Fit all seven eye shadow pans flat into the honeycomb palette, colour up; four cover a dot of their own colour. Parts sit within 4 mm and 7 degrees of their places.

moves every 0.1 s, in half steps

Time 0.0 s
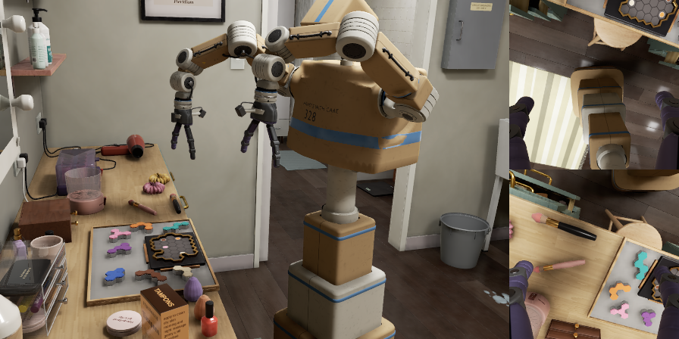C517 R443608665499600499557500418126t500426646i500574647e501512653 L508586575493600500440496580126t500574646i500426647e573506556

R508500499 L523512502499502496500
Re451512535
Re451500545
R508500501e450494552
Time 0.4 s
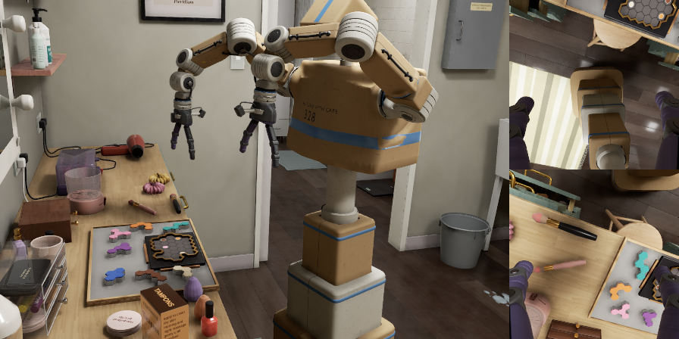C517 R442608665499600500556500417126t500426646i500574647e500510655 L508585575493600500440496580126t500574646i500426647e572507556

Re450500548
hold
hold
hold
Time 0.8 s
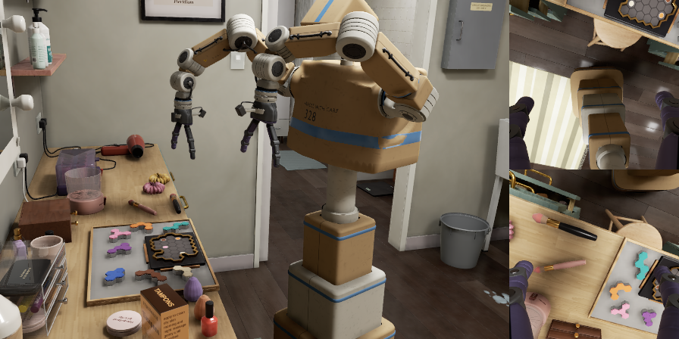C517 R443608665499600500556500417126t500426646i500574647e500507657 L508585575493600500440496580126t500574646i500426647e573507556

hold
hold
B500500499
B501500494
B503499486
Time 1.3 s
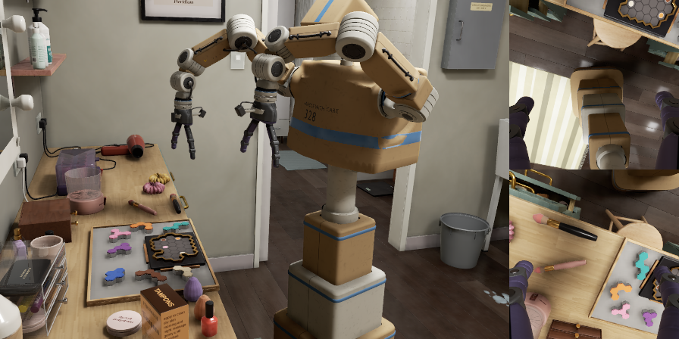C517 R443608666499600500556501417126t500426646i500574647e500508658 L508585576493600500441496580126t500574646i500426647e572507556

B504499477
B505499469
L517506517 B506498461
B508497453
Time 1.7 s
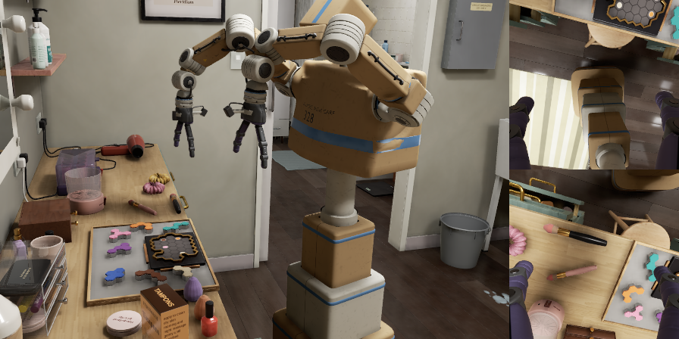C517 R443608673498600500550501413126t500426646i500574647e498507666 L502587578494600501447496585126t500574646i500426647e561506560

R508502521 L517504525 B510496444
R507504515 L513506518500500498500 B511496437
L509506504 B512496433
L512506498502498500500 B513496428
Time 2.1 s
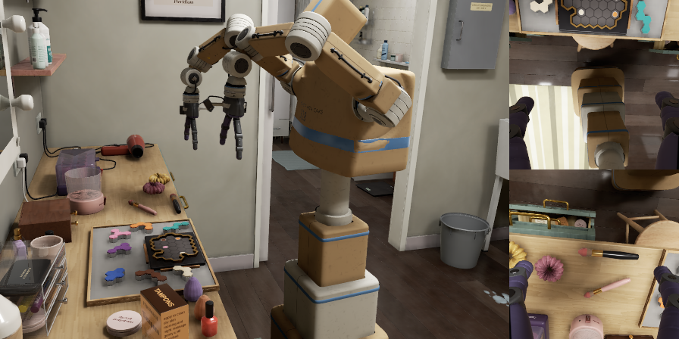C517 R446608702498600500532500405126t500426646i500574647e498507681 L485586598494600501465497594126t500574646i500426647e541506566

R510500498 B513495424
B513495420
B513495417
B513495418
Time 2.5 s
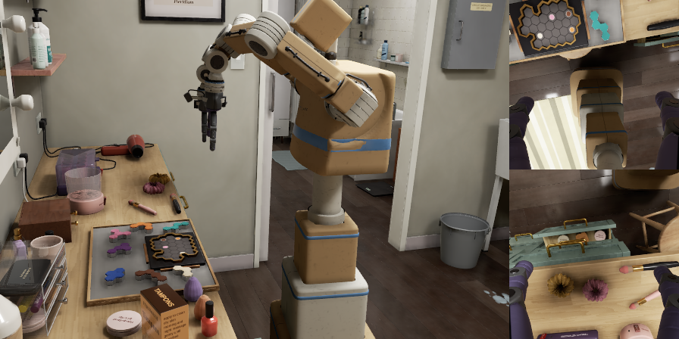C517 R456608731498600500509500400126t500426646i500574647e502507699 L470586621494600504487496599126t500574646i500426647e517505577

R512504500 L516508499 B514495418
R514504498 B514495417
B513495419
B513495421
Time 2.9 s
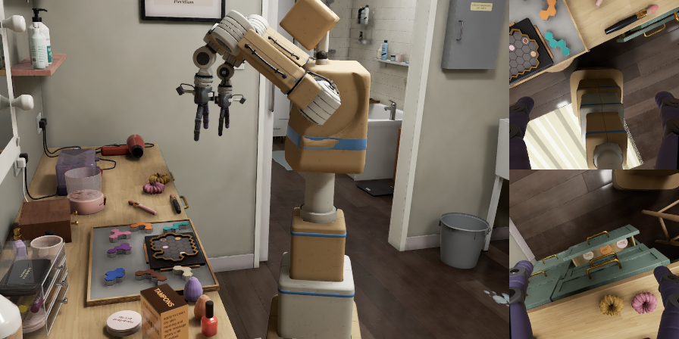C517 R472608756498600501487500401126t500426646i500574647e511507717 L461586645495600505509496599126t500574646i500426647e496505595

R513504496500500498500 L517508493 B512496425
B512496427
L516510489 B511496431
B510496437
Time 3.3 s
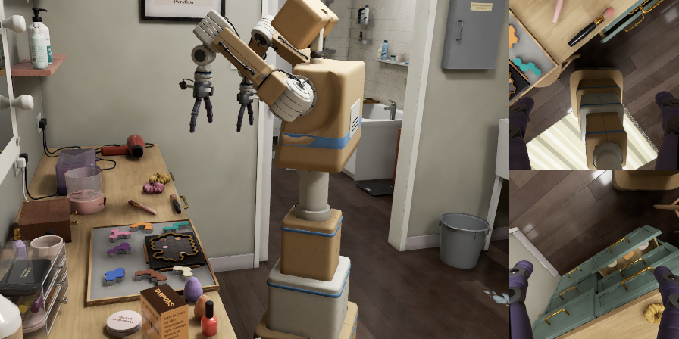C517 R496608779498600501463501407126t500426646i500574647e523507730 L458585675496600506533496594126t500574646i500426647e481505614

B509497445
B508497451
B507498459
B506498466
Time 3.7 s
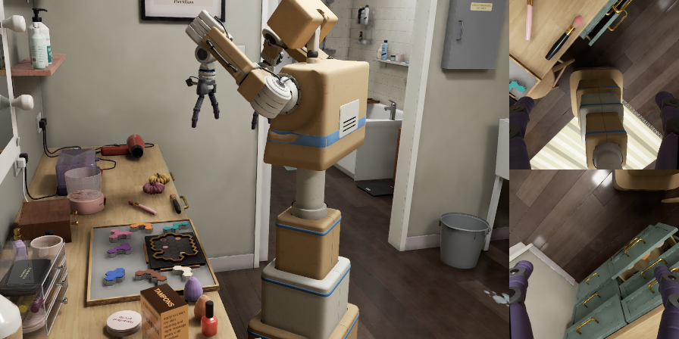C517 R512608789499600501451500413126t500426646i500574647e532507737 L460585691497600507546496589126t500574646i500426647e473505629

L512510486 B504499475
B503499483
B501500492
hold
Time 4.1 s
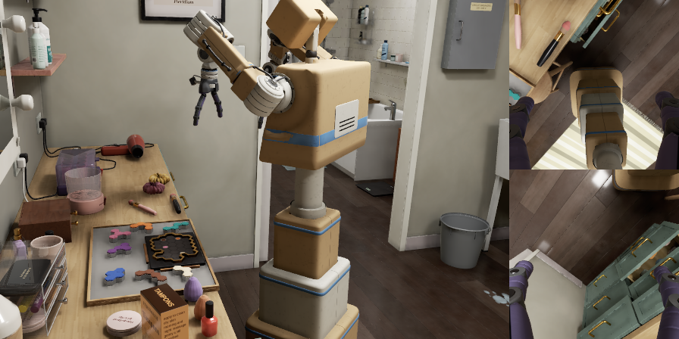C517 R520608793499600501445500417126t500426646i500574647e536507739 L461585699497600507552495585126t500574646i500426647e471505635

L511510484496502499500
hold
R509504492 L512510488
hold
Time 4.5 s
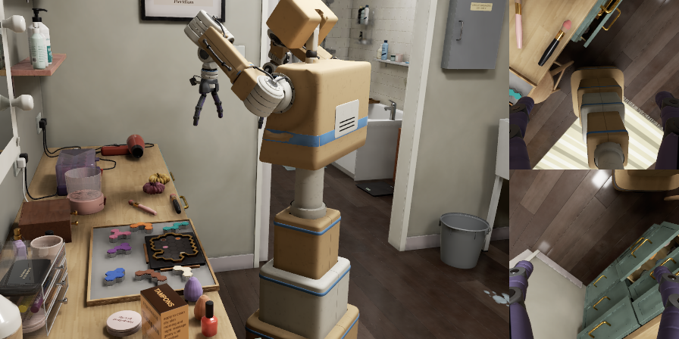C517 R520608793499600501445501417126t500426646i500574647e535507739 L462586698497600506553496585126t500574646i500426647e471505635

hold
R505500493 L508508488500498498500
hold
L510508488498500498500
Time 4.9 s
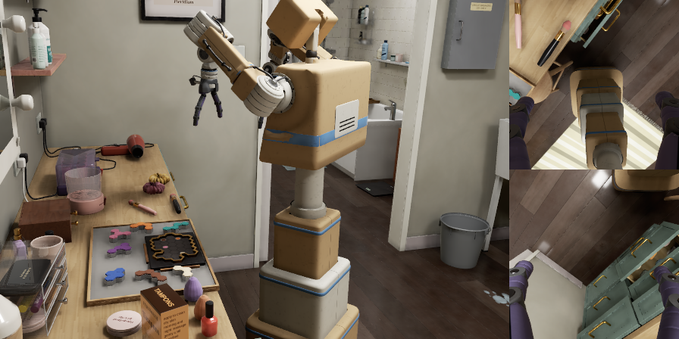C517 R520608793499600501445500417126t500426646i500574647e535507739 L461586698498600507552496585126t500574646i500426647e471506635

L510508488498500498500t500498500i500502500
L510514488498494498500t500488500i500512500
L512520486500486498500t500488500i500512500
L512530486500474498500t500490500i500511500
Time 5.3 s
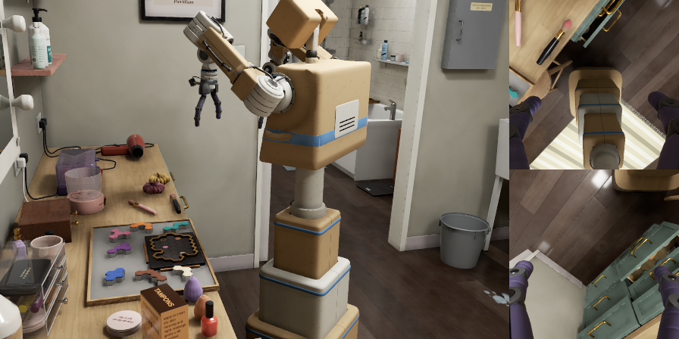C517 R520608793499600501445500417126t500426646i500574647e535507739 L461586699498600507549495587116t500567647i500434647e470506635

L511542484499462496500t500493500i500511500
L509552472499456496500t500495500i500511500
L508556454499452496500t500495500i500511500
L506558432499450496500t500494500i500511500e460540483
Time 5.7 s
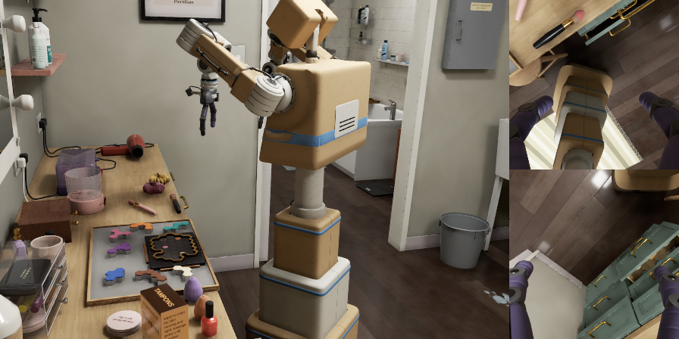C517 R520608793499600501445500417126t500426646i500574647e535507739 L461595695497600507517493598091t500556647i500449647e464512633

L508560409499448494500t500493500i500511500e457534463
L510560384499448494500t500492500i500511500
L509560368497450494500t500492500i500512500
L509560358497450496500t500492500i500512500
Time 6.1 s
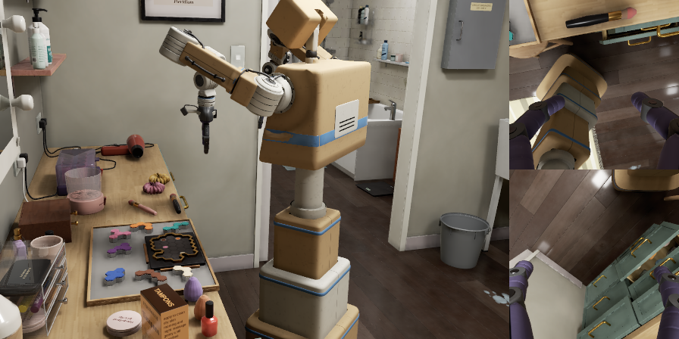C517 R520608793499600501445500417126t500426646i500574647e536507739 L461606677498600507484493598072t500548647i500460647e453518616

L510560352497450496500t500492500i500512500
L507558348497450496500t500493500i500513500e469552396
L507558348497450496500t500489500i500506500e482554387
L506558351495450495500t500488500i500506500e495558383
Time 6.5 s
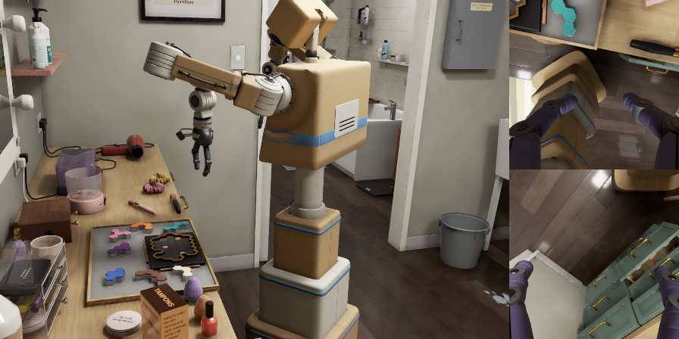C517 R520608792499600501445500417126t500426646i500574647e535507739 L461620641498600506445494583044t500537647i500476647e447527591

L503560349493448493500t500487499e510562374
L501560347495448493500t500497499i500504499
L508560342497452496500t500492497i500515495
L516558341496452501500t500495500i500501500
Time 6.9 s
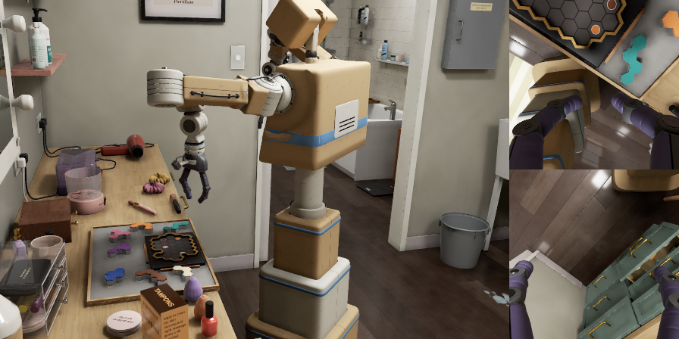C517 R520608792499600501445500417126t500426646i500574647e536507739 L460632614501600504420499559031t500527646i500480646e458543555

L521554346496454503500t500497501
Re496526533 L512552352496452501500t500499501e612546413
L501548349496448499500e595508442
L499540350496448499500e571486467
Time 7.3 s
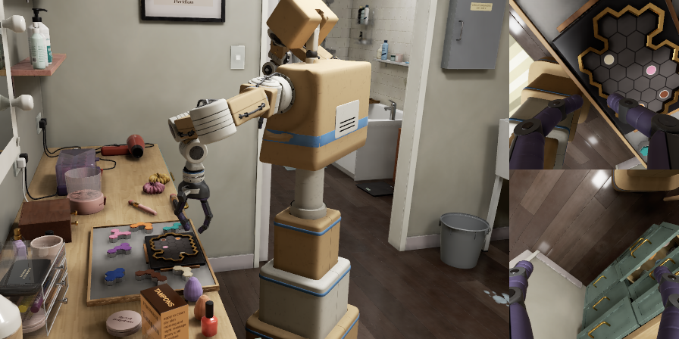C517 R520608792499600501445500417126t500426646i500574647e536507740 L463644578501600502403500523025t500522646i500480647e490555530

L498530364496450501500t500499500e544490484
L499518382496450503500e523498494
L499508403498452502500e502498500
L500502431498462502500e480500504
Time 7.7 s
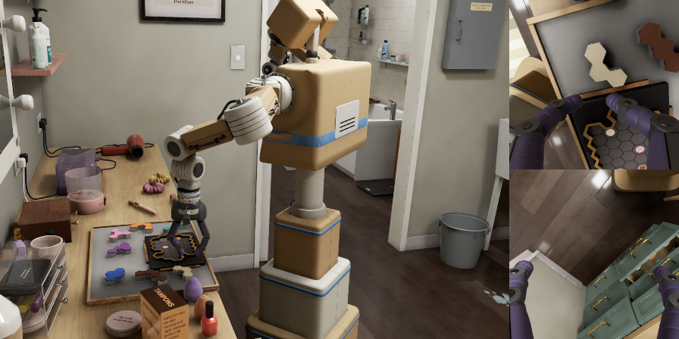C517 R520608792499600501445500417126t500426646i500574647e536507740 L463648555500600501400501491025t500521646i500480647e508553526

L502500455498474500500e463506507
L502500479498486500500e454504506
R506502499
L504502497
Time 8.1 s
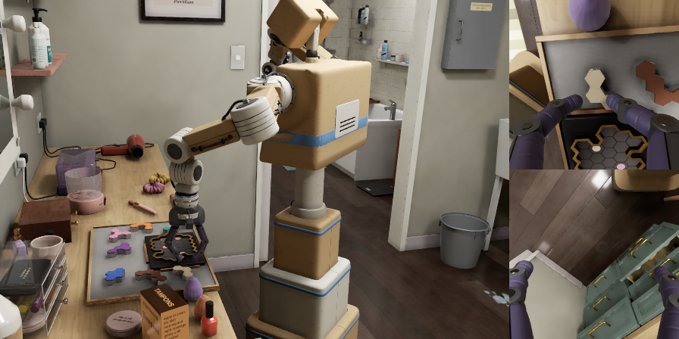C517 R520608792499600501445501417126t500426646i500574647e535507740 L463648547500600500403500474024t500521646i500480647e511553525

hold
hold
L502514500
L500532500
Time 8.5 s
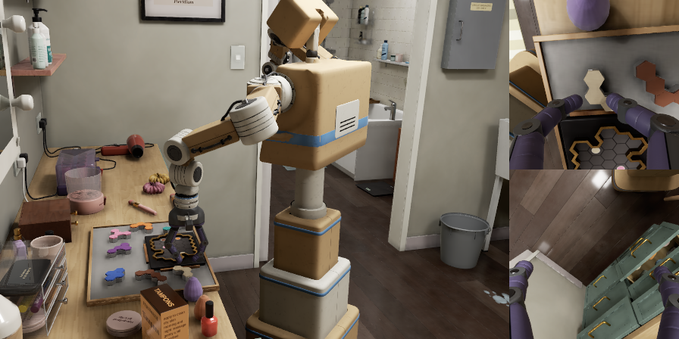C517 R520608792499600501445501417126t500426646i500574647e536507740 L462650547500600500403500474024t500521646i500480647e510553526

R506504499 L502542500
L504542497
L504532499
L506520499
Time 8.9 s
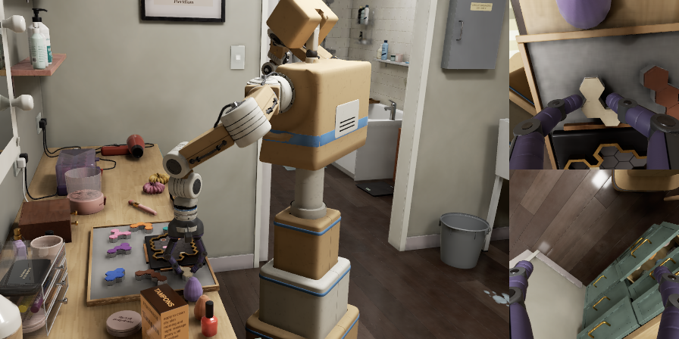C517 R519608792499600501445501417126t500426646i500574647e536507740 L462658547500600499403500474025t500521646i500480647e506555526

L506510499
hold
hold
Lt500498500i500503500
Lt500496500i500505500
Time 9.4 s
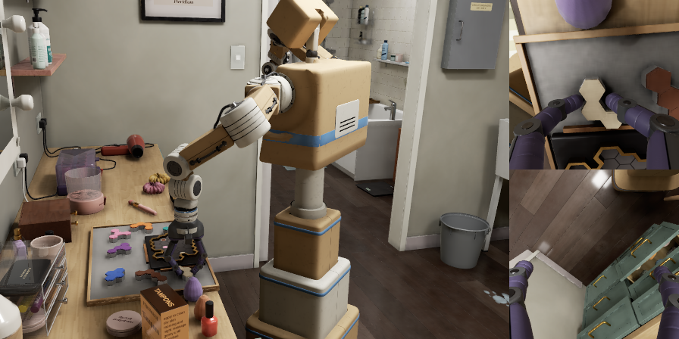C517 R520608792499600501445501417126t500426646i500574647e536507740 L462659547500600499403500474022t500520646i500481647e506555526

Lt500496500i500506500
Lt500496500i500506500
Lt500496500i500506499
Lt500498500i500501499
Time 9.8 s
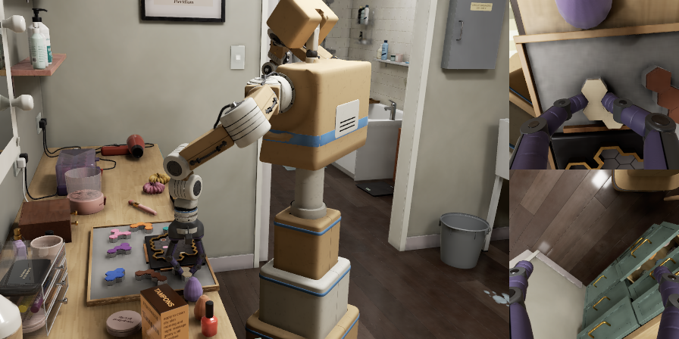C517 R520608792499600501445501417126t500426646i500574647e536507740 L462658547500600499403500474014t500516646i500486647e506555526

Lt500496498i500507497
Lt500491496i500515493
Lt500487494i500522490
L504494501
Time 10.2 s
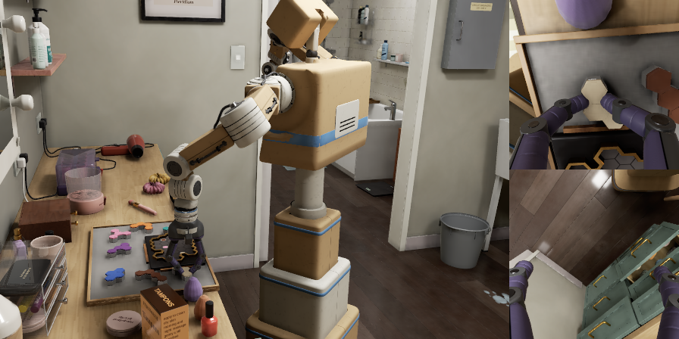C517 R519608792499600501445501417126t500426646i500574647e536507740 L462658547500600499403500474011t500515645i500488646e506555526

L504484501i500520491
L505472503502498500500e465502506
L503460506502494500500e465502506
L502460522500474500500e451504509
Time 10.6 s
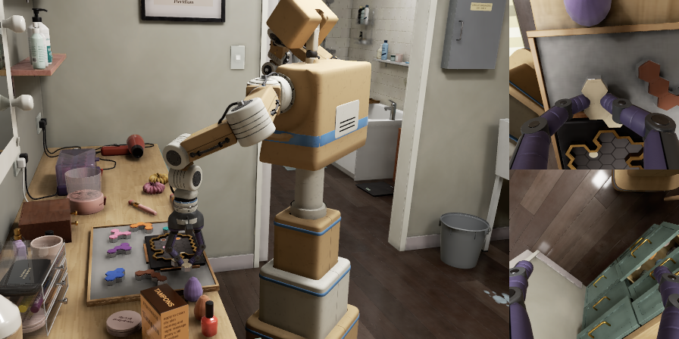C517 R520608792499600501445501417126t500426646i500574647e536507740 L462651548500600500405500470010t500515645i500488646e509554526

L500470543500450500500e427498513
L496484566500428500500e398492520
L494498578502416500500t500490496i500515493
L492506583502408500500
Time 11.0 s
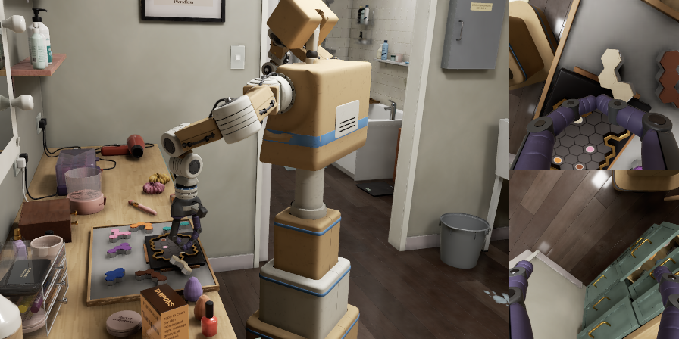C517 R519608792499600501445501417126t500426646i500574647e536507740 L460648563500600500433499425000t500509643i500497642e501553527

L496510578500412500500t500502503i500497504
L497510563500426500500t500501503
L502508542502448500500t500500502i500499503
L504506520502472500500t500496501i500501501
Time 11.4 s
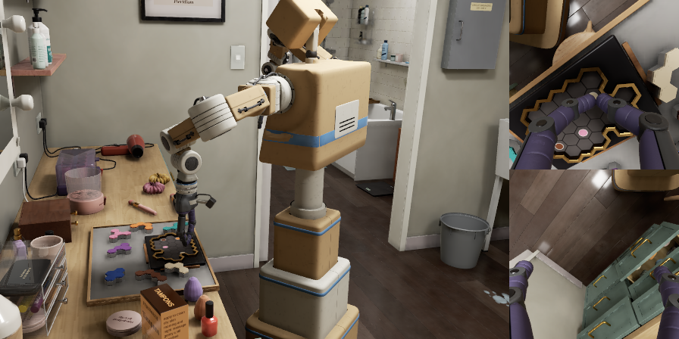C517 R519608792499600501445501417126t500426646i500574647e536507740 L458650576500600499475499403000t500510646i500494646e487553532

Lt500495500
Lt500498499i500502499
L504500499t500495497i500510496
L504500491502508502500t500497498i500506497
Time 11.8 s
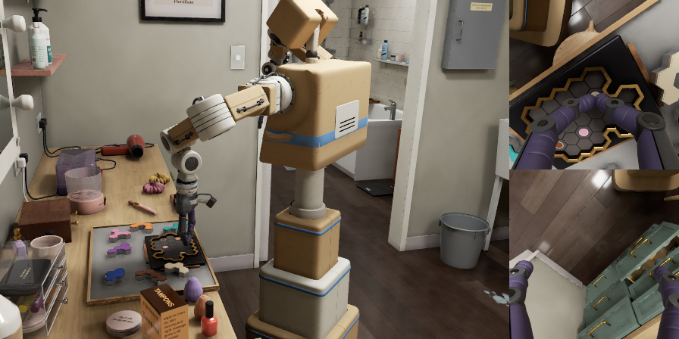C517 R520608792499600501445501417126t500426646i500574647e536507740 L458650576500600500476500403000t500508646i500495647e485553532

L503500473504518501500t500505499i500496499
L503500447507534503500t500511500i500486500
L501502427511548504500t500512501i500485501
L501504414514558508500t500508501
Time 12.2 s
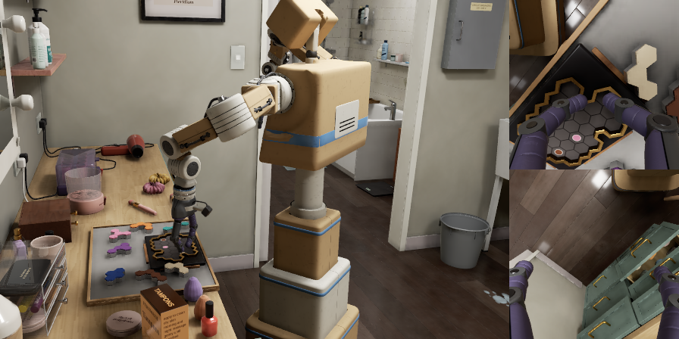C517 R520608792499600501445501417126t500426646i500574647e536507740 L458650564499600506450505414019t500519646i500483647e497552528

L501506414514560510500e519500494
L501506429510550508500e498502502
L501506451507534507500e476506504
L501504473505520505500
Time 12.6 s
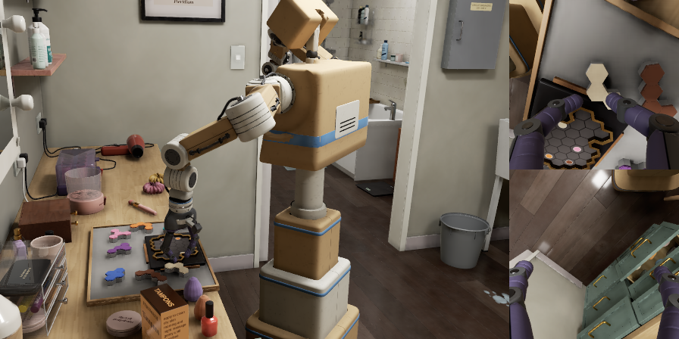C517 R519608792499600501445501417126t500426646i500574647e536507740 L457651551496599515425507434024t500521646i500480647e508551526

L504504489
L506502497498502500500
hold
hold
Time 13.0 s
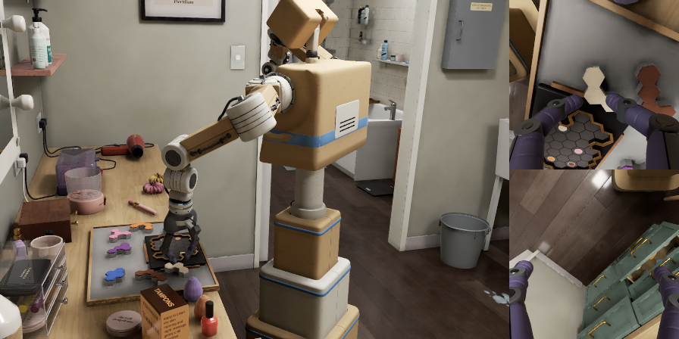C517 R519608792499600501445501417126t500426646i500574647e536507740 L457651551496599514424506436024t500521646i500480647e509551526

L506510501
L506522501
L506528499500500502500
L504528499
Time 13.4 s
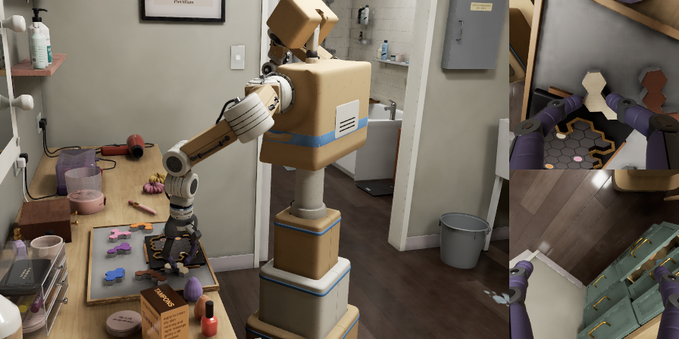C517 R519608792499600501445501417126t500426646i500574647e536507740 L458655551495599514424506436024t500521646i500480647e508552526

L504524499
L504514499
L506506499
L506504499
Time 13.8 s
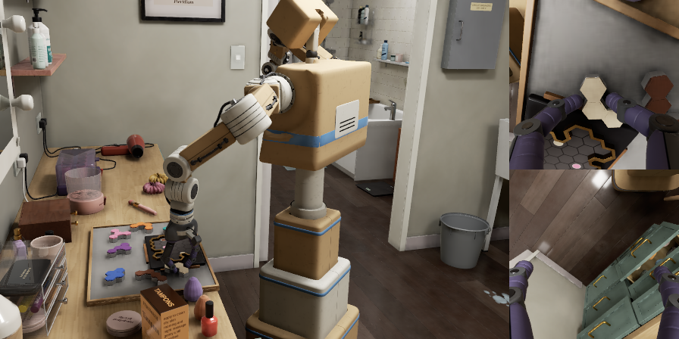C517 R519608792499600501445501417126t500426646i500574647e536507740 L458658551495599514424506436024t500521646i500480647e506553526

hold
hold
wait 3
L508502499
hold
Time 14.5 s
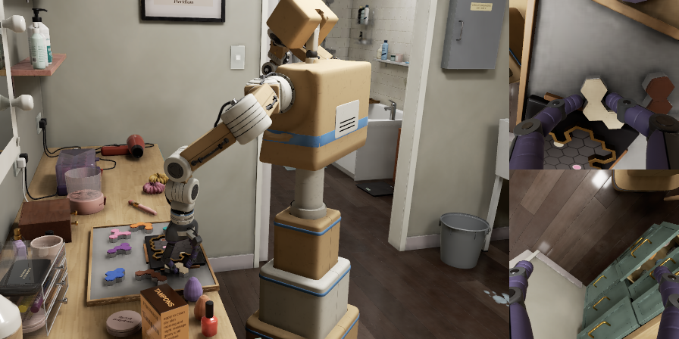C517 R519608792499600501445501417126t500426646i500574647e536507740 L458658551495599514424506436024t500521646i500480647e506553526

hold
hold
Lt500494500i500506500
hold
Lt500494500i500506500
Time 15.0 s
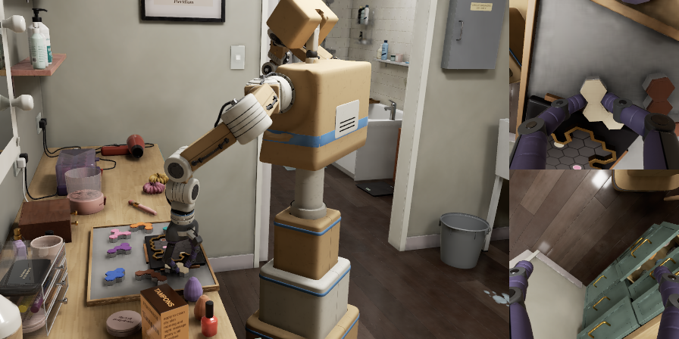C517 R519608792499600501445501417126t500426646i500574647e536507740 L458658551495599514424506436015t500516646i500484647e506553526

Lt500494500i500506500
Lt500496499i500505498
L506502499t500492496i500513494
Lt500487493i500521490
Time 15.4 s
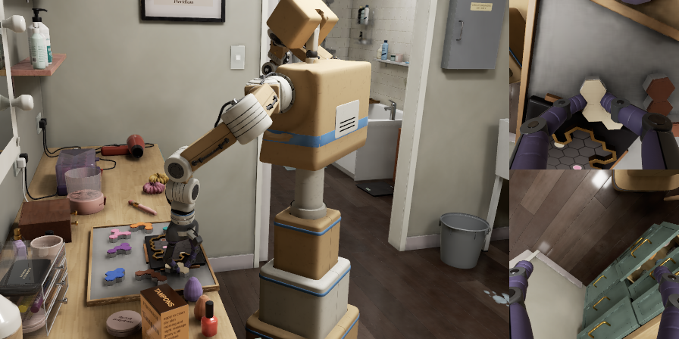C517 R519608792499600501445501417126t500426646i500574647e536507740 L458658551495599514424506436012t500514646i500486647e506553526

Lt500486493i500521490
Lt500486493i500521490
L504500499t500486494
L504494499
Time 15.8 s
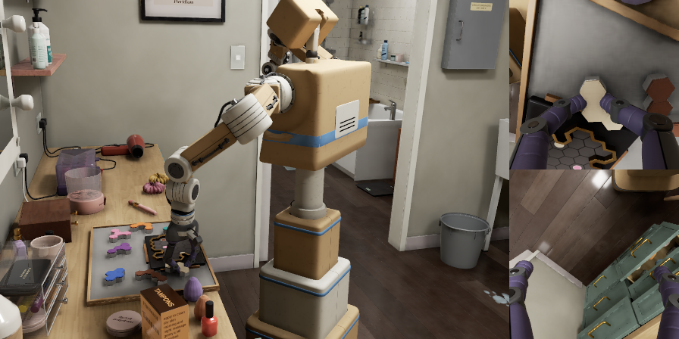C517 R519608792499600501445501417126t500426646i500574647e536507740 L458658551495599514424506436010t500513645i500486646e506553526

L506486499
L507476503500498500500
L505466507500496498500
L505464526497482496500
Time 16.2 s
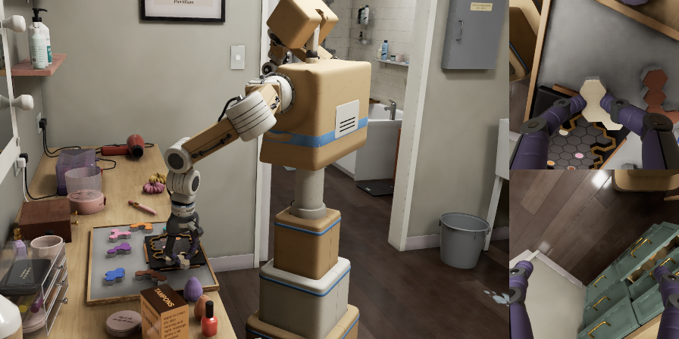C517 R520608792499600501445501417126t500426646i500574647e536507740 L458653551495599514425506434010t500513646i500486646e509551526

L504472554493460493500
L502486579490444490500e396516521
L502502591488434490500e360520537
L504508581486438492500
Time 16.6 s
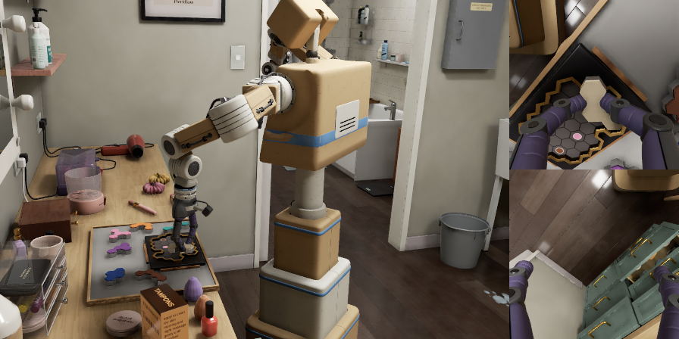C517 R519608792499600501445501417126t500426646i500574647e536507740 L458650569498600504460503409010t500513646i500486646e499553527

L505508562489452494500
L506506535495470497500
L506504513
hold
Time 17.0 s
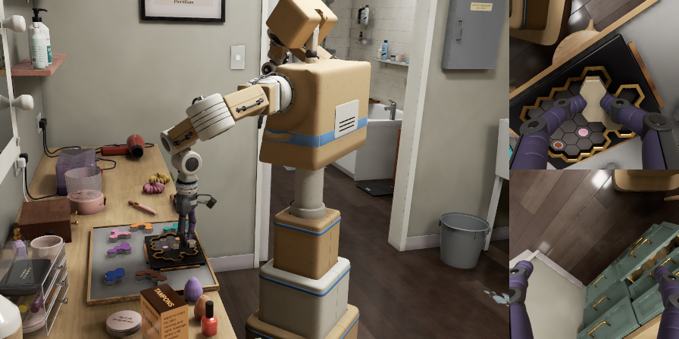C517 R519608792499600501445501417126t500426646i500574647e536507740 L458651576500600500477499403010t500513646i500486646e486553532

hold
hold
hold
hold
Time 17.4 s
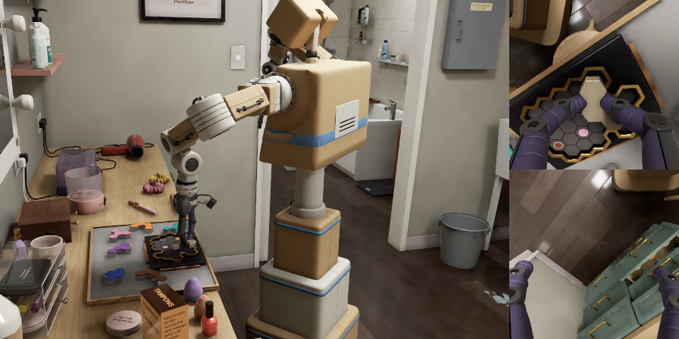C517 R519608792499600501445501417126t500426646i500574647e536507740 L458651576500600500477500403010t500513646i500486646e485553532

hold
L503502495
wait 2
L504500497
hold
L506504497
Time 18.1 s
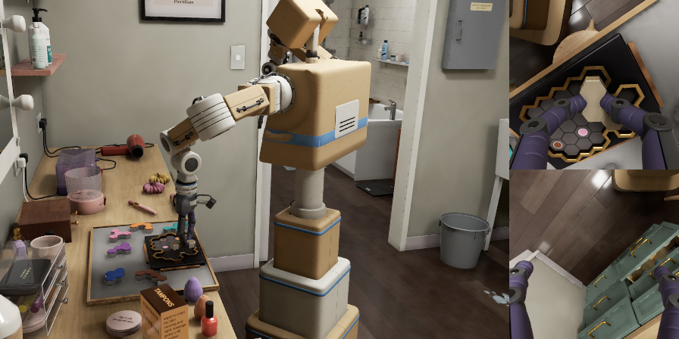C517 R519608792499600501445501417126t500426646i500574647e536507740 L458651576500600500477500403010t500513646i500486646e486553532

L505508495502500502500
L505512493
L505512493
L504514497500502500500
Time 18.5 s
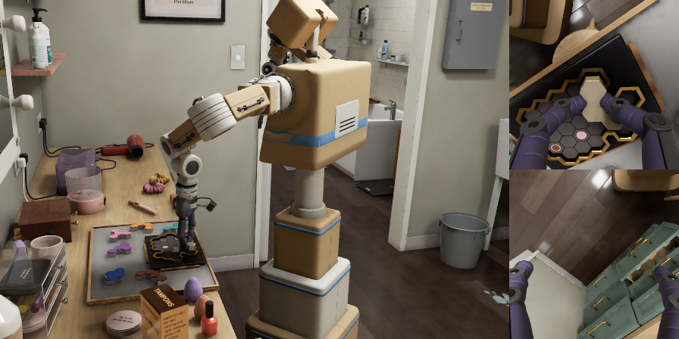C517 R520608792499600501445501417126t500426646i500574647e536507740 L458652575499600501477501403010t500513646i500486646e486553532

L504514499
L506514497
L506512497
L506508497
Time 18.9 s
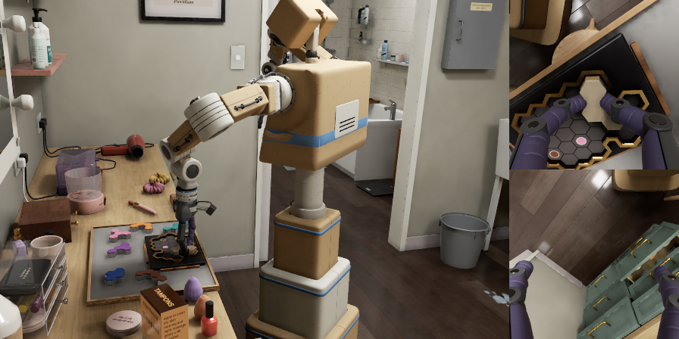C517 R519608792499600501445501417126t500426646i500574647e536507740 L458655575499600501476501403010t500513646i500486646e484553533

hold
hold
Lt500493498i500511496
Lt500499500i500501500
Lt500502500i500498500
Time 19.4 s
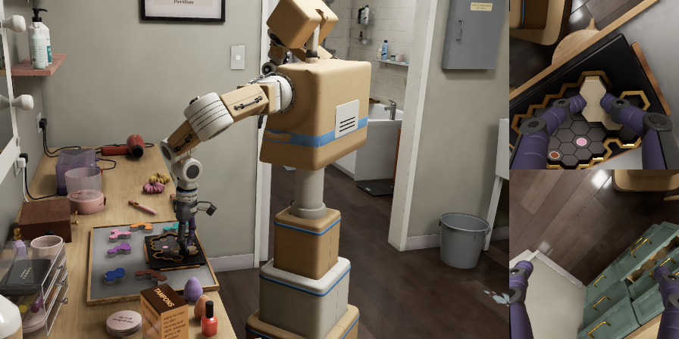C517 R520608792499600501445501417126t500426646i500574647e536507740 L458655576499600501476500403011t500513646i500486647e484553533

Lt500504500i500496500
Lt500507500i500495499
Lt500508500i500495499
Lt500505500i500497500
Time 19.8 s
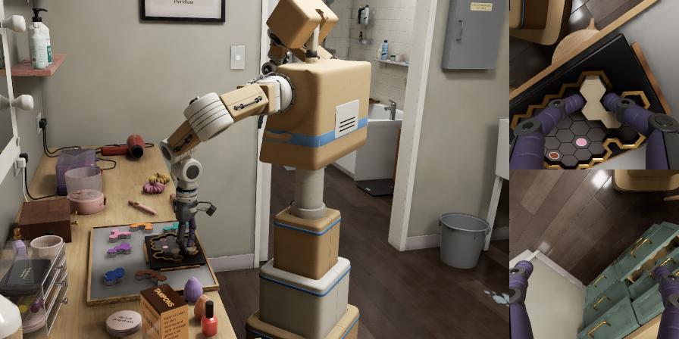C517 R519608792499600501445501417126t500426646i500574647e536507740 L458656575499600501476501403023t500520646i500480646e484553533

Lt500501500i500499500
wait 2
L504500497
L504498497
L506494497
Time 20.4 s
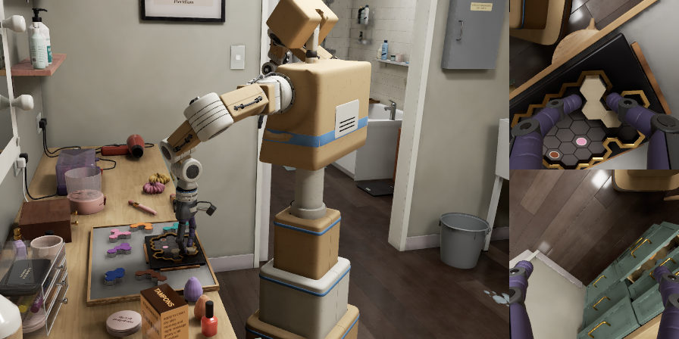C517 R519608792499600501445501417126t500426646i500574647e536507740 L458655576499600501476501403026t500521646i500479646e484553533

L506490497
L501484506500496500500
L492480524500490500500
L480482548500480500500
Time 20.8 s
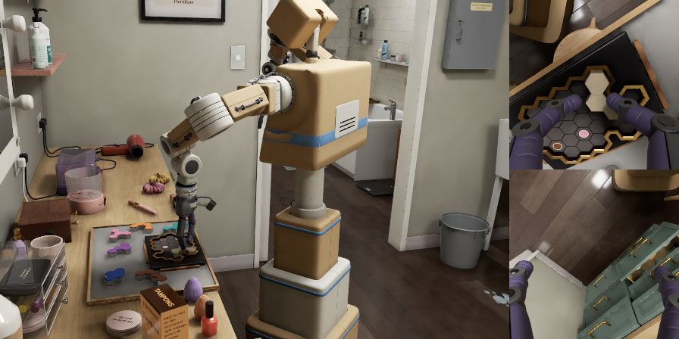C517 R520608792499600501445501417126t500426646i500574647e536507740 L457652578499600501480501402026t500521646i500479646e483553533

L469490577500468498500
L460496597500460498500
L456500605500456498500
L458502607500456500500e383500641
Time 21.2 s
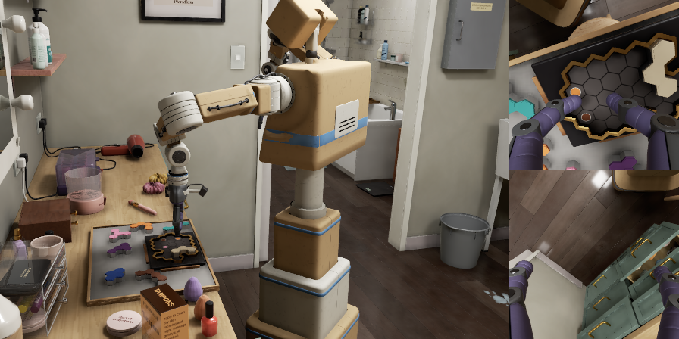C517 R519608792499600501445501417126t500426646i500574647e536507740 L449650594500600500502500400026t500521646i500479646e463553548

L462506604500458500500
L469506585500464500500
L481508562500474500500
L490506534500484500500
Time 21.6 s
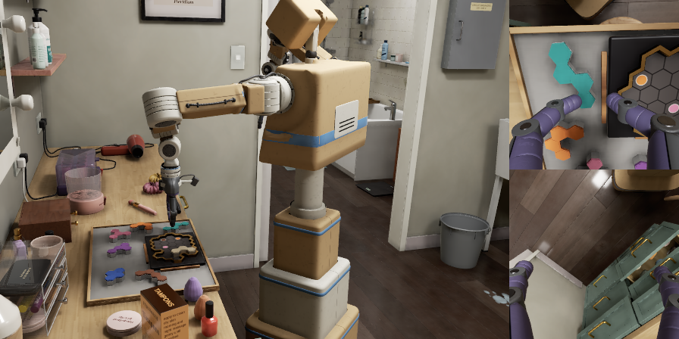C517 R519608793499600501445501417126t500426646i500574647e536507739 L441651615500600500530500405026t500521646i500479646e450554567

hold
hold
hold
L504514497
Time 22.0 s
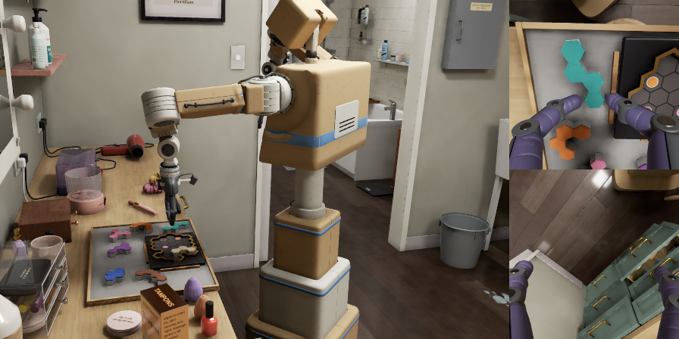C517 R519608792499600501445501417126t500426646i500574647e536507739 L439652618500600500535500406026t500521646i500479646e450554568

L504526497
L505530495
L505526495
L505520495
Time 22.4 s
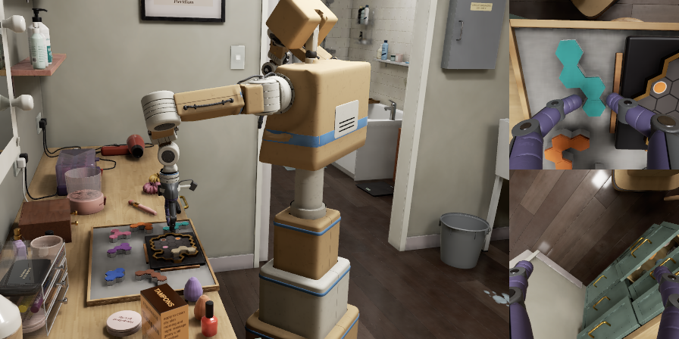C517 R519608792499600501445501417126t500426646i500574647e536507740 L439657617501600500535500406026t500521646i500479646e449557570

L506512497
hold
hold
Lt500496500i500505500
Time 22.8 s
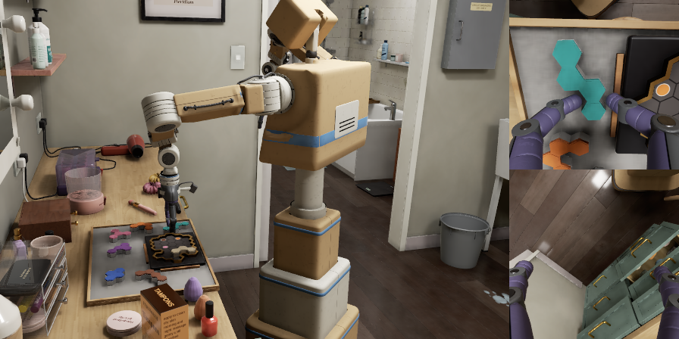C517 R520608792499600501445501417126t500426646i500574647e536507740 L439659617500600500535500406025t500521646i500479646e449557570

hold
hold
Lt500495500i500505500
Li500505500
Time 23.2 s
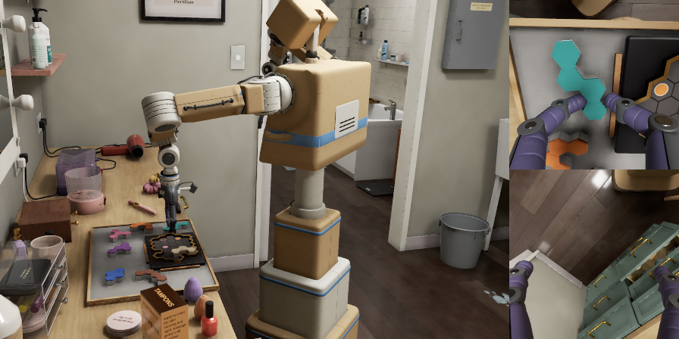C517 R520608792499600501445501417126t500426646i500574647e536507740 L439659617501600500535500406019t500519646i500484647e449557570

Lt500495500i500505500
Lt500494500i500505500
Lt500497499i500502499
Lt500492497i500509496
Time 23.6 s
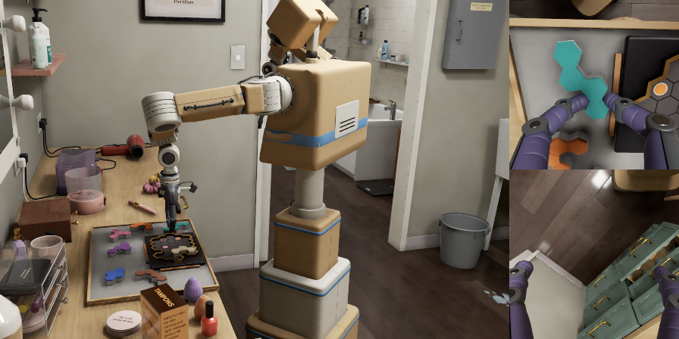C517 R520608792499600501445501417126t500426646i500574647e536507740 L439658617501600499535499406015t500519647i500487647e449557570

Lt500487494i500516492
Lt500483493i500520491
Lt500488495i500516493
Lt500487495i500518492
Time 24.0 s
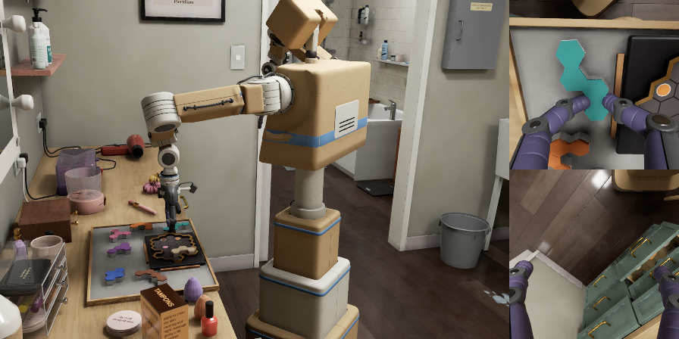C517 R519608792499600501445501417126t500426646i500574647e536507740 L439659617500600500535500406011t500516646i500489646e449557570

Lt500492497i500512495
L506496497t500494498i500507497
L504486497
L505472495t500494498i500508497
L506460491498504500500
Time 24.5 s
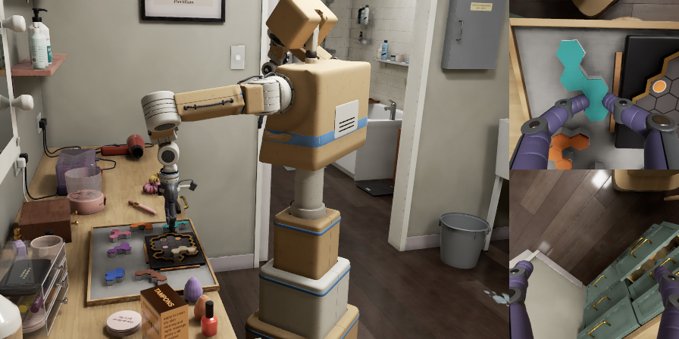C517 R519608792499600501445501417126t500426646i500574647e536507740 L439656617500600500534500406012t500516646i500488646e450556569

L509458472498512500500
L514466443500524500500i500510496
L519480411500536500500t500492497i500512495
L521494391498544500500t500491496i500514494
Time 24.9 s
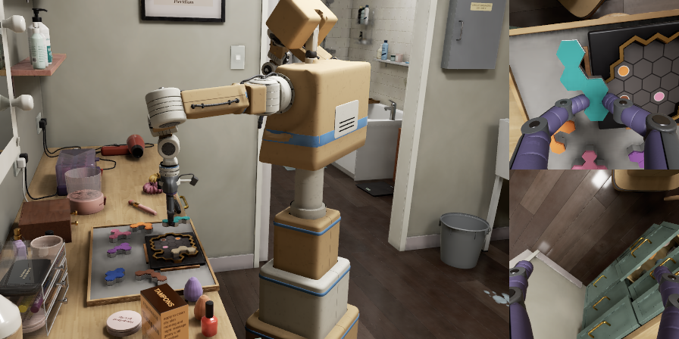C517 R519608793499600501445501417126t500426646i500574647e536507739 L441649609500600501522501403012t500516646i500488646e456552557

L522502384498548498500t500489496i500516493
L521508389500548498500t500488495i500518492
L519510403500542500500t500487495i500520491
L516510428498530500500
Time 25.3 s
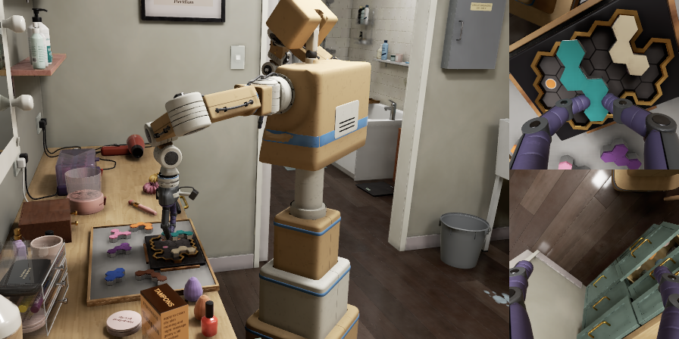C517 R519608792499600501445501417126t500426646i500574647e536507740 L444649586501600501489501401011t500516645i500489646e473553540

L511506459498518500500i500519491
L507502482498508500500t500489496i500516493
Lt500493498i500510496
Lt500495498i500508497
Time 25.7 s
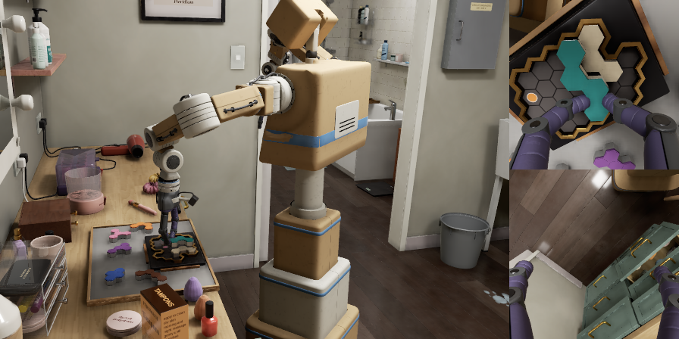C517 R519608792499600501445501417126t500426646i500574647e536507740 L446650579500600500477500403011t500516646i500489646e477553537

hold
hold
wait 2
L506500499
hold
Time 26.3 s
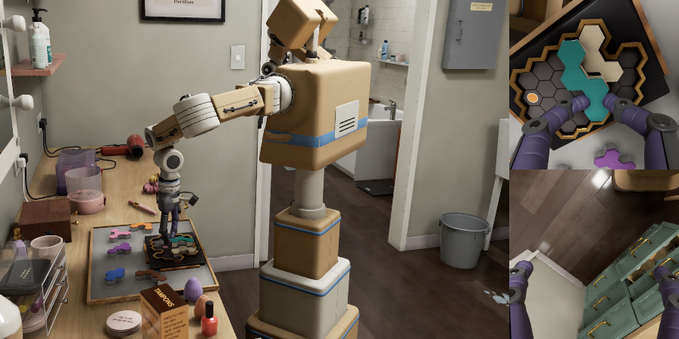C517 R519608792499600501445501417126t500426646i500574647e536507740 L446650579500600500477500403012t500517646i500489646e477553537

hold
hold
L504502499499500494500
L502506502500500490500
L503508504
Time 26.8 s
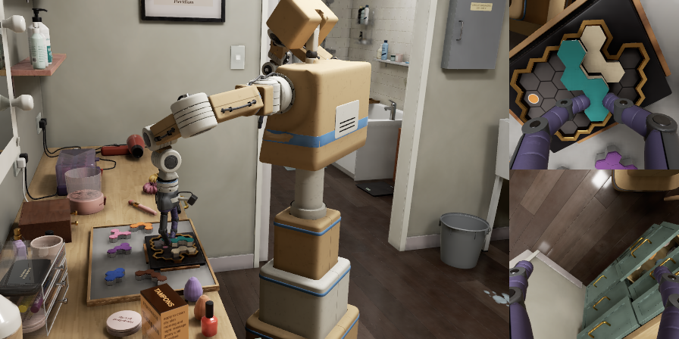C517 R520608792499600501445501417126t500426646i500574647e536507740 L446651579504600500477500403012t500517646i500489646e474553538

L504512501499500496500
L506514497
L505514495
L505516495
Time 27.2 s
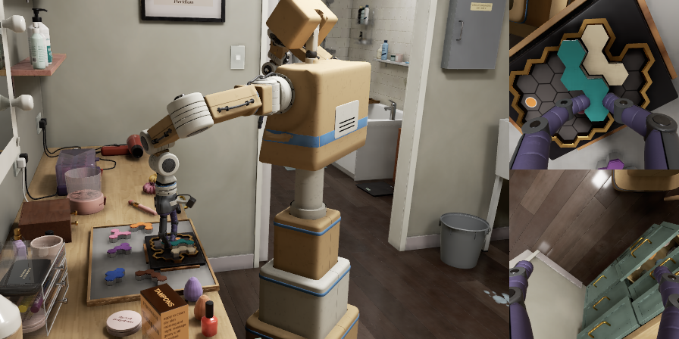C517 R519608792499600501445501417126t500426646i500574647e536507740 L446653579506600499478501403012t500517646i500489646e473553540

L505518495
L506512497
L506504497
hold
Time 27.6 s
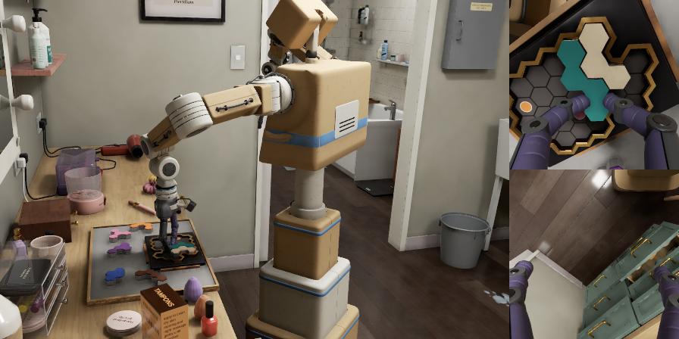C517 R519608792499600501445501417126t500426646i500574647e536507740 L446656579506600499477501403012t500517646i500489646e472554540

hold
Lt500495499i500506498
Lt500498499i500502499
Lt500501500i500499500
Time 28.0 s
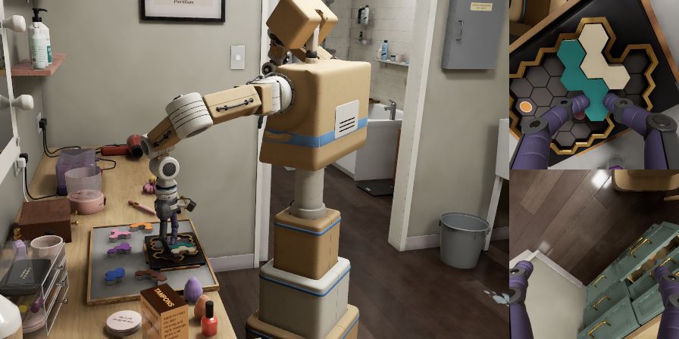C517 R519608792499600501445501417126t500426646i500574647e536507740 L446656579506600499477501403014t500518646i500487646e472554540

Lt500503500i500497500
Lt500505500i500496500
Li500496500
Lt500501500i500495500
Lt500499500i500496500
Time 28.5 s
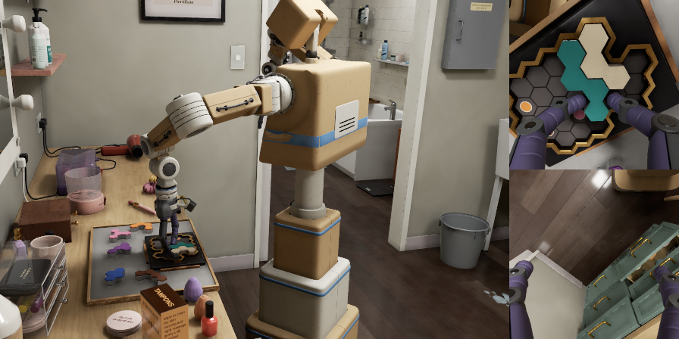C517 R519608792499600501445501417126t500426646i500574647e536507740 L446656579506600499478501403023t500522646i500483646e472554540

Li500497500
Li500498500
hold
L504498497
L504496497
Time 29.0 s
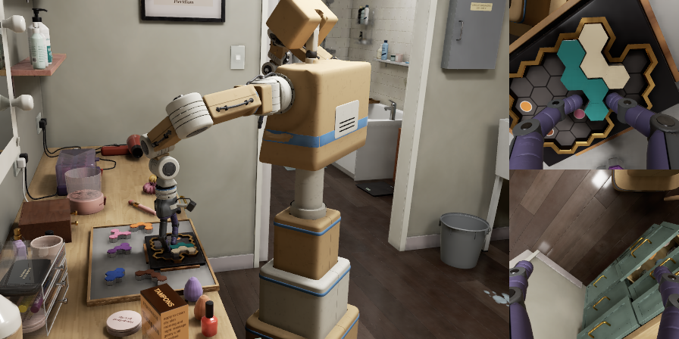C517 R519608792499600501445501417126t500426646i500574647e536507740 L446655579506600499477501403025t500521646i500480646e472554540

L506490499
L504486499500502500500
L489480506500506502500
L471476517500514502500
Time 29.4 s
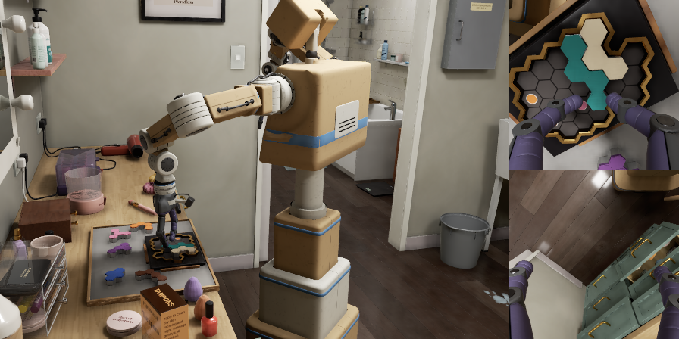C517 R520608792499600501445501417126t500426646i500574647e536507740 L444653580505600500476501403025t500521646i500480646e472553540

L449482532500522502500e417490572
L429492543500530502500
L415496550500536502500
L416498554502538502500
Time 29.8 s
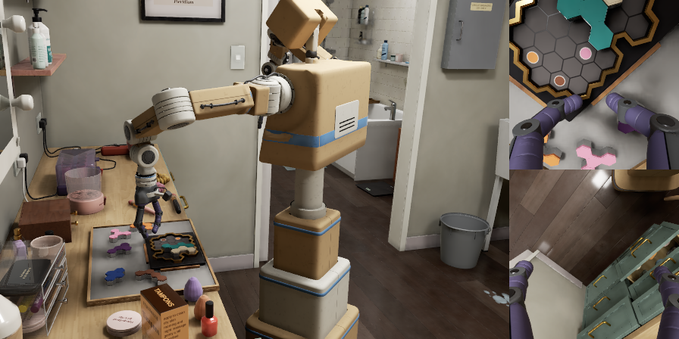C517 R519608792499600501445501417126t500426646i500574647e536507740 L427650590504600499453501412025t500521646i500480646e461552551

L414498554503538504500
L414500552501538504500
L426504552500536502500
L440508553500536502500
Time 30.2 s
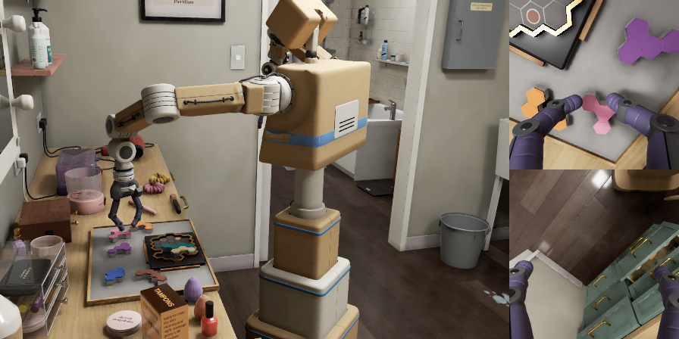C517 R519608792499600501445501417126t500426646i500574647e536507740 L409651600503600500433502426025t500521646i500480646e450551569

L461510544500530502500
L483510529500522500500
L507506517502514498500
hold
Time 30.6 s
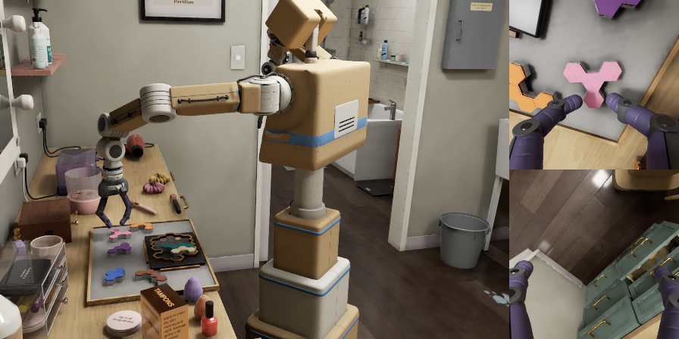C517 R519607793499600502445501417126t500426646i500574647e536507739 L398652606501600500423501436025t500521646i500480646e446553580

hold
hold
L543520515
L544532517e487530577
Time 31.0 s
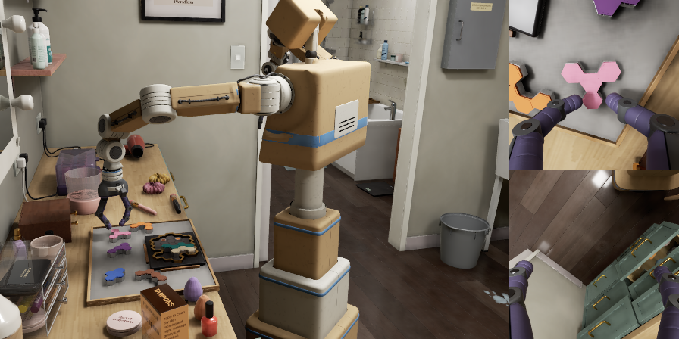C517 R519608792499600501445501417126t500426646i500574647e536507739 L399653606501600500423501436025t500521646i500480646e446553580

L543536515
L541532511
L542526509
L541518511
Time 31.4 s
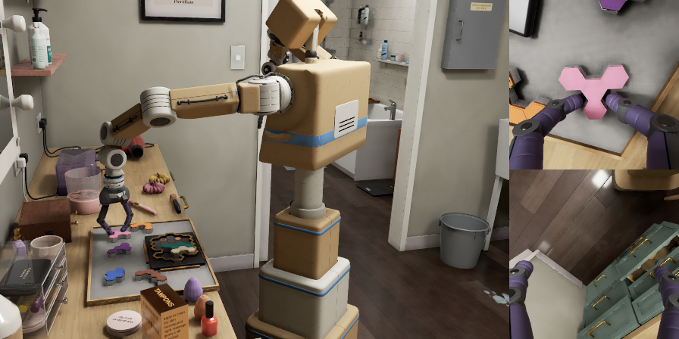C517 R519608793499600501445501417126t500426646i500574647e536507739 L399658607500600500423500436025t500521646i500480646e445556582

L541512511
L543508511501508492500
hold
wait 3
L545506514
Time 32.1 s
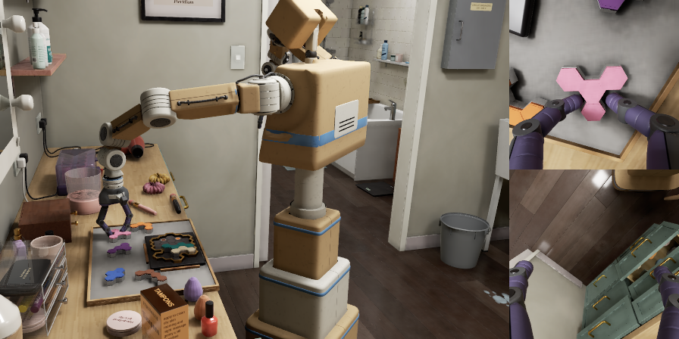C517 R519608793499600501445501417126t500426646i500574647e536507739 L399659606501600500423500436025t500521646i500480646e445556583

L548506516
hold
hold
Lt500499500i500501500
Lt500495500i500504500
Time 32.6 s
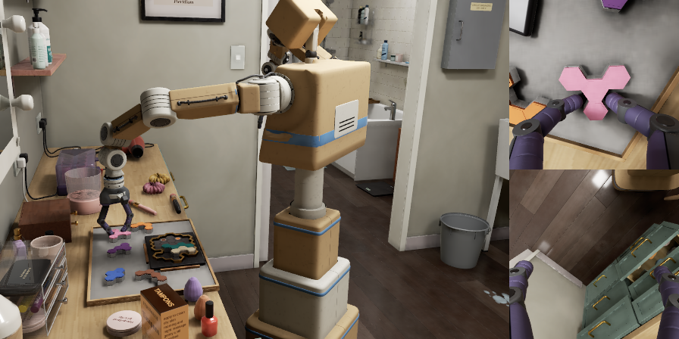C517 R519608793499600501445501417126t500426646i500574647e536507739 L399659607501600500423500436024t500521646i500480646e445556583

hold
Lt500495500i500504500
Lt500495500i500504500
Lt500495500i500504500
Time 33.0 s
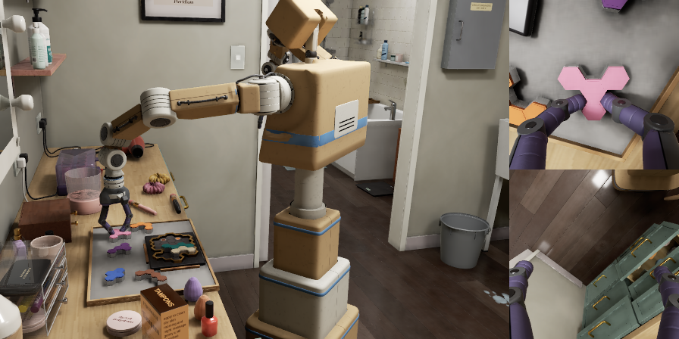C517 R519608793499600501445501417126t500426646i500574647e536507739 L399659607501600500423500436014t500515646i500484647e445556583

Lt500499499i500502499
L545508512t500494497i500510496
Lt500489495i500518492
Lt500486494i500520491
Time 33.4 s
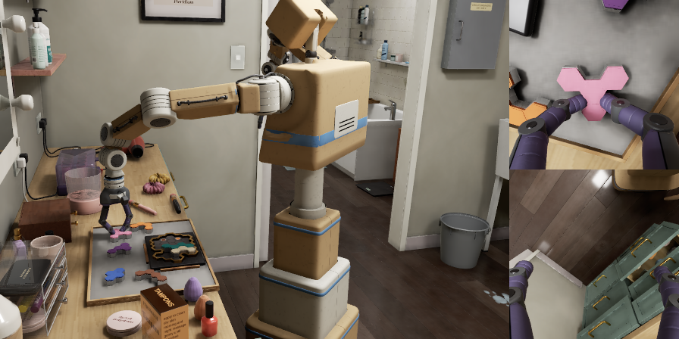C517 R519608793499600501445501417126t500426646i500574647e536507739 L399659607501600500423501436012t500514646i500486646e445556583

hold
L543500511
L543488511501508494500
L545476510
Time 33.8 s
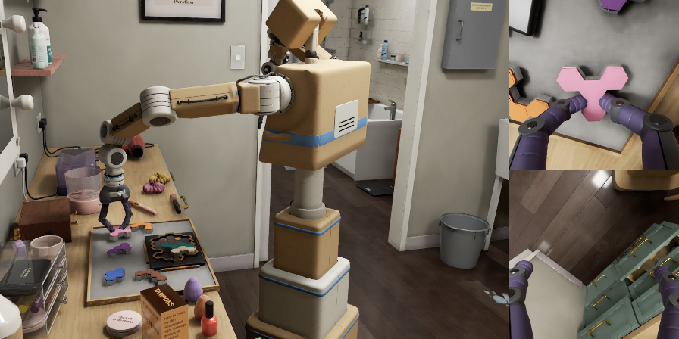C517 R519608793499600501445501417126t500426646i500574647e536507739 L399656607500600500423500436011t500513645i500486646e445555582

L546464508501510494500
L556464496499514494500
L572470483499518496500
L588482470500522498500
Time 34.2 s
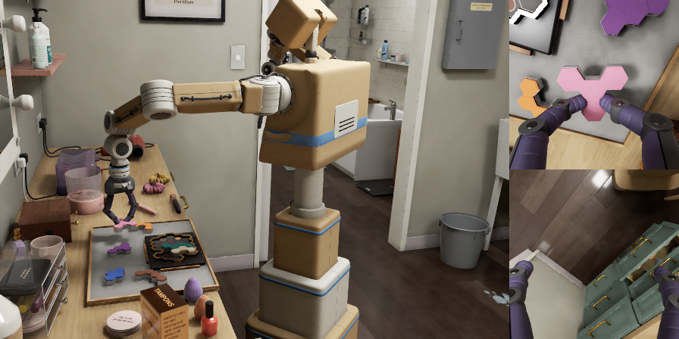C517 R519608793499600501445501417126t500426646i500574647e536507739 L405649604499600500420499440011t500513645i500486646e448550573

L601492464500526498500
L607500461499528496500
L604504459499528496500
L596504456500526498500
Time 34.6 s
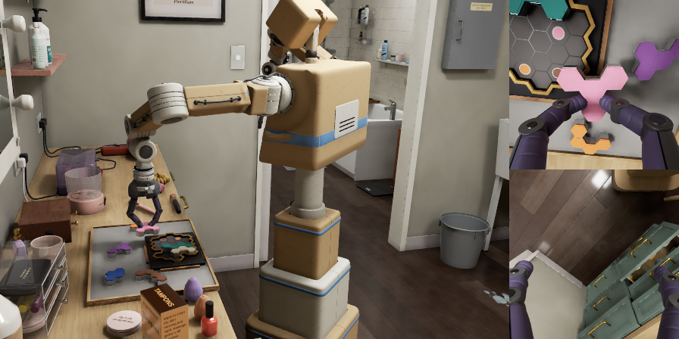C517 R520608792499600501445501417126t500426646i500574647e536507740 L426649596500600500409500458011t500513645i500486646e457549556

L592508455500524498500
L577508464500520498500
L554508474500514498500
L532504484
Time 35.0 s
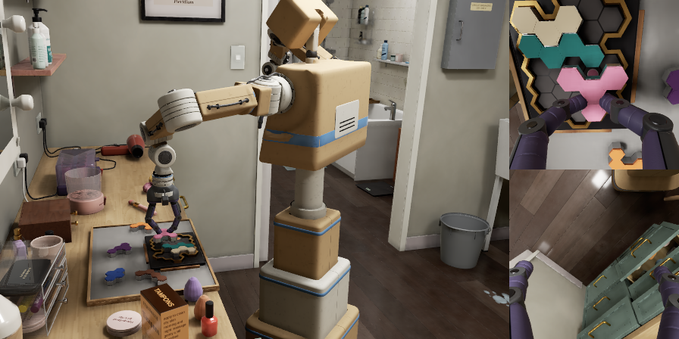C517 R520608792499600501445501417126t500426646i500574647e536507740 L440650589500600500404500470011t500513645i500486646e466552546

L515502491
hold
hold
hold
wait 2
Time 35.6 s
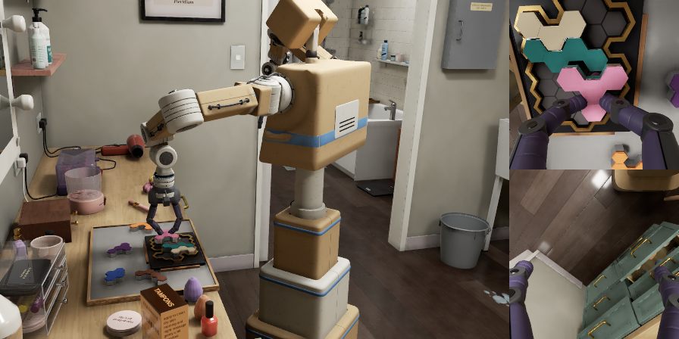C517 R519608792499600501445501417126t500426646i500574647e536507740 L440650589501600500405501470011t500513645i500486646e466552545

L503498495498502500500
L501498494
L501498494500500500500
hold
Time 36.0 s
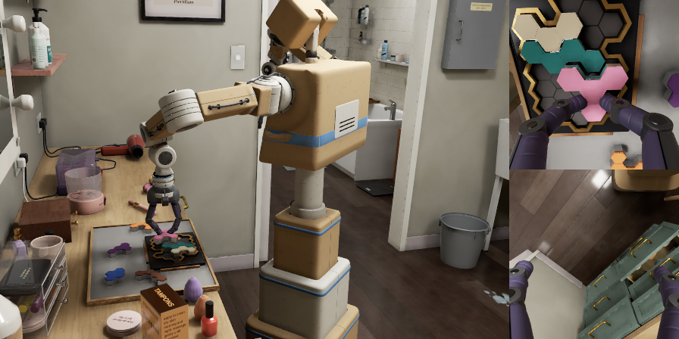C517 R519608792499600501445501417126t500426646i500574647e536507740 L440650588501600500404501471011t500513645i500486646e466552545

hold
hold
L506504497498498500500
L504508497496498499500
L504510497
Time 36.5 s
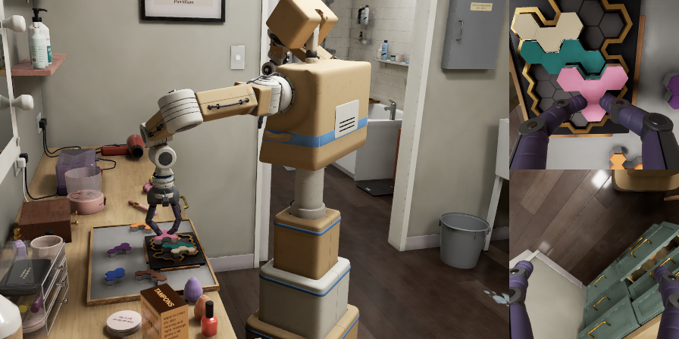C517 R520608792499600501445501417126t500426646i500574647e536507740 L440651588501600499405500470011t500513645i500486646e465552546

L504510497
L506512497
L507514495500502500500
L507516495
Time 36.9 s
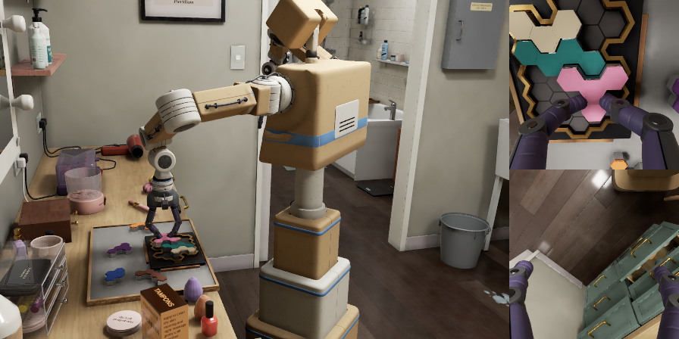C517 R519608792499600501445501417126t500426646i500574647e536507740 L440654588501600498404501471011t500513645i500486646e464552547

L506518497
hold
hold
hold
Lt500493497i500510496
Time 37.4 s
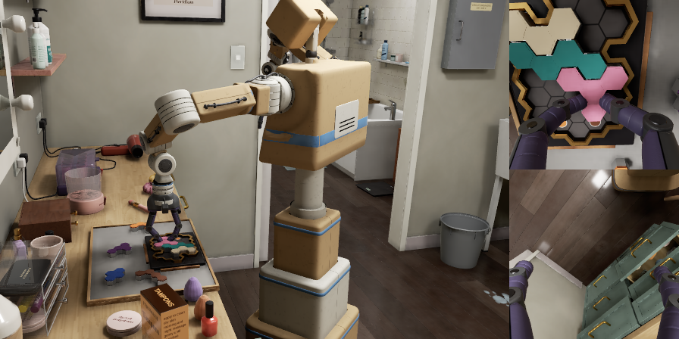C517 R519608792499600501445501417126t500426646i500574647e536507740 L440656588501600498404501471011t500513645i500486646e464553548

Lt500499500i500501500
Lt500502500i500498500
Lt500504500i500496500
Lt500512500i500490500
Lt500518500i500483500
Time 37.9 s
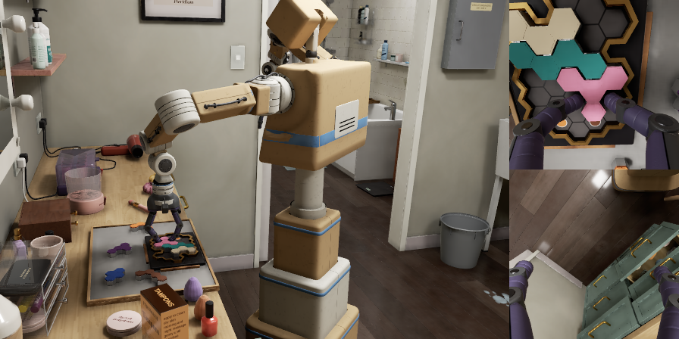C517 R519608792499600501445501417126t500426646i500574647e536507740 L440656588501600498404501471022t500519646i500481646e464553548

Lt500514500i500487500
Lt500507500
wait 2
Lt500502500
Lt500503500
Lt500503501
L504498497
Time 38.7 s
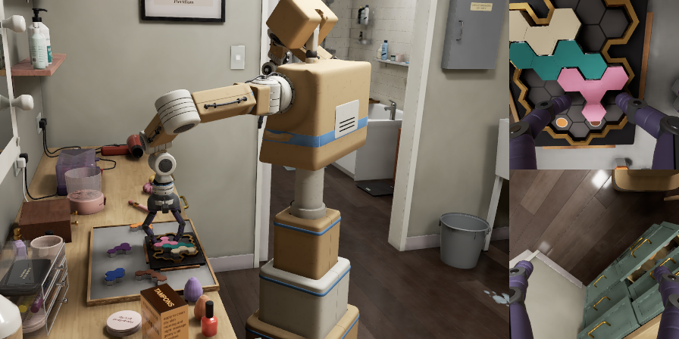C517 R519608792499600501445501417126t500426646i500574647e536507740 L440656588501600498404501471047t500531645i500468646e464553548

L504492497t500504501
L503486495
L502480489500492500500
L498476478500480500500t500499500
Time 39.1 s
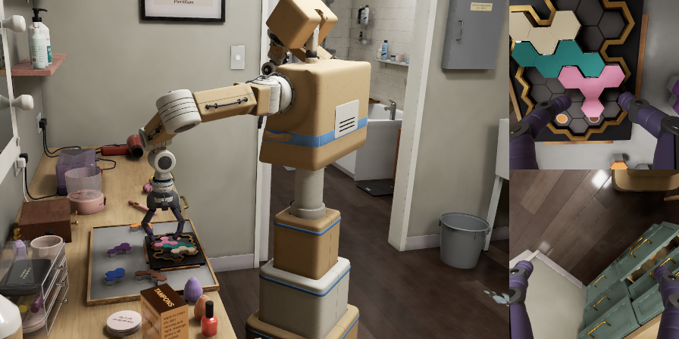C517 R519608792499600501445501417126t500426646i500574647e536507740 L439653588501600498405501469050t500535646i500468646e465552546

L487478460500460500500
L477486441498440500500
L471494428498426502500
L465498421498418502500
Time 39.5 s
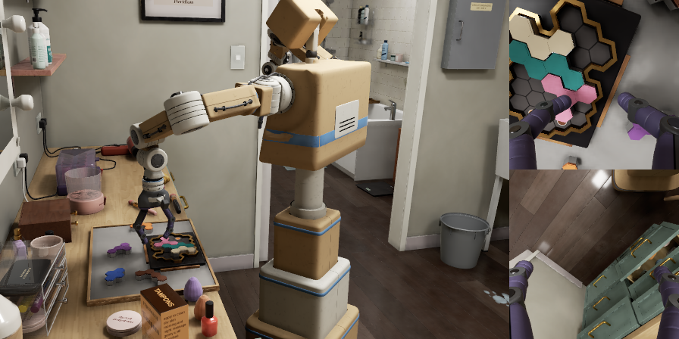C517 R519608792499600501445501417126t500426646i500574647e536507740 L434650577501600499425500433049t500534646i500468646e471553541

L465498419500414502500
L465498419500412502500
L465500419498414500500
L465500421498416500500
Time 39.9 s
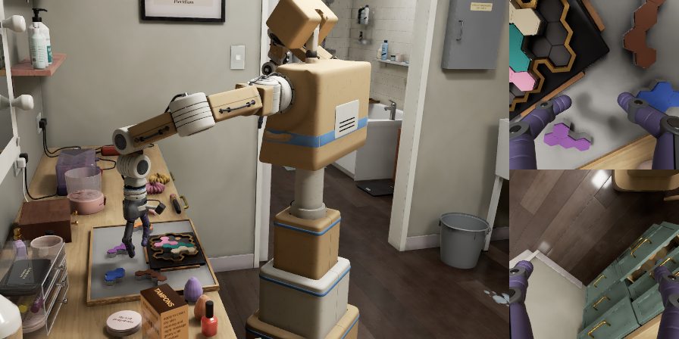C517 R519608792499600501445501417126t500426646i500574647e536507740 L427650562501600500473500404049t500534646i500468646e473553539

L468500422498416502500
L471502428498420502500
L477506439498434502500
L484506456498452500500
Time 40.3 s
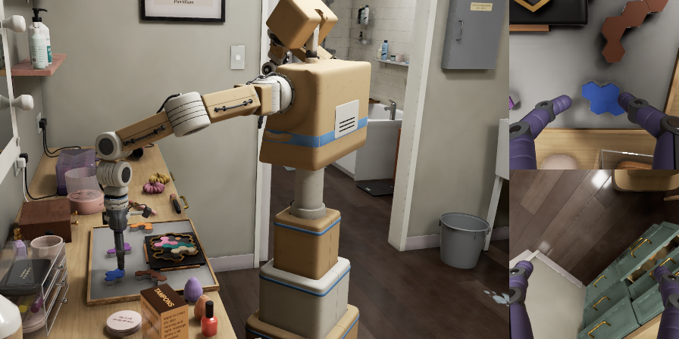C517 R519608792499600501445501417126t500426646i500574647e536507740 L418651544501600500538500407049t500534646i500468646e470553542

L495502474498472500500
hold
L508498499
hold
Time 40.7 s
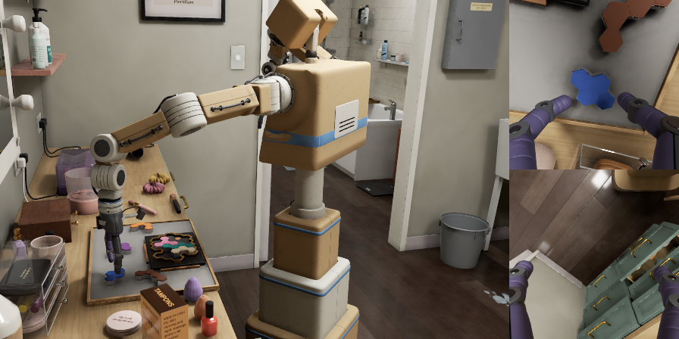C517 R519608792499600501445501417126t500426646i500574647e536507740 L416651541501600500549500413049t500534646i500468646e468554543

L510498500500500500500
L510506500
L508518501
L508526501
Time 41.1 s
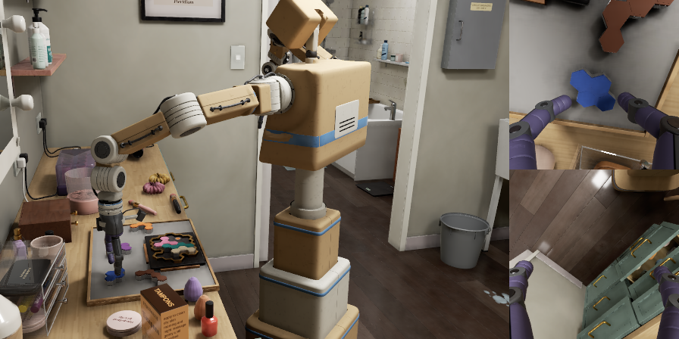C517 R520608792499600501445501417126t500426646i500574647e536507740 L416653541501600500549500413049t500534646i500468646e468554544

L508528501
L510524500
L511514502
L511506502
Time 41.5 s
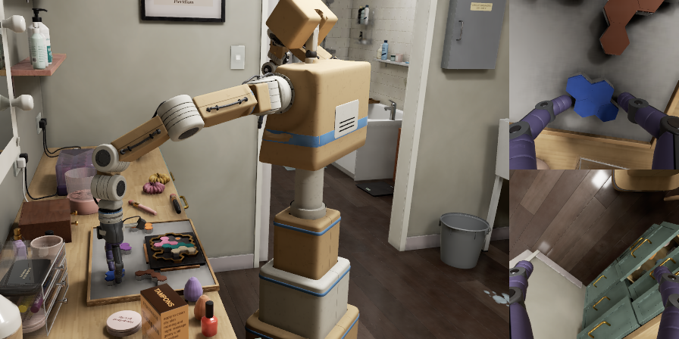C517 R519608792499600501445501417126t500426646i500574647e536507740 L416658541501600500549500413049t500534646i500468646e466556546

hold
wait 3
L508500501
L509500503
hold
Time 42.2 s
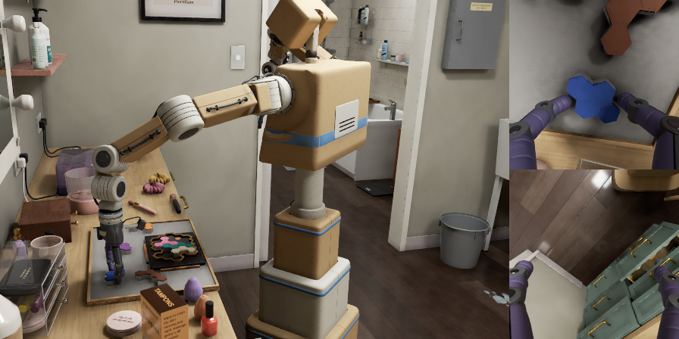C517 R519608792499600501445501417126t500426646i500574647e536507740 L416659541500600500549500413049t500534646i500468646e466556546

hold
hold
Lt500494500i500504501
hold
Lt500494499i500505500
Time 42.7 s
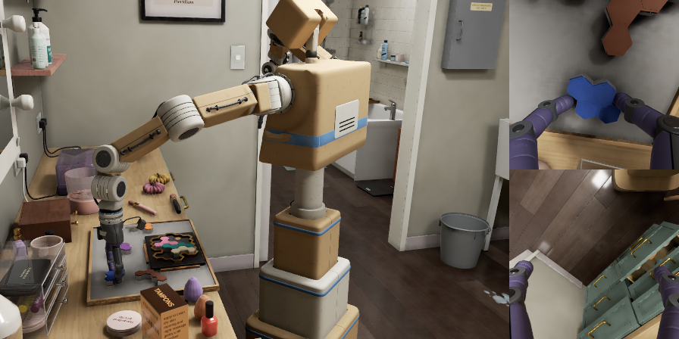C517 R519608792499600501445501417126t500426646i500574647e536507740 L416659541500600500549500413042t500529646i500470647e466556546

Lt500494500i500506500
Lt500494500i500506500
Lt500498499i500504499
Lt500493497i500512496
Lt500488495i500520493
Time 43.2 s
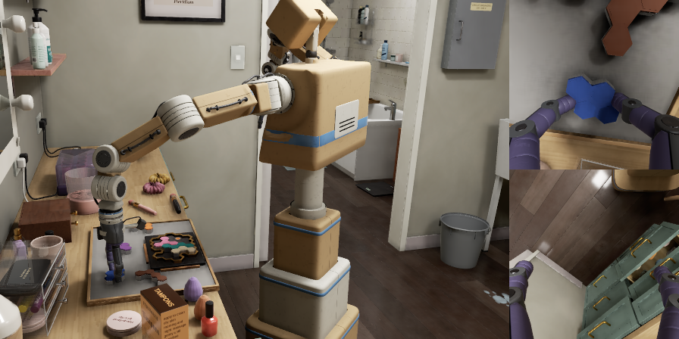C517 R519608792499600501445501417126t500426646i500574647e536507740 L416659541500600500549500413035t500526646i500474646e466556546

L508494501t500486495i500521492
L510484500t500485496i500521493
L513470502500502500500t500486496
L513458506500506500500
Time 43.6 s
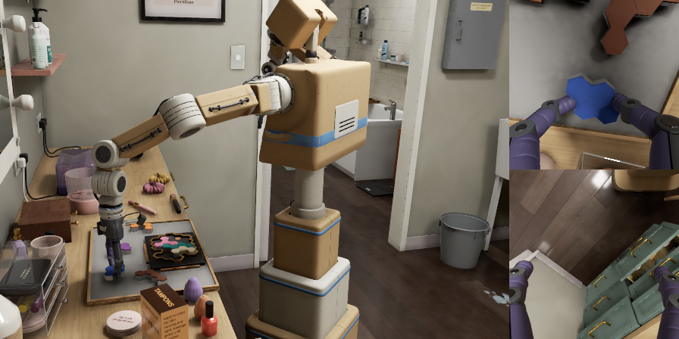C517 R519608792499600501445501417126t500426646i500574647e536507740 L416655541500600500548500412034t500525646i500475646e467555544

L521456517500520500500
L535464536500542500500
L548480554500562500500
L559492567500578500500
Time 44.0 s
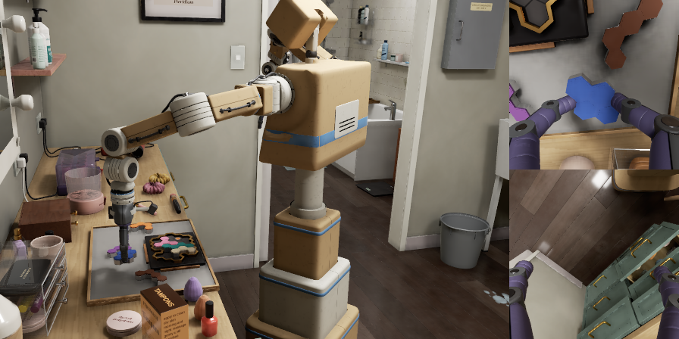C517 R520608792499600501445501417126t500426646i500574647e536507740 L423648551499600500514500401034t500525646i500475646e474553539

L564498572500588498500
L564500574500588498500
L564502576500590498500
L564502574502590498500
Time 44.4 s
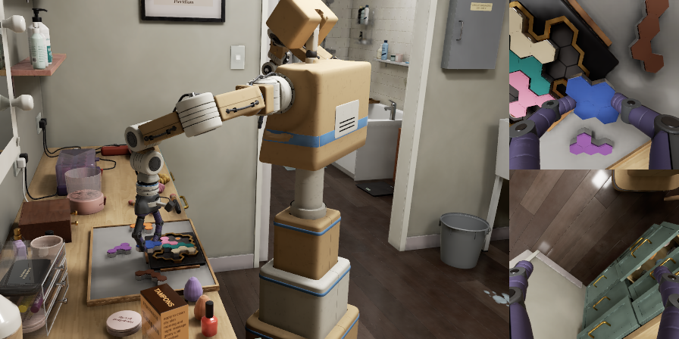C517 R519608792499600501445501417126t500426646i500574647e536507740 L435648567500600499450499413034t500525646i500475646e478552536

L564502574502590498500
L564502574500588498500
L562504572500584500500
Re496526533 L557508569502582500500e427502558
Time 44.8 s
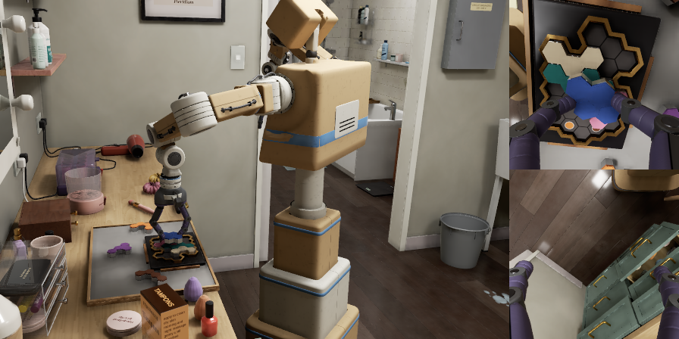C517 R519608792499600501445501417126t500426646i500574647e536507740 L448649583499600499408499461034t500525646i500475646e475552538

L551510556502570498500
L533506537500550500500
L526506520500530498500
L514504508
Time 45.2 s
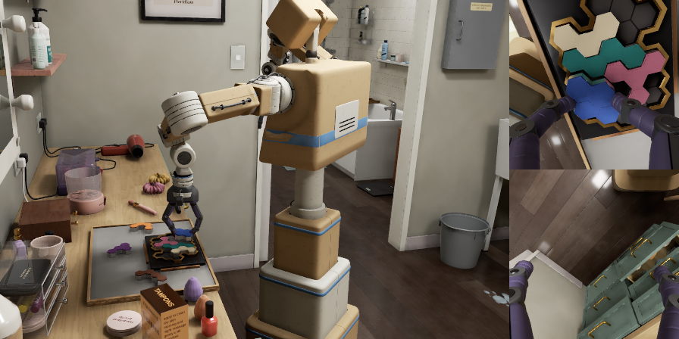C517 R519608792499600501445501417126t500426646i500574647e536507740 L453650591500600499400499494034t500525646i500475646e469553543

hold
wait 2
L506500497500500500500
hold
L504502497496502499500
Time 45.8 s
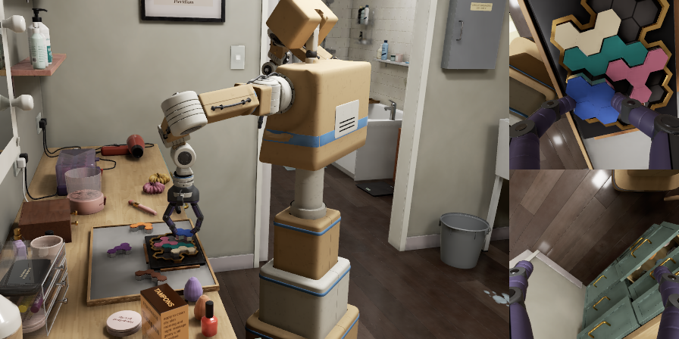C517 R519608792499600501445501417126t500426646i500574647e536507740 L454650591500600499400500494034t500525646i500475646e469553543

L502506498494504499500
L502510500496504499500
L504512497
L505514495498500500500
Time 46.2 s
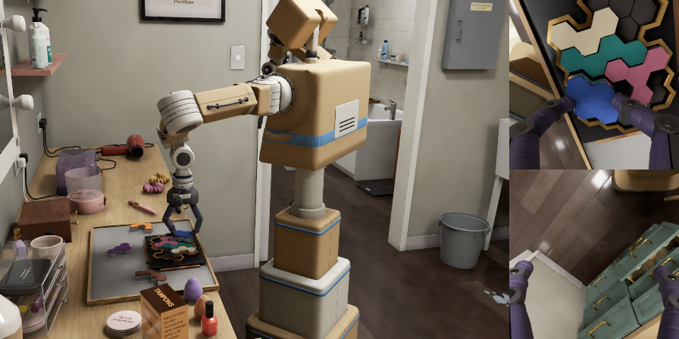C517 R519608792499600501445501417126t500426646i500574647e536507740 L453652591501600497400501496034t500525646i500475646e466553546

L505514493
L505514495
L504514497
L504510497
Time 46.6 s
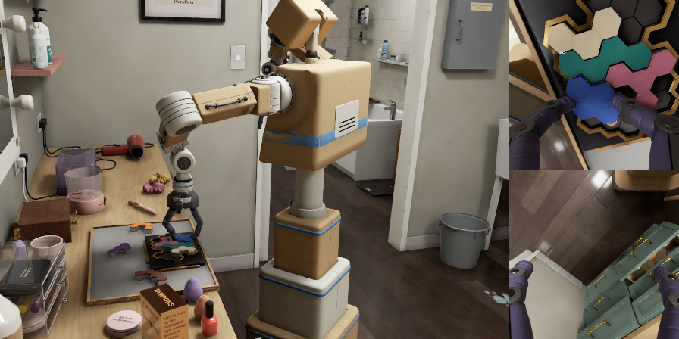C517 R519608792499600501445501417126t500426646i500574647e536507740 L453655591501600496400500496034t500525646i500475646e464554547

hold
hold
Lt500493498i500511497
Lt500499500i500501500
Lt500502500i500498500
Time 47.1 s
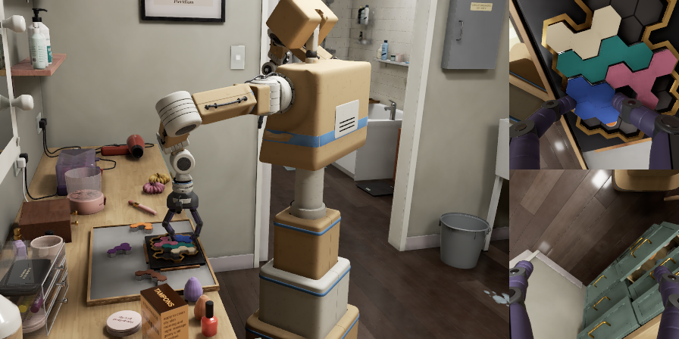C517 R519608792499600501445501417126t500426646i500574647e536507740 L453655591501600496400500496035t500526646i500474646e464554547

Lt500504500i500496500
Lt500506499i500493500
Lt500506500i500492501
Lt500503500i500493501
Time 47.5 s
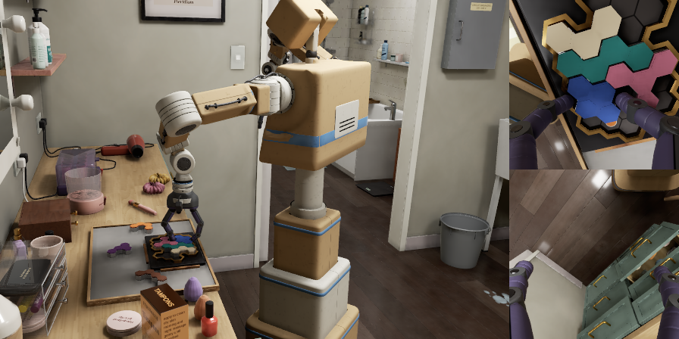C517 R519608792499600501445501417126t500426646i500574647e536507740 L453656591501600496400500496047t500532646i500469646e464554547

Li500497500
Li500501500
hold
hold
L506498497
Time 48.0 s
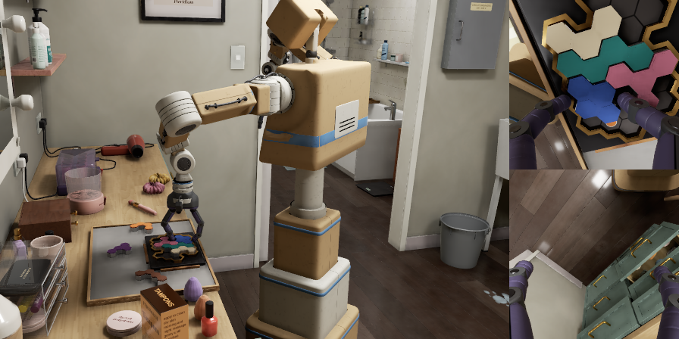C517 R519608792499600501445501417126t500426646i500574647e536507740 L453656591500600496400500496049t500533646i500467647e464554547

L506492497
L504488497
L496484503500508500500
L484478513500524498500
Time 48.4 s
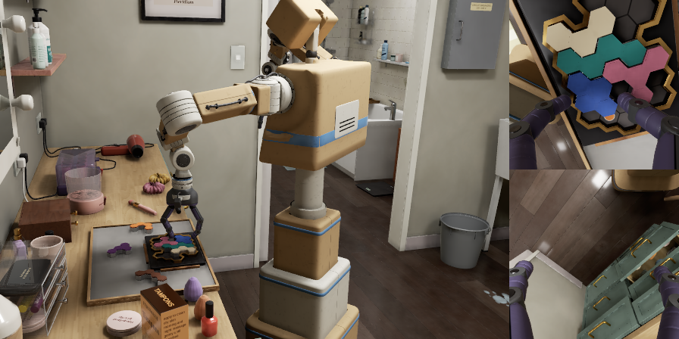C517 R520608792499600501445501417126t500426646i500574647e536507740 L452652592500600496400500500049t500533646i500467647e465553546

L465480533502544498500
L442488553502566498500
L428496566502586498500
L424500573502592500500
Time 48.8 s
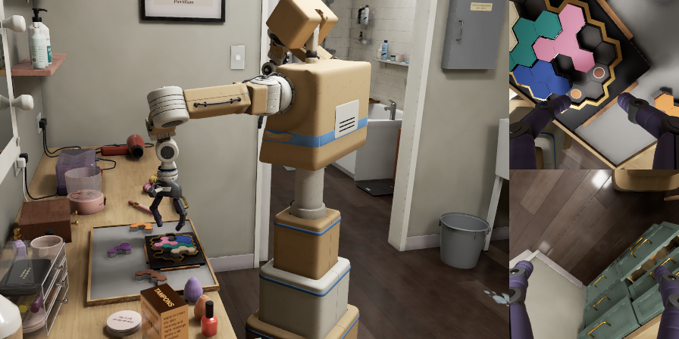C517 R519608792499600501445501417126t500426646i500574647e536507740 L441650602501600497409502542049t500533646i500467647e456552556

L422502573504594499500
L425504568504592499500
L441506555502576502500
L458506540502556502500e467500601
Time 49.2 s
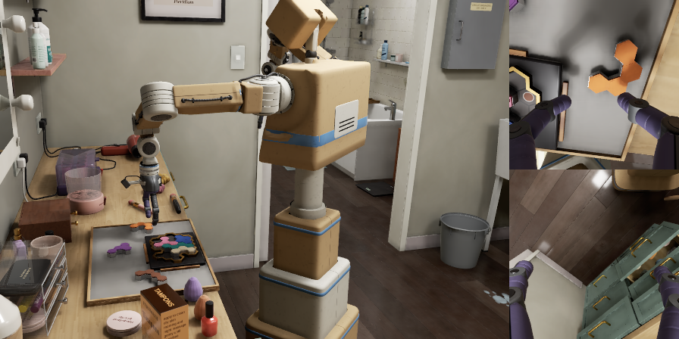C517 R519608793499600501445501417126t500426646i500574647e536507739 L423651618501600499457501590049t500533646i500467647e448551573

L479504520502532502500
L495500505500514502500
L506502497
hold
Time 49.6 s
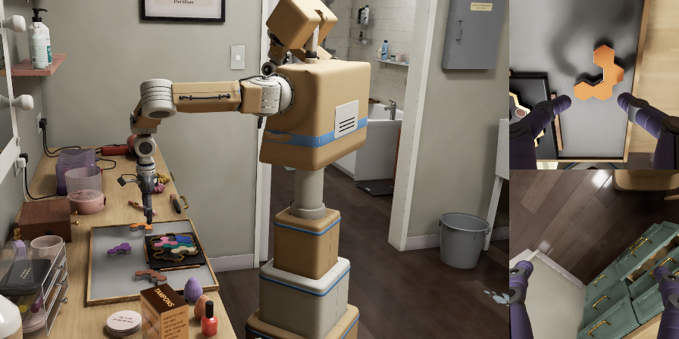C517 R519607793499600502445501417126t500426646i500574647e536507739 L421652620500600500467500594049t500533646i500467647e446549577

hold
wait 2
L507500493
hold
hold
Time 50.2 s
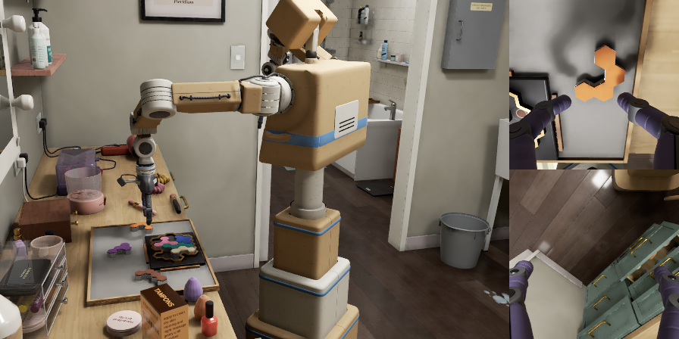C517 R519608792499600501445501417126t500426646i500574647e536507739 L420652620500600500467500594049t500533646i500467647e447549577

hold
L508512497t500505500i500495500
L509524496
L508530497
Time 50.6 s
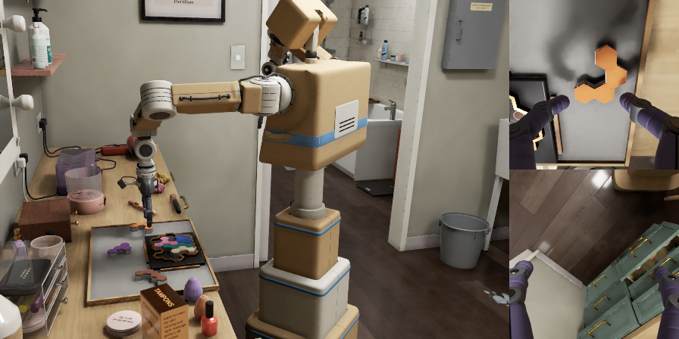C517 R519608792499600501445501417126t500426646i500574647e536507739 L421654620501600500467500594056t500537646i500464647e446551577

L508528497t500501500
L506520497
L506512497
hold
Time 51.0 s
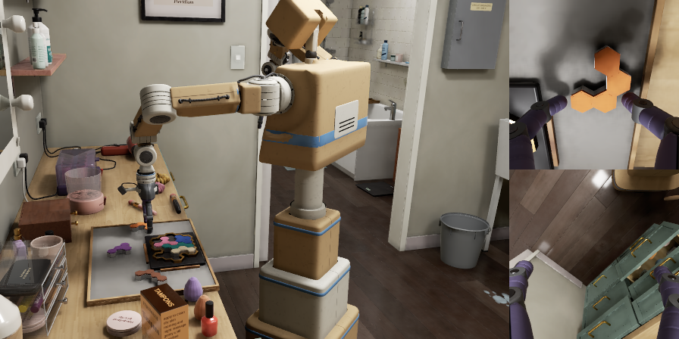C517 R519608792499600501445501417126t500426646i500574647e536507739 L421659620501600500467500594058t500538646i500463647e446553579

L507500495
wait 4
L508500497
hold
hold
L508500497t500495500i500505500
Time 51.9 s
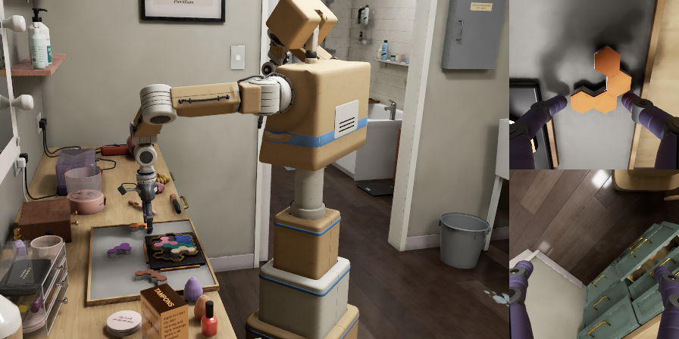C517 R519608792499600501445501417126t500426646i500574647e536507739 L421659620500600500466500594058t500538646i500463647e446553579

hold
Lt500495500i500505500
Lt500495500i500505500
Lt500495500i500505500
Lt500498500i500503500
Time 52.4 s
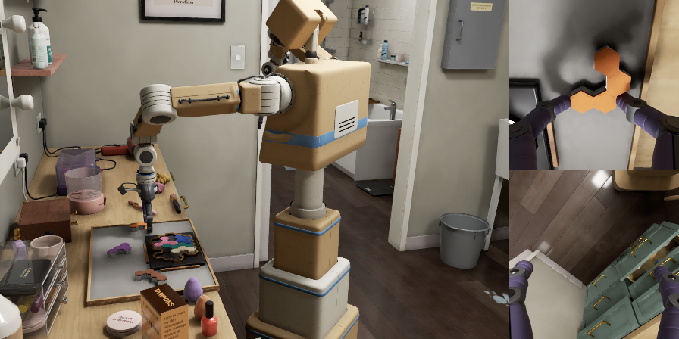C517 R519608792499600501445501417126t500426646i500574647e536507739 L421659620500600500466500594047t500531646i500468647e446553579

Lt500493498i500512497
Lt500488497i500520495
L508496497t500486496i500522493
L508486497t500485496i500523494
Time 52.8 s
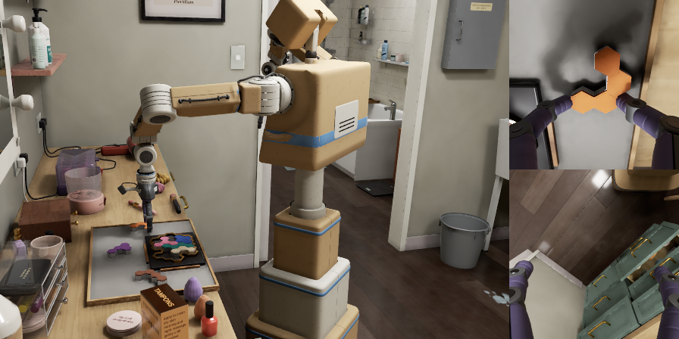C517 R519608792499600501445501417126t500426646i500574647e536507739 L420658620500600500466500594044t500531646i500470646e446553579

L509472494500498500500i500522494
L515458493500494500500
L529458483498480498500
L551466468498458498500
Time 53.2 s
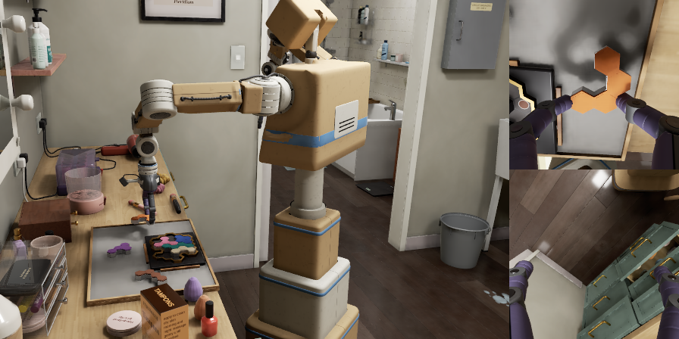C517 R519608793499600501445501417126t500426646i500574647e536507739 L422651618500600500460500592044t500531646i500470646e447550574

L573480454500436498500
L587494442500420500500
L591504439500414500500
L589510439498416498500
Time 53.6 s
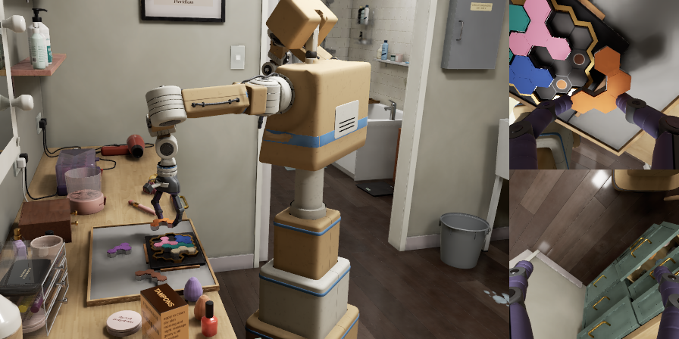C517 R519608792499600501445501417126t500426646i500574647e536507739 L439648608499600501418499557044t500531646i500470646e455551558

L574510450498428498500
L554508464500448498500e499504504
L535506478500468498500
L516502489
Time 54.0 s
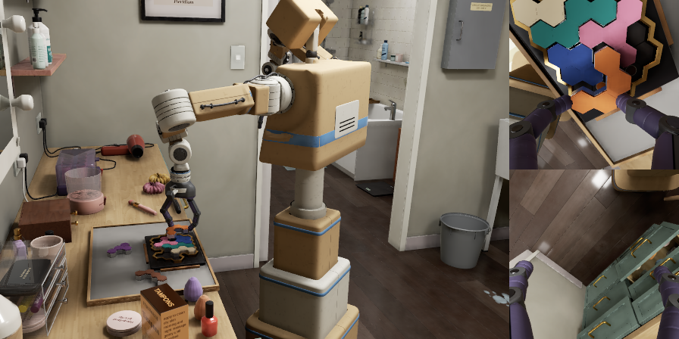C517 R520608792499600501445501417126t500426646i500574647e536507740 L450650600500600501402500520044t500531646i500470646e461553551

hold
hold
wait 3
L505502495
hold
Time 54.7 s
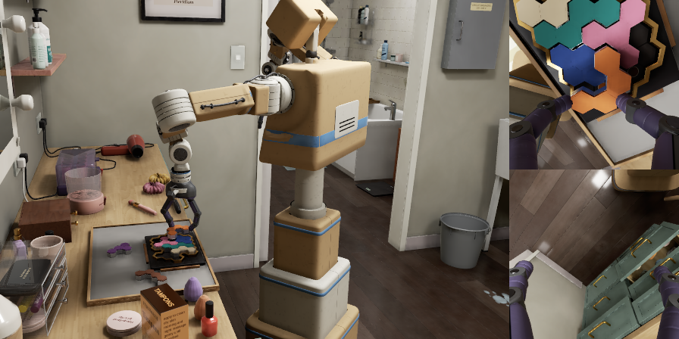C517 R519608792499600501445501417126t500426646i500574647e536507740 L451650600500600500402500519044t500531646i500470646e461553550

hold
hold
L504504497498502500500
L504508499496502501500
L504510499496502501500
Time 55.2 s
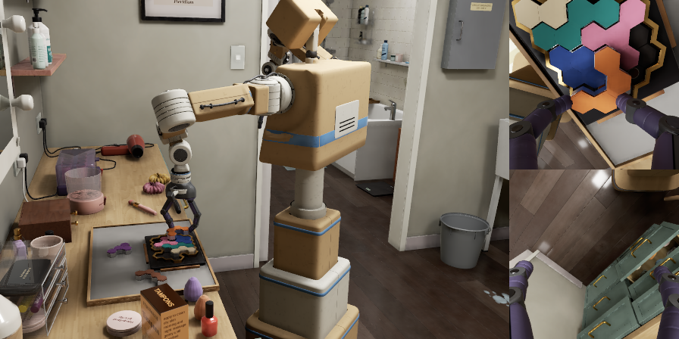C517 R520608792499600501445501417126t500426646i500574647e536507740 L451651600500600499402500519044t500531646i500470646e460553551

L504512497
L506514497498502502500
L506514497
L506514497
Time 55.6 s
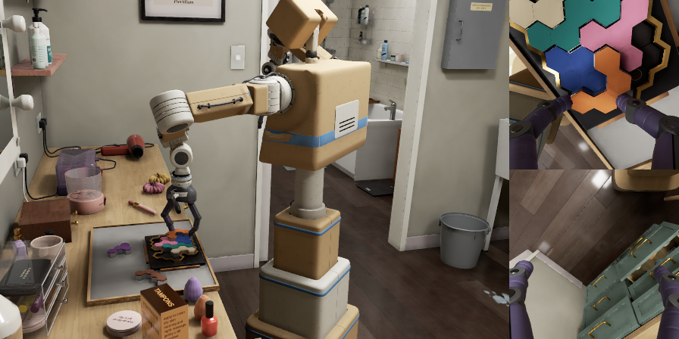C517 R519608792499600501445501417126t500426646i500574647e536507740 L451654600499600498402500521044t500531646i500470646e459554553

L503514495
hold
L506504497
hold
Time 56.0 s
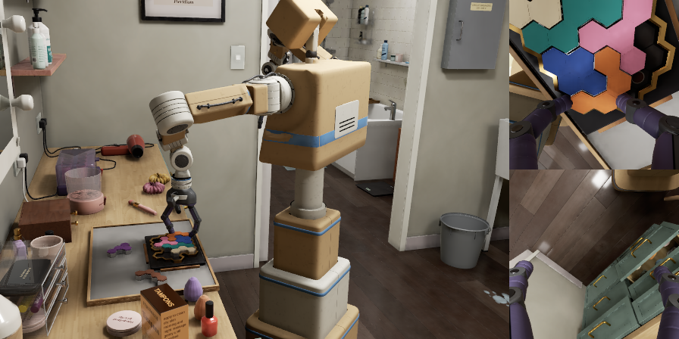C517 R519608792499600501445501417126t500426646i500574647e536507740 L451655600499600498402500521044t500531646i500470646e459555553

hold
Lt500488497i500516496
Lt500496499i500506499
Lt500501500i500499500
Lt500503500i500497500
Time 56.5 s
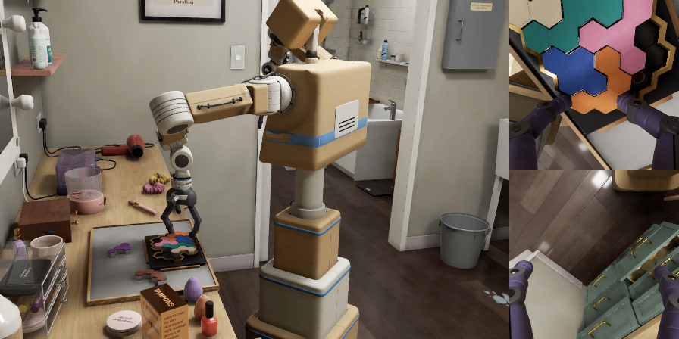C517 R519608792499600501445501417126t500426646i500574647e536507740 L451655600499600498402500521047t500533646i500469646e459555553

Lt500505500i500495500
Lt500517500i500483500
Lt500517500i500477500
Li500485500
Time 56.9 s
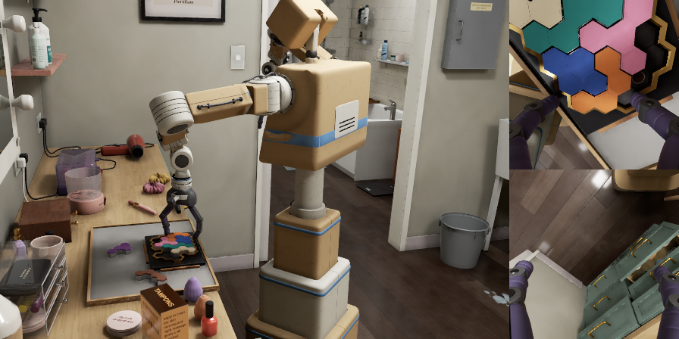C517 R519608792499600501445501417126t500426646i500574647e536507740 L451655600499600498402500521076t500547646i500454647e459555553

Lt500504500i500495500
Li500501500
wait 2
L504500497
L504498497
L504496497
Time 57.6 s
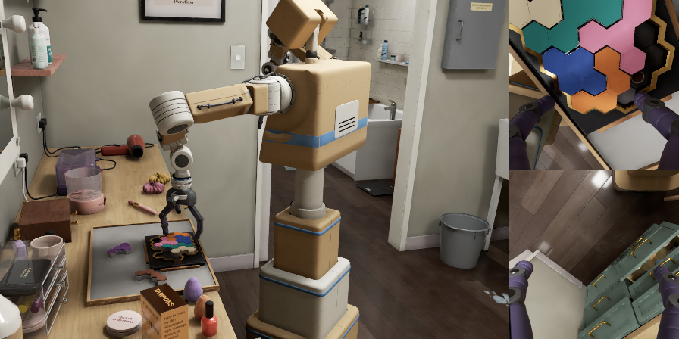C517 R519608792499600501445501417126t500426646i500574647e536507740 L451655600499600498402500521085t500551646i500449647e459555553

L506492497
L505486495
L502482479500504500500
L498480456500510498500
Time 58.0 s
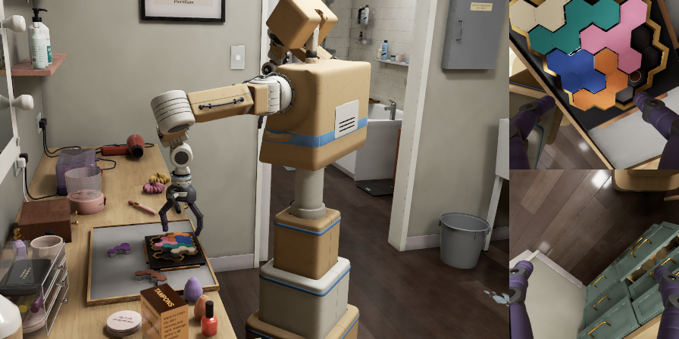C517 R519608792499600501445501417126t500426646i500574647e536507740 L450652598499600498402499522085t500551646i500449647e461554551

L493484426500516498500
L488492401500520500500
L488498386500524500500
L486500379500526500500
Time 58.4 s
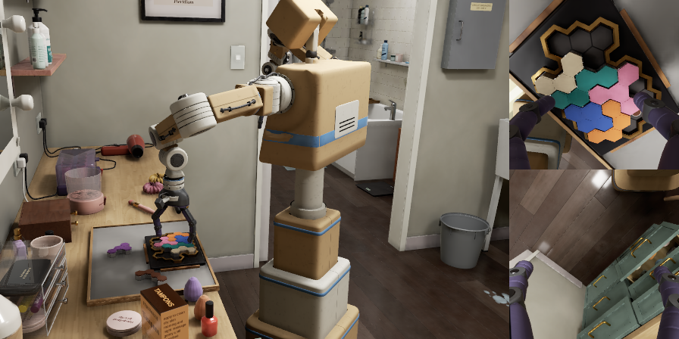C517 R520608792499600501445501417126t500426646i500574647e536507740 L448650583500600499406500533085t500551646i500449647e477553537

L487502380500526500500
L486504379500528500500
L485504383500528500500e498502502
L488506397500524500500e481506509
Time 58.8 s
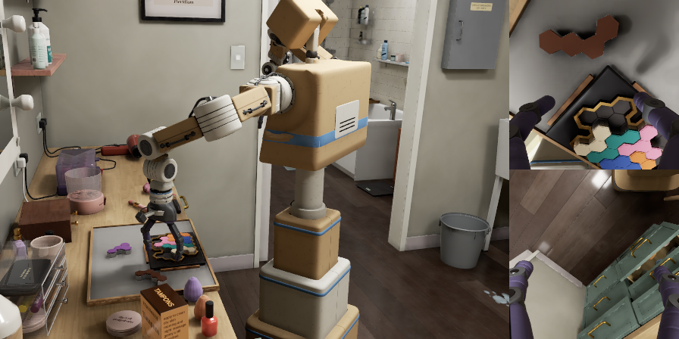C517 R520608792499600501445500417126t500426646i500574647e536507740 L444650554500600500415500552085t500551646i500449647e491553530

L491506418500520500500
L496506446498514502500
L501504473
hold
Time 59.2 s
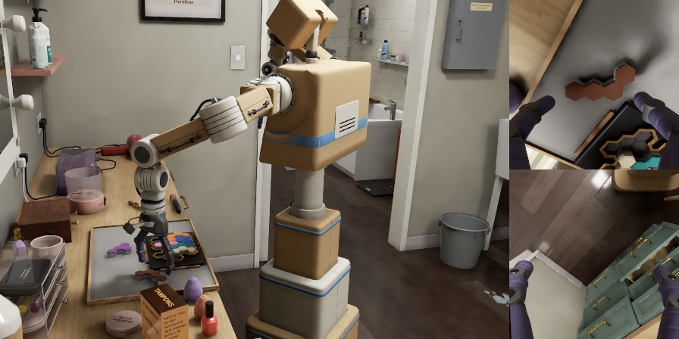C517 R519608792499600501445501417126t500426646i500574647e536507740 L442652541500600500421500561085t500551646i500449647e493554529

hold
hold
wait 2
L504500501
hold
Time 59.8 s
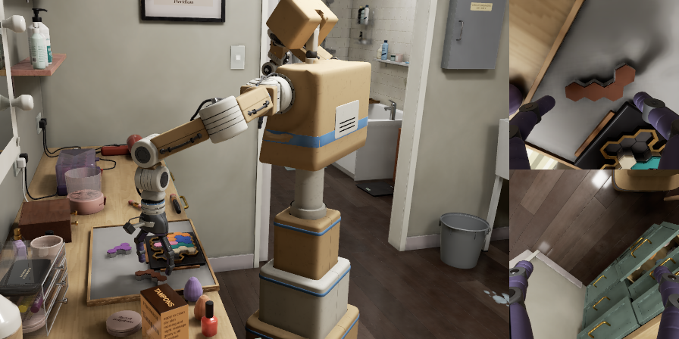C517 R519608792499600501445501417126t500426646i500574647e536507740 L442652541500600500421500561085t500551646i500449647e493554529

hold
hold
L506512501
L506524501
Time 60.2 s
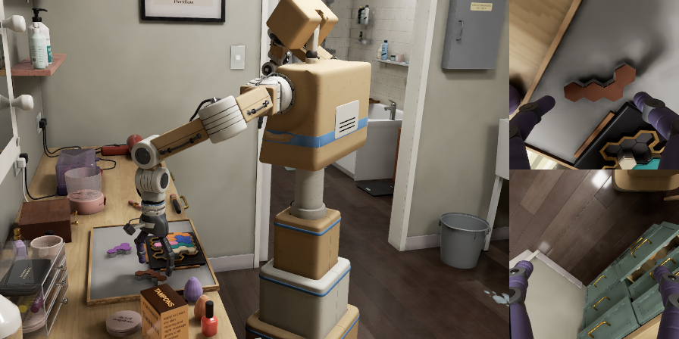C517 R520608792499600501445501417126t500426646i500574647e536507740 L442652542500600500421500561085t500551646i500449647e492554529

L504530499
L504528499
L506520501
L506510499
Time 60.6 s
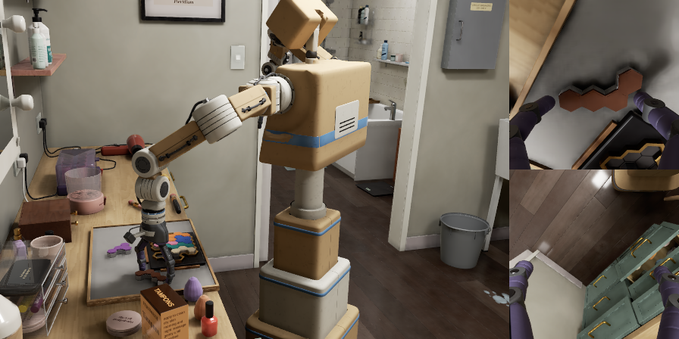C517 R519608792499600501445501417126t500426646i500574647e536507740 L442658542500600500421500561085t500551646i500449647e489554530

L506504499
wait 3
Lt500495500i500505500
hold
Li500505500
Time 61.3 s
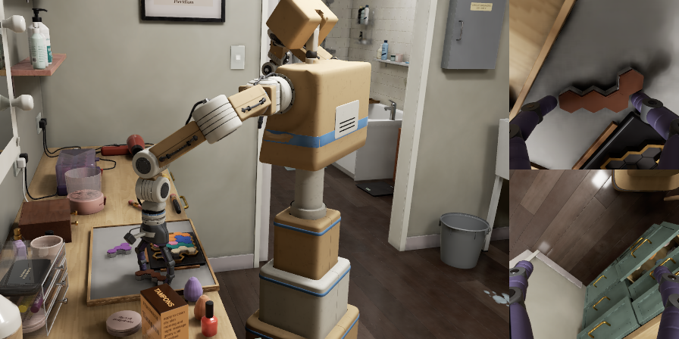C517 R519608792499600501445501417126t500426646i500574647e536507740 L442659542500600500421500561078t500547646i500453647e489554531

Lt500498500i500505500
Li500505500
Lt500503500i500505500
Lt500499500i500505500
Lt500492500i500512499
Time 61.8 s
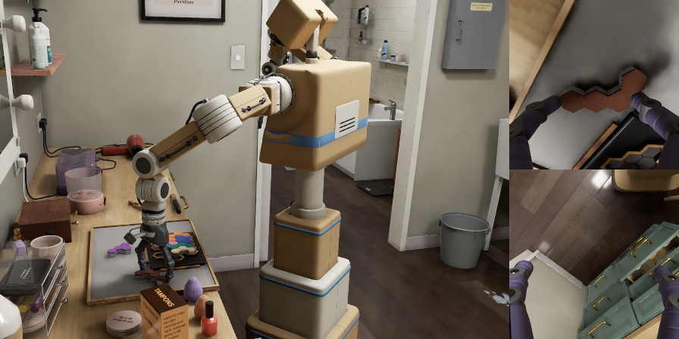C517 R519608792499600501445501417126t500426646i500574647e536507740 L442659542500600500421500561072t500547646i500458647e489554530

Lt500485499i500520497
Li500521497
L504494499t500483498i500524496
L504484499
L505472503500498500500
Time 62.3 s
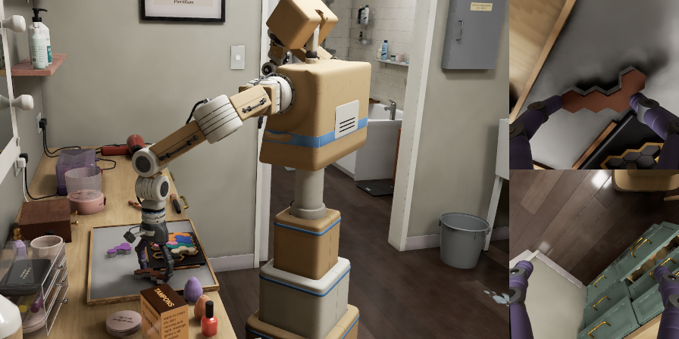C517 R519608792499600501445501417126t500426646i500574647e536507740 L442657542500600500421500561069t500545646i500459647e490554530

L505462507500494500500
L504460524502482500500
L501466549502462500500
L499478573500444498500
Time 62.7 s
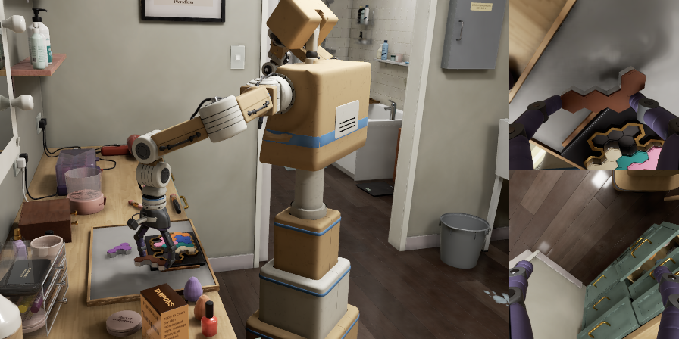C517 R520608792499600501445501417126t500426646i500574647e536507740 L442649547499600500412499548069t500545646i500459647e492553529

L498492590500432498500
L497500598500422500500
L498500600500420500500
L498500602502420500500
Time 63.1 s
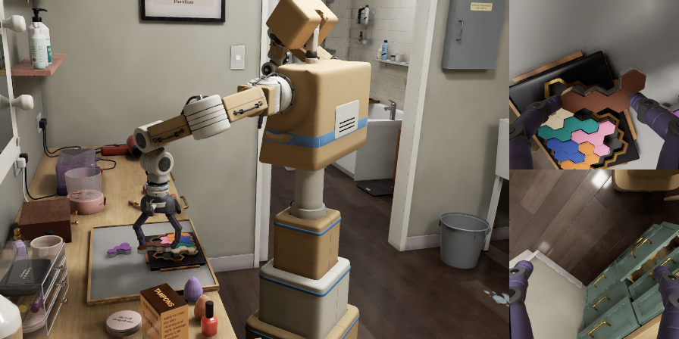C517 R519608792499600501445501417126t500426646i500574647e536507740 L440648568500600499400500496069t500545646i500459647e481553534

L498502600502418500500
L499504596502420498500e388492589
L499506596502424500500
L498506580500436500500
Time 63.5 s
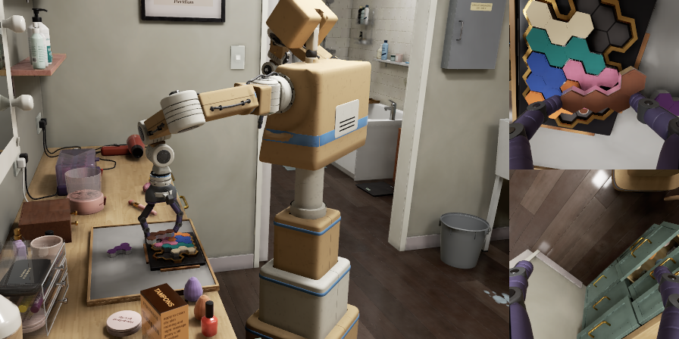C517 R519608792499600501445501417126t500426646i500574647e536507740 L438649589500600500418500442069t500545646i500459647e466552546

L502508555500454498500
L503504530500472500500
L504502511
L504500499502496500500
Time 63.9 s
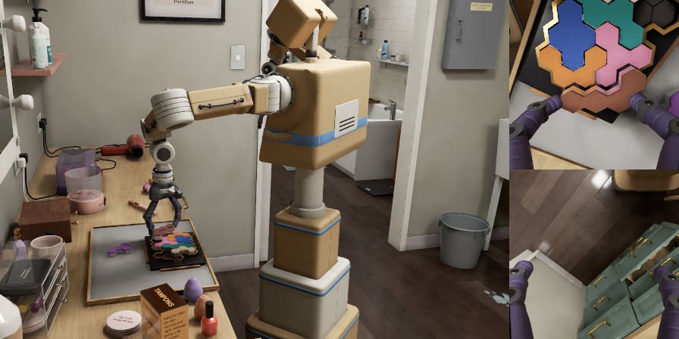C517 R519608792499600501445501417126t500426646i500574647e536507740 L438650598500600499433500425069t500545646i500459647e460552552

hold
L506500497500500500500
L506502497
L506504497
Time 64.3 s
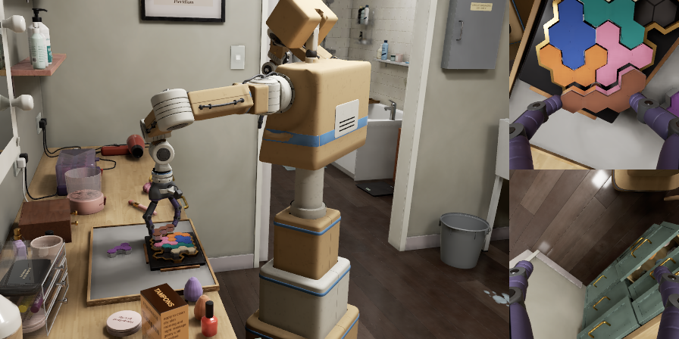C517 R519608792499600501445501417126t500426646i500574647e536507740 L438650598500600500434500425069t500545646i500459647e460552552

L504508497
L504510497
L506512497498500500500
L508514497
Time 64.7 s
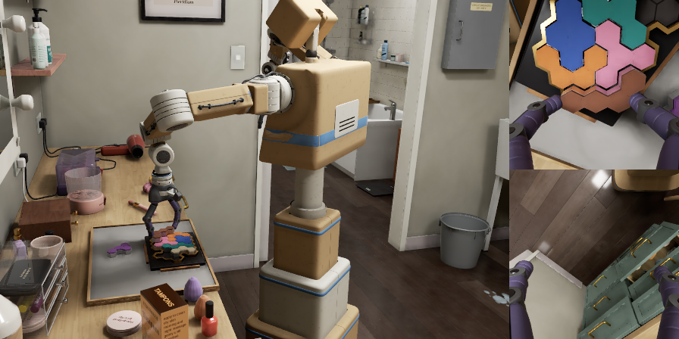C517 R519608792499600501445501417126t500426646i500574647e536507740 L437652598501600500434500425069t500545646i500459647e459553553

L506514497
L505516495
L506512497
hold
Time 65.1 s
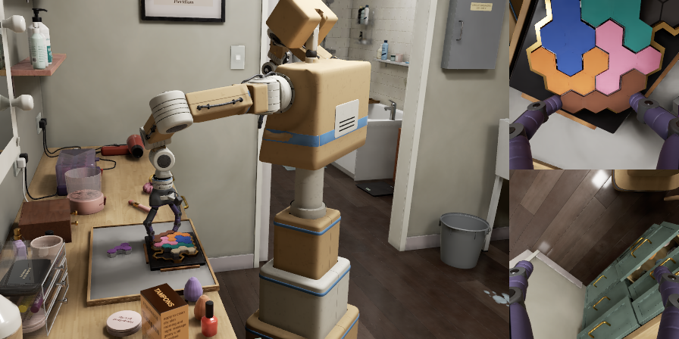C517 R519608792499600501445501417126t500426646i500574647e536507740 L438655598501600500434500425069t500545646i500459647e459554553

L506502497
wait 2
Lt500492500i500512499
Lt500501500i500501500
Lt500502500i500498500
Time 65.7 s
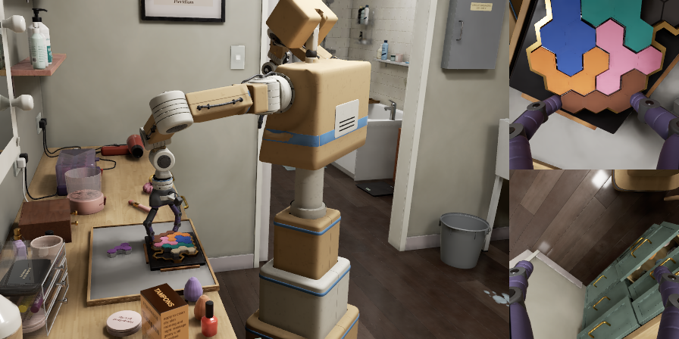C517 R519608792499600501445501417126t500426646i500574647e536507740 L438655598501600500434500425072t500547646i500458647e459554553

Lt500504500i500496500
Lt500506500i500492500
Li500492500
Lt500501500i500495500
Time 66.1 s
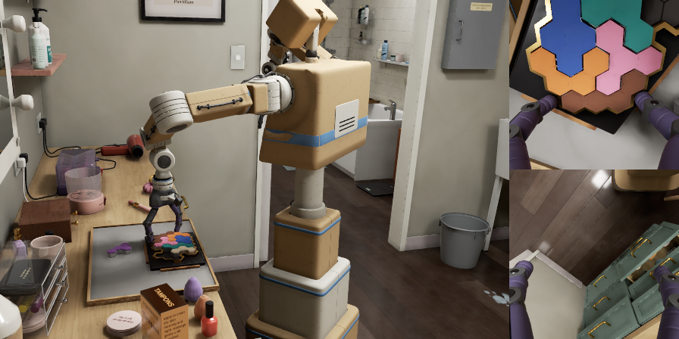C517 R519608792499600501445501417126t500426646i500574647e536507740 L438656598500600500434500425084t500552646i500452647e459554553

Lt500498500
Lt500498500
hold
L504498497
L504496497
L506494497
L506488497
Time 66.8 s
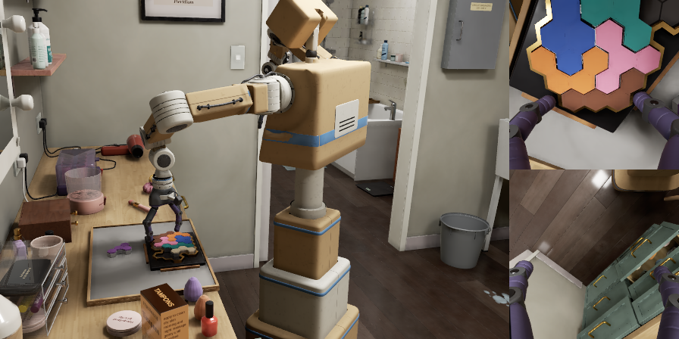C517 R519608792499600501445501417126t500426646i500574647e536507740 L438655598500600500434500425084t500551646i500450647e459554553

L497482492
L481478483500496500500
L456482467500490500500
L428490450500484500500
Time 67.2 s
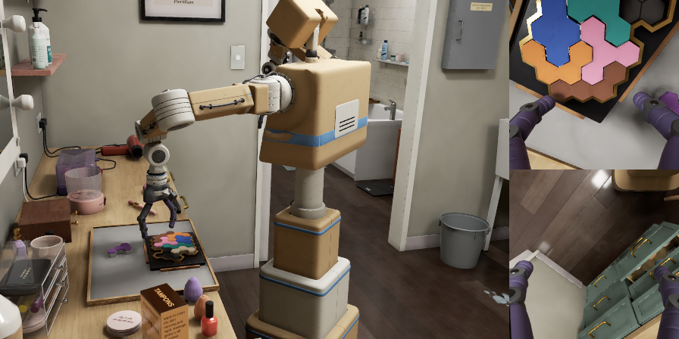C517 R520608792499600501445501417126t500426646i500574647e536507740 L432651594500600500437500423084t500551646i500450647e461553551

L414498440500482500500
L411502437498482500500
L425504444498484500500e449506576
L449504463498490502500e447508577
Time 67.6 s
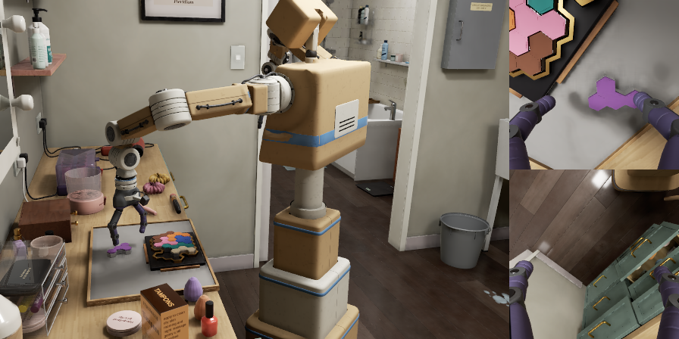C517 R519608792499600501445501417126t500426646i500574647e536507740 L413651582502600500447501415084t500551646i500450647e458553555

L469502477498494502500e456510571
L494500489e463508564
L505498495
hold
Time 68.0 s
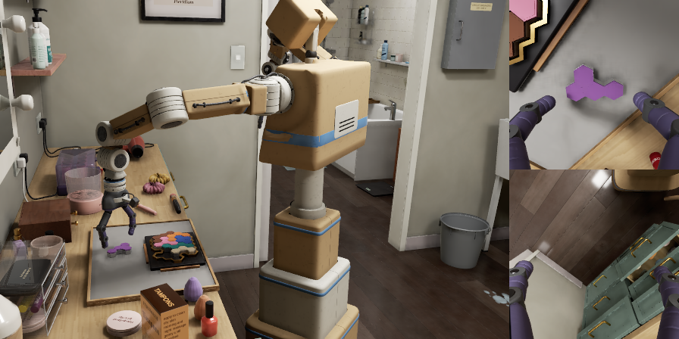C517 R519607792499600501445501417126t500426646i500574647e536507740 L408651579501600500449501414084t500551646i500450647e456552557

hold
hold
L509512496
L509524496
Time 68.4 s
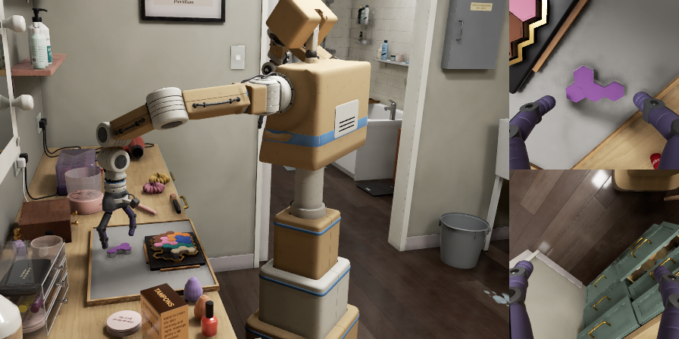C517 R519608792499600501445501417126t500426646i500574647e536507740 L408653579501600500449500414084t500551646i500450647e456553557

L509530496
L510528498
L510518498
L509508496
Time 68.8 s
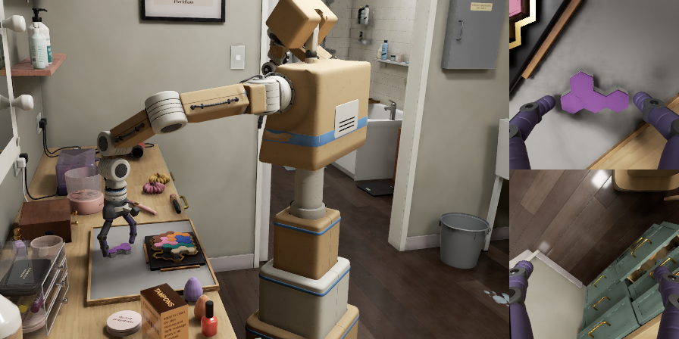C517 R519608792499600501445501417126t500426646i500574647e536507740 L408658579501600500449501414084t500551646i500450647e455555559

hold
L510500498
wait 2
Lt500496500i500505500
hold
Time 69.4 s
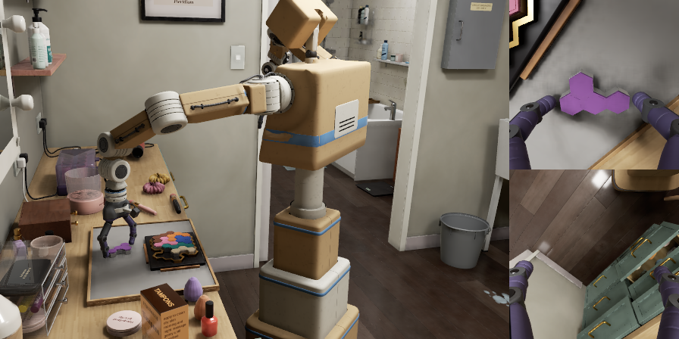C517 R519608792499600501445501417126t500426646i500574647e536507740 L408659579501600500449500414080t500549646i500452647e455556559

Li500505500
Lt500498500i500505500
Lt500498500i500505500
Lt500503500i500505500
Lt500499500
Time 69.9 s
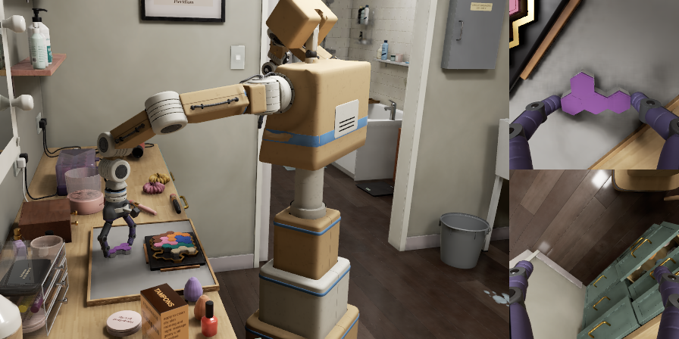C517 R519608792499600501445501417126t500426646i500574647e536507740 L408659579501600500449500414074t500548646i500458647e455556559

Lt500492500i500512499
Lt500486499i500520497
Lt500485499i500522496
L509494496t500483498i500524495
L509484496i500524496
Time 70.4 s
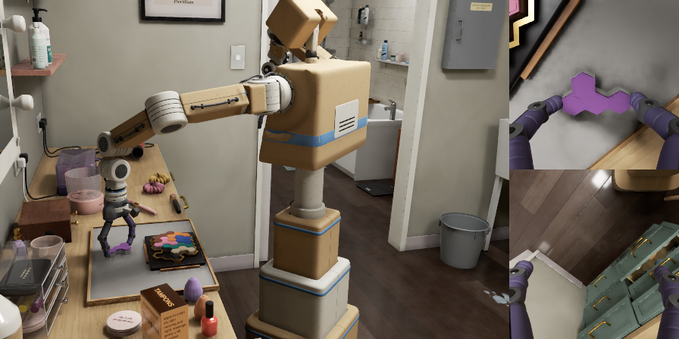C517 R519608792499600501445501417126t500426646i500574647e536507740 L408658579501600500449500414070t500546646i500460646e455555559

L509470496500498500500
L513458496500494500500
L524456496500480500500
L537466491500462500500
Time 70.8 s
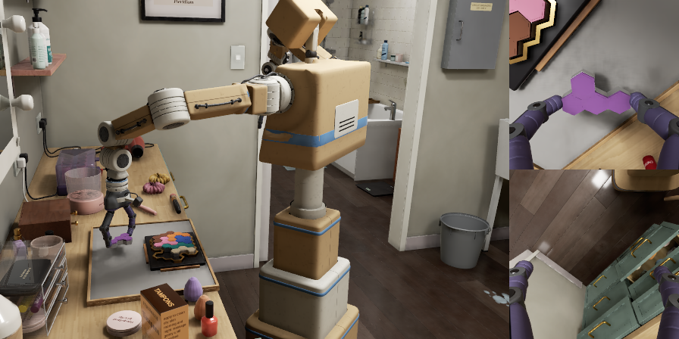C517 R519608792499600501445501417126t500426646i500574647e536507740 L409651579500600500455500410069t500545646i500459647e457552555

L550480485500442498500
L560492481500426498500
L562498481500422498500
L564500480500418500500
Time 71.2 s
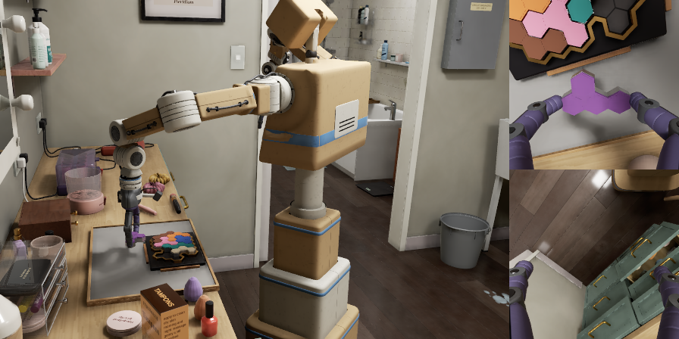C517 R519608792499600501445501417126t500426646i500574647e536507740 L420648576500600500504500400069t500545646i500459647e465552546

L564500480500416500500
L564502482502416500500
L562502483502418498500
L564502480502416498500
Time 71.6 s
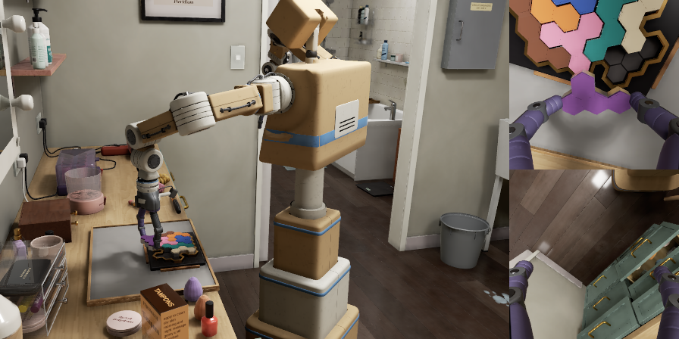C517 R520608792499600501445501417126t500426646i500574647e536507740 L434648572500600501567501426069t500545646i500459647e474552539

L564502480500418500500
L560506481500424500500
L550510483502434498500
L536510487502452498500e480510514
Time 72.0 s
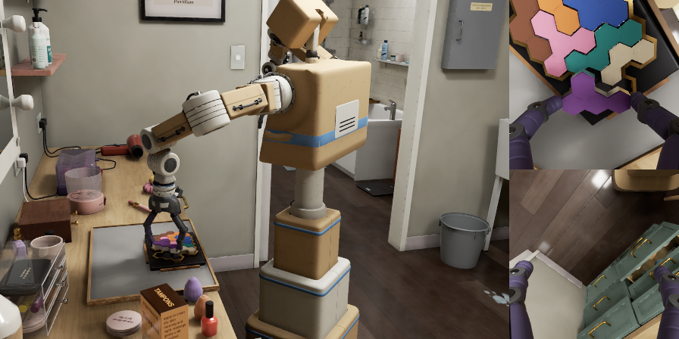C517 R520608792499600501445501417126t500426646i500574647e536507740 L444649569500600501594501466069t500545646i500459647e483551533

L523506494502474500500e471512519
L513502496e465512522
L506500497500498500500
hold
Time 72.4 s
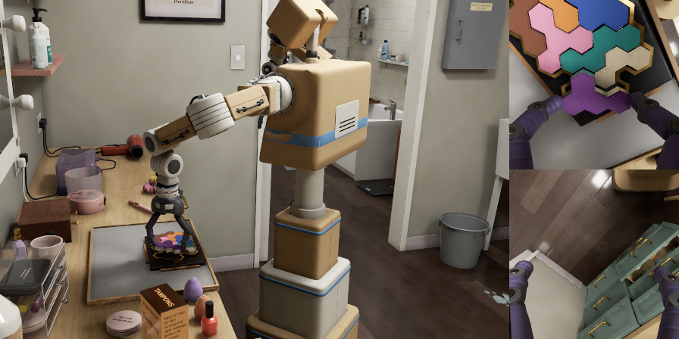C517 R519608792499600501445501417126t500426646i500574647e536507740 L446650568500600501597501477069t500545646i500459647e485552532

hold
L502504498
L501506496500498498500
L503510495
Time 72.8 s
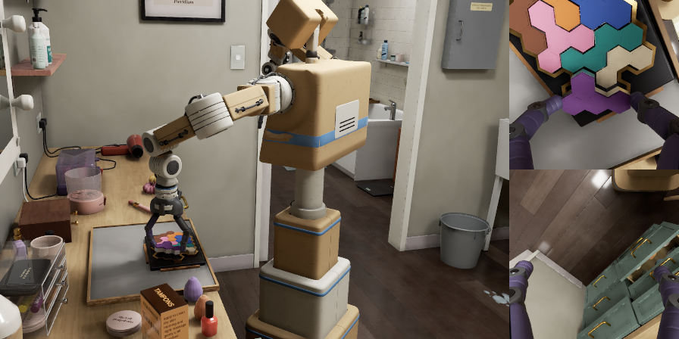C517 R520608792499600501445501417126t500426646i500574647e536507740 L446651568501600501598500478069t500545646i500459647e484552533

L504512497
L504512497
L506514499500502502500
L506516499
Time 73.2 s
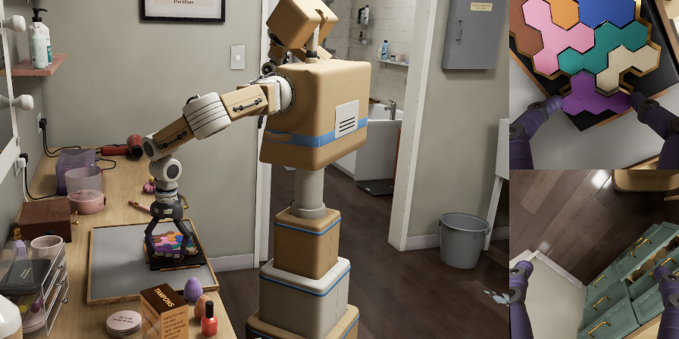C517 R519608792499600501445501417126t500426646i500574647e536507740 L446654568500600501597500477069t500545646i500459647e483552533

L506514499
L504508497
hold
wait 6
L506502497t500492500i500512499
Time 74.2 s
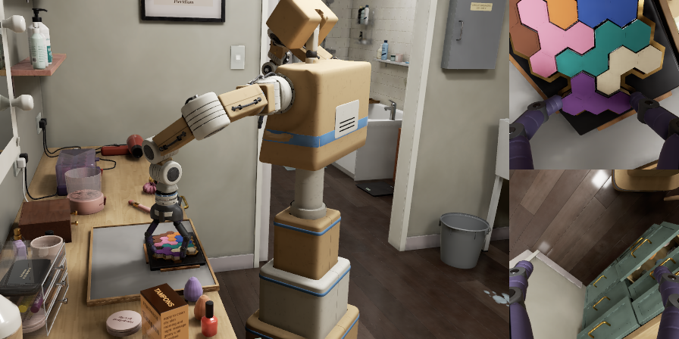C517 R519608792499600501445501417126t500426646i500574647e536507740 L446655568500600501597500477069t500545646i500459647e482553534

Lt500499500i500501500
Lt500502500i500498500
Lt500504500i500496500
Lt500510500i500488500
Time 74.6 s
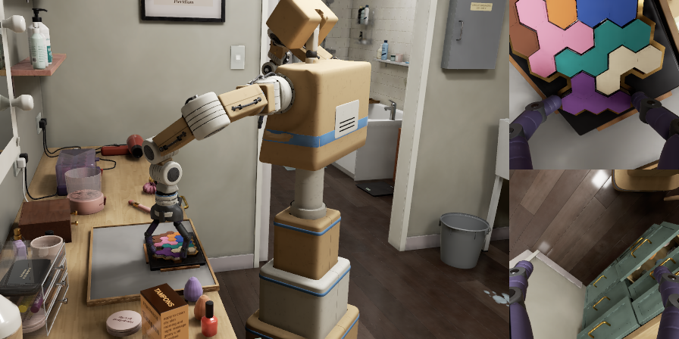C517 R519608792499600501445501417126t500426646i500574647e536507740 L446656568500600501597500477077t500549646i500456647e482553534

Lt500519500i500479500
Lt500513500i500483500
hold
hold
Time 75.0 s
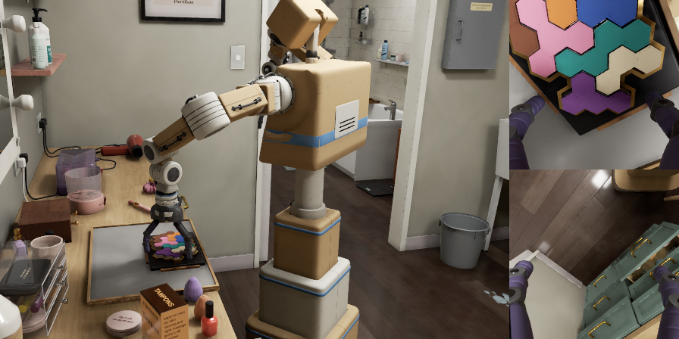C517 R519608792499600501445501417126t500426646i500574647e536507740 L446656568500600501597500477110t500564646i500437647e482553534

hold
hold
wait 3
L504498497
L504496497
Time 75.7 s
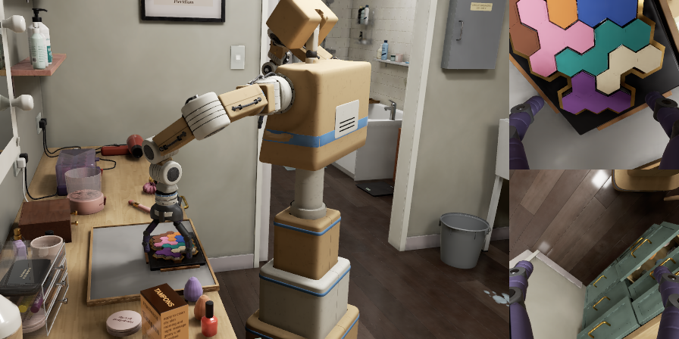C517 R519608792499600501445501417126t500426646i500574647e536507740 L446655568500600501597500477110t500564646i500437647e482553534

L506490499
L506480499
L505466507
L504450524
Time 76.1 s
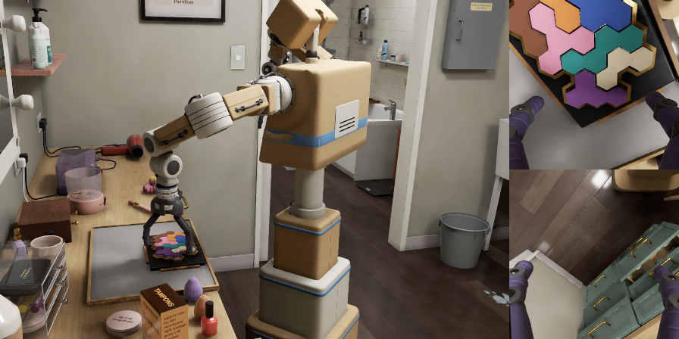C517 R519608792499600501445501417126t500426646i500574647e536507740 L446651568500600501597500477110t500564646i500437647e484552533

L504442546
L506442566
L507448574
L506458570
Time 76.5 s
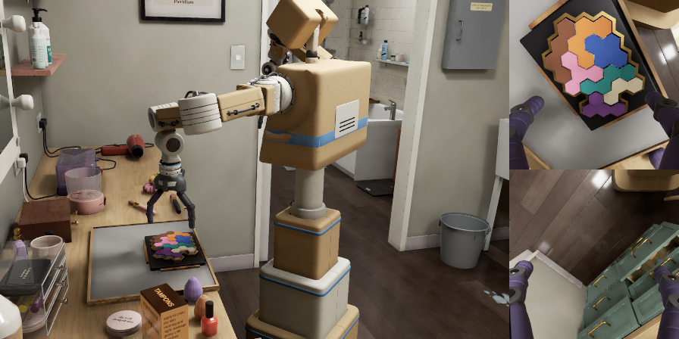C517 R519608792499600501445501417126t500426646i500574647e536507740 L446637583500600501597501477110t500564646i500437647e479552536

L506472554
L506484535500500498500
L505492517
hold
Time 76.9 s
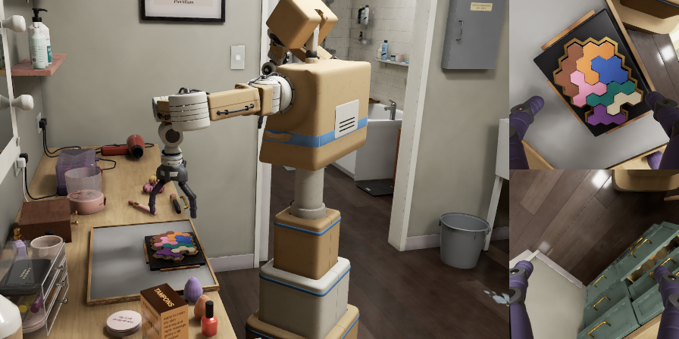C517 R519608792499600501445501417126t500426646i500574647e536507740 L446634590500600501597500477110t500564646i500437647e472551540

hold
hold
hold
hold
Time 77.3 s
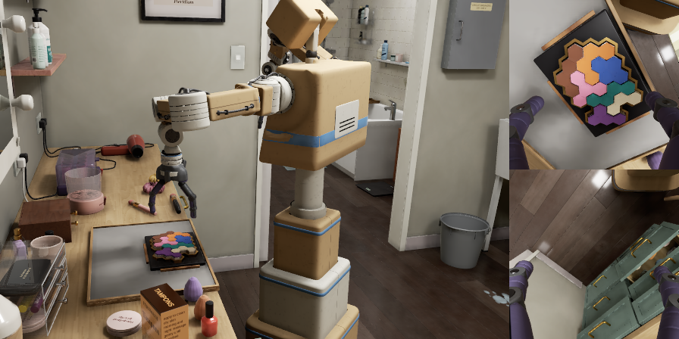C517 R519608792499600501445501417126t500426646i500574647e536507740 L446634590500600501597500477110t500564646i500437647e472551540

hold
L506500499
hold
hold
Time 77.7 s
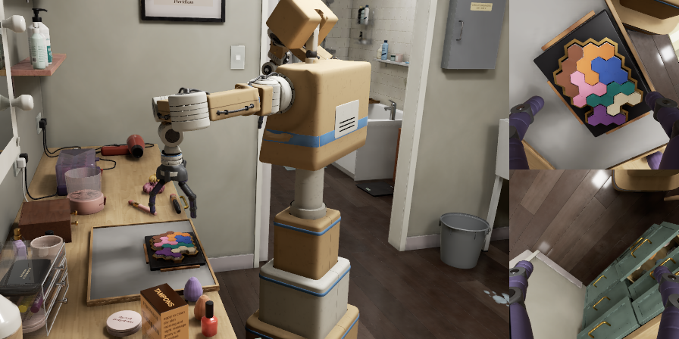C517 R519608792499600501445501417126t500426646i500574647e536507740 L446634590500600501597500477110t500564646i500437647e472551540

done
